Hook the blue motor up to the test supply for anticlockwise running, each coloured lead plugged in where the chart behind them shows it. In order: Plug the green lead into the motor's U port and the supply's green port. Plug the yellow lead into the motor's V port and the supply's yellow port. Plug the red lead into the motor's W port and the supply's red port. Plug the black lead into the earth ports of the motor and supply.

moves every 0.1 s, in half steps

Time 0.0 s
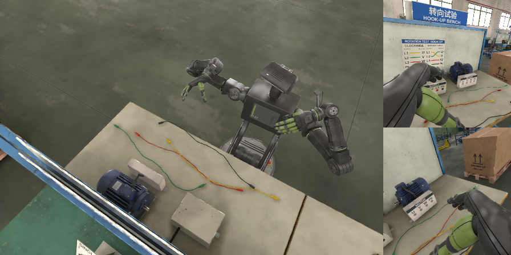C556 R509753468494563423400497505096t515488623i521606624m504606625r487607622l472604602e509776552 L614739421426562524556539573096t515512623i521394624m504394625r487393622l472396602e691773380

R501498499 L501500499
B501497499
B503489498
B506478495
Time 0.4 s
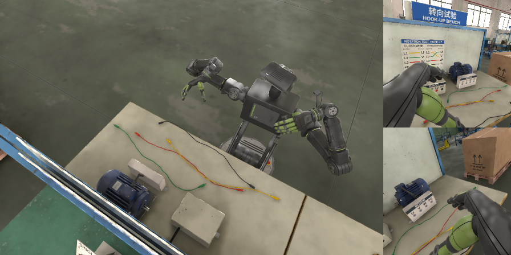C556 R508753469494563423400497506096t515488623i521606624m504606625r487607622l472604602e507776553 L613739421425562524556539573096t515512623i521394624m504394625r487393622l472396602e689773380

B509468493
L486498504 B512458490
B513450489
B515444487
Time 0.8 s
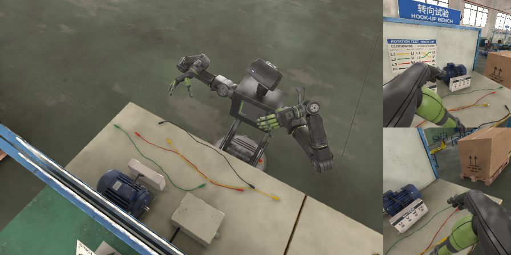C556 R487753478492563423400497509096t515488623i521606624m504606625r487607622l472604602e492776561 L590739428427562526559539571096t515512623i521394624m504394625r487393622l472396602e669773383

B516441487
B517439486
B516439486
B516441486
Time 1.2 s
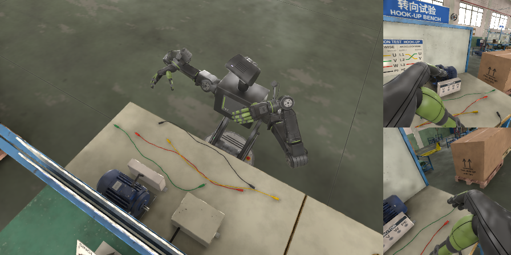C556 R460753491489563423401497513096t515488623i521606624m504606625r487607622l472604602e469776574 L561739437428563529562539568096t515512623i521394624m504394625r487393622l472396602e639773389

B515445488
B513451489
B511458491
B509468492
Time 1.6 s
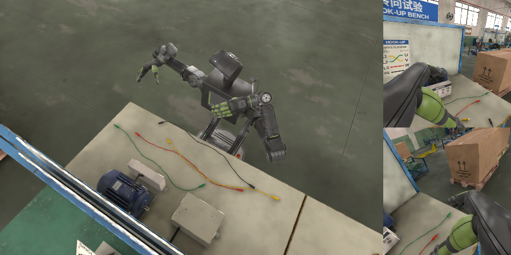C556 R440754503486563424401498516096t515488623i521606624m504606625r487607622l472604602e450775585 L539739445429563532564539566096t515512623i521394624m504394625r487393622l472396602e614773395

B506478495
B503489497
hold
hold
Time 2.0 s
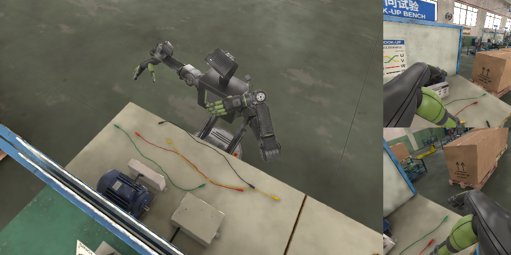C556 R436753505486563424401497516096t515488623i521606624m504606625r487607622l472604602e445775589 L535739446429562532564539566096t515512623i521394624m504394625r487393622l472396602e607774397

hold
hold
hold
hold
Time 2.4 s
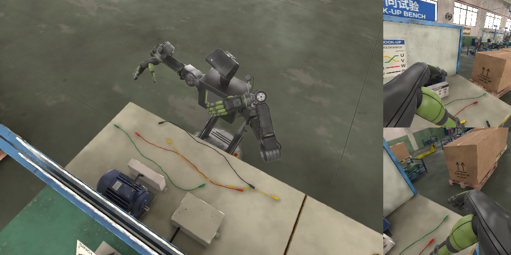C556 R436753505486563424401498517096t515488623i521606624m504606625r487607622l472604602e445776589 L535739447429563532564539566096t515512623i521394624m504394625r487393622l472396602e607773397

hold
hold
hold
R501492498e500492500 L501492498e500492500
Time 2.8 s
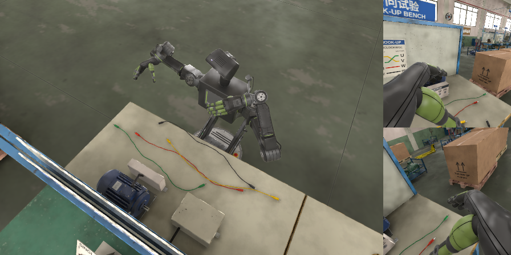C556 R436753505486563424401497517096t515488623i521606624m504606625r487607622l472604602e445776589 L535739446429563532564539566096t515512623i521394624m504394625r487393622l472396602e607773397

R500480500e500480500 L500480500e500480500
R500466500e500468500 L500466500e500468500
R501456498e500458500 L501456498e499460502
R501448498e503448502 L501450498e496454502
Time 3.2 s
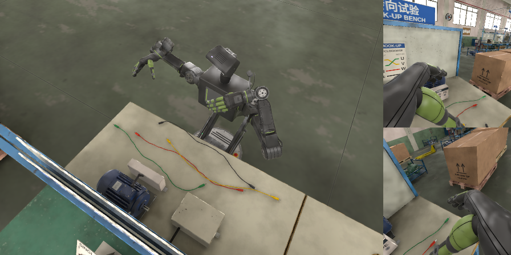C556 R436745505486563424401497517096t515488623i521606624m504606625r487607622l472604602e445769589 L535731447429562532564539566096t515512623i521394624m504394625r487393622l472396602e606766397

R501452498e503452502 L501454498e497456500
R501458498e500460500 L501458498e500460500
R501464498e498464499 L501464498e500464500
R501458498e500460500 L501458498e500460500
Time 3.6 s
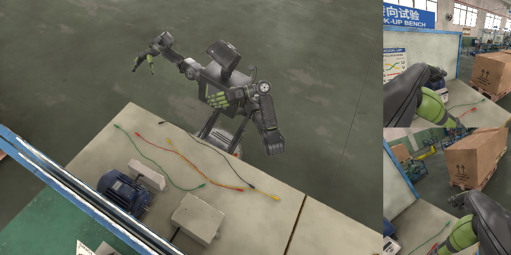C556 R436736505486563424401497517096t515488623i521606624m504606625r487607622l472604602e446760589 L535722447429563532564539566096t515512623i521394624m504394625r487393622l472396602e606757397

R501460498e500462500 L501462498e500462500
R501462498e500462500 L501462498e500462500
R501458498e498460499 L501460498e500460500
R501454498e500456500 L501454498e500456500
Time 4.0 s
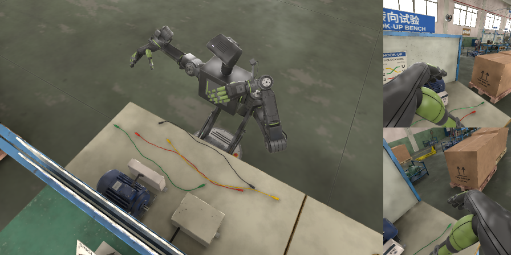C556 R436728505486563424401497517096t515488623i521606624m504606625r487607622l472604602e446751589 L535714446429563532564539566096t515512623i521394624m504394625r487393622l472396602e606749397

R502456501e500458500 L503456500e500458500
R502458501e500460500 L503458500e500458500
R503454500e498458499 L503456500e500456500
R501454498e498456499 L501454498e502456501
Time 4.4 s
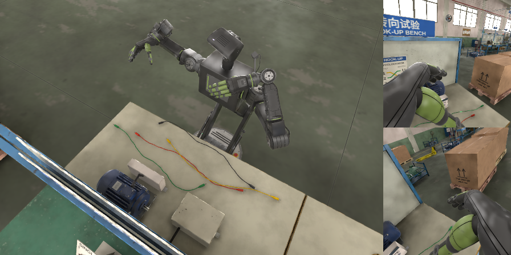C556 R436718505486563424401497516096t515488623i521606624m504606625r487607622l472604602e446742589 L535704446429563532564539566096t515512623i521394624m504394625r487393622l472396602e606739397

R501460498e498462499 L501460498e503460500
R503470500e495474497 L502472501e506470499
R503484500e497486498 L502484501e503484500
hold
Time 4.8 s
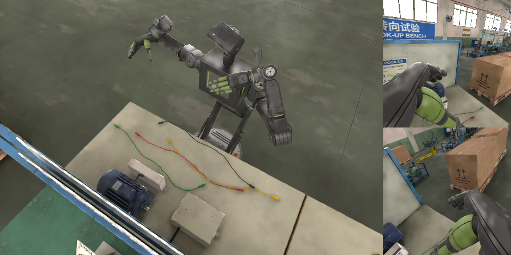C556 R436714505486563424401498517096t515488623i521606624m504606625r487607622l472604602e445736588 L535699446429563532564539566096t515512623i521394624m504394625r487393622l472396602e607733397

hold
hold
L504498501
hold
E510502
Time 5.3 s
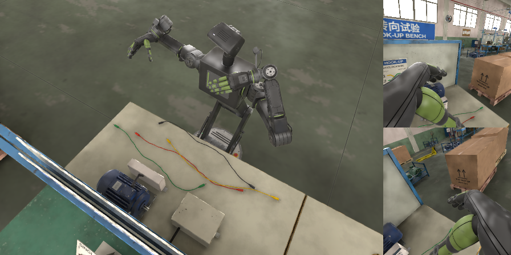C556 R436713505486563424401497517096t515488623i521606624m504606625r487607622l472604602e445736589 L535699446429563532564539566096t515512623i521394624m504394625r487393622l472396602e607733397

E532506
E557510
E568512
E556510
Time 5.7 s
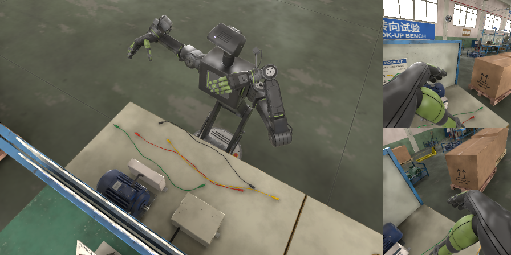C556 R436713505486563424401497517096t515488623i521606624m504606625r487607622l472604602e445736589 L535699446429563532564539566096t515512623i521394624m504394625r487393622l472396602e607733397

hold
hold
hold
hold
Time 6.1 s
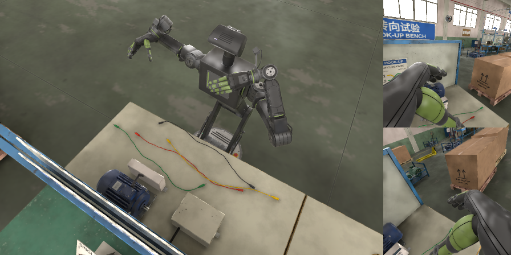C556 R436713505486563424401497517096t515488623i521606624m504606625r487607622l472604602e445736589 L535699446429563532564539566096t515512623i521394624m504394625r487393622l472396602e607733397

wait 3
Lm500502500
Li498500500m500519499r500511501l500502501
Li496500500m500544485r500542494l502524507
Li495500500m502554462r502563467l506554496
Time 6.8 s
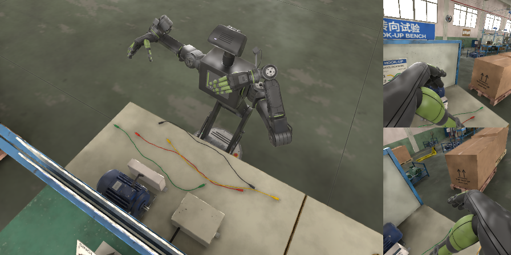C556 R436713505486563424401497517096t515488623i521606624m504606625r487607622l472604602e445736589 L535699446429563532564539566085t515512623i518395624m504429617r487424620l473412608e607733397

Lm502540457r503550448l507560468
Li498500500m502517470l505537455
Ll501510466
Lm500501494l500500486
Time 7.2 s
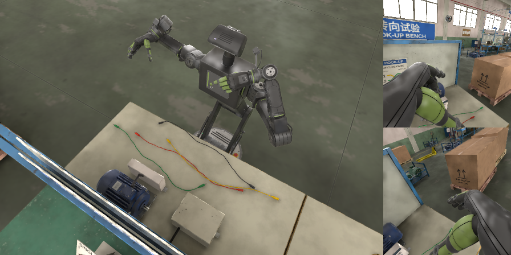C556 R436713505486563424401497517096t515488623i521606624m504606625r487607622l472604602e445736589 L535699446429563532564539566071t515512623i515395624m506457578r490461571l478462564e607733397

Lm500500495r500499495l500499494
Rm500498500
Ri498500500m500481499r500489501l500498501 Lr500500498
Ri496500500m500456485r500458494l502476507 Lr500500499
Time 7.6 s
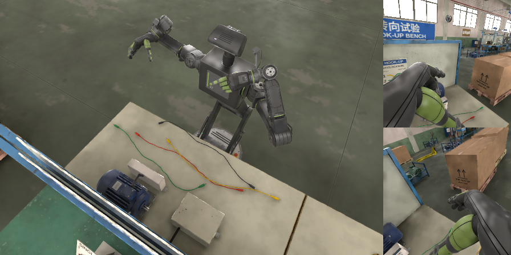C556 R436713505486563424401497517096t515488623i520606624m504593625r487599622l472602604e445736589 L535699446429563532564539566072t515512623i515394624m506457574r490460567l479461560e607733397

Ri495500500m502445462r502437467l506446496
Rm502460457r503451448l507440468
Ri498500500m502484470l505463455
Rm501496488l501490465
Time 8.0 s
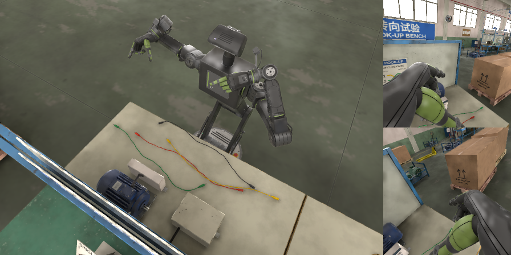C556 R436713505486563424401497517071t515488623i516605624m506544580r490540572l479538570e445736589 L535699446429563532564539566072t515512623i515394624m506457574r490460566l479461560e607733397

Rm500499494l500500486
Rt500501500i500499500m500500495r500500495l500501494 Lt500499500i500501500
R496500495498500494500t500512501i500489501 L500502493506502498500t500488501i500511501
R490504487496500485500t500515501i500487501 L494506482516506495500t500488501i500513501
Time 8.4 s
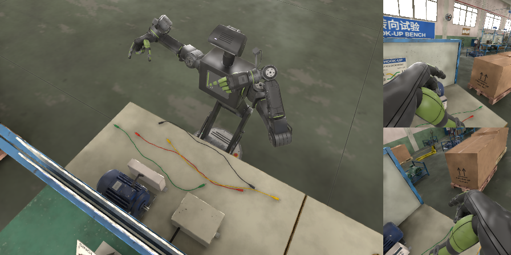C556 R435714504488563423401501517060t515495624i515598625m506544574r490540567l479539560e445736589 L535700446430562535565536566061t515505624i515402625m506457574r490460566l479461560e607734397

R478512474491502472500t500513499i500485495 L485512464536512491500t500487499i500515495
R463520461486502455500t500511493i500486487 L478520444553520487500t500489493i500514487
R453528455482502446500t500513484i500487483 L476526435563522487500t500487485i500513483
R453532455479502443500t501510485i501490489 L477530437567522489500t501489485i501510489
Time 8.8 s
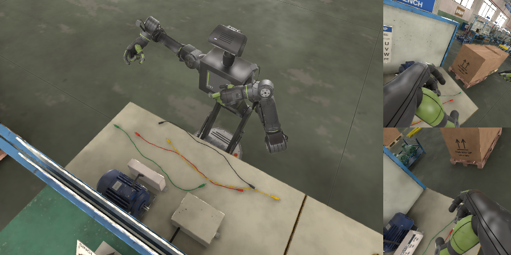C556 R428718495507555417408535515032t516513613i516578610m506544574r490540566l479539560e445735588 L530704435442548566576503564034t516488614i516422610m506457574r490460566l479461560e606747396

R454534460478502444500t501510489i501490495 L481528442568520494500t501489489i501510495
R455534464477504447500t500506497i500501500 L483528448568518496500t500494497i500499500
R459538469477504447500t500507498i501495498m500500499r500500498l500500499 L485526451567516499500t500493498i501506498m500500499r500500498l500500498
R461542469474504447500t500504500i500496500m500499500r500501500l501500500 L486526452568512501500i501504500m500500501r500499500l501500500
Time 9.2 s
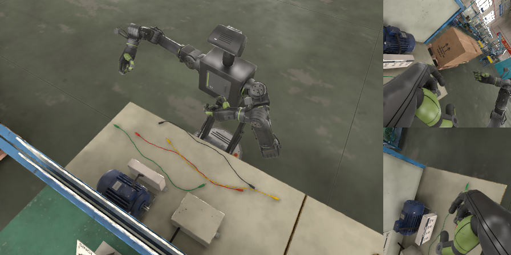C556 R419725487524534409430571508021t516522607i517572607m506544574r490540565l478539559e443738586 L526709425453508588584473547021t516479607i517428607m506457574r490460565l478461559e604765398

R461544472473504448500i501495500m500500501 L486524455571510504500m500500501
R462546476471504449500m500500501r500500501 L485522457570508507500r500500501l500500501
R467550483470506450500t500500499i500499499 L486520458570506507500t501498500
R470552487468510451500t501505498i501493498m500500498r500500498l500500498 L486520458570504507500t501497499i501506498m500500498r500500499l500500499
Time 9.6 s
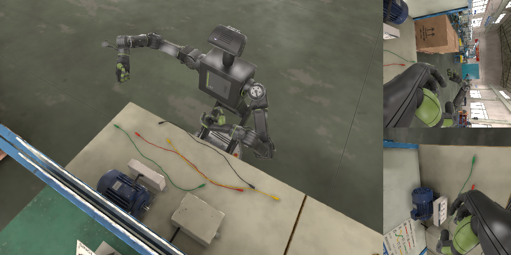C556 R410735482528502404462592491017t516524606i517568607m506544574r490540566l479539560e442748585 L523712415458460582587457524016t517475606i517431608m506457575r490460566l479461560e603781404

R474554489468512451500t501501500i500499500m500500499r499500500l499500500 L484518459570500507500t501491497i501511495m500500497r500500497l500500497
R477554490469512453500t500504499i500497499m500500499r500500499l500500499 L483516461570498507500t500500501i499499500m500499500r499500500l501500500
R480554490469514453500t500499501i499504501m500500501r500500501l500500501 L481514462569496508500m500500502r500500501l500500501
R482554489469516453500 L479514459569494508500t500504502m500500502e490550543
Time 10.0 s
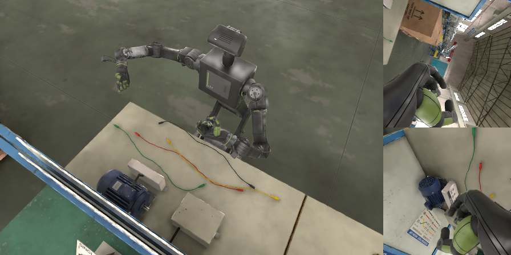C556 R404745479514472405495596471014t517526606i517567607m506543574r490540566l479539559e444765584 L518714405460423550589455502014t517474607i517432607m506456574r490460566l479461559e602795412

R483554488469518453500 L477514457570492507500t500502500e493544540
R485552487470520455500 L477514460570490507500
R488552487472522453500 L476518458569488508500
R489548488474522452500 L473522455570488510500
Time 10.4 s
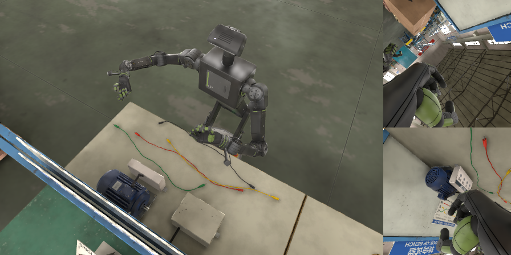C556 R398756477487452414521584450016t517525607i517569608m506543574r490540566l479539560e450782582 L512717394463407502592463488016t517475606i517431607m506457574r490460566l478461560e602802419

R491542492476520458500 L477526460563488510500
R494532495482518466500 L484522469549490508500
R496526498485516471500e521524501 L490516477540490507500e571410441
R496528498484514472500e520522500 L495520476542488506500e562394436
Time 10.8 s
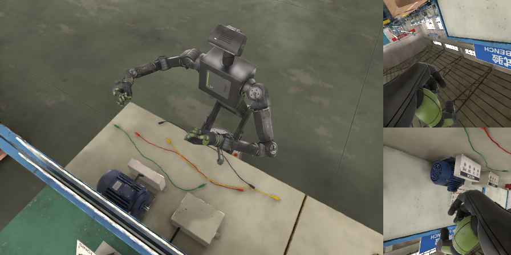C556 R395764476463447424534568435016t517525607i517569608m506543574r490540566l479539560e456791581 L508722386470411466595474484016t517475606i517431607m506457574r490460566l478461560e611794413

R495534496481518465500e525530496 L500532470552480506500e529416453
R492542496477524457500 L499542468562474506500e490456470
R490544497476526455500 L502548473563468507500e462494486
R489546498476526453500 L508554481560464510500
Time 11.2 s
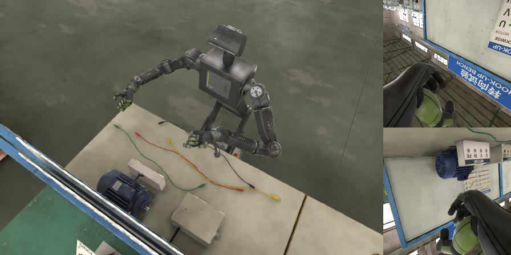C556 R392773475435452441540544420016t517525607i517569608m506543574r490540566l479539560e462797580 L509732379485433427599485494016t517475606i517431607m506457574r490460566l478461560e611783406

R489544498476526453500 L512556486557458515500
R489542498476528453500 L510558487555454519500
R492540499479528453500 L509560488551452521500
R492536499479528453500 L506562491548450524500
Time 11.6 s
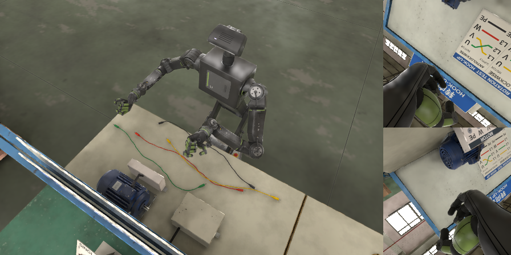C556 R388784476411472463534516407016t517525607i517569608m506543574r490540566l479539560e462796581 L511747375520466408597494523016t517475606i517431607m506457574r490460566l478461560e592793411

R491534502482528453500 L504566492543446527500
R492532503485530451500 L502570493539444528500e393524551
R495532506488532451500 L503578498534442532500e406516551
R498532507491534452500 L507584502528442534500e417512553
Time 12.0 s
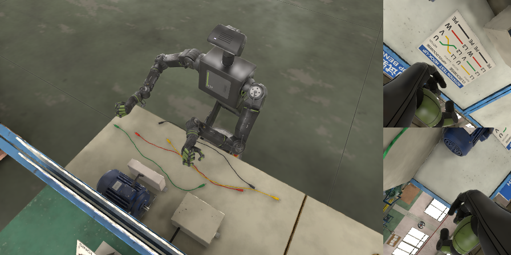C556 R385793477401504486514496401016t517525607i517569608m506543574r490540566l479539560e453787581 L513764374560499420580503560016t517475606i517431607m506457574r490460566l478461560e570799422

R499532506492534453500 L510592507525442533500e428510554
R498532504492536453500 L516598511524442535500e439506552
R497534502492538453500 L521604514523442537500e454498535
R493536498493540455500 L522608513522444539500e468492517
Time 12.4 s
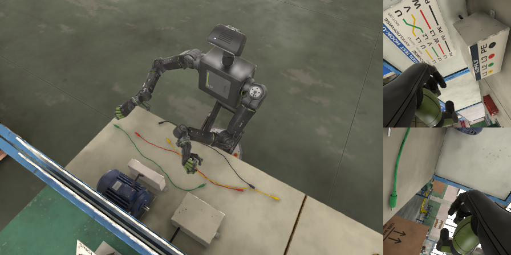C556 R384802479408538511485491402016t517525607i517569608m506543574r490540566l479539560e449789573 L517787378584530454546506588016t517475606i517431607m506457574r490460566l478461560e557801432

R487536492493540458500 L522602503517444539500e467494523
R483534488494542459500 L521594491517444542500e460494533
R480536487497544462500 L515582481517446545500
R482538486498544464500 L508572474514450545500
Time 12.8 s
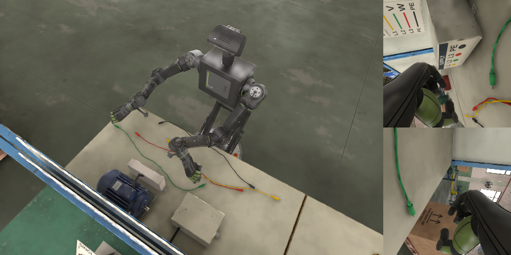C556 R380812477431563535453497412016t517525607i517569608m506543574r490540566l479539560e448796555 L520808377581559494505502600016t517475606i517431607m506457574r490460566l478461560e550798436

R486540488498538471500 L504562472511458537500e479466483
R490540493500530480500 L503558478507468530500e492472473
R495548496500516490500 L503560485503482518500e505484476
R500548500 L502558493e508494484
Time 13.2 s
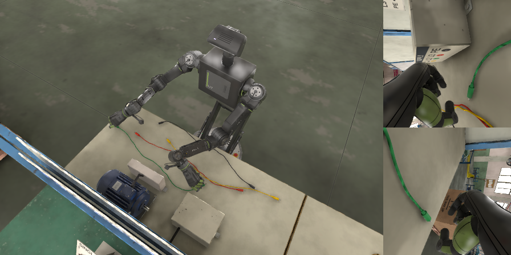C556 R379823476447572545438504422016t517525607i517569608m506543574r490540566l479539560e449799541 L520822373569572512486497599016t517475606i517431607m506457574r490460566l478461560e548793432

R502530503 L503534498e506498491
L503510500
hold
L503498500500500500500
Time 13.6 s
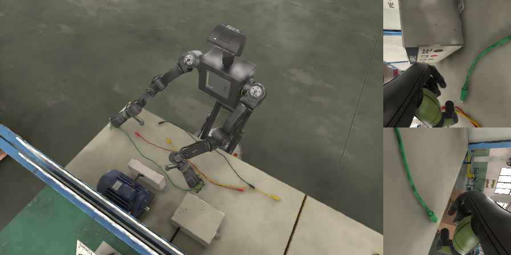C556 R379825476447572545438503422016t517525607i517569608m506543574r490540566l479539560e450800542 L520825373568572512486497599016t517475606i517431607m506457574r490460566l478461560e549793431

hold
hold
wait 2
L506496501
R506494501
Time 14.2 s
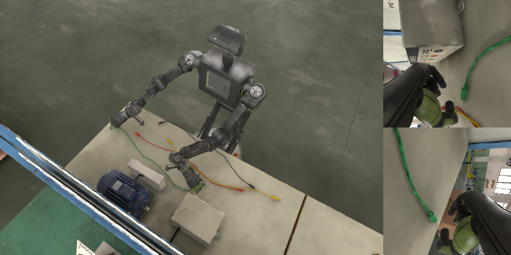C556 R378825476447572545438503422016t517525607i517569608m506543574r490540566l479539560e450800542 L520825373568572512486497599016t517475606i517431607m506457574r490460566l478461560e549793431

L506496501
hold
hold
R505502496500496500500t500503500i500496500 L501506502500498500500
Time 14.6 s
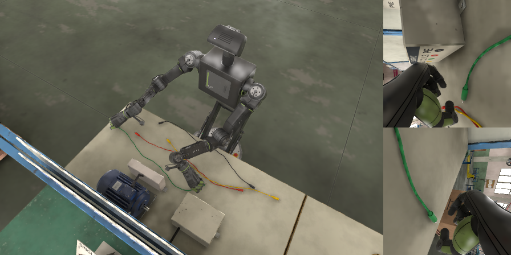C556 R379825476447572545438503422016t517525607i517569608m506543574r490540566l479539560e450800542 L520825373569572512486497599016t517475606i517431607m506457574r490460566l478461560e549794431

R507510492500492500500t500504499i500497499r500500499 L498518504500496500500e495492496
R508528494500488500500t500502500i500497500r499500500 L498536504500494500500e498488494
R508540497499488498500t501504499i501496499m500500499r500500499l500500499 L503546500e497488490
R504534499499492498500t501500500i500499500m500500501r500500501l501500500 L504536499498496501500e498490491
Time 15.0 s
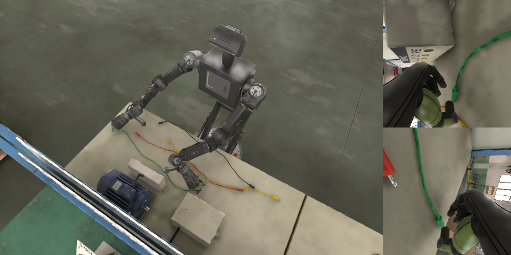C556 R380831475444572541444504417010t517529606i518565607m506543574r490540566l479539559e451801544 L519832374569571514483497598016t517475606i517431607m506457574r490460566l478461560e548792430

R503522500t500502499i500497499m500500499r500500499l500500499 L504522502e498492494
R504510499t500498501i500501501m500500501r500500501l500500501 L502510503e498494497
R503504500 Le498494497
L503500500
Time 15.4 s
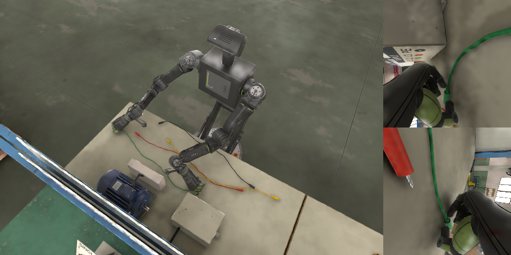C556 R380834474444572540445503417010t518529606i518564607m506543574r490540566l478539560e452802544 L520836374568572514482498598016t517475606i517431607m506457574r490460566l478461560e549791429

hold
hold
Ri499502501
hold
L503502500
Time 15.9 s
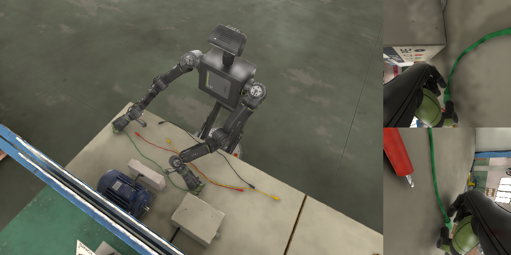C556 R380834474444572540445503417011t518528607i518565607m506543574r490540567l478539560e452802544 L520836374568572514482498598016t517475606i517431607m506457574r490460566l478461560e549791429

L503506500
L503506500e498494494
L503498500e497496500
hold
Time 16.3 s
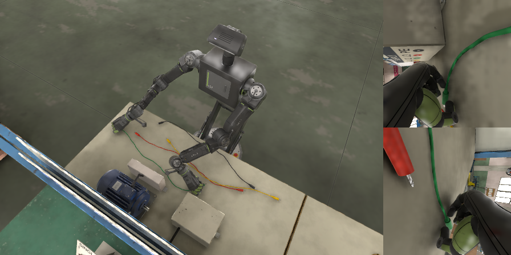C556 R380834474444572540445503417011t518528607i517565608m506543575r490540567l478539560e452802544 L520836374568572515482498598016t517475606i517431607m506457574r490460566l478461560e549791429

hold
R503498500i499502501
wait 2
Rt500502500i500500501 Lt500499500
R500496500t500505499i501495500 L514498499502498499500t500495500i500505500
R500496500500498500500t500505500 L523498497502494499500
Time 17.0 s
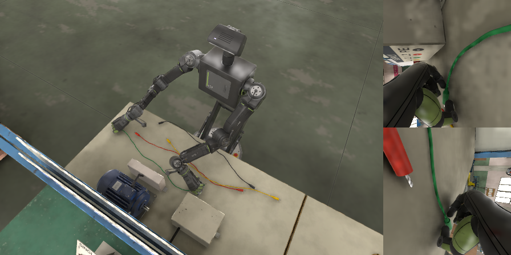C556 R379834474444573540445503416007t518531606i518563608m506543575r490540567l478539560e452802544 L521836374568572516481497598012t517472606i517434607m506457574r490460566l478461560e549791429

R501498502498498501500i501495500 L520500497i500505500e512502489
R504498502497500502500i500495500 L510500500497498500500i500505500e507498490
R504498502497500502500i500495500 L504500502496500501500t500499500i500504501e502496493
R503498500497500502500t500502500i501495500 L504500502497500500500t500498500i500504501e500496497
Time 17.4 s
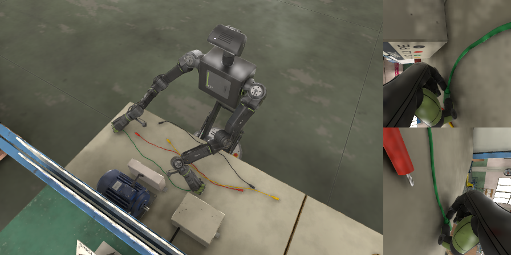C556 R379834474443573538446501416002t518533607i518558608m506543575r490540567l478539560e453802545 L522836373568572515479499598007t517469606i518439608m506457574r490460566l478461560e551792427

Rt500501498i501497498m500500499r500500499l500500499 Lt500497500i500505500
Rt501509495i502492495m500500497r500500497l501500497 Lt500496500i500505500
Rt502515491i503487491 Lt500496500i500505500
Rt501512494i501490494m500500497r500500497l501501497 Lt501498498i501503498
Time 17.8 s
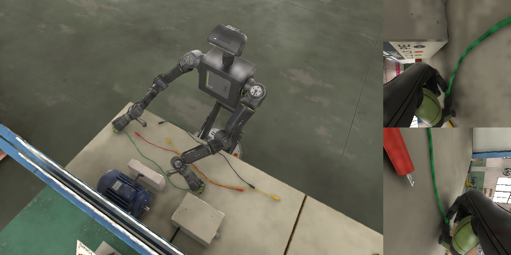C556 R379834474442573538446500416001t518534606i518557607m506543572r490540564l479539557e453802545 L522836373568572515479500598002t517467607i518442608m506457574r490460566l478461560e551792427

Rt501510495i502491495m500500497r500500497l501500497 Lt502492495i502508495m500500497r500500498l500500498
Rt500506497i501494497m500500497r500500497l501500498 L503502500500500500500t502485491i503514491r500500497l501500497
Rm500500497r500500497l500500498 Lt502484491i503515491m500500497
Rm500500497r500500497l500500498 Lt502482490i503516491m500500497r500500497l501499497
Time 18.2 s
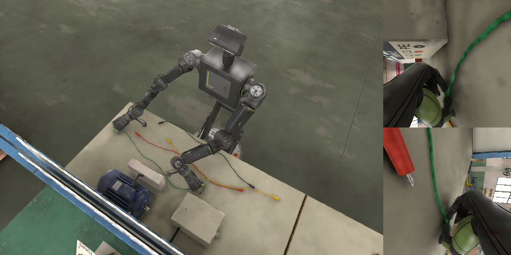C556 R379834474442573538446500416001t518534606i518557608m506543568r490540560l479540554e453802545 L522836373568572515479500598002t517466606i519443607m506457571r490460563l479461557e551791427

Rm500500497l500500498 Lm500500497r500500497
Rm500500497r500501497l500501498 Lm500500497l500500498
R501494502 L504498502m500500497r500500497l500500498
R501486502m500501498l500501499 L504490502500502500500
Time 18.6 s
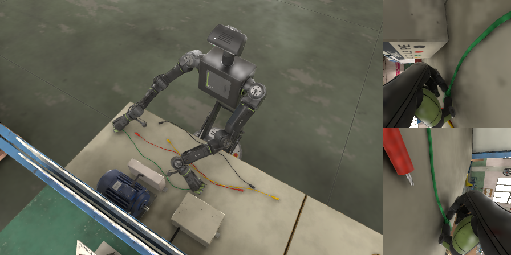C556 R379834474442573538446500416001t518534606i518557608m506544565r490541557l479541552e453802545 L522836373568572515479500598002t517466607i518443608m506457567r491460559l479460554e551791427

R503470500500498500500t501508496i502492496m500501498r500501499l500501499 L504484502500508500500t503484490i503514491m500500497r500499497l500499498
R503450500500494500500 L502480503500516500500t502488493i502510494m500500497l500499498
R501430502501488502500 L504478505502524499500t502492495i502507496m500500497r499499498l500499498
R502412503501480502500m500501500r499502499 L504472505502532499500m500499498
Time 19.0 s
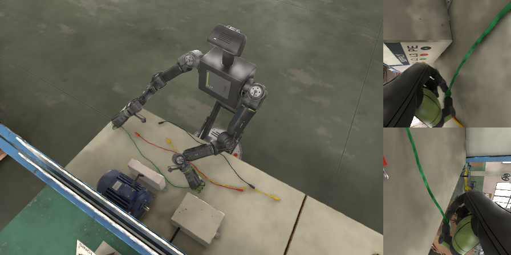C556 R379823474440572534451501413002t518534606i520557608m506545563r490541556l478541551e450799548 L522832373570571506493499600002t518467607i519443608m506456563r490459557l478459551e556795426

R504400502502476499500 L504470505502536499500i501507496r499499499l500499499
R506398501502474499500t501509496i501491495 L504470505502538499500m500499499r500498499
R517404492502472499500 L502470503502538499500
R533412477500472500500t501508496 L502472503502538499500
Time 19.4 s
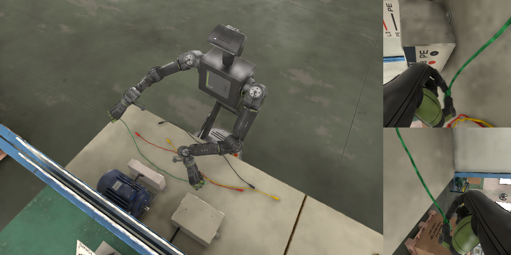C556 R382802473434572522470502405002t518534606i520557608m506545563r490543556l478542551e444791553 L522826373569571486521498598002t518467607i518443608m506455562r490457556l478458551e566800424

R552426466503472500500i500492496 L505470504502538499500
R565444456503472500500 L507472502502538499500
R572456450502474499500 L508472501502538499500e547500479
R577468446500474500500 L511472502502538499500
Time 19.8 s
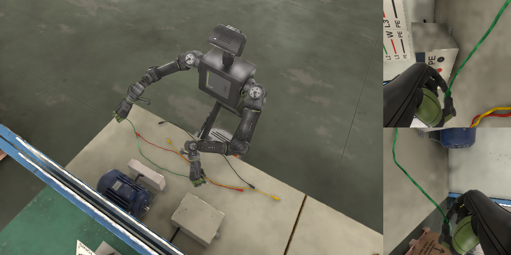C556 R395791463431571510490503401002t518534606i518557608m506545563r490543556l478542551e441787549 L523820373564570468548497588002t518467607i518443608m506455562r490457556l478458551e576801421

R579476445501472502500 L516474498502538499500
R582482445503472500500 L519476495502538499500
R582484445502474499500 L522478493502536499500
R580488444502472499500 L524482492502536499500
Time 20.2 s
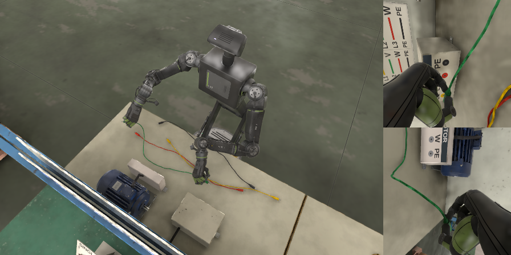C556 R412788450430571496510505401002t518534606i518557608m506545563r490543556l478542551e441788541 L526816372553570452570495571002t518467607i518443608m506455562r490457556l478458551e589801417

R580492444502472499500 L527486489502538499500
R580494444500472500500 L530490490502538499500
R582496445500472500500 L530492490503538500500
R582498445503472500500 L529494488502538499500
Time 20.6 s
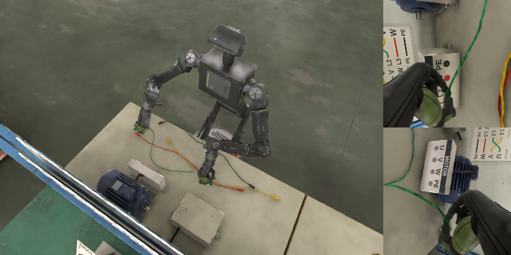C556 R429787438432571483531506405002t518534606i518557608m506545563r490543556l478542551e443790532 L531814369538570440588493548002t518467607i518443608m506455562r490457556l478458551e605798415

R579500445503472500500 L529494488502538499500t500491495i502508496
R578502443502472499500 L529496488502538499500i501507496e578460493
R578502443500474500500 L529496485502538499500i501508496
R576504445500474500500 L528496487502538499500
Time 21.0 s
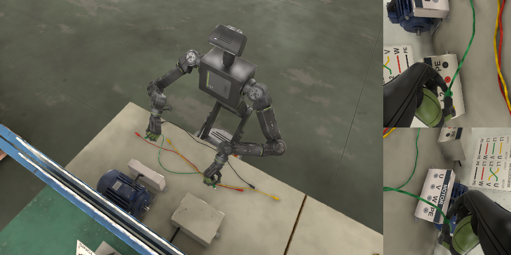C556 R446788424436571471549508413002t518534606i518557608m506545563r490543556l478542551e446790520 L537814365521570432597492521002t518466607i518443608m506455562r490457556l478458551e621790414

R576506445502472499500 L526498485503538500500t501489494i502510495
R575508443502472499500 L525498483503538500500t501487493i502511494
R574512441500472500500 L523500480502538499500t502485491i503513492
R571518441500472500500 L517500479502538499500t502484490i503514491
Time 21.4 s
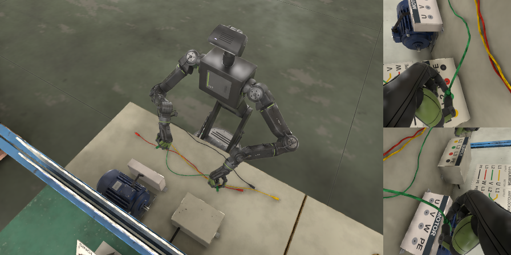C556 R462791411443572459566509425002t518534606i518557608m506545563r490543556l478542551e451790509 L541814361502571430599490493002t518466607i518443608m506455562r490457556l478458551e634779414

R564528442502472499500 L510500477502538499500t502482489i504516490
R554540442502472499500t501510495i502490494 L503500475502538499500
R534556446500472500500t501512494i502488493 L497502477502538499500
R513572455500472500500t501514493i503487492 L493502478502540499500
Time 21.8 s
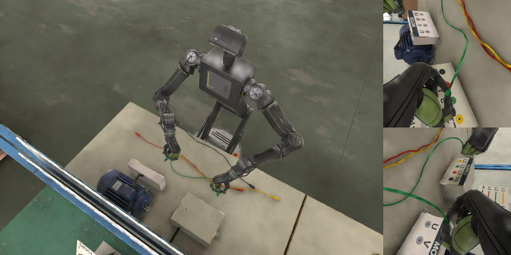C556 R473801398453572450580510440002t518534607i518557608m506545563r490543556l478542551e456791501 L541815355484572433594490466002t518466607i518443608m506455562r490457556l478458551e637772413

R496576465500476500500t501515492i503485491 L491502482500536500500
R487564477500482500500t502517490i504484489 L489500486500530500500t501486491i503512493
R489548486500490500500t502518490i504483489 L492500489500522500500t500490494i501508496m500499500r500499499
R491532492500496500500t501516491i503485490 L492500489500514500500t500492495i501507497
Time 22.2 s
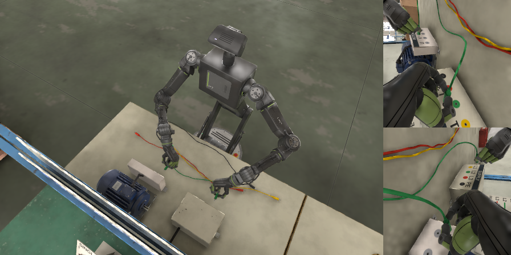C556 R471814392458573445586511449002t518534607i518557608m506545563r490543556l478542551e458792501 L539816351471572437585490449003t517466607i518443608m506455562r490457555l478458551e633773411

R495518496t501512494i502489493m500500499l500501499 L492500493
R498506501t501508496i502492495
L500498503500500500500
hold
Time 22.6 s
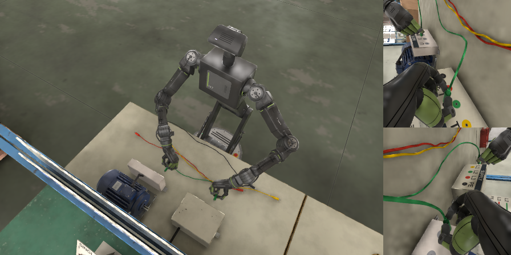C556 R470816391459573445586511450002t519534607i519557608m506545562r490543556l478542550e459793500 L538816350470572438584490447003t517466607i518443608m506454562r490456555l478458551e632774410

hold
hold
hold
R495498504 L498498504
hold
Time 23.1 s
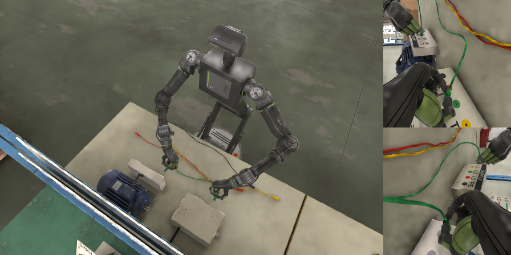C556 R470816391459573445586511449002t519534607i520557608m506545562r490543556l478542550e459793500 L538816350470572438584490447003t517466607i518443608m506454562r490456555l478458551e632774410

hold
hold
hold
R500506503 L498506501500502500500
R497516500 L497520500499504498500
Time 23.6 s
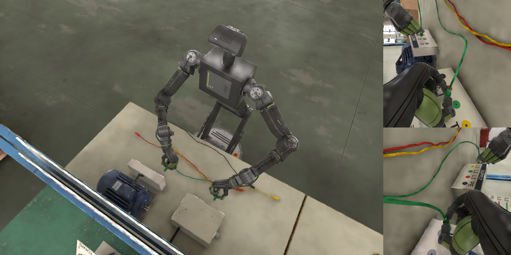C556 R470817391458572445586511449002t519534607i520557608m506545562r490543556l478542550e459793501 L538817350470572438584490447003t517466607i518443608m506454562r490456555l478458551e631774410

R492528493499502498500 L495536494499506496500
R488532487 L492544489499506496500
R488522484500502500500 L489530486
R490508487 L489512486
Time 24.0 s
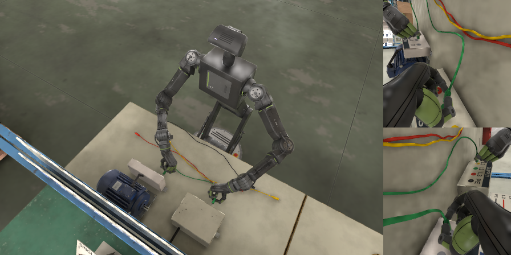C556 R467823388458573446585510448002t519534607i520557608m506545562r490543556l478542550e461794499 L536825348469573439582488444003t517466607i518443608m506454562r490456555l478458551e626778409

R494498492 L493500488
R496496498 L495496494
R497496500
hold
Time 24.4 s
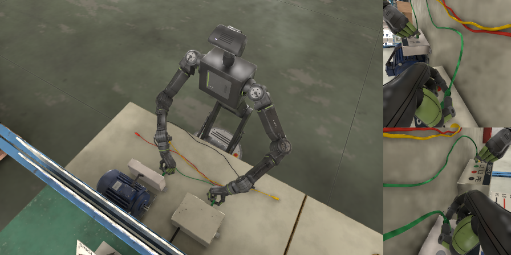C556 R466823387458573446585510448002t519534607i520557608m506545562r490543556l478542550e461793498 L535825345469573439582488444003t517466607i518443608m506454562r490456555l478458551e624779409

L500498503
hold
hold
hold
hold
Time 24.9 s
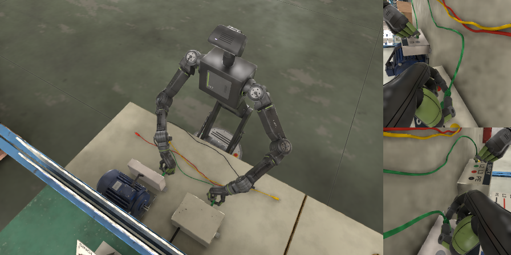C556 R466823387458573446585510448002t519534607i520557608m506545562r490543556l478542550e461793498 L535825345469573439582488444003t517466607i518443608m506454562r490456555l478458551e624779409

R500498500502500499500 L498498501498498501500
R499498498 L498498497498496501500
R496498495 L496498495
R494498495 L495496494
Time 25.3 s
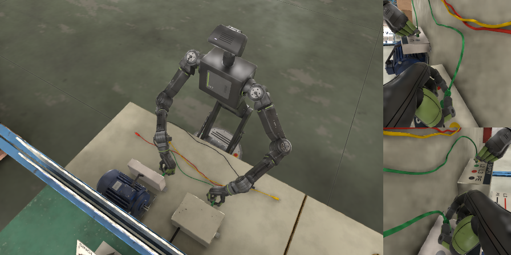C556 R466823386458573446585510448002t519534607i520557608m506545562r490543556l478542550e462792497 L535826344470572438583488446003t517466607i518443608m506454562r490456555l478458551e623779409

R495496496499500498500 L495498496
R496496498 L495498496
L497496500
R498498501
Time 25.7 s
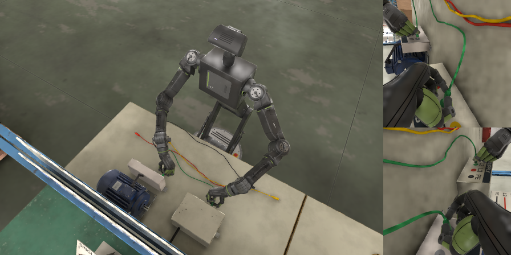C556 R465823385459573446585509448002t519534607i520557608m506545562r490543556l478542550e462792496 L534826343470572438583488445003t517466606i518443608m506454562r490456555l478458551e622780408

hold
hold
hold
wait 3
R497498500 L497498500
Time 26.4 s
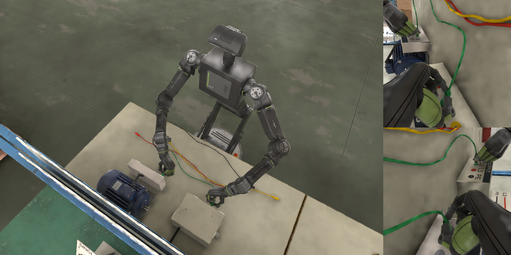C556 R465823385459573446585510448002t519534607i520557608m506545562r490543556l478542550e462792496 L534826343470572438583488446003t517466606i518443608m506454562r490456555l478458551e622780408

R496498495 L496498498
R495496494 L495496494
R494498492 L494496492i502508496m500501500r500500501
R492498493 L493496490
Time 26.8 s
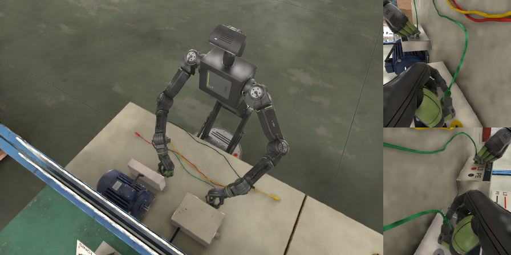C556 R464823383459573446585510448002t519534607i520557608m506545562r490543556l478542550e462791494 L533826342470572438583488446002t517466606i519443608m506455562r490456556l478458551e620780408

R492498493t501510495i501490494m500500501l501499501 L494498492t501490495i502510494
Rt501512494i501489493 Lt501489494i501511493
Rt501514493i502487492 L496498498t502487493i502513492
Rt501516492i503486491 Lt502485491i503514491
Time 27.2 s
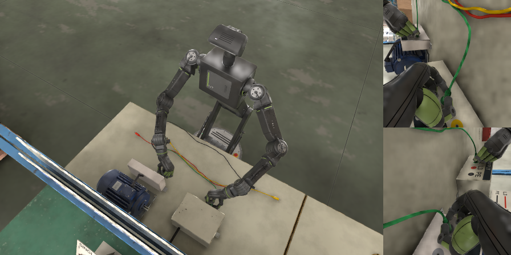C556 R464823382459573446585509448002t520534607i518557607m506545563r490543556l478542551e463790493 L533826341470572438583488445002t518466606i518443608m506455562r490456556l478458551e619780407

Rt501517490i503485490 Lt502483490i504515490
Rt501518490i504484490 L499496498i504516490
R494498499 L498496497
R495498496 L496496495
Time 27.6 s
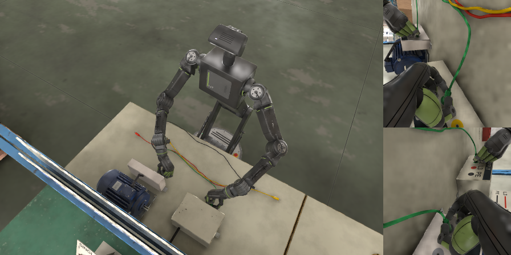C556 R464823382459573446585509448002t520534607i519557607m506545563r490543556l478542551e463790493 L533826341470573438583488445002t518466607i518443608m506455562r490456556l478458551e618780407

R494498495 L495496494
hold
hold
R496498501 L499496498
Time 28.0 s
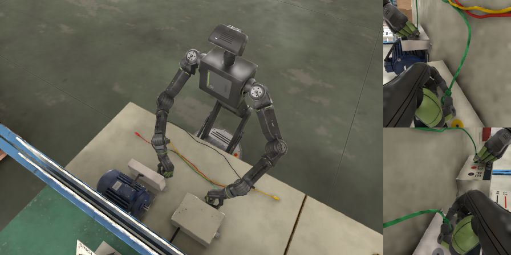C556 R464823382459573446585510448002t520533607i519557607m506545563r490543556l478542551e463790492 L533826341470573438583488445002t518466607i518443608m506455562r490456556l478458551e618780407

R499498506 L501496504
R500498507 L502496506
R502498509 L503496508
Rt500517491i503485491 Lt501484490i503514491
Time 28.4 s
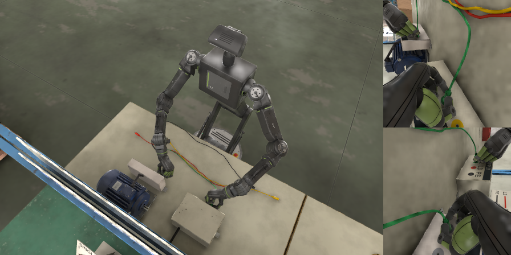C556 R464823382459573446585509448002t519534607i518557608m506545563r490543556l478542551e462790494 L533826341470572438583488446002t518466607i518443608m506455562r490456556l478458551e619780407

Rt500512494i503489494m500500499l500501499 Lt500488493i502511494r499500499
Rt500512493i502489493 Li502512493
Rt500510494 Lt501486492i503513492
Rt501511494i498489493 Lt502484490i503515490
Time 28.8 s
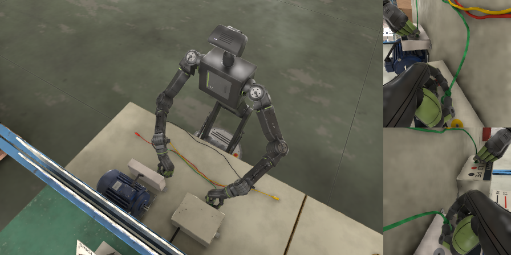C556 R464823383459573446585510448002t517534607i518557608m506545562r490543556l478543550e462791494 L533826341470572438583488446002t517466607i519443608m506455562r489457555l478458551e620780407

Rt502508496i502492495 Lt503482489i502516489
Lt502484491i503514491
R501496504 Lt502483490i503515490
Rt501509495i501491494l500499501 Lt502487493i502511493
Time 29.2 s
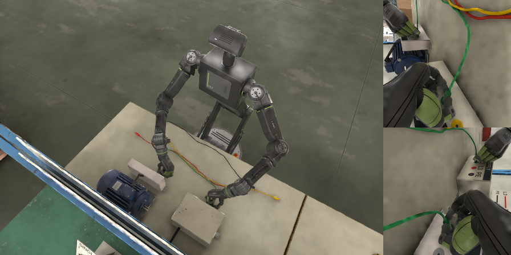C556 R464823383459573446585510448002t518534607i519557608m506545562r490543556l478542550e462790494 L533826341470572438583488446002t517466607i519443608m506455562r489457555l478458551e620780407

Rt502511494i502489493 Lt501492495i501507495m500499500
Rt502514493i503487492m500500501
Rt502516491i503486490e492488496
Rt502517490i502484489e479476499
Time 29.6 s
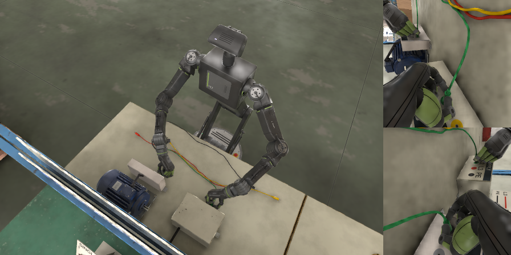C556 R464823383459573446585510448002t518534607i518557608m506545563r490543556l477542551e462790494 L533826341470572438583488446003t517466607i518443608m506454562r489457555l478458551e620780407

Rt502516491i503486491e472466496 Lt502490495i502509495
Rt503518490i504485490e472462496 Lt502491495
Rt503519489i504484489e475460494 L501496504
Rt502517490i503485490e478460494 Lt501489494i501510494
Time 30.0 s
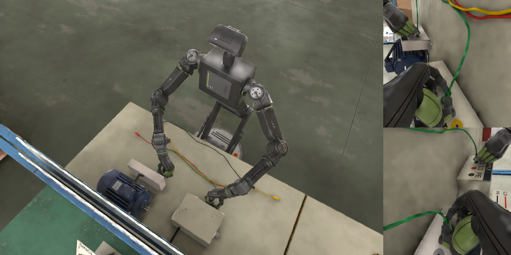C556 R464823383459573446585510448002t518534607i518557608m506545563r490543556l477542551e455782494 L533826341470572438583488446003t517466607i519443608m506454562r489457555l478458551e620780407

R498496504t503519489i504484489e481460492 Lt502487493i502512493
Rt502513493i503489493e487466492 Lt501491495i502508495
R497496502t500503499i500497499 L500496503t501498499i501502499
R498498501t499498500i497501500 Lt500502500i500499500
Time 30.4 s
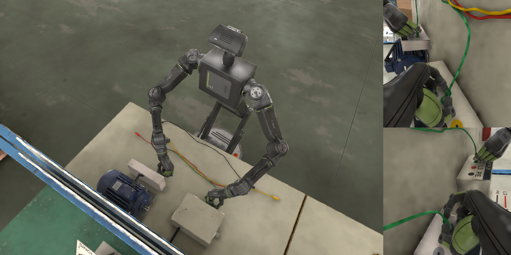C556 R464823383459574446585509448002t518534607i522557608m506545563r490543556l477542551e452776493 L533826341470572438583488446003t518466607i519443608m506454562r489457555l478458551e620780407

Rt500495502i494504500 L500496503t500504500i500496500
R500492503t500493500i498507500m500500501r500499501l500500501 L501492504t500506500i499492500m500500501r500501501l500500501
R504478509t499490500i497513499m500499505r500498504l501498503 L504478509t500508501i499489500m500501505r500502504l500502504
R511464517500506500500t499494500i498509500m500498507r500499503l501499503 L512460519503498498500t500505501i499492500m500501506l500501503
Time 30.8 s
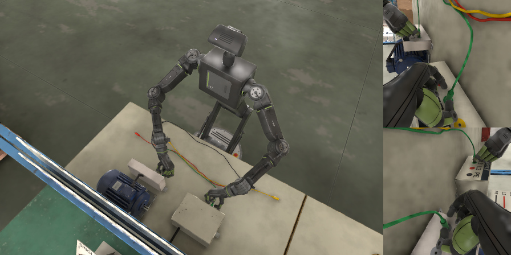C556 R465820383459574446585509448016t517525607i517567608m506544566r490542558l478540553e451775494 L534823342470573438583488446015t517474607i518433608m506455565r490458558l478459553e621779407

R514456522498520501500t499498499i499504500m500498508r500499506l501499505 L519442531511490492500t500502500m500500506r500502506l501501504
R517456522498532501500t500501499m500500506 L529438538516482485500t500500499m500500506r500500504
R518458527498538501500r500500504l500500502 L542452536515474481500m500501505r500500504
R519464531498540501500r500500502l500500502 L557472529513470480500m500501504l500500502
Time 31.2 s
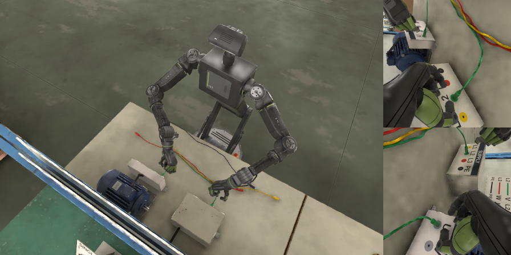C556 R468812389447573457571510430016t517525607i517569608m506544573r490541564l478540557e449774496 L542813349487581443589483457017t517475607i518431608m506456573r490459563l478460556e627772407

R516478538498540501500m500500501r500500502 L570482522508468481500r500500502
R514490545497540500500 L581482517504466482500r500500502l500500502
R509494548497540500500l501500501 L588482516499464486500
R505498549498540501500r500499501 L592482518497464490500r500501501
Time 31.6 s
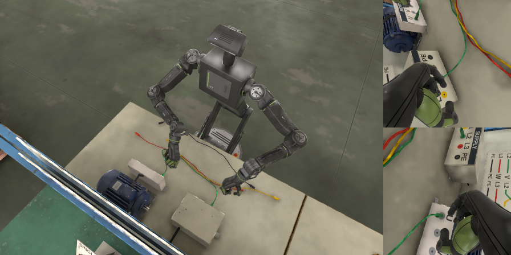C556 R470810399436572473547509412016t517525607i517569608m506544574r490541565l478540559e450778497 L560810353511582444594473480017t517475606i518431608m506456574r490459565l478460558e639764411

R504500548498538501500 L596482520495464494500
R502502549498538501500l500499501 L597484519492464496500l501501501
R499502548498538501500 L597490519492462499500
R499504548498538501500 L595494519492462503500
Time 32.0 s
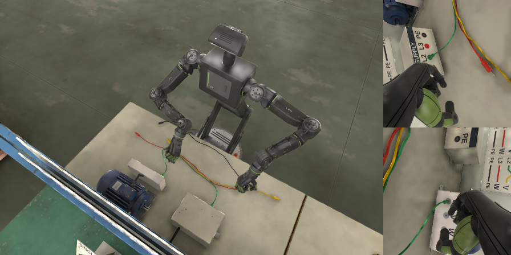C556 R470811409431572491521507402016t517525607i517569608m506544574r490540566l478539560e453783498 L582807356528579445596472508017t517475606i518431608m506456574r490460566l479461559e653750420

R499502548498538501500 L588500513490464507500
R499502548498538501500 L580506509490464510500e530440543
R498504547498538501500e512506489 L570512507490464510500
R496506548500540500500e512504489 L564518504491466512500
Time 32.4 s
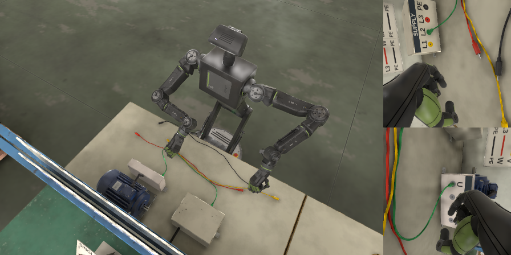C556 R470812420431572510492506400016t517525606i517569608m506544574r490540566l478539560e456786497 L599809358536577448592480534017t517475606i518431608m506456574r490460566l479461559e660736429

R496502548500540500500 L557524502491466514500
R498504547500536500500 L547524499489468516500
R496504538498530501500 L533520497490472513500
R500504530498524501500e506496491 L525518496492476509500
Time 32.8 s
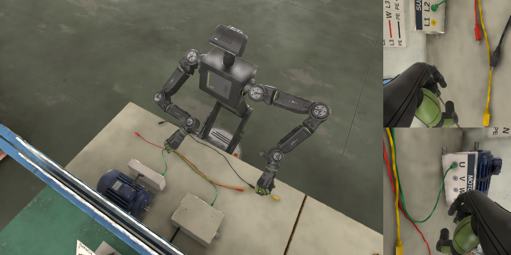C556 R469814429435572526468505405016t517525606i517569608m506544574r490540566l478539560e458789496 L609815357540578451584492554017t517475606i518431608m506456574r490460566l479461559e662734433

R501504527500522500500e475432471 L520516497495478506500
R497506535500528500500e459372453 L526516498494474505500
R488508544498536501500e471364452 L532516499491466502500
R489512548498540501500e493394460 L536514501492462499500
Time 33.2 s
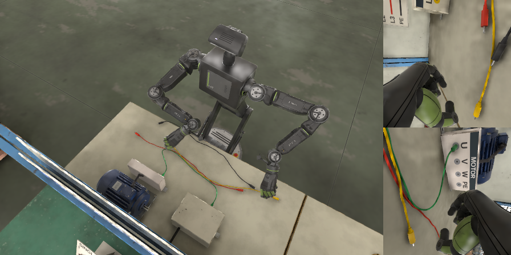C556 R469816437442572539448504415016t517525606i517569608m506544574r490540566l478539560e452768489 L615819356548576456570497571017t517475606i518431608m506456574r490460566l479461559e661737432

R494514548500540500500e506426468 L538514504493462498500
R494520542500540500500e512456476 L540516503495464494500
R495528536499538498500e514480482 L534522502497464492500
R495534524499534498500e518492481 L524528502498468494500
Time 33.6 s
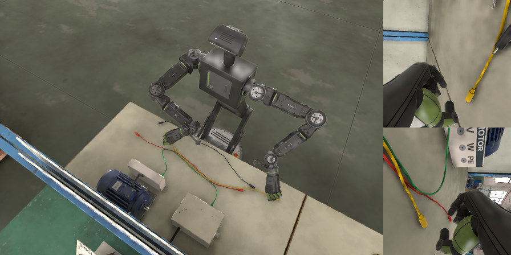C556 R468821446455572553426504433016t517525606i517569608m506544574r490540566l478539560e454758484 L623823357561573469548498588017t517475606i518431608m506456574r490460566l479461559e659741428

R497534512500528500500e519502483 L514534502499474496500
R499534506500518500500e521500481 L507534502500484497500
R501534504 L502534503
R500520503 L500520503
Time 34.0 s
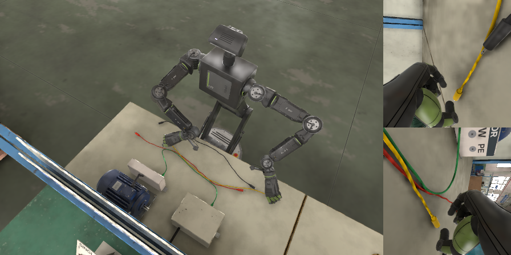C556 R468829447461572558419504442016t517525606i517569608m506544574r490540566l478539560e458758481 L625831357564572475540496592017t517475606i518431608m506456574r490460566l479461559e656747424

R500506503 L500506503
hold
hold
R504512505498494501500t500503500i500497500 L494502512497506500500t500497500i500504500
R505524506498490501500t500503499i501496499l501500499 L489508518497510500500t500497499i500503499
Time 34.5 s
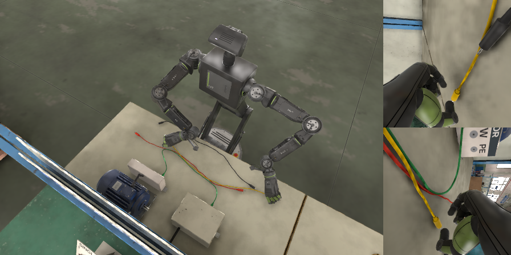C556 R468830447460572557420503440015t517526607i517568608m506544574r490540566l478539560e458759481 L625832358564572473541497591016t517475606i518431608m506456574r490460566l479461559e656748424

R505526506t500503500i500497500l501500500 L492514516500508500500t500497500i500503500
R501520504t500504499i500496499m500500499r500500499l501500499 L496518508t500496499i500504498m500500499r500500499l500500499
R500514503t500501500i500500501m500500501r500501500l500500501 L498514504t500499500i500501500m500500501r501500500l500500501
R498508501t500501499i500497499m500500499r500500499l500500499 L498508504t500498499i500504499m500500499r500500499l501500500
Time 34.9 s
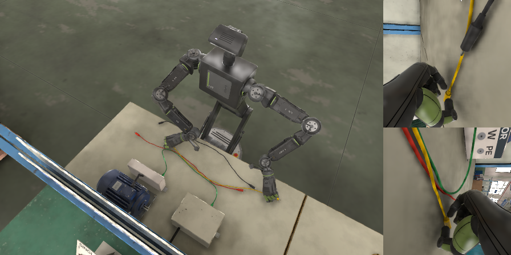C556 R469835447458572556422503438009t517530606i518564608m506544574r490540566l479539559e459762481 L623835359563572471544497590009t517470606i518436607m506456574r490460566l478461559e656749423

R498504501t500498500i500501500m500500501r500500501l500500501 Lt500501501i500499501m500500501r500500501
R500502503i500502500
Rt500499501
Ri499503502 Lt500501500
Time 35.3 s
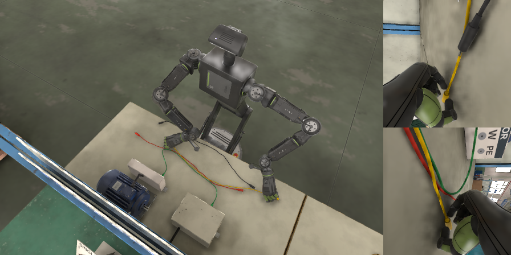C556 R469835447458572556422503438010t517528606i518564607m506544575r490540567l479539560e459763481 L623836360563572471544497590011t517471607i518435608m506456574r490460566l479461559e655750423

hold
Rl500500499 L498502501
L498504501
R500502503i499503501 L500506503
R500498503i499503502 L500496503
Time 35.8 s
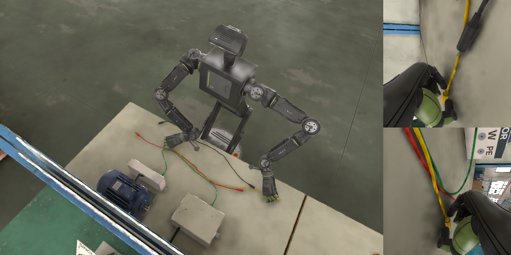C556 R469835447458572555422503438010t517528606i518565607m506544575r490540566l478539559e459763481 L623837359563572471544498590011t517472606i518435607m506456574r490460566l479461559e655750423

hold
hold
L500498503
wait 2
Rt500505500i500495500 L506498498499504498500t500495500i500505500
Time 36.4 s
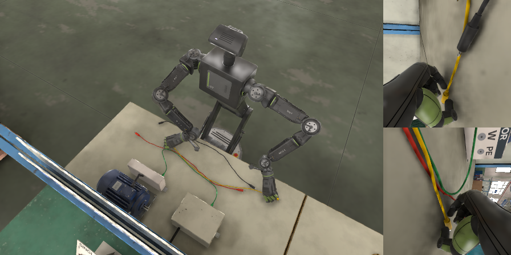C556 R469835447458572556422503438011t517528606i517566608m506544575r490540566l478539559e459763481 L623836359563572471544497590011t517472606i518435608m506456574r490460566l479461559e655750423

Ri501495500 L512498493499506498500
R498500504498500501500i501494500 L512498496498504501500i500505500
R499500506497500502500i501494500 L506498501497502502500i500505500
R501500504498500504500i500494500 L500498503t500499500i500505500
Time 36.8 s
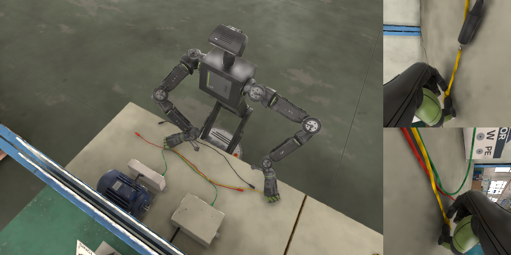C556 R468835447458572555422501438003t517533606i518560608m506544575r490540566l478539559e459763481 L625836358562572468547499588003t517467606i518440608m506456574r490460566l479461559e656749424

Rt500501500i500494500 L497500502496500501500t500498500i500502500
R500500503498500501500t501501499i501497498m500500499r500500499 Lt501498498i501503498m500500499r500500499
Rt501508495i502492494m500500497r500500497l501501498 L500500503t502492495i502508495m500500497r500500497l500500498
Rt502514491i503487490 Lt502486491i503514491
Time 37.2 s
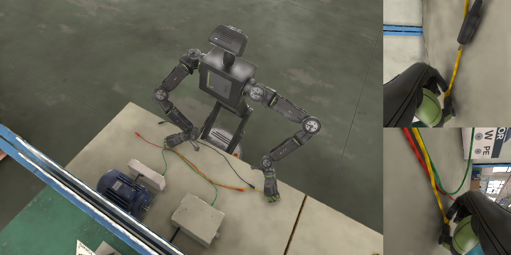C556 R468835447456572554422499438002t518533606i519557608m507544573r490540565l479539559e459763481 L625836358562571467547500588002t518466606i519442607m506456573r490460565l479461559e656749424

Rt502516491i503485490m500500497r500500497l501501497 Lt502485492i503515491m500500497r500500497l500500497
Rt502517491i503483490m500500497r500500497 Lt502483491i503516491m500500497r500500497
Rm500500497r500500497l500500498 Lm500500497r500500497l501499498
Rm500500497r500500497l500500498 Lm500500497r500500497l501499498
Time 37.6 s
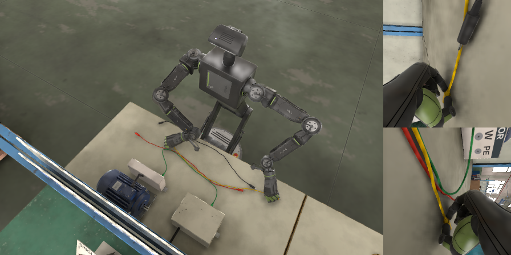C556 R468835447457572554422499438001t518534606i519557608m507544569r490540562l479540556e459763481 L625836358562571467547500588002t517466606i518442608m506456569r490460561l479460555e656749424

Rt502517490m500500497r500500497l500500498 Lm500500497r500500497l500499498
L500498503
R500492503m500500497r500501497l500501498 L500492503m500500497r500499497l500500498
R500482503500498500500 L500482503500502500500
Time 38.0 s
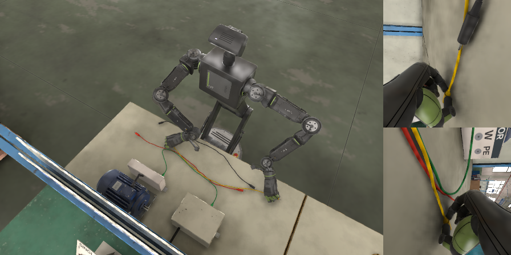C556 R469835447457572554422500438001t518534606i519557608m507544566r490540559l478540553e459763481 L625836358562572467547500588002t517466606i518443608m506456566r490460558l479459553e656749424

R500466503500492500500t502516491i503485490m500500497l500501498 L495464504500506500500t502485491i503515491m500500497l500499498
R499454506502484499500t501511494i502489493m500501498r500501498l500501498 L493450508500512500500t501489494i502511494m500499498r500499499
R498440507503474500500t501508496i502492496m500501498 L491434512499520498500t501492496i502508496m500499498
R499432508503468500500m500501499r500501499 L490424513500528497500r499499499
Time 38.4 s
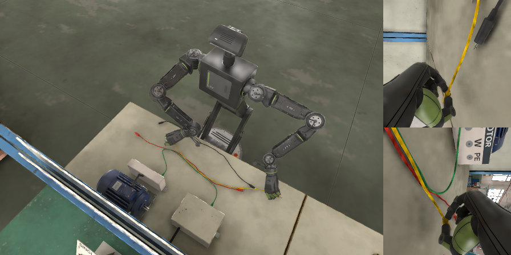C556 R468826447451572549430500429001t518534606i520557608m507545563r490541556l478542551e455756482 L624827359559571462555500584002t518466606i518443608m506455563r490459557l478458551e659742428

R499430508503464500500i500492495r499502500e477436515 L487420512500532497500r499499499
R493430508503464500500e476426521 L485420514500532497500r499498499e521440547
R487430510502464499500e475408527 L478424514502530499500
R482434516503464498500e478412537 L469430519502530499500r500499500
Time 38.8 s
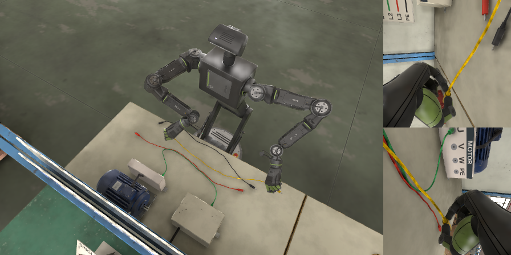C556 R467811448439571535451502413002t518534607i519557608m507545562r490543556l478542550e450740487 L620811361550571450572498569002t518466606i520443608m506455562r490457556l478458551e663729437

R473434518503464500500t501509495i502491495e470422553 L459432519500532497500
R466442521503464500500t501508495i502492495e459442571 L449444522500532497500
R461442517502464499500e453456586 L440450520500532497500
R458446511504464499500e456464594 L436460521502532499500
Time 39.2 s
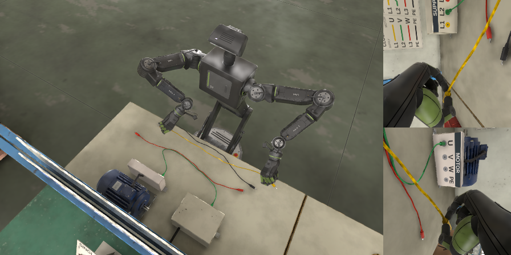C556 R460798451432571519477503403002t518534606i520557608m507545562r489543556l478542550e441726502 L609798364538570440587496550002t518466606i520443608m506455562r490457556l478458551e664721442

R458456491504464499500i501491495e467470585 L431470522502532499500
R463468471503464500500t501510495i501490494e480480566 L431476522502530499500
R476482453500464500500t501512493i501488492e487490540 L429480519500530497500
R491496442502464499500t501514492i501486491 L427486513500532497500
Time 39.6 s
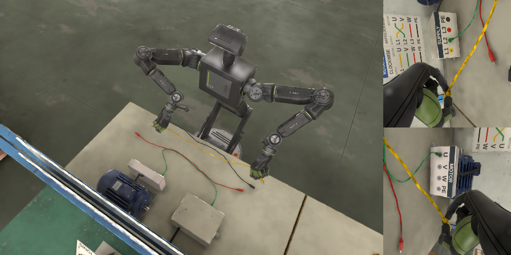C556 R453791445429570501504505400002t518534606i521557608m507545562r489543556l478542550e436722516 L593793368524570433596494529002t518466606i520443608m506455562r490457556l478458551e661718440

R501504439502464499500t502515491i501485490 L425490507502532499500
R508510438502464499500t502517490i499484488 L424494503502532499500
R515512441502462499500 L427498493500532497500i500508495
R519514443502462499500 L428504484500532497500
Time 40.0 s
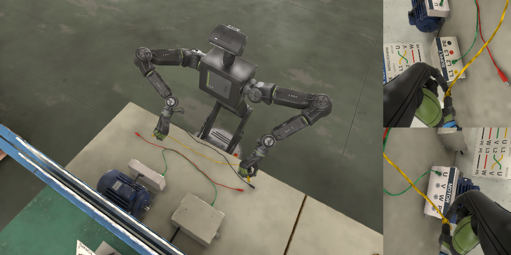C556 R454793430431571483530507405002t518534607i519557608m507545562r489543556l478542550e436723514 L577792368510570430600492505002t518466606i519443608m506455562r490457556l478458551e657720431

R520514447502466499500i503484489 L436512476502530499500t502490495i501510494
R518514451502468499500e511504474 L447516470502528499500t502488493i502511493
R515518453502468499500e511506474 L453520465500526500500t502486492i503513492
R512522453502468499500e509508476 L454524462499528498500t502484491i503514491
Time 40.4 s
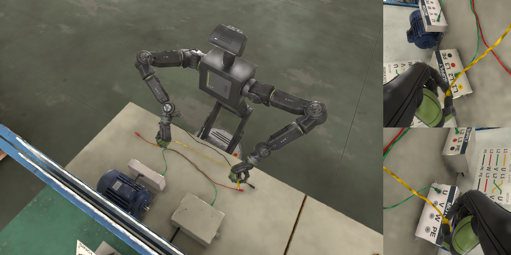C556 R458796418437571468553509415002t518534607i518557608m507545562r489543556l478542550e438724509 L564796361496571430598490485002t518466607i518443608m506455562r490457556l478458551e647720420

R509528453502466499500e511510472 L455532461499530498500t502482490i504516490
R502534450502464499500e515510466 L456538458500532500500t502481489i504517489
R498542451502462499500e520508460 L460546457502532499500
R495546456502462499500 L466552458500532497500
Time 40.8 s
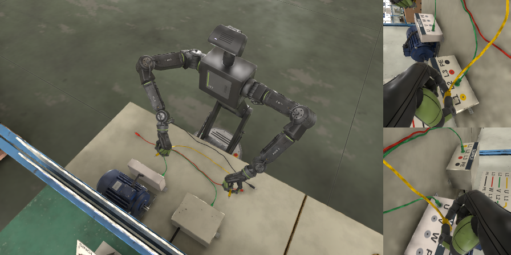C556 R459804406448572455573510432002t518534607i518557608m507545562r489543556l478542550e441726502 L554805351482572433592489463002t518466607i518443608m506455562r490457556l478458551e625713409

R492544463502466499500 L473550461500528497500
R491536469502472499500t502516490i504485490 L481544469500522500500t501483490i503516490
R495528476500480500500t501512493i502489493r500500499 L486532478500514500500t501486493i503512493
R497520482t501508495i502492495 L490522487500506500500t500491495i501509495r500499499l500500499e465524484
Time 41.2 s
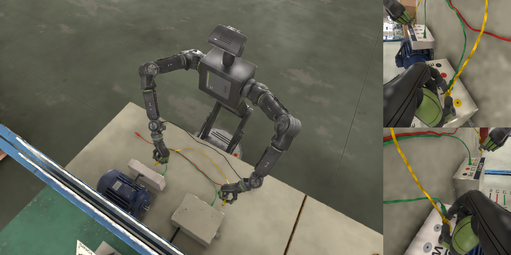C556 R458813398458573446585510449002t518534607i518557608m507545562r489543556l478542550e448727493 L549815344471573437585488448002t518466607i518443608m506455562r490457556l478458551e610719401

R498514491t500508495 L492510493
R499506498
Ri501492496 L500498503
hold
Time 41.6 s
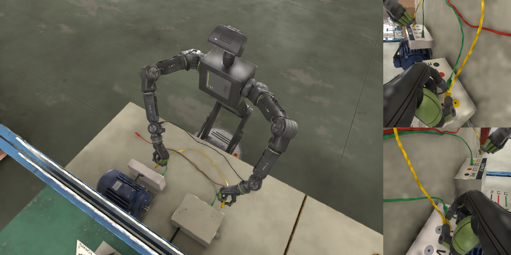C556 R458815396459573445586510449002t518534607i519557608m507545562r490543555l478542550e448729491 L548817343471573438584488447002t518466607i518443608m506455562r490456555l478458550e608721400

hold
hold
hold
R498496504 L500496503
Re508498497 Le494504502
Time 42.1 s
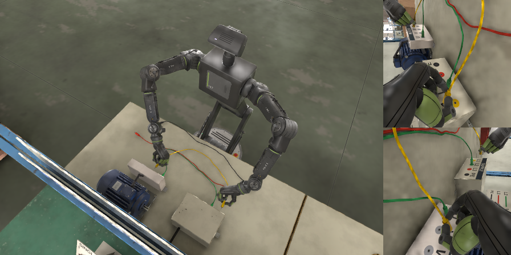C556 R458815396459573445586510449002t518534607i518557608m507545562r490543555l478542550e448729491 L548817343471573438584489448002t518466607i518443608m506455562r490456555l478458550e608721400

Re512500496 Le494506505
Re514502495 Le495508506
R501494502e515500496 L500492503e494508509
Re518502497 Le494510509
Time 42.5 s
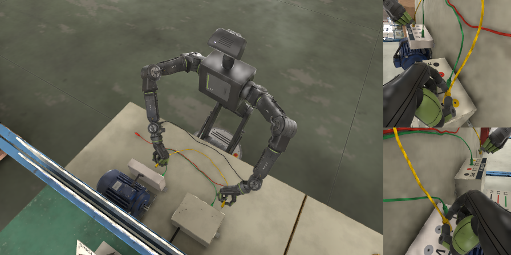C556 R458815396459573445586510449002t518534607i518557608m507545562r490543555l478542550e450729491 L548817343471572437584489448002t518466607i518443608m506455562r490456555l478458550e608722402

Re518502497 Le493512510
Re517504499 Le493512510
R500498503e513508500 L500498503e492512509
R498500504e508508501 Le493510508
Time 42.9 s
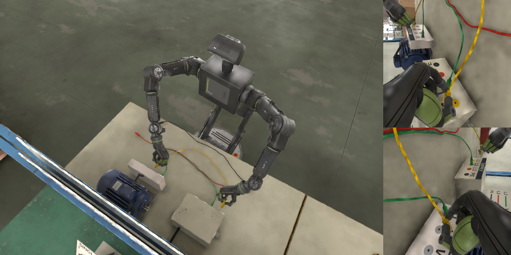C556 R458815396459573445586510449002t518534607i518557608m507545562r490543555l478542550e453730492 L548817343471573438584488448002t518466607i518443608m506455562r490456555l478458550e607724404

Re506506501
hold
hold
hold
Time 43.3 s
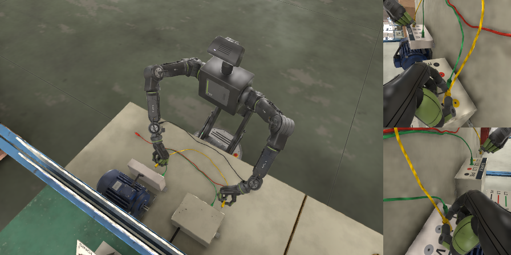C556 R457815396459573445586510449002t518534607i518557608m507545562r490543555l478542550e453730492 L548817343471573438584488448002t518466607i518443608m506455562r490456555l478458550e607724405

hold
R502514499503500498500 L498516501500502500500
R502530496506502495500 L496532498502502499500e502536483
R502540493506502495500 L495538494502502499500e505544481
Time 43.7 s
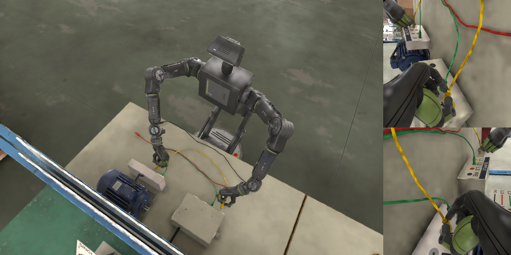C556 R458819395460575448585510449002t518534607i518557608m507545562r490543555l478542550e454732490 L548822342471573438584488447002t518466607i518443608m506455562r490456555l478458550e607728404

R501536494505502496500 L493532490502502499500e502542483
R498522494 L491520492
R496510495 L494506495
L496496498
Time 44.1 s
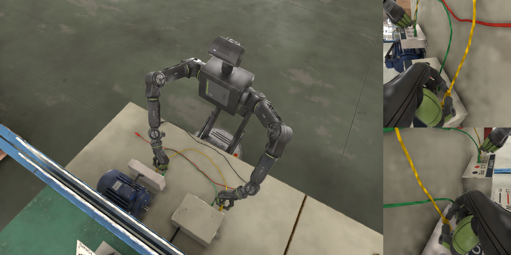C556 R457824393460577449585510449002t518534607i518557608m507545562r490543555l478542550e455737487 L546826340471574439583488446002t518466607i518443608m506455562r490456555l478458550e607734401

hold
hold
hold
R497498500 L500498503
R495496496 L498498501498498501500
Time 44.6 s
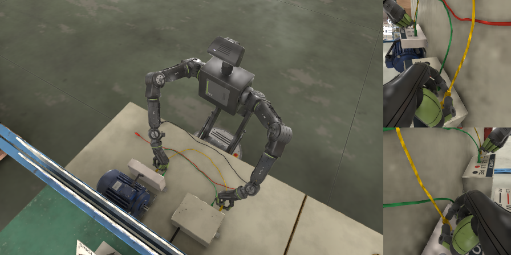C556 R457824393460576449585510449002t518534607i518557608m507545562r490543555l478542550e455737487 L546826340471574439583488446002t518466607i518443608m506455562r490456555l478458550e607734401

R494496495500502500500 L497498500
R494496495 L498498497
R495498494 L495496494
R495498496 L495496496
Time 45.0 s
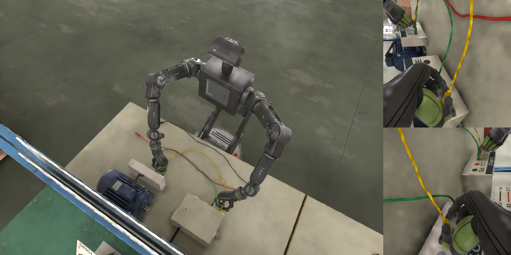C556 R456824391460577450585510448002t518534607i518557609m507545562r490543555l478542550e456738486 L545826338471573439584489447002t518466607i518443608m506455562r490456555l478458550e606735401

R496498498 L496496498
hold
hold
R497498500 L497498500
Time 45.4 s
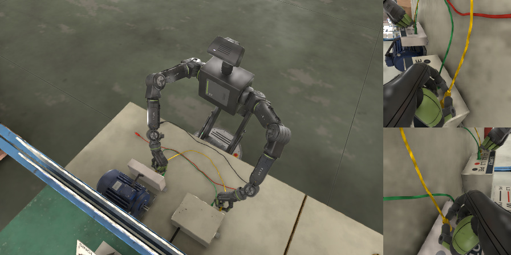C556 R456824391460577450585510448002t518534607i518557609m507545562r490543555l478542550e456739486 L545826338471573439584489446002t518466607i518443608m506455562r490456555l478458550e606735401

R495498496 L496498495
R495498494 L494496492
R494498492i502491494 L494496492
R494498492 L494498492t500490495i502510495r500501501l500500501
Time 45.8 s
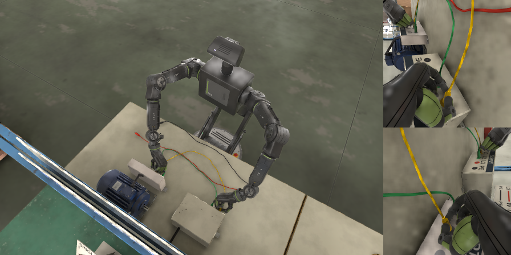C556 R455824389460577450585510448002t519534606i519557608m507545562r490543555l478542550e456740485 L544826336471573439584489446002t518466607i518443608m506455562r490456555l478458550e604736400

R491498492t499510494i502489493 L494498492t500488494i502511494
Rt499512493i502488493 Lt501486493i503513492
R494498495t499514492i503487492 Lt501485492i503514491l501500500
Rt499516491i502485491 Lt501483490i504516489
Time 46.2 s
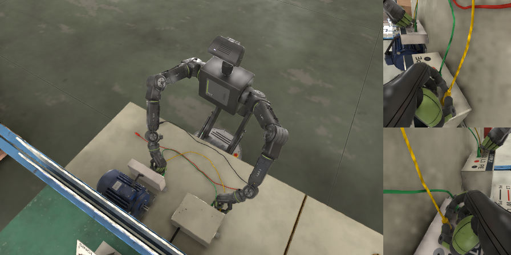C556 R454824389460577450585510448002t518534606i520557608m507545562r490543555l478542550e456740484 L544826335471573438584488447002t518466607i518443608m506455562r490457556l478458551e603736400

Rt501517490i501484490 Lt501481489i504517488
hold
Rt501518489i503484490
Rt501514493i503488493 Lt501486493i503514492
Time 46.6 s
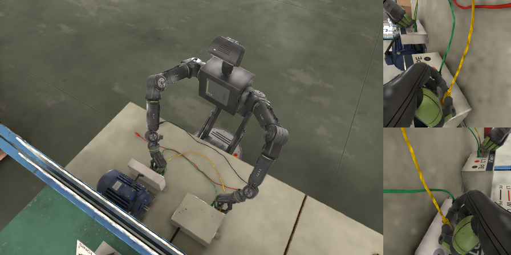C556 R454824388460577450585510448002t518533607i519557607m507545562r490543555l478542550e456741484 L544826335471573438584489446002t518466607i518443608m506455562r490457556l478458551e603736400

R500498503t500505498i501495498 L501498502t500495498i501505498
R502498506t500499500i500501500e492502506 L501498504t500501500i500499500
Rt500497500i500503500 L506500511498498501500t500504501i500497500
Rt500495500i499505500 L511502517497498502500t500506501i499495500
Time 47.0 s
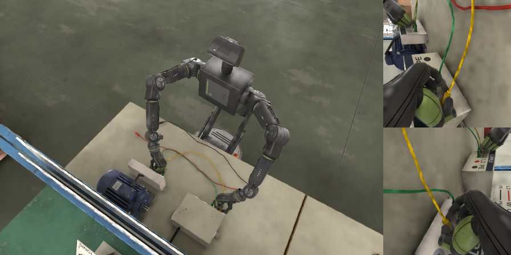C556 R454824389460577450585510448005t518531607i518558607m507545562r490543555l478542550e455741485 L544826336471573438584489447006t518469607i518441608m506455562r490457556l478458551e604736400

L514502522497498502500
L513500520497498502500t500500499i499496500m500501504r500502502l500501501
Rt500501500i499502500 Lm500502507r500501504l501502505
Ri500502500 L502498506m500501509r500503505l500501504
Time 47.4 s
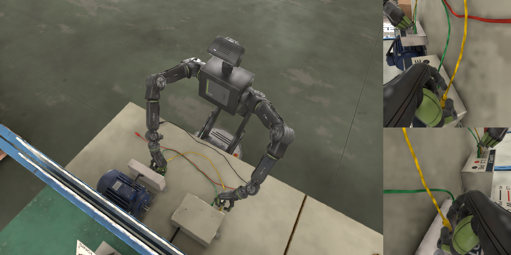C556 R454824389460576449585510448009t517529607i518562607m507545562r490543555l478542550e455740485 L547827339470571436585489448009t518471607i518436608m507457568r490459559l478460554e610736401

Lr500501506l500501503
Lm500499504l500500502
Lt499499500m500500502r500499503
L500496503t500495500i501506500m500500502r500500503l501501504
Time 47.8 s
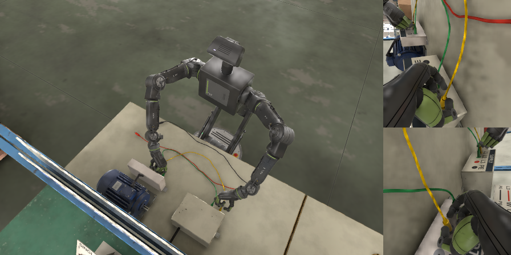C556 R454824389460577449585510448009t518530607i518562607m507545562r490543555l478542550e455740485 L546827339470571436585489448008t518470606i518436608m507457573r490459564l478460557e610736401

L497494500499500498500t500495500
L493494498t500496500i501506500
Li501506500
L498496501i501506500
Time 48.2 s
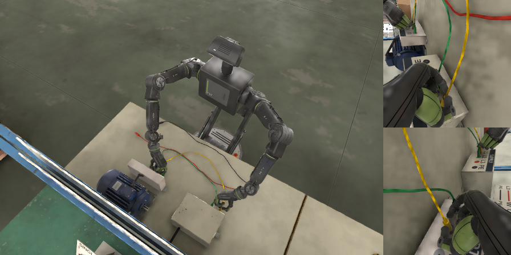C556 R454824389460577450585510448009t518530607i518562607m507545562r490543555l478542550e455741485 L546826338471571436585488448000t518465607i519445609m507457574r490460566l479461560e609736401

Ri499500501 Lt500498500i501506499
Lt500497500i500501499
L499496498502500499500t500498498i500504497r500500499
L498496497t501492495i502510494m500500497r500500497l500499498
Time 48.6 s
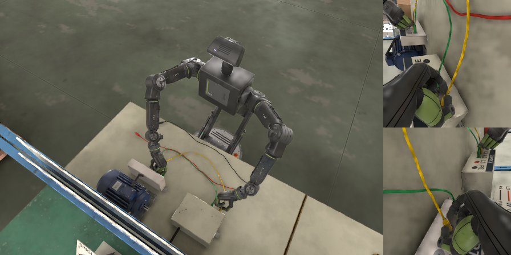C556 R454824389460577449585510448009t518530607i518562608m507545562r490543555l478542550e455741485 L546826338471572437585488448000t518464606i519447608m507457574r490460566l479461560e608735401

L494496495t501487492i503515490l501500497
Ri499500499 L493496490499500498500t502484490i504517488m500500497r500500497l501500497
L491494484m500500497r500500497l501500497
L488494481m500500497r500500497
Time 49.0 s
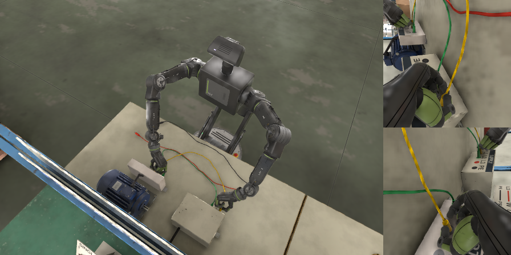C556 R455823389460576449585510448009t518530607i518562607m507545562r490543555l478542550e455741485 L545827337472573437584488448000t519463604i519448606m507456569r490460562l479461556e606736400

Ri499500500 L487492480t501485493i503516491m500500497r500500497l500500498
Ri500500501 L487492477m500500497r500500497l500500498
Ri500501500m500499503r500498502l500499502
Rm500498507r500499503l500499503 Lm500500497r500499498l500499498
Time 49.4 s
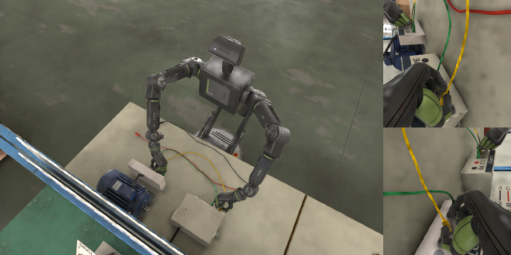C556 R455823389460576449585510448008t518530607i518562608m507544564r490542557l478541551e455741485 L545827337472572437584488448000t519463603i520448605m507456566r490460559l479461553e605737400

Ri500501500m500498508r500498507l501498506
Rt500501499i500501500m500500506l501499503
Rm500501504r500499503 L488490481i503515492m500499499r499499499l500499499
Rr500500502l500500502 L497490492t500490497i501509496m500500501r500500501l500500501
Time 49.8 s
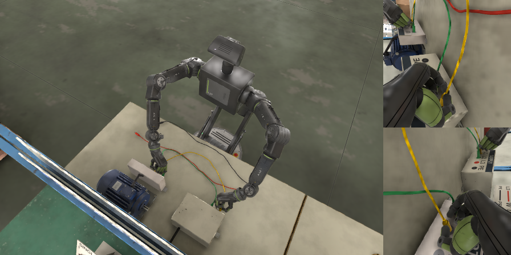C556 R455823389460576449585510448008t518530606i518563607m507544572r490540562l478540555e455741485 L545827337472572437584488448000t519463603i520448605m507456564r490459557l479459552e605737400

R497502500r500500502 L505490506t499500501i499497500m500500506r500501504
R499502506497500502500 L503492508500500500500t499506504i498489502l500501505
R503502513492498503500r500500502l501500501 Lt499507503i498489501m499500506r500500507
R506502518491498504500i499501501r500500501l501500501 Lt499507502i498491501m500500502r500499504
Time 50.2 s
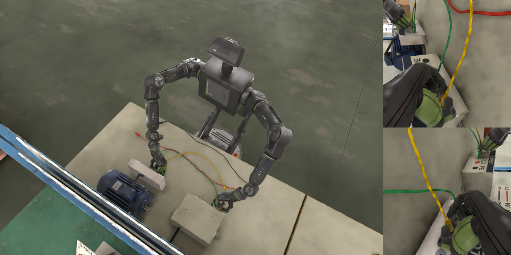C556 R454824390459574447585509448008t518530606i518563607m507544573r490540565l478540558e453741487 L545826337471572437584488448006t518468607i518438607m506456571r490460564l478460557e607735400

R507498520492498503500m500500501 Lt499503500i499497501m500500502r500499503l500500502
R505496514495500504500l500500501 Lm500500502r500500502
Rr500500501 Lm500500503l500500502
hold
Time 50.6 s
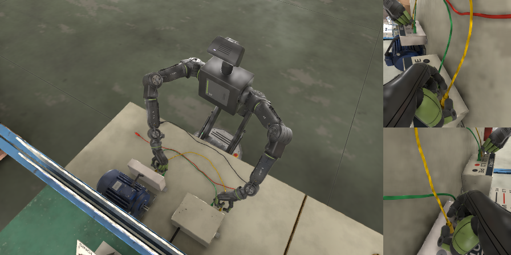C556 R455824392458572445585510448008t518530606i517564608m507544573r490540566l478540559e450742490 L546826338471572437584488448009t517470607i517436608m506457574r490460566l478461559e607735401

Ri500500499l501499501 Ll501500501
R500498503t500505500i501494499m500500501
Ri501495500
Ri501495500
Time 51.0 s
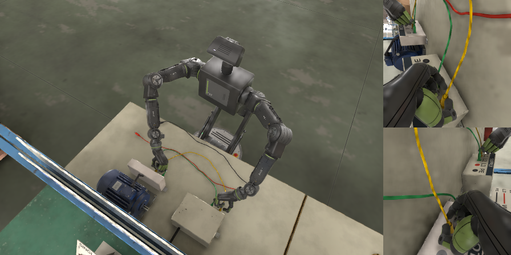C556 R455824392458572445585510448002t518535606i518560608m507544574r490540566l479539560e450742490 L546826338472572437584488448009t517470607i517436608m507457574r490460567l479460559e607735401

Ri500495500
Rt500501500i500495500
Rt500501500i500495500
R500496503502500499500t500502500i501495500
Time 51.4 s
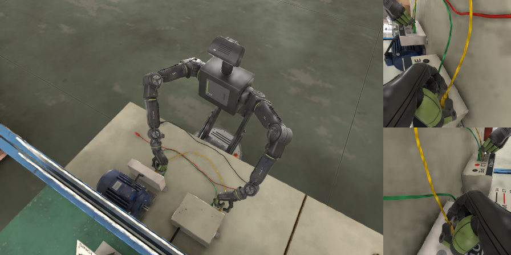C556 R455824392458572445585510448000t518536606i519555608m507544574r490540566l479539560e450742490 L546826338472572437584488448009t517470607i517436608m507457574r490460567l479460559e607735401

R498496501t500501498i500497498
R499496498502500499500t501509495i502491494m500500497r500500497l500501498
R495498494502500499500t502515492i503486491l501500497
R493498490t502516492i503485491m500500497r500500497l501500497
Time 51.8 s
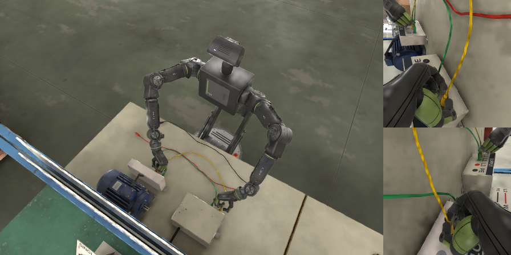C556 R455824391459573446585510449000t518537605i519552607m507544572r490540564l479539557e452741489 L546826338472572437584488448009t517470607i517436608m507457574r490460567l479460559e607735401

R488496487t502516491i503485490m500500497r500500497l501500497
R486496485t502516491m500500497r500500497
R484494482m500500497r500500497l500500498
R481494479m500500497r500500497l500500498
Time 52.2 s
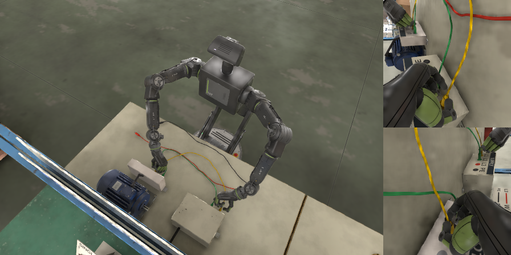C556 R455825390460574446586510449000t519538604i520551605m507544568r490540560l479539554e453743487 L546826338471572437584488448009t517470607i517436608m507457574r490460567l479460559e607735400

hold
R481492482498502501500m500500497r500501497l500501498
hold
Rm500500497
R483490485
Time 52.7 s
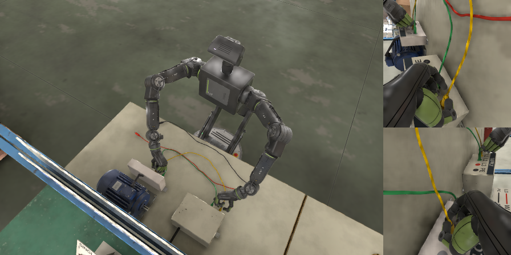C556 R455825390460574446586509450000t520538603i520551604m507544564r490541557l479540552e453744487 L546826339471572437584488448009t517470607i517436608m507457574r490460567l479460559e607736400

R490490493m500501498r500501499l500501499
R495490504
R499492508
R502494509r499502499l500501500
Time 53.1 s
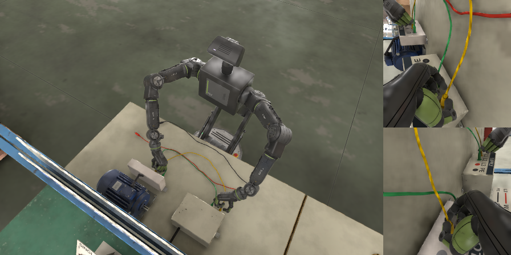C556 R455825391459573446585510449000t519538604i519552606m507545562r490542556l478541551e452742488 L546826338472572437584488448009t517470607i517436608m507457574r490460567l479460559e607735400

hold
R500494507t501514493i503487492
Rt501510496i502490495l500500499
Rt500507497i501493496
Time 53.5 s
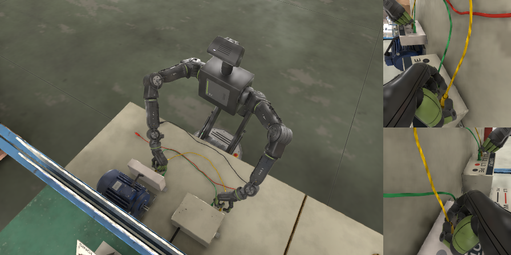C556 R455824391459573446585510449000t518538605i519552607m507545562r490543556l478542551e451741489 L546826338472572437584488448009t517470607i517436608m507457574r490460567l479460559e608735400

hold
Rt501508496i502492495l501500500
hold
R502498506
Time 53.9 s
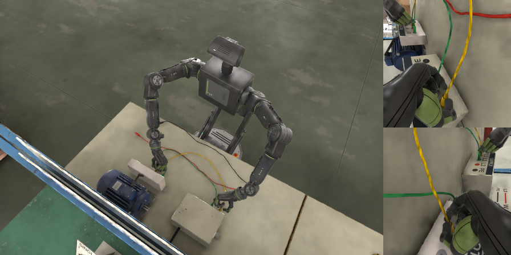C556 R455824391459573446585510448000t518537606i521552608m507545562r490543556l478542550e451741489 L546826338472572437584488448009t517470607i517436608m507457574r490460567l479460559e608735401

R502498506
Rt501510495i500490494l500500501
Rt502512494i500489493
Rt502513493i501487491
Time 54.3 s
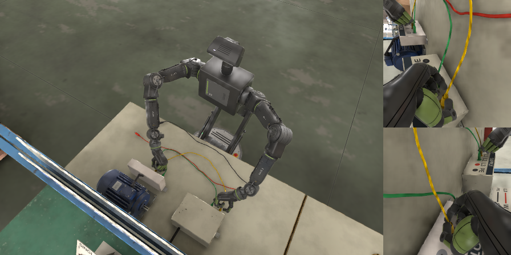C556 R455824392459573446585510448000t517538606i519552608m507545562r490543556l478542551e451741489 L546826338472572437584488448009t517470607i517436608m507457574r490460567l479460559e608735401

Rt502515492i503485490
Rt502513493i503488491m500500501r500499501
R500496503t501505498i500497496m500499505r500498503l501498502
R498496501t501496500i499507499m499499506r500499505l501499505
Rt501492502i499511500m499499509r500499505l501498505
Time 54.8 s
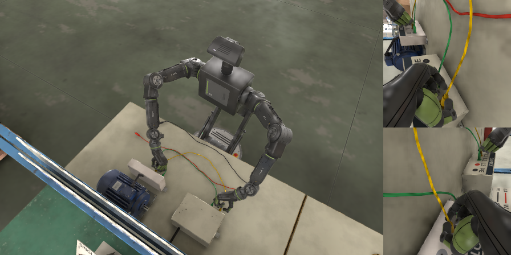C556 R455824391459574446585510449000t517536606i519557607m506544568r490542560l478540554e451741489 L546826338471572437584488448009t517470607i517436608m507457574r490460567l479460559e608735401

Rt501491502i499510500
Rt500495501m500500505r500500502l500500502
Ri500501500r500500502l500500502
Rr500500502
Rr500500502l500500502
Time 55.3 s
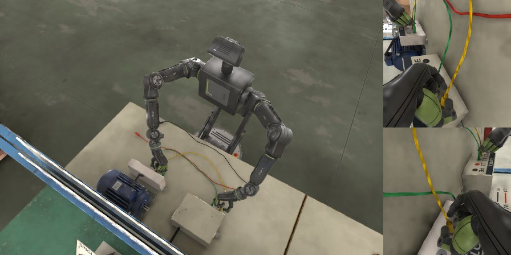C556 R455824391459574446585510449009t518530607i518564608m506543574r490542564l478539558e451741489 L546826338472572437584488448009t517470607i517436608m507457574r490460567l479460559e607735401

R500498500l501500501
Rr500499501l501500501
hold
Rr500499501
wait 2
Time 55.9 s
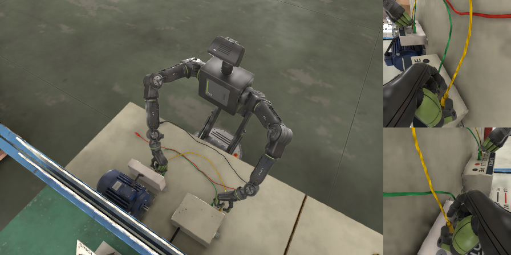C556 R455824391459574446585510449009t518530607i518564608m506543574r490540566l479539559e452741489 L546826338472572437584488448009t517470607i517436608m507457574r490460567l479460559e607735401

R500488503e499496498 L500488503e499494498
R500472503e499480498 L500470503e499478498
R500454503e502462499 L500454503e499462498
R501446504e503452498 L500446503e497454500
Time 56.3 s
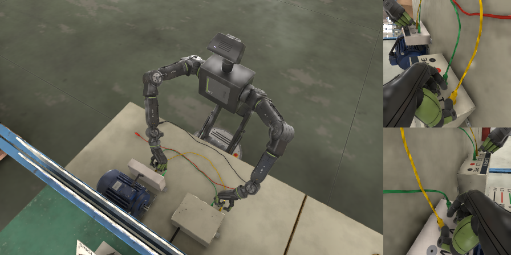C556 R455817391459573446585510448009t518530607i518564608m506543574r490540566l479539559e451737489 L546819338471572437584488448009t517470607i517436608m507457574r490460567l479460559e608730401

R500442503e503450498 L501442504e496450501
R500450503e503456498 L501450504e496456501
R500460503e502464496 L500460503e496464498
R501470504e499472496 L500470503e495472494
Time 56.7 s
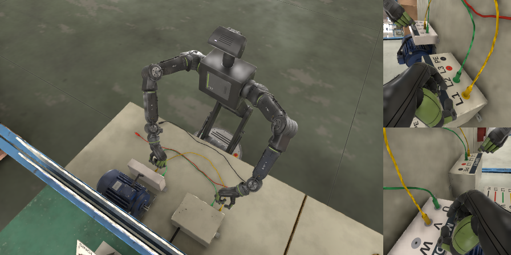C556 R455808391459574446585510448009t518530607i518564608m506543574r490540566l479539559e452726489 L546810338471572437584488448009t517470607i517436608m507457574r490460567l479460559e608720401

Re499486496 L500482503
R500496503
hold
hold
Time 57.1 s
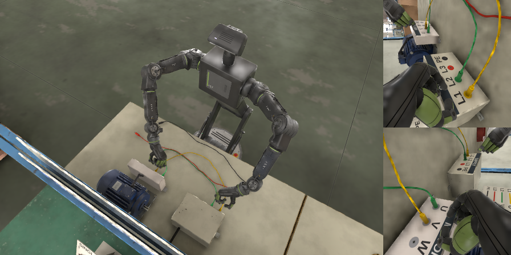C556 R455807391459574446585510449009t518530607i518564608m506543574r490540566l479539559e451724489 L546809338472572437584488448009t517470607i517436608m507457574r490460567l479460559e608718400

hold
R504496515495500494500t499495499i499505500 L502494509502496496500t500504500i500496500
R506496528490500490500 L507492515504490492500t500505500i500495499
R495496539481504485500 L515486523506480485500
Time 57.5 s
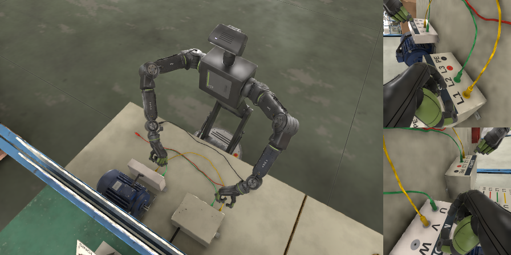C556 R456806394462573443585503448015t517526606i517568608m506544574r490540566l479539559e447726493 L547809339478575437586485452015t517474607i517432608m507456574r490460567l479460559e607716401

R478494544474508479500t500499500 L531480527507472482500
R461494547470512480500 L552472526504468482500e506446528
R455498547471516485500 L573466523501468482500e517446532
R458502547472520489500 L586466520498466484500e519446535
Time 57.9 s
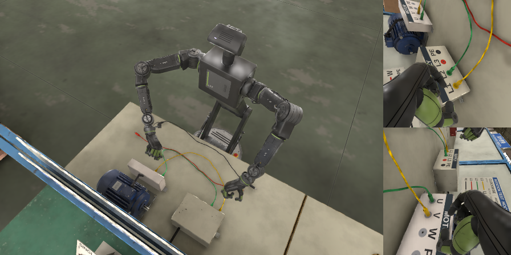C556 R448806403465564432579481441016t517525606i517569608m506544574r490540566l479539559e433745514 L560803344503577436593474473016t517475607i517431607m507456574r490460567l479460559e609704407

R462504546473524491500 L590468519493466485500
R466506548477528493500 L594470521492466486500
R469506549481532495500 L597472522490466487500
R474504545485536496500 L600474522488466491500
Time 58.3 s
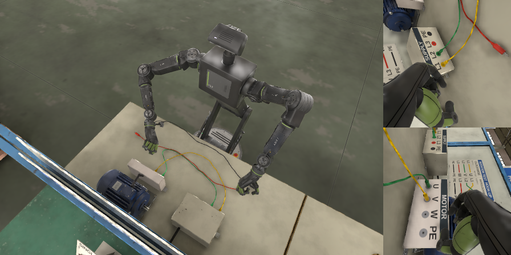C556 R440807413453555432563468430016t517525606i517569608m506544574r490540566l479539559e432767533 L581797348526572435594465498016t517475607i517431607m507456574r490460567l479460559e619695416

R477504543490538497500 L601476521485468494500
R483502541494538499500 L603482520483470498500
R484502542497538500500 L601490521481472502500
R486502541499538498500 L583506523480472507500
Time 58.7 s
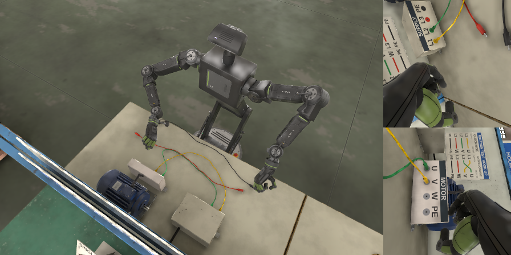C556 R435808423436554446541464416016t517525606i517569608m506544574r490540566l479539559e436777541 L603794353540563434592467523016t517475607i517431607m507456574r490460567l479460559e641699427

R485502539499536498500 L557520522480472510500
R482504539502536499500 L525538516481472512500
R480506540506538498500 L497548512481472512500
R482506539509538496500 L465550514484470512500
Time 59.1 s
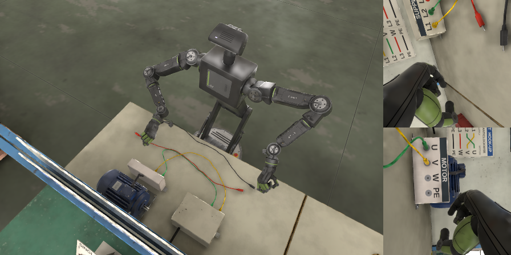C556 R431809432425556466516466407016t517525606i517569608m506544574r490540566l479539559e438781543 L607802356548559434587480545016t517475607i517431607m507456574r490460567l479460559e657719431

R480504540509536496500 L445546517488466514500
R479504541511536494500 L434540522494466515500
R479506541510536493500e501504484 L429534526497466515500
R479506541511536492500 L431528528498464514500
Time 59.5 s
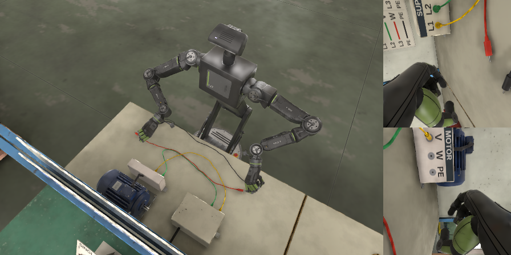C556 R426811441422562491489473404016t517525606i517569608m506544574r490540566l479539559e438783541 L593811360556562445574492567016t517475607i517431607m507456574r490460567l479460559e655748422

R479506541514534492500 L432528529501464512500
R477508543514534492500 L433526528501464512500
R476512541514534489500 L437526526503464510500
R475516544513534488500 L449526522503464510500
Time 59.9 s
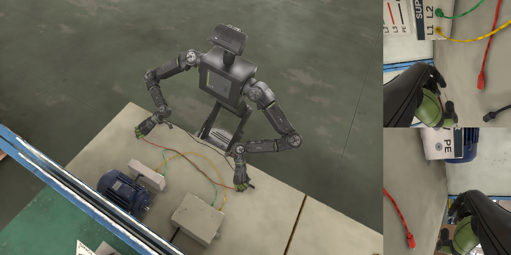C556 R422814451428568517464484408016t517525606i517569608m506544574r490540566l479539559e439784537 L580818366562568462554497584016t517475607i517431607m507456574r490460567l479460559e640778418

R476518541513532488500 L463526518503464508500
R477526540515532486500 L481528512501464504500
R480532533515530486500 L494528505501464504500
R486540521513524488500 L500526500501468504500
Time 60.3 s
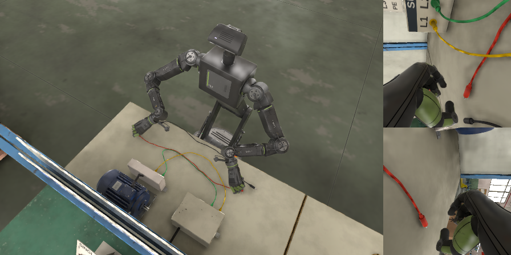C556 R417821459442571539443498418016t517525606i517569608m506544574r490540566l479539559e440785535 L576824368567572481530497595016t517475607i517431607m507456574r490460567l479460559e627790418

R492544509510518490500e509510478 L500524500501474502500e466516498
R498542504504510495500e508508487 L500526500500484500500
R500536503 L500528500
R501522502 L501520502500498500500
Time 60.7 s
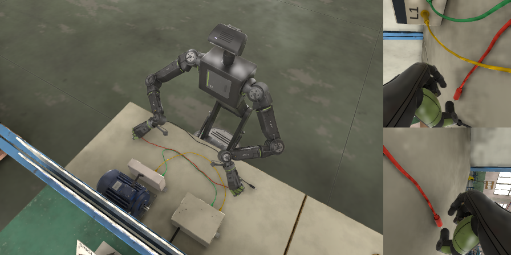C556 R417830460447572544438503421016t517525606i517569608m506544574r490540566l479539559e442787532 L576830368569572488520497598016t517475607i517431607m507456574r490460567l479460559e622793418

R501506502 L502506503
hold
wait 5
R503498500
hold
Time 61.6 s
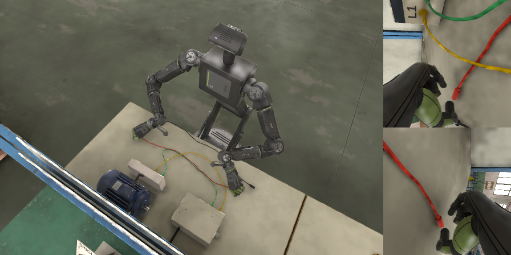C556 R417830459447572544438503421016t517525606i517569608m506544574r490540566l479539559e442788532 L576831368569572488520497598016t517475607i517431607m507456574r490460567l479460559e622794418

R501498502
hold
R497502502t500502500i500498500 L500504503t500498499i500501500r500500499
R492514503502502499500t500506499i501494498m500500498r500500498l500500499 L496516505500502500500t500493498i500506498m500500498r500500498l500500499
R492520503t500502499i500498499m501500500r501500500l500499500 L496522505t500498499i500502499m499500500r500500499l500501500
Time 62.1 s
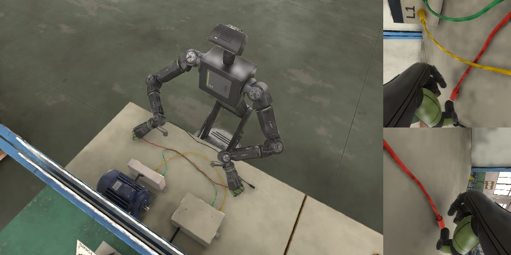C556 R416831460447572545438503422012t517527606i517567607m506543574r490540565l479539559e442788532 L576832369569572488521497598013t517473606i517433607m507456574r490460566l479460559e621794419

R497520502t501506498i501494498m500500498r500500498l500500498 L500520503t501494498i501506498m500500498r500500498l500500499
R500514503t500499500i500499500m500500501r500500501l500500501 L501516502t500501501i500501501m500500501r500500501l500500501
R500510503t500503499i500495499m500500499r500500499l501500499 L500510503t501496499i501505499m500500498r500500499l500500499
Rt500497502i500503502m500500502r500500502l501500501 Lt500503502i500498502m500500502r500500501l500500501
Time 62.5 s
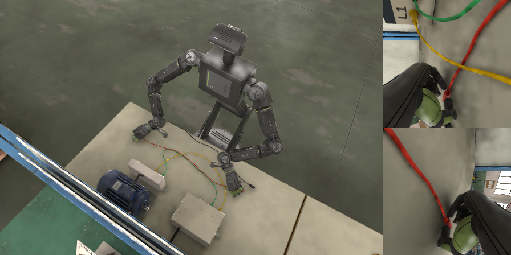C556 R415835460447572545438503422008t517530605i518563606m506543573r490540565l479539559e443789532 L576836369569572488521497598008t518470605i518437606m506457573r491460565l479461559e621796420

R501500502i499503502 Lt500502501i499498501
Ri499504502l500500501 L500498500m500500502
Rt500499500i499504502
hold
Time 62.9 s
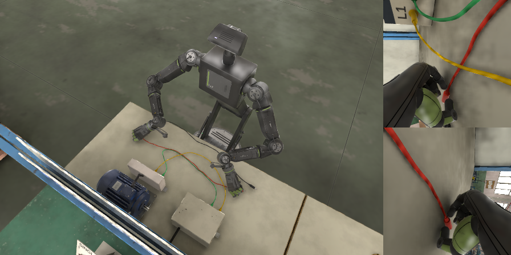C556 R416835460447572545438503422011t517528606i518565607m506543574r490540566l479539559e443789532 L576836369569572488521497598011t517471606i517435607m506457574r491460566l479461559e621796420

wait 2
Ri499503502 L500502503
L500506503i500499501
R501498502 L500498503
hold
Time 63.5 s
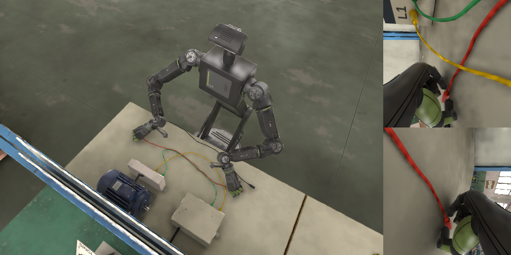C556 R416835460447572545438503422011t517528606i517566608m506543574r490540566l479539559e443789532 L575836369568572487521497598011t517471606i517434608m506457574r491460566l479461559e621796420

R498500501
hold
hold
hold
R504498502500498500500t500502500i500499500 L506498501t500498500i500502500
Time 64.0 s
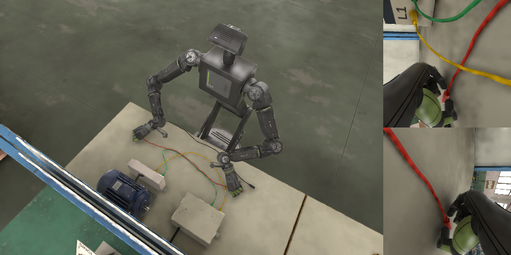C556 R416835459447572545438503422011t517528606i517566608m506543574r490540566l479539559e443789532 L575836369568572488521497598011t517471606i518435608m506457574r491460566l479461559e621796420

R506498501t500505500i501495500 L507498500500502500500t500495500i500505500
R504500502498498501500 L504498499498502501500
R502500503497498502500i501494499 L503500500496500501500i501505500
R502500503497500502500i500495500 L502500503496500501500i501505500
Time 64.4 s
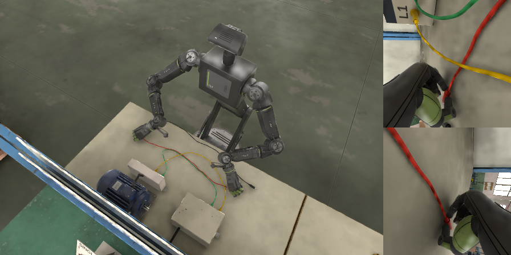C556 R416835459446572543439501421004t517533606i518561608m506543574r490540566l479539559e443790533 L576836368568572486522499598003t517467606i518440608m506457574r491460566l479461559e622795420

R501500502497500502500t500501500i500495500 Lt500499500i501505500
Rt500502500i501495500 L500500503498500501500t500503500i500501500
Rt500501499i500497498 Lt501496497i501505497m500500498r500500499l500500499
Rt501507496i502492495m500500497r500500498l500500498 Lt502488493i502511493m500500497r500500497l500500497
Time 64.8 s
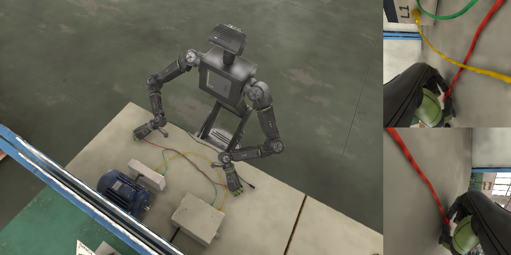C556 R416835459445572542439500421002t517533606i518558608m506543574r490540566l479539559e443790533 L576836368567572485521500598002t518467606i519442607m506457573r491460565l479461559e622795420

Rt502514492i503487491r500500497 Lt502483491i503515490m500500497l501500497
Rt502516491i503485490m500500497r500500497l501500497 Lt502486493i503513492m500500497r500500497
Rt502517491i503483490m500500497r500500497 Lt502485492i503515491m500500497r499500497l501499498
R500498503m500500497r500500497l501501497 L501498502m500500497l500500498
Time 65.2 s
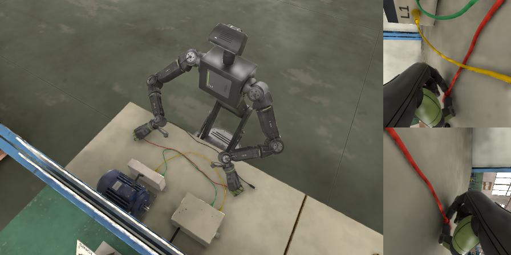C556 R416835459445572542439500421001t518534606i519558608m507544570r490540562l479539556e443790533 L576836368567572485522500598002t518466606i518442608m506456569r490460561l479460556e622795420

R501492502m500500497r500500497 L501490502i503515490m500500497r500500497l500500498
R501482502t502517490m500500497r500500497l500500498 L501480502500502500500m500500497l500500498
R500468503500492500500t502516491i502485490m500500497r500500497l500500498 L501468502499510498500t501489494i502511493m500500497r500499497l500499498
R501458504500484500500t501511494i501489493m500500497l500500498 L502458503500520497500t500494497i500507496m500500497l500499498
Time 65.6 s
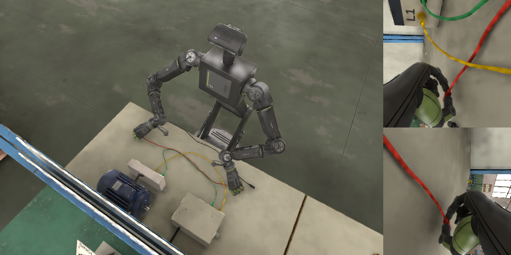C556 R416831459444572540442500418001t518534606i519557608m507544566r490540559l479540553e442789534 L576832368567572482527500596001t518466606i522443608m506456565r490459558l479460553e624794420

R502446506503476500500t501508496i501492495m500500497r500501497l500501498 L502448506500528497500t500495497i499506496m500500497r500499498l500499498
R502438503503470500500 L502442506502534499500m500499498r500499498
R501436502502466499500m500501498l500501499 L502438506502538499500l500499499
R504438499502466499500r499502499l500501499 L502438506500540497500
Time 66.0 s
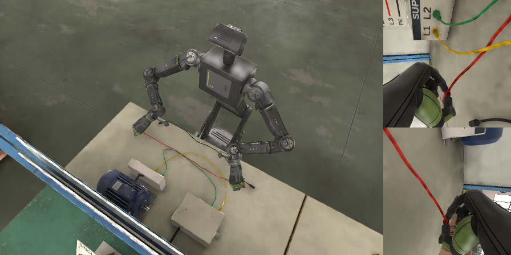C556 R417818459436572528462502408001t518534606i520557608m507544563r490541556l478541551e438782541 L576820369561571465551498586002t518466606i518442608m506456563r490458556l478458551e633786418

R513442490503466500500 L501438504500540497500r499498499
R521448479503466500500 L497438502503538498500
R531460469502466499500e489476498 L487442502503538498500t501493497i502509495
R535468463502466499500 L477446503502538499500t500495498i501507496
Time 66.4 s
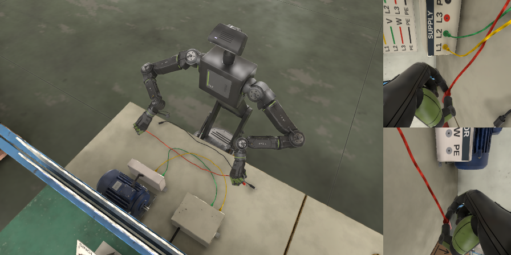C556 R422808453431571512487503401002t518534606i520557608m507545563r490542556l478542551e435776544 L574808369551570450573496568002t518466606i519442608m506456563r490457555l478458551e642773418

R537478459503466500500 L467452503500538497500t500494497i501508495
R540484457502466499500 L460460503500538497500
R540490457502464499500 L453472501502540499500
R540492457502464499500 L447480500502540499500t501492496i502509495
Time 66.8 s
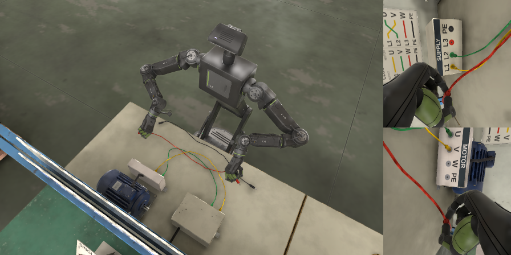C556 R430805443430571495513505401002t518534606i520557608m507545563r490543556l478542551e434774540 L564800368536570438589494544002t518466606i518442608m506456563r490457555l478458551e644768416

R540494457502466499500 L446486501502538499500t501490494i502511493
R540496457502466499500 L444492502502538499500t501489493i502512492
R539498458501466502500 L444496500502540499500t501487492i503514491
R540498457500466500500i501491495 L446500498502540499500t502485492i503515490
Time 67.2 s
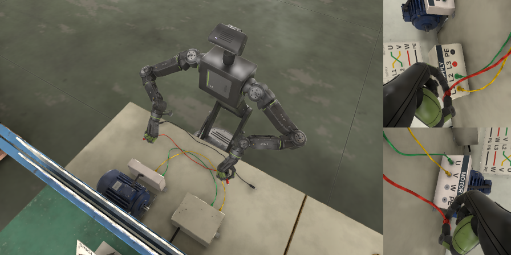C556 R439805433433571479537507407002t518534606i520557608m507545563r490543556l478542551e434774535 L551799367518570431598492517002t517465605i520442608m506456563r490457555l478458551e641769414

R537500457502466499500i500492495r500501500 L445504497502538499500
R536500455502464499500t502509496i501491495 L444506495500538497500t503484492i503518489
R533502455503466500500t502511495i502490494 L447510493500540497500t502483491
R532504453503466500500t502513493i503488492 L450514490502540499500
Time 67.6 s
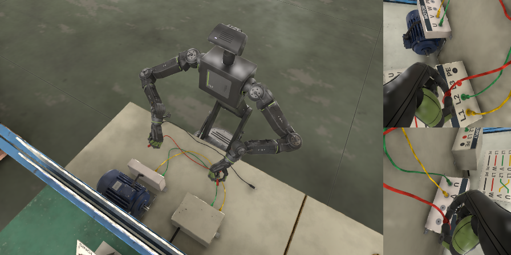C556 R446806422440572464559509420001t518534606i521557608m507545563r490543556l478542551e435773529 L539802365499571430599489488002t518466607i518443608m506456563r490457555l478458551e636771412

R529508453502466499500t501514492i501486491e501484462 L456524485502540499500
R522512450502466499500t502516491i502485490 L463532481502538499500e478500487
R512520450502464499500t502518489i504484489 L470538477502540499500e478500487
R500526454502466499500 L479540473500538497500
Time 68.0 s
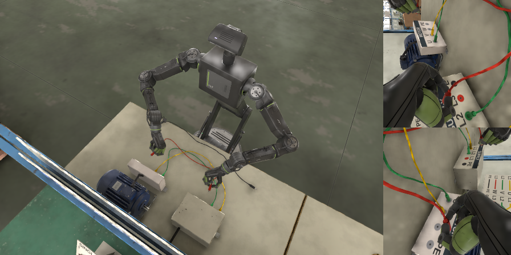C556 R451809410452573451578510438002t519534607i518557608m507545563r490543556l478542551e436770520 L530809360480572434591489461002t518466607i518443608m506456563r490457555l478458551e631772409

R491528464503472500500 L485538477499534498500
R488522474500478500500 L489528483500526500500t502484491i504515490
R487518482500486500500t500516491i503485491 L492522489500516500500t501489494i503511493m500499499
R489514488t500511494i502490494m500501499r500500499 L493520490t501492496i502508495l500500499
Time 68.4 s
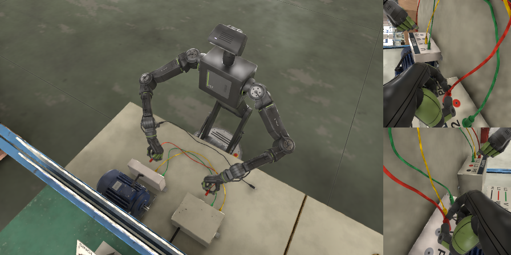C556 R448814403459573446585510449002t519534607i519557608m507545563r490543556l478542551e437769515 L528816356470572438584488447001t518466606i522443608m506455562r490457555l478458551e626774408

R495506494t499508496i501493496 L495512496
hold
Ll501500500
R501498504t500508495m500500501
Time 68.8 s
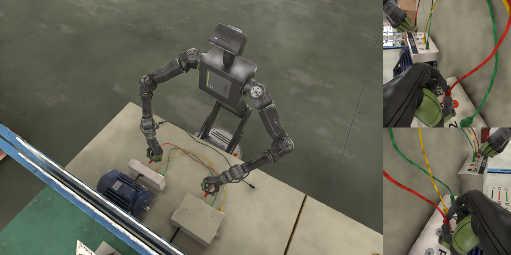C556 R448815403459573446585510449002t518534607i518557608m507546562r490543555l478542551e438770513 L527818356470572438584488447002t517466607i519443608m506455562r490457555l478458550e625775408

hold
hold
R498514501 L498514501503498498500
R496530498 L496530498505496496500
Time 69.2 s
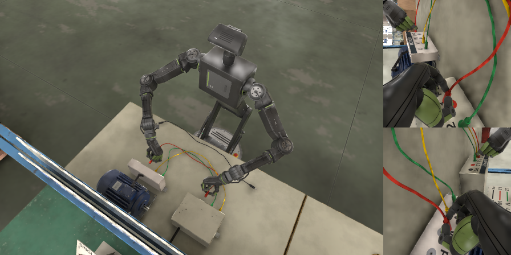C556 R447817403458573446585511449002t518534606i518557608m507546563r490543555l478542551e438771513 L527820356472574438584488447002t517466607i519443608m506455562r490457555l478458550e625776408

R494536495500498497500 L492536493506496498500
R492528489 L489528488504498499500
R492516489500500500500 L490516487502498499500
R494506492 L493504490
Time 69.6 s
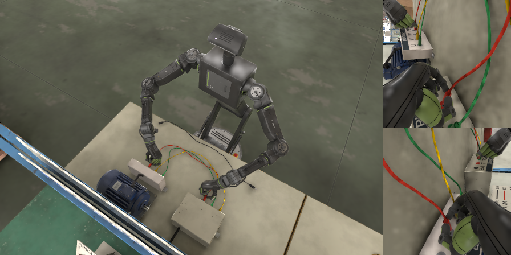C556 R446823400459574446586510449002t518534606i518557608m507546563r490543555l478542551e441774511 L525826353474576440585488449002t517466607i519443608m506455562r490457555l478458550e620779407

hold
hold
hold
hold
hold
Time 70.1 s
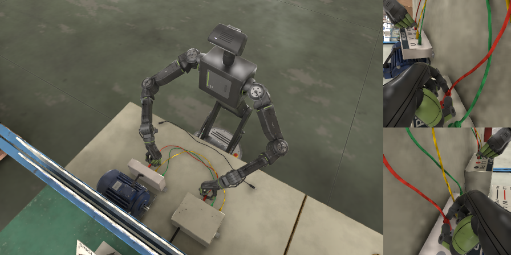C556 R445823400459574446586510449002t518534606i518557608m507546563r490543555l478542551e441774510 L525826352474575440585488449002t517466607i519443608m506455562r490457555l478458550e619779407

R499498498 L499498498498498501500
R498496497500502500500 L498498497497496502500
R496496495 L496498495
R496498495 L495498496498498501500
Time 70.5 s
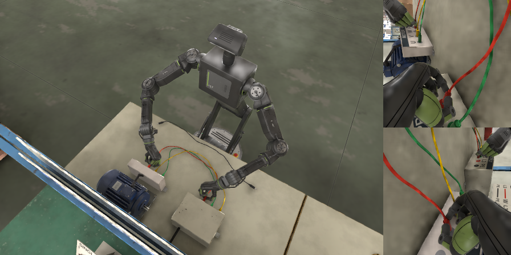C556 R445823398459574446585510449002t518534606i518557608m507546563r490543555l478542551e441774509 L524826351474574438586489450002t517466607i519443608m506455562r490457555l478458550e619779407

R496498495 L495496496
R498498497 L496496495
L499496498499500498500
R498496501
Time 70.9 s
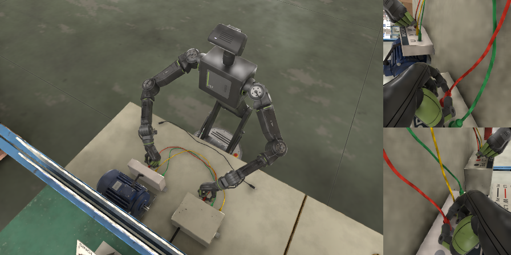C556 R444823397459574446585510449002t518534606i518557608m507546563r490543555l478542551e442774508 L524826350475574438586488451002t517466607i519443608m506455562r490457555l478458550e618779407

hold
hold
R500498503
hold
R498498501 L499498498
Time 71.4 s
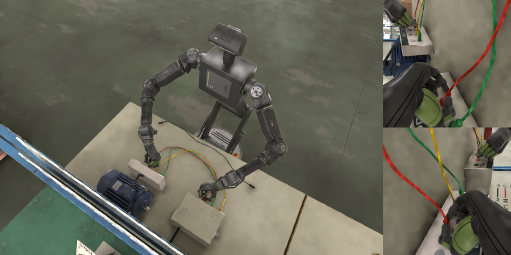C556 R444823397459574446585510449002t518534606i518557608m507546563r490543555l478542551e442774508 L524826350475574438586488451002t517466607i519443608m506455562r490457555l478458550e618779407

R496498498 L498498497
R495498494 L495496494
R493498490t500508496 L493496490
R494498492i502492495 L493496490
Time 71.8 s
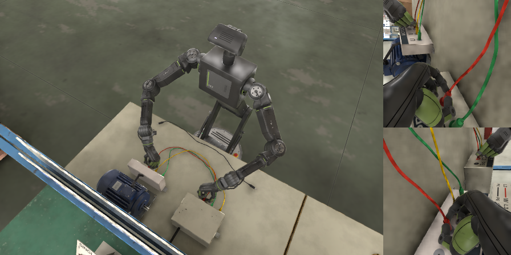C556 R443823396459574446585510449002t518534606i518558608m507546563r490543555l478542551e443774506 L523826349475574438586488451002t518466606i519443608m506455562r490457555l478458550e616780406

R494496495500500500500t500509495i502490494 L496496491t501490496i501510494m500500501l500500501
R495498496t500511494i502489493 Lt502489495i502512493
R498498497t501513493i503487492 Lt502487493i503513492
Rt501515492i503486491 Lt502485492i503514491
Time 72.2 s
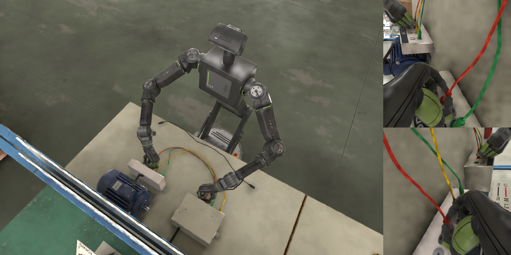C556 R443823395459574446585510449002t518534606i518557608m507546563r490543555l478542551e443774505 L522826348475574438586488450003t518466607i518443608m506455563r489457555l478458551e615780406

Rt501516491i504484490 Lt502483491i504516490
Rt501517490 Lt502482490i504516489
hold
R498498501i504483489 L500498497
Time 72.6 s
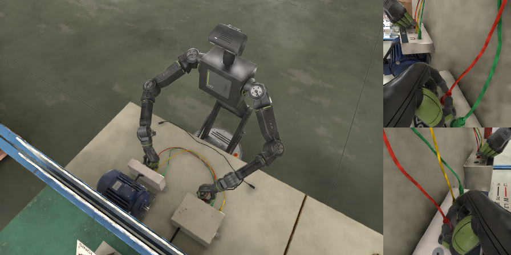C556 R442823395459574446585510449002t518534606i518557608m507546563r490543555l478542551e443774505 L522826348475574438586488450002t519466607i518443608m506455563r489457555l478458551e615780406

R497498500 L498498494
R496498495 L497498492
hold
hold
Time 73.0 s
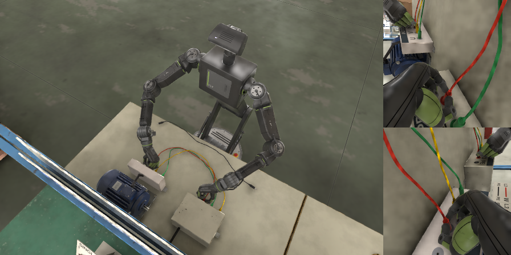C556 R442823395459574446585510449002t519534606i518557608m507546563r490543555l478542551e444774504 L522826348475574438586488450003t519466607i519443607m506455563r489457556l478458551e614780406

R497498500 L500498497
R500498503 L502498503
R501498504 L504498505
R502498506 L505498506
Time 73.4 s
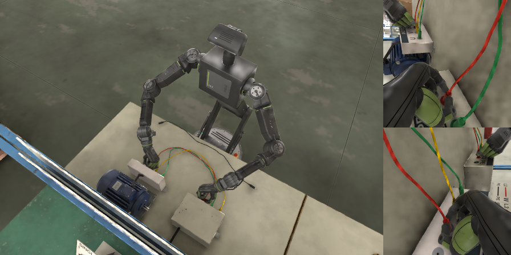C556 R442823395459574446585510449002t518534606i518557608m507546563r490543555l478542551e443774505 L522826348475574438586488451002t519466607i518443608m506455563r489457555l478458551e615780406

Lt500484491i503515491
Rt500516491i503485490 Lt501482489i504516489
Rt500511494i503489494m500500499
Rt499508496i501492495l500501500 Li504517488
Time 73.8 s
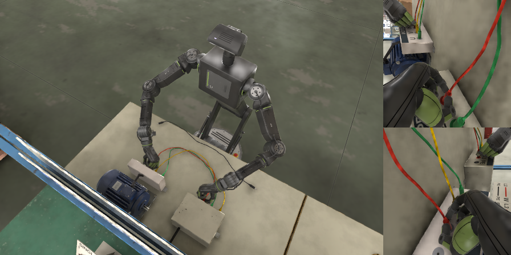C556 R442823395459574446585510449002t518534606i521557608m507546563r490543555l478542551e443774506 L522826348475574438586488451002t518466607i518443608m506455563r489457556l478458551e616780406

Rt500507496
Rt501509495i499491494
Rt502507496i502492495
Rt501507496m500500501
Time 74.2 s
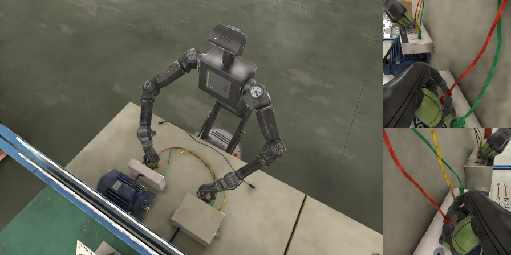C556 R442823395459574446585510449002t517534606i519558608m507546562r490543555l478542550e443774506 L522826348475574438586488451002t518466607i518443608m506455563r489457556l478458551e616780406

hold
Rt500504498i500496498 L502498503t501491495i502509495
Rt500500501i500499500m500500499 L501498502t500500499i500501500
Rt500498500i500502500m500500499 Lt500502500i500498500
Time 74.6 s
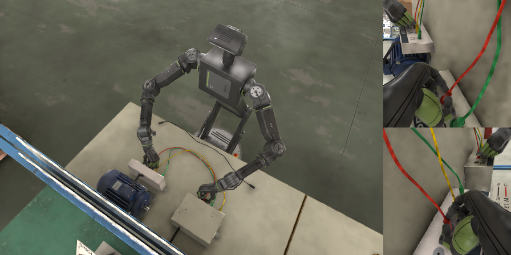C556 R442823395459574446585510449002t517534606i519558608m507546563r490543555l478542550e443774506 L522826348475574438586488451002t518466607i519443608m506455563r489457556l478458551e616780406

Rt500495501i500504500 Lt500505501i499496500
R502490506t499491500i499512499m500499503r500499502l500499502 L502488506t499510500i498488499m500501503r500501502l500501501
R504478509t500491501i499510499m500498507r500498506 L505474514t500508501i499488499m500501506r501504504l501502505
R510460520500504500500t500496500i499506500m500499508r500499504l500499504 L511456524500492500500t499504500i499493500m500500506r500501505l501501503
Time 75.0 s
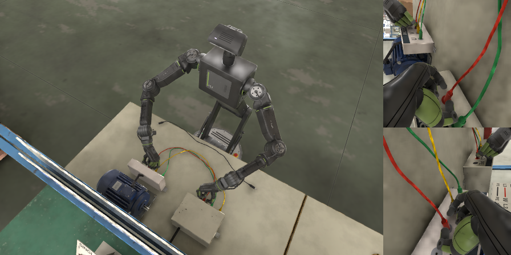C556 R443821396459574446585510449016t517525607i518568608m507544565r490542558l478542552e442773507 L523824349475574438586488451016t517475607i517432608m506456566r490458558l478459553e617779406

R516440531497508500500i499501500m500499507r500497504l501498506 L515442534498478501500t500500499i500499500m500500506r500501503l501501505
R521438547497512500500t500501499m500500505r500499505l501499503e470468543 L525446539498468501500m500501505r500499504l501501504
R524460565499516498500l500500502 L538462544498464501500m500501504l501501504
R522480576499516498500m500500502r500501503l500500502 L551480541500464503500r500499503l500500502
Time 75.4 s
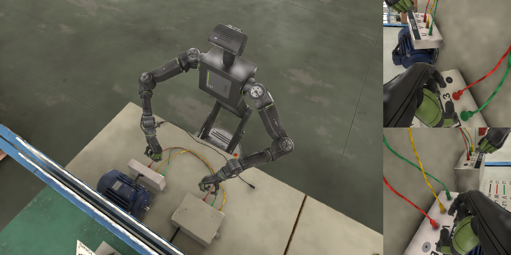C556 R447810405455573449581509442016t517525606i517569608m507544573r490540564l478540556e436768516 L529814356487573433594488469017t517475606i517431608m506456573r490459563l479461558e626774408

R516496583499516498500r500500502 L559494535500464503500r500500502l500500501
R510500586497518500500 L565500526500462503500l500500501
R509504584497518500500 L567502522498462501500r500501501
R507504585499516498500l501499501 L569502521497464502500r500501501
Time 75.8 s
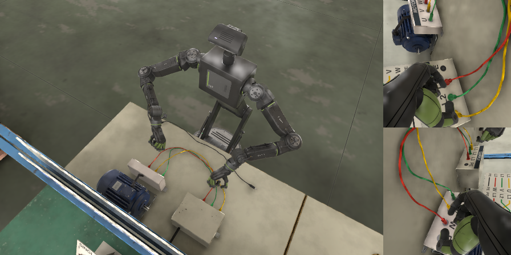C556 R450811423449572454573508432016t517525606i517569608m507543574r490540566l478540558e433770532 L543813362504573431599490496016t517475606i517431608m506456574r490459565l478461560e637772413

R507506585499516498500 L567504519497464502500
R507506585497516500500 L569504518500462503500
R504506585499516498500 L569504518500462503500
R504504585499516498500 L569504518498464501500
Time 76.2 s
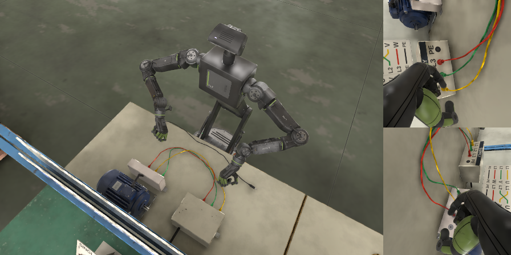C556 R451812441445572459565506424016t517525606i517569608m507543574r490540566l479539559e433771548 L559814366521572434597492522016t517475606i517431608m506456574r490460566l478461560e646768418

R506506584497516500500 L569506518498464501500
R504508585498518501500 L571506517498464501500
R504510585500518500500 L571506517498464501500
R504510585499516498500 L569510515498462501500
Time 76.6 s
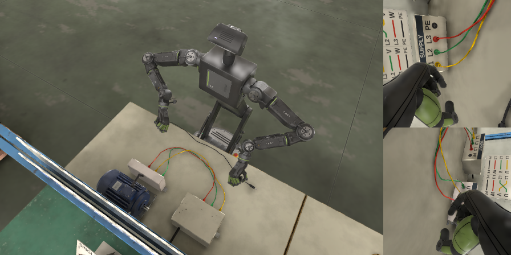C556 R452814460440572465554505416016t517525606i517569608m507543574r490540566l479539559e436768564 L574816369537572440588494547016t517475606i517431608m506456574r490460566l478461560e651762421

R504514585497516500500 L568512516498462501500
R505520582497516500500 L567518515498464501500
R507526578499516498500 L565524513498464501500
R506536564500514500500 L554534512498466501500
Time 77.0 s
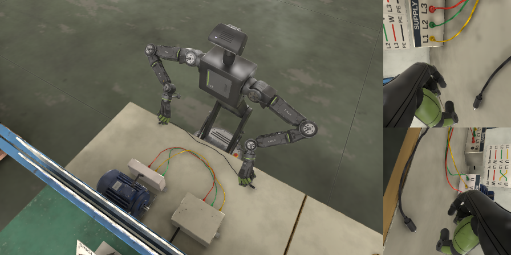C556 R453819477437572471544503410016t517525606i517569608m507543574r490540566l479539559e440762578 L589820373550572451572496569016t517475606i517431608m506456574r490460566l478461560e654757423

R503546540500512500500 L533542507498472501500
R502548519 L514546502500482500500
R501540504500502500500 L503542500500492500500
R500524500 L501528502500498500500
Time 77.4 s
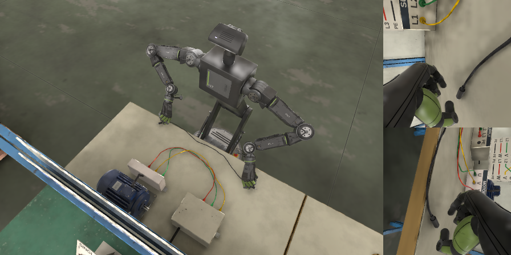C556 R453828483435572475539503408016t517525606i517569608m507543574r490540566l479539559e441764579 L594829374556572459562497579016t517475606i517431608m506456574r490460566l478461560e653765424

R500510500 L500512503
hold
hold
hold
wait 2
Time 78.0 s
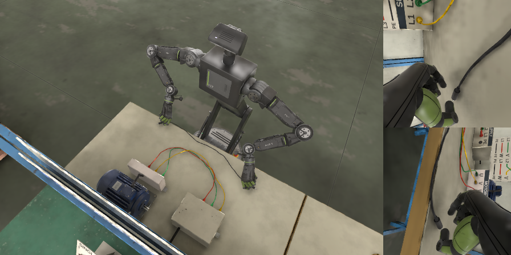C556 R453830483435572475539503408016t517525606i517569608m507543574r490540566l479539559e441765579 L594831374556572459562497579016t517475606i517431608m506456574r490460566l478461560e652766424

L500498497
R498500501
hold
hold
hold
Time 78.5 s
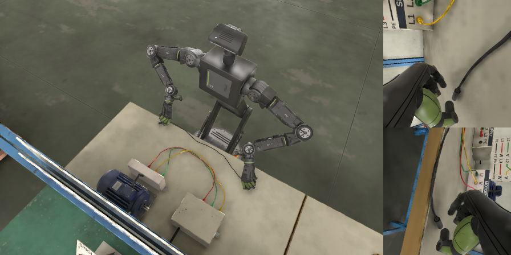C556 R453830483435572475539503408016t517525606i517569608m507543574r490540566l479539559e441765579 L594831373556572459562497579016t517475606i517431608m506456574r490460566l478461560e652766424

R500510503t500502500i500498500 L498508507500498500500t500499500i500502499
R499522506500502500500t501506498i501494498m500500498r500500498l500500499e498506494 L497518512t500494499i501507498m500500498r500500499l501500498
R499524506t500503499i500498499m499500500r500501500l501500500 L497522510t500497499i500503499m499500500r500500501l501500500
R498516501t501507498i501494498m500500498r500501498l500500498 L498518504t501493498i501506498m500500498r500500498l500500498
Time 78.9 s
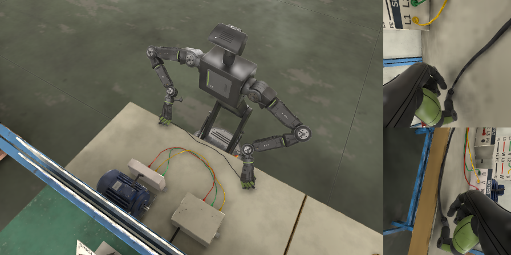C556 R452834483435572475539503408010t517529605i518565606m506543573r490540565l479539559e441766578 L594835375557572459561497579010t517471605i518435606m506456573r490460566l479461559e652770425

R501512502t500499501i500499501m500500501r500500501l500500501 L500514503t500501500i500501500m500500501r500500501l500500501e496504498
R501508502t500503500i500495499m500500499r500500499l500500499 L501508502t500497499i501505499m500500499r500500498l500500499
Rt500497502i499503502m500500502r500500501l500500501 Lt500503502i500497502m500500502r500500501l500500501
Rt500498501r500500501l500500501 Li499497502r500500501
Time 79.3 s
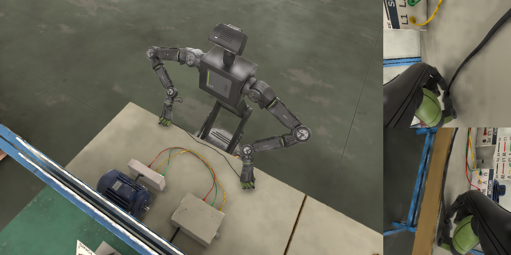C556 R453835483435572475539503408007t518530606i518563606m506543573r490540565l479539559e442767578 L594836375557572459561497579008t518470605i518437607m506457573r490460565l479461559e651770425

Ri499504502
Rt500498500i499503501
Rt500499500i499503501
L500502500
L500506500
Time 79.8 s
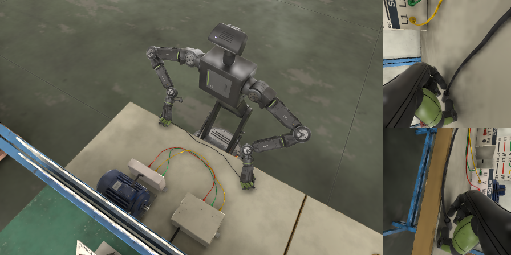C556 R453835483435572475539503408011t517528606i517565607m506543574r490540566l479539560e442767578 L594836375557572459561497579011t518472606i517435608m506457574r490460566l478461559e651770425

R500498500i500503502 L500498500
hold
hold
Ri499501501
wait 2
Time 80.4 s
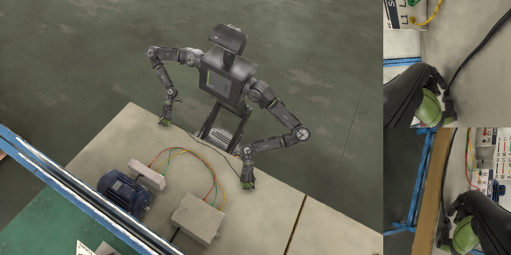C556 R453835483435572475539503408012t517528606i517567608m506543574r490540566l479539560e442767578 L594836375557572459561497579011t518472606i517435608m506457574r490460566l478461559e651770425

Rt500501500i500499500 Lt500499500i500501500
Rt500505500i501494500 L502500499500496500500t500495500i501505500
R500500503 L502500496498492501500
R500500503497498500500i501494499 Lt500496500i501505500
R500502503496498498500i501494499 L500502500497498502500i500505500
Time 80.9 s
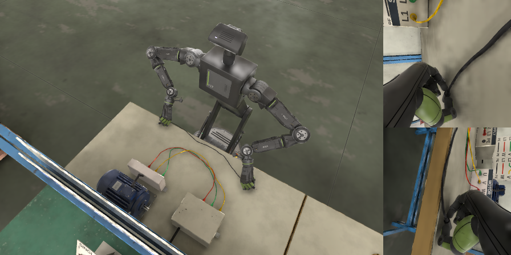C556 R453835483435572474539502408004t518533606i518562608m506543574r490540566l479539560e442767578 L594836374557572461558498581005t518467607i518439608m506457574r490460566l478461559e651772425

R500502503496500498500i501495500 L501502502497498502500i500505500
Rt500502500i500495500 Lt500503500i500505500
Rt500501499i500498499 L501502502498500501500t501496497i501505497m500500499r500500499l501500499
Rt501508496i501492495m500500497r500500498l500500498 Lt501488494i502510494m500500497r500500497l501500497
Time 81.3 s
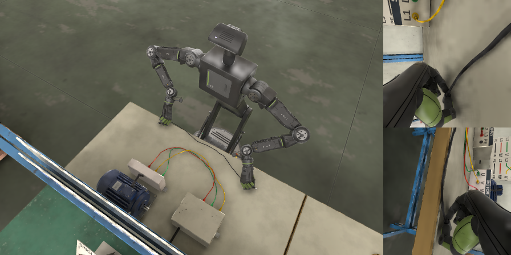C556 R453835483436572473539500408002t517533607i518558608m506543574r490540566l479539560e442766579 L594836374556572460558501582003t517468606i519443608m506457574r490460566l479461559e651772425

Rt502514492i503487491r500500497l501500497 Lt502482491i503513491m500500497
Rt502515491i503485490m500500497 Lt502484491i503514491m500500497r500500497l501500497
Rt502517491i503483490m500500497r500500497l501501497 Lt502482490i503516490m500500497r500500497
Rm500500497r500500497 Lm500500497l500500498
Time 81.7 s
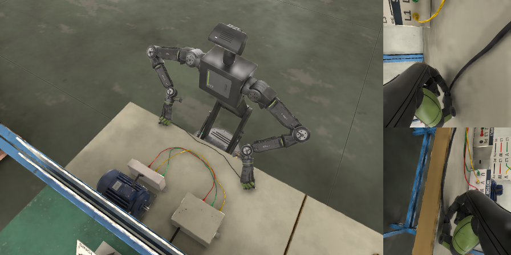C556 R453835483436572473539500408001t518534606i519558608m506543570r490540563l479539556e442766579 L594836374556572459558501582002t518466606i519443608m506456570r490460562l479461556e651772425

R500500500i503483490m500500497r500500497l500500498 L501500502m500500497r500500497l500500498
R500496500t502517490m500500497r500500497l500500498 L501494502
R499488498 L501484502502502499500i502517489m500500497r500499497l500499498
R496474495t502516491i504485490m500500497r500501497l500501498 L500466500502508499500t502485492i502516490m500500497l500499498
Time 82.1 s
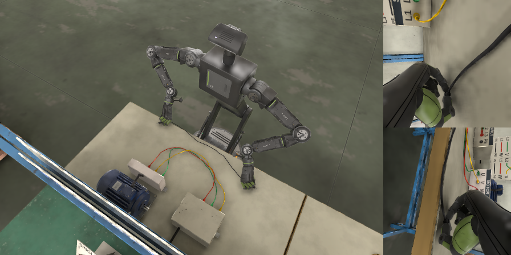C556 R453834483436572473539500408001t518534607i518557608m506543567r490540559l479540553e442766579 L594835374556572460558500581001t517465606i520442608m506456566r491460559l479460553e651770425

R493460490t501511494i502489493m500500497l500501498 L501448502500516497500t502490495i501512493m500500497r500499498l500499498
R488448484500494500500t501508496i502492495m500500497r499501498 L502432503500526497500t502493497i501509495m500499497r499499498
R485440477500488500500m500501498l500501499 L498424504500534497500l500499499
R483442468501484502500r499501499l500501499 L480426503500536497500t501491496i502509494m500499499r499499499
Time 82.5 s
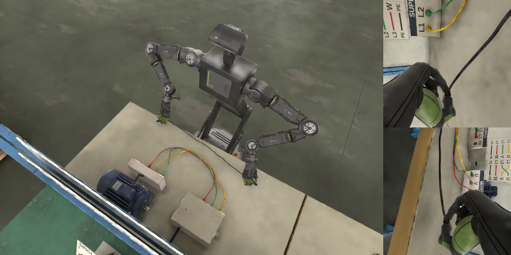C556 R450824480437572470543500410001t518534607i519557608m507544563r490541557l478541552e440760579 L594822374550571450572499570002t518466606i519443609m506456563r490459556l478459551e655752423

R483448458501484502500m500501499 L460436503500536497500t501492496i501508495r500498499
R484460447501484502500 L443452501500536497500l500499500
R486470438503484500500 L430468500502536496500
R489478433503484500500t500509495i501491495r500501499 L424480500503536498500
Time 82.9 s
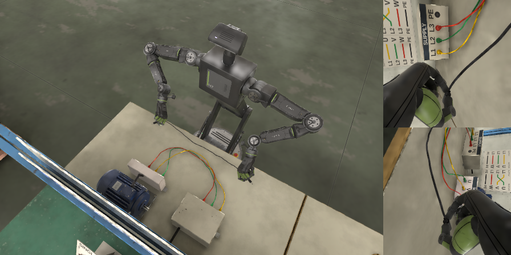C556 R447815469440572464553502416002t518534607i519557608m506545562r490542556l478542551e438760574 L582812374537570439587496548002t518466607i519443608m506455562r490457555l478458551e656746423

R491484432501482502500 L423486498502536499500i502509494
R492488433501482502500t501510494i502489494 L422490499500538497500t501489494i502511493
R492492433501484502500t501509495i502491495 L423494501500538497500t501488494i502512492
R495494434502484503500t500508496i501492495 L423496501500536497500t502486493i503514491
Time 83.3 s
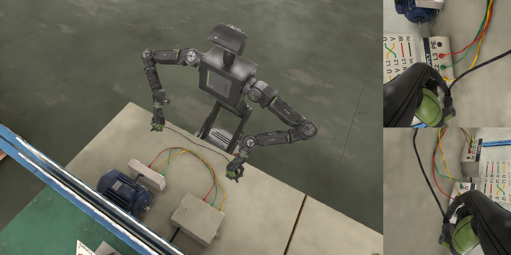C556 R445813453445572458564504423002t518534606i520557608m506545562r490543556l478542551e434765562 L564810374520571432597494523002t518466606i519443608m506455562r490457555l478458551e652760421

R495496434502484503500 L423498501500536497500t502484491i503515489
R494498432503484500500 L423498501500538497500t502483490i503517488
R494496432503484500500 L424498500500538497500
R492496433501484502500 L423500498500536497500
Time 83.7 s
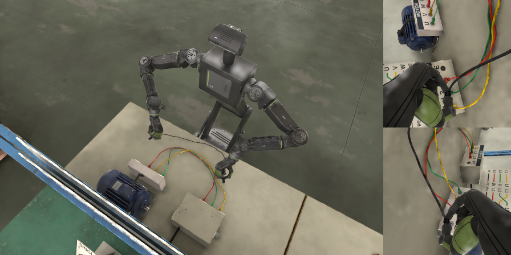C556 R444812438449572453572507431002t517534606i518557608m506545562r490543556l478542551e432766548 L547810373503571430600491496002t518466607i519443608m506455562r490457555l478458551e643771417

R492498433501484502500 L424502495500536497500
R490500434501484502500 L424502493502538499500
R488500434501484502500 L424504490502538499500
R483502435501484502500 L428510482500538497500
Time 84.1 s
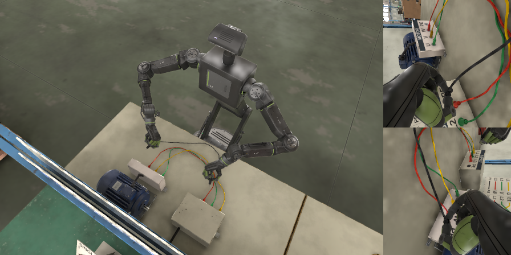C556 R442812423454572449580508440002t517534606i518557608m506545562r490543556l478542551e432766534 L529811371486572432595490470002t518466607i519443608m506455562r490457555l478458551e631776411

R481504439501484502500 L435516474500536497500
R480506450501486502500e509496443 L453520471499530498500
R481506462501490502500e510500457 L468520471500524500500
R487504477 L482518476500514500500
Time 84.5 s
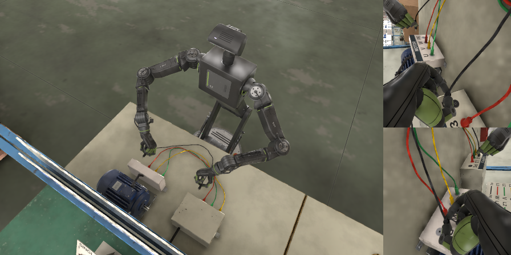C556 R437814411459573445585510448002t517534606i518557608m506545562r490543556l478542551e434765522 L518816365473572437585488449002t518466607i519443608m506455562r490457556l478458551e621778407

R493502488 L489510483t501487493i503513491
R496498495 L495506494t500491496i501509494l500500499
Lt500492496i502508495
R500498503
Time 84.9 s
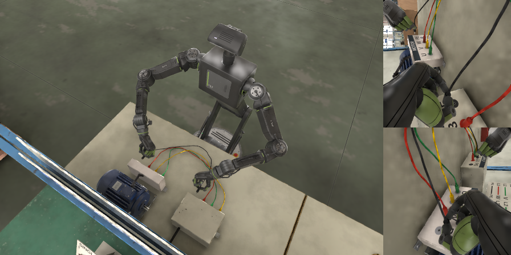C556 R436814409459573445585510449002t517534606i518557608m506545562r490543556l478542551e435766520 L516818362471572437584488447002t518466607i518443608m506455562r490457555l478458550e618779407

Ll501500500
L501498502
hold
hold
hold
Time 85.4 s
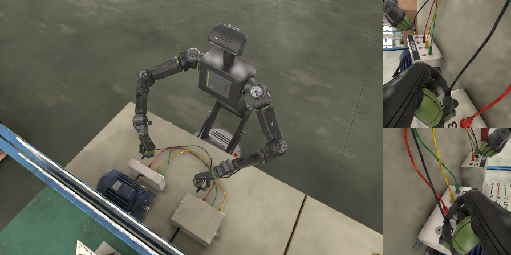C556 R436814409459573445585510449002t517534606i518557608m506545562r490543556l478542551e435766520 L516818362471572437584488448002t518466607i519443608m506455562r490457555l478458550e618779407

R502498503
hold
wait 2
R498514501502500499500 L498512501
R499530498 L496528498
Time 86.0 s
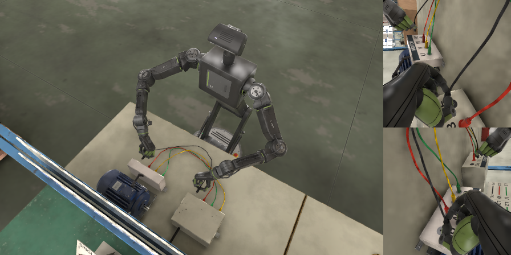C556 R436817409459573446585510449002t517534606i518557608m506545562r490543556l478542551e435767520 L516820362471572437584488448002t518466607i519443608m506455562r490457555l478458550e618779407

R498538494503500498500 L495536494502500499500
R496532491 L493530490
R494520489 L493516490
R497508492 L494504492
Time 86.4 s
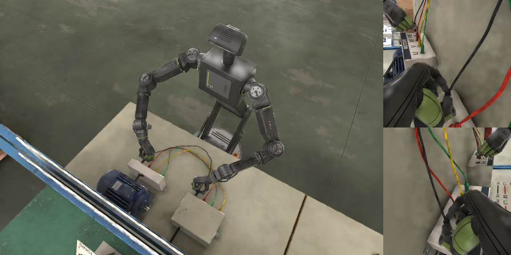C556 R435823406460574447585509449002t517534606i518557608m506545562r490543556l478542551e437771516 L514826359471573438584488447002t518466607i519443608m506455562r490457555l478458550e615782407

R498498497 L498498497
hold
hold
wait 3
Rt502507497
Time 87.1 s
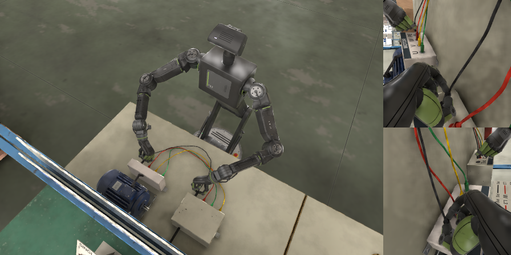C556 R434823406460574446585510449002t517534606i518557608m506545562r490543556l478542551e437771516 L514826359472573438584488447002t518466607i519443608m506455562r490457555l478458550e614782407

L501496504
hold
hold
hold
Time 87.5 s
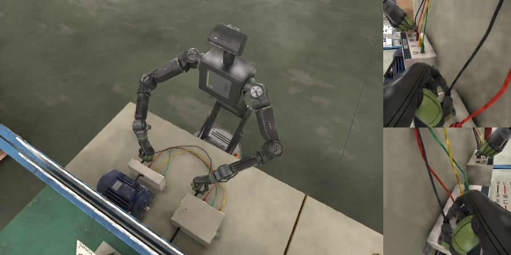C556 R434823406460574446585510449002t519534607i518557608m506545562r490543556l478542551e437771516 L514826359471573438584488447002t518466607i519443608m506455562r490457555l478458550e614782407

L500498500
R499496498501500502500 L499498496
R496496495 L498496494498500501500
R497496492 L496496495
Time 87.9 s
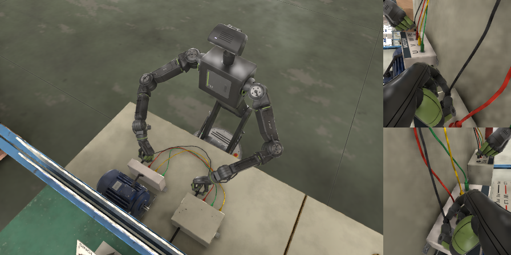C556 R434823405459574447585511449002t519534607i518557608m506545562r490543556l478542551e438770515 L514826358471573437584488448002t518466607i519443608m506455562r490457555l478458550e614782407

R498498494t499508496 L496498495
R496498495498500501500 L496498495
L498498497
hold
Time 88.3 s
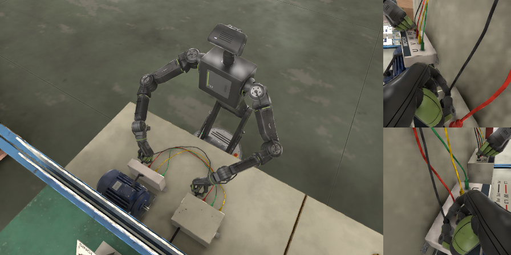C556 R433823404459574447585511449002t518534607i518557608m506545562r490543556l478542551e438771513 L513826357471572437584488448002t518466606i519443608m506455562r490457555l478458550e612782407

hold
R499498498 L499496498
R496498495 L498496497
R495498494 L495498494
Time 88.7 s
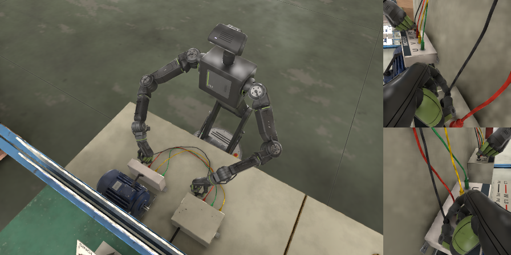C556 R433823403459574446585511449002t518534607i518557608m506545562r490543556l478542551e439771513 L513826356471572437584488448002t518466606i519443608m506455562r490457555l478458550e612782407

R494498492 L496498491
R494496492 L496496491
R492496493t500510495i502490494 L494496492t501491496i501510493l500500501
Rt500511494i502489493 L495498494t501489495i502512492
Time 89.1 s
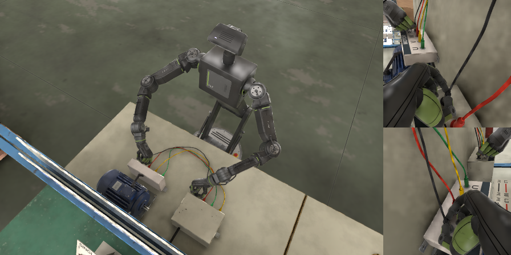C556 R432823402459574447585511449002t518534606i518557608m506545562r490543556l478542551e440771511 L512825355471572437584488447002t518466606i518443608m506455562r490457555l478458550e610782406

Rt501513493i503487492 Lt501487494i503513491
Rt501515492i503486491 Lt500485493i503514491
Rt501517491i503484490 Lt501483491i504516489
Rt501517490i504484489 Li504517489
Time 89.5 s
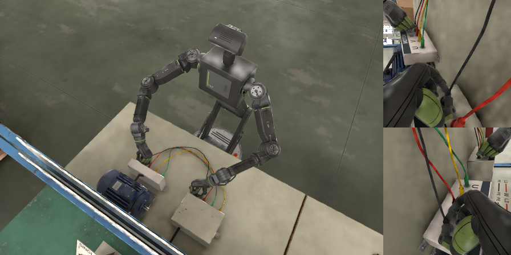C556 R432823401459574446585511449002t518534607i519557608m506545562r490543556l478542551e440771510 L512826355471572437584488447002t519466607i519443607m506455562r490457555l478458551e610782406

hold
hold
R498498497 L499498496
R495498494 L498498494
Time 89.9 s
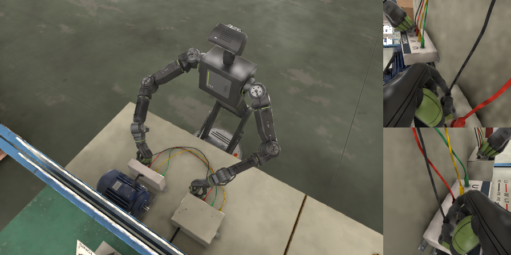C556 R432823401459574447585511449002t519534607i518557608m506545562r490543556l478542551e440771510 L512826355471572437584488447002t519466607i519443608m506455562r490457555l478458551e609782406

L498498494
hold
L498498494
hold
R495496496
R497496500 L502498499
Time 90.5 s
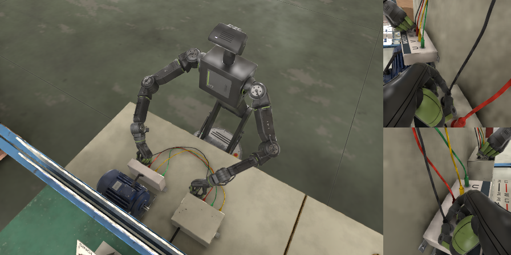C556 R432823401459574447585511449002t519534607i518557607m506545562r490543556l478542551e440772509 L511826355471572437584488447002t519466607i519443607m506455562r490457555l478458551e609782406

R501496504 L504498502
R502496506 L505498504
R503496508 L506498505
Rt500513492i503487492r500501500
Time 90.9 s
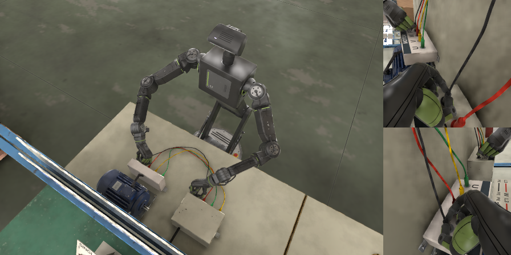C556 R432823401459574446585510449002t518534607i518557608m506545562r490543556l478542551e440771511 L512826355471572437584488448002t519466607i518443608m506455562r490457555l478458551e610782406

Rt499510494i502490494
Rt500512493i503488493
Rt500514492i503486491 L504498505
Rt500510495i502490494m500501500
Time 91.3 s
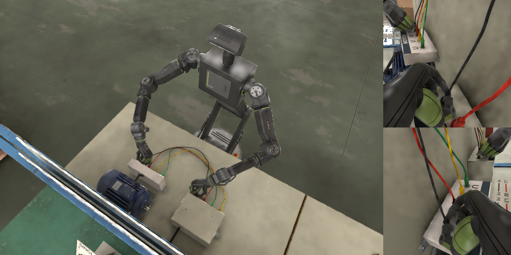C556 R432823402459574446585511449002t517534607i518557608m506545562r490543556l478542551e439771511 L512826355471572437584488447002t519466607i518443608m506455562r490457555l478458551e610782406

Rt501507496i502492495
R502496506 Lt500483490i504517488
hold
Rt501509495i502490494
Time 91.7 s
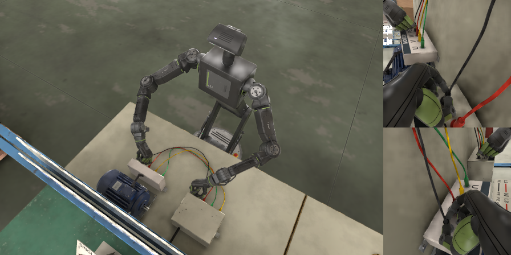C556 R432823402459574446585511449002t517534606i519557608m506546562r490543556l478542551e439771512 L512826355471572437584488448002t518466607i518443608m506455562r490457555l478458551e611782406

Rt501511494i502488493
Rt501513493i501487491
Rt502514492i500486490
Rt503516491i499485489
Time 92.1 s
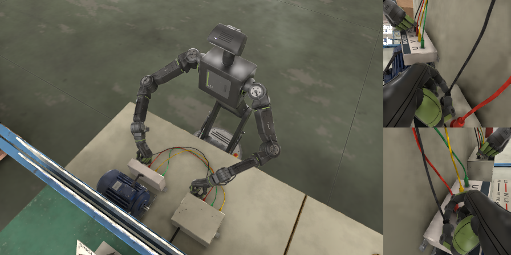C556 R432823402459574447585511449001t516534606i522557608m506546562r490543556l478542551e439771512 L512826355471572437584488448002t517466607i518443608m506455562r490457555l478458551e611782406

Rt504517491 Lt501488493i503514490
R502496503t504517490 Lt501487493
Rt503513492i503488492 Lt502485491i504516488
Rt501507496i501493496 Lt501492496i501509495
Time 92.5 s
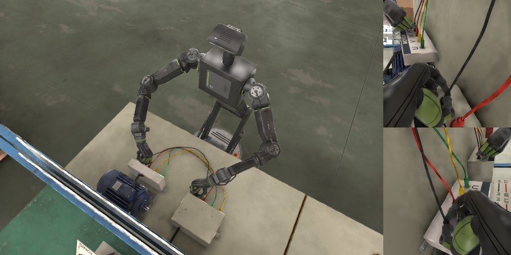C556 R432823402459574446585511449002t517534607i518557608m506546562r490543556l478542551e439771512 L512826355471572437584488448002t517466607i519443608m506455562r490457555l478458551e611782406

R500496500t499500500i500499500 L501496502t501500500i499500500
Rt500498500i500502500 L500496500t500502500i500498500
Rt500495501i500504500 Lt500505501i500496500
R501490504t499490499i498512499m500499503r500499502l500499501 L501492504t499510500i499488499m500501503r500501502l500501501
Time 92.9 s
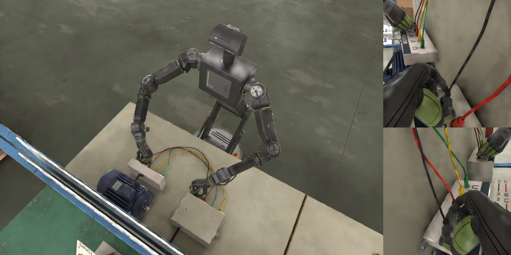C556 R432823402459574446585511449006t516531607i518559608m506546562r490543556l478542551e439771511 L512826355471572437584488448005t517468607i518440608m506455562r490457555l478458551e610782406

R506480511t500493499m500498507r500500504l501497503 L504480509t500508500m500501507r500504504l501502505
R509464518i499507500m500498507r500499504l501498505e485476517 L511462517t500504499i499494499m500501508r500501505l500501503
R514446525500502500500t501500500m500499507r500497504 L515444526500498500500m500500506r500501503l501501505
R516432538500506500500m500500505r500497504l500500502 L525432533500494500500m500500505r500499504l500500503
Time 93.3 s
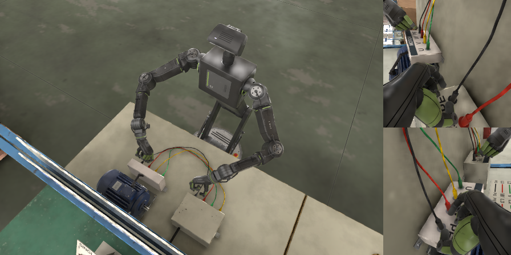C556 R434816405458574447585511448016t516525606i517569608m506543570r490542561l479539555e436766515 L514819358472572437585488448017t517476606i517431607m506457571r490459560l478460555e614779406

R517426555500512500500m500500504r500499504l500500502 L540428543500488500500r500500504
R516428571500516500500r500501503 L555430549500484500500l500500502
R518434579500516500500r500500502l500500502 L564436554500484500500m500500501r500500502
R515444579500516500500r500500502 L563446553500484500500
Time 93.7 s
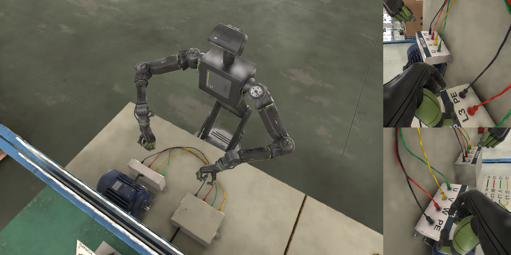C556 R437801419453573451579511440016t517525607i517569608m506543574r490541565l478539557e431758529 L525804367478572434589488457017t517475606i517431607m506457574r490459564l478460558e627772408

R510452570499514498500l501500502 L557456545500486500500r500501501l501501501
R508464557500512497500 L544464535502488499500r500501501
R507474542502508499500 L534474525502492499500
R505484526e499488518 L522484516
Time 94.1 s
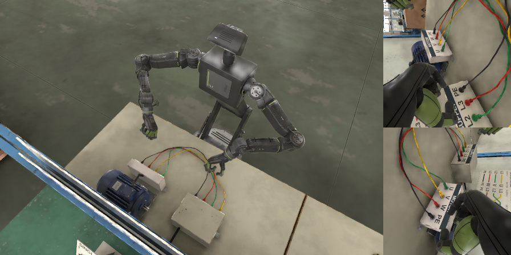C556 R439793432449574455574510434016t517525607i517569608m506543574r490540566l479539559e429755541 L535796375484572433593488465017t517475606i517431607m506457574r490460566l479461559e637766411

R501492512500502500500e499490506 L509494508500498500500
hold
hold
L501496502
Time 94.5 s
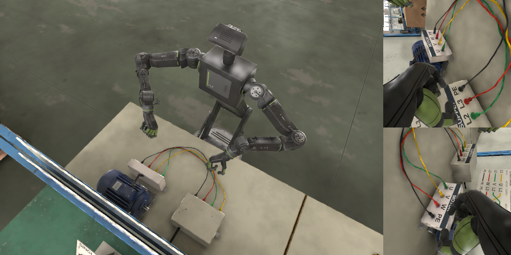C556 R439793433449574456573510433016t517525607i517569608m506543574r490540566l479539559e429753542 L536796376484572433593488466017t517475606i517431607m506457574r490460566l479461559e638765411

hold
hold
R501498502
hold
L501496502
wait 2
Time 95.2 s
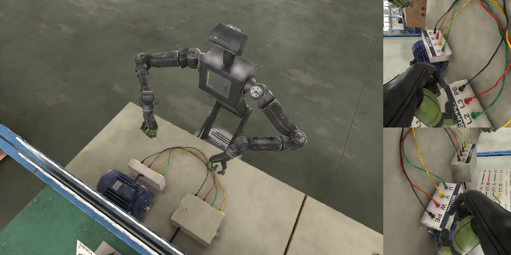C556 R439792433449574456573510433016t517525607i517569608m506543574r490540566l479539559e429753542 L536795376484572433593488466017t517475606i517431607m506457574r490460566l479461559e638765411

hold
hold
hold
hold
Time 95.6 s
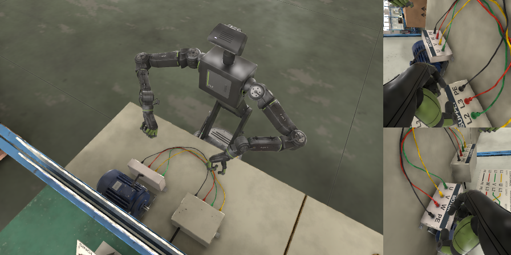C556 R439792433449574456573510433016t517525607i517569608m506543574r490540566l479539559e429753542 L536795376484572433593488466017t517475606i517431607m506457574r490460566l479461559e638765411

hold
hold
hold
hold
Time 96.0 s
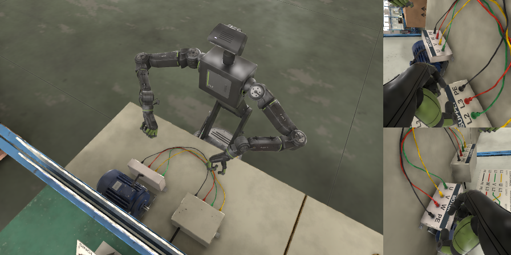C556 R439792433449574456573510433016t517525607i517569608m506543574r490540566l479539559e429753542 L536795376484572433593488466017t517475606i517431607m506457574r490460566l479461559e638765411

done
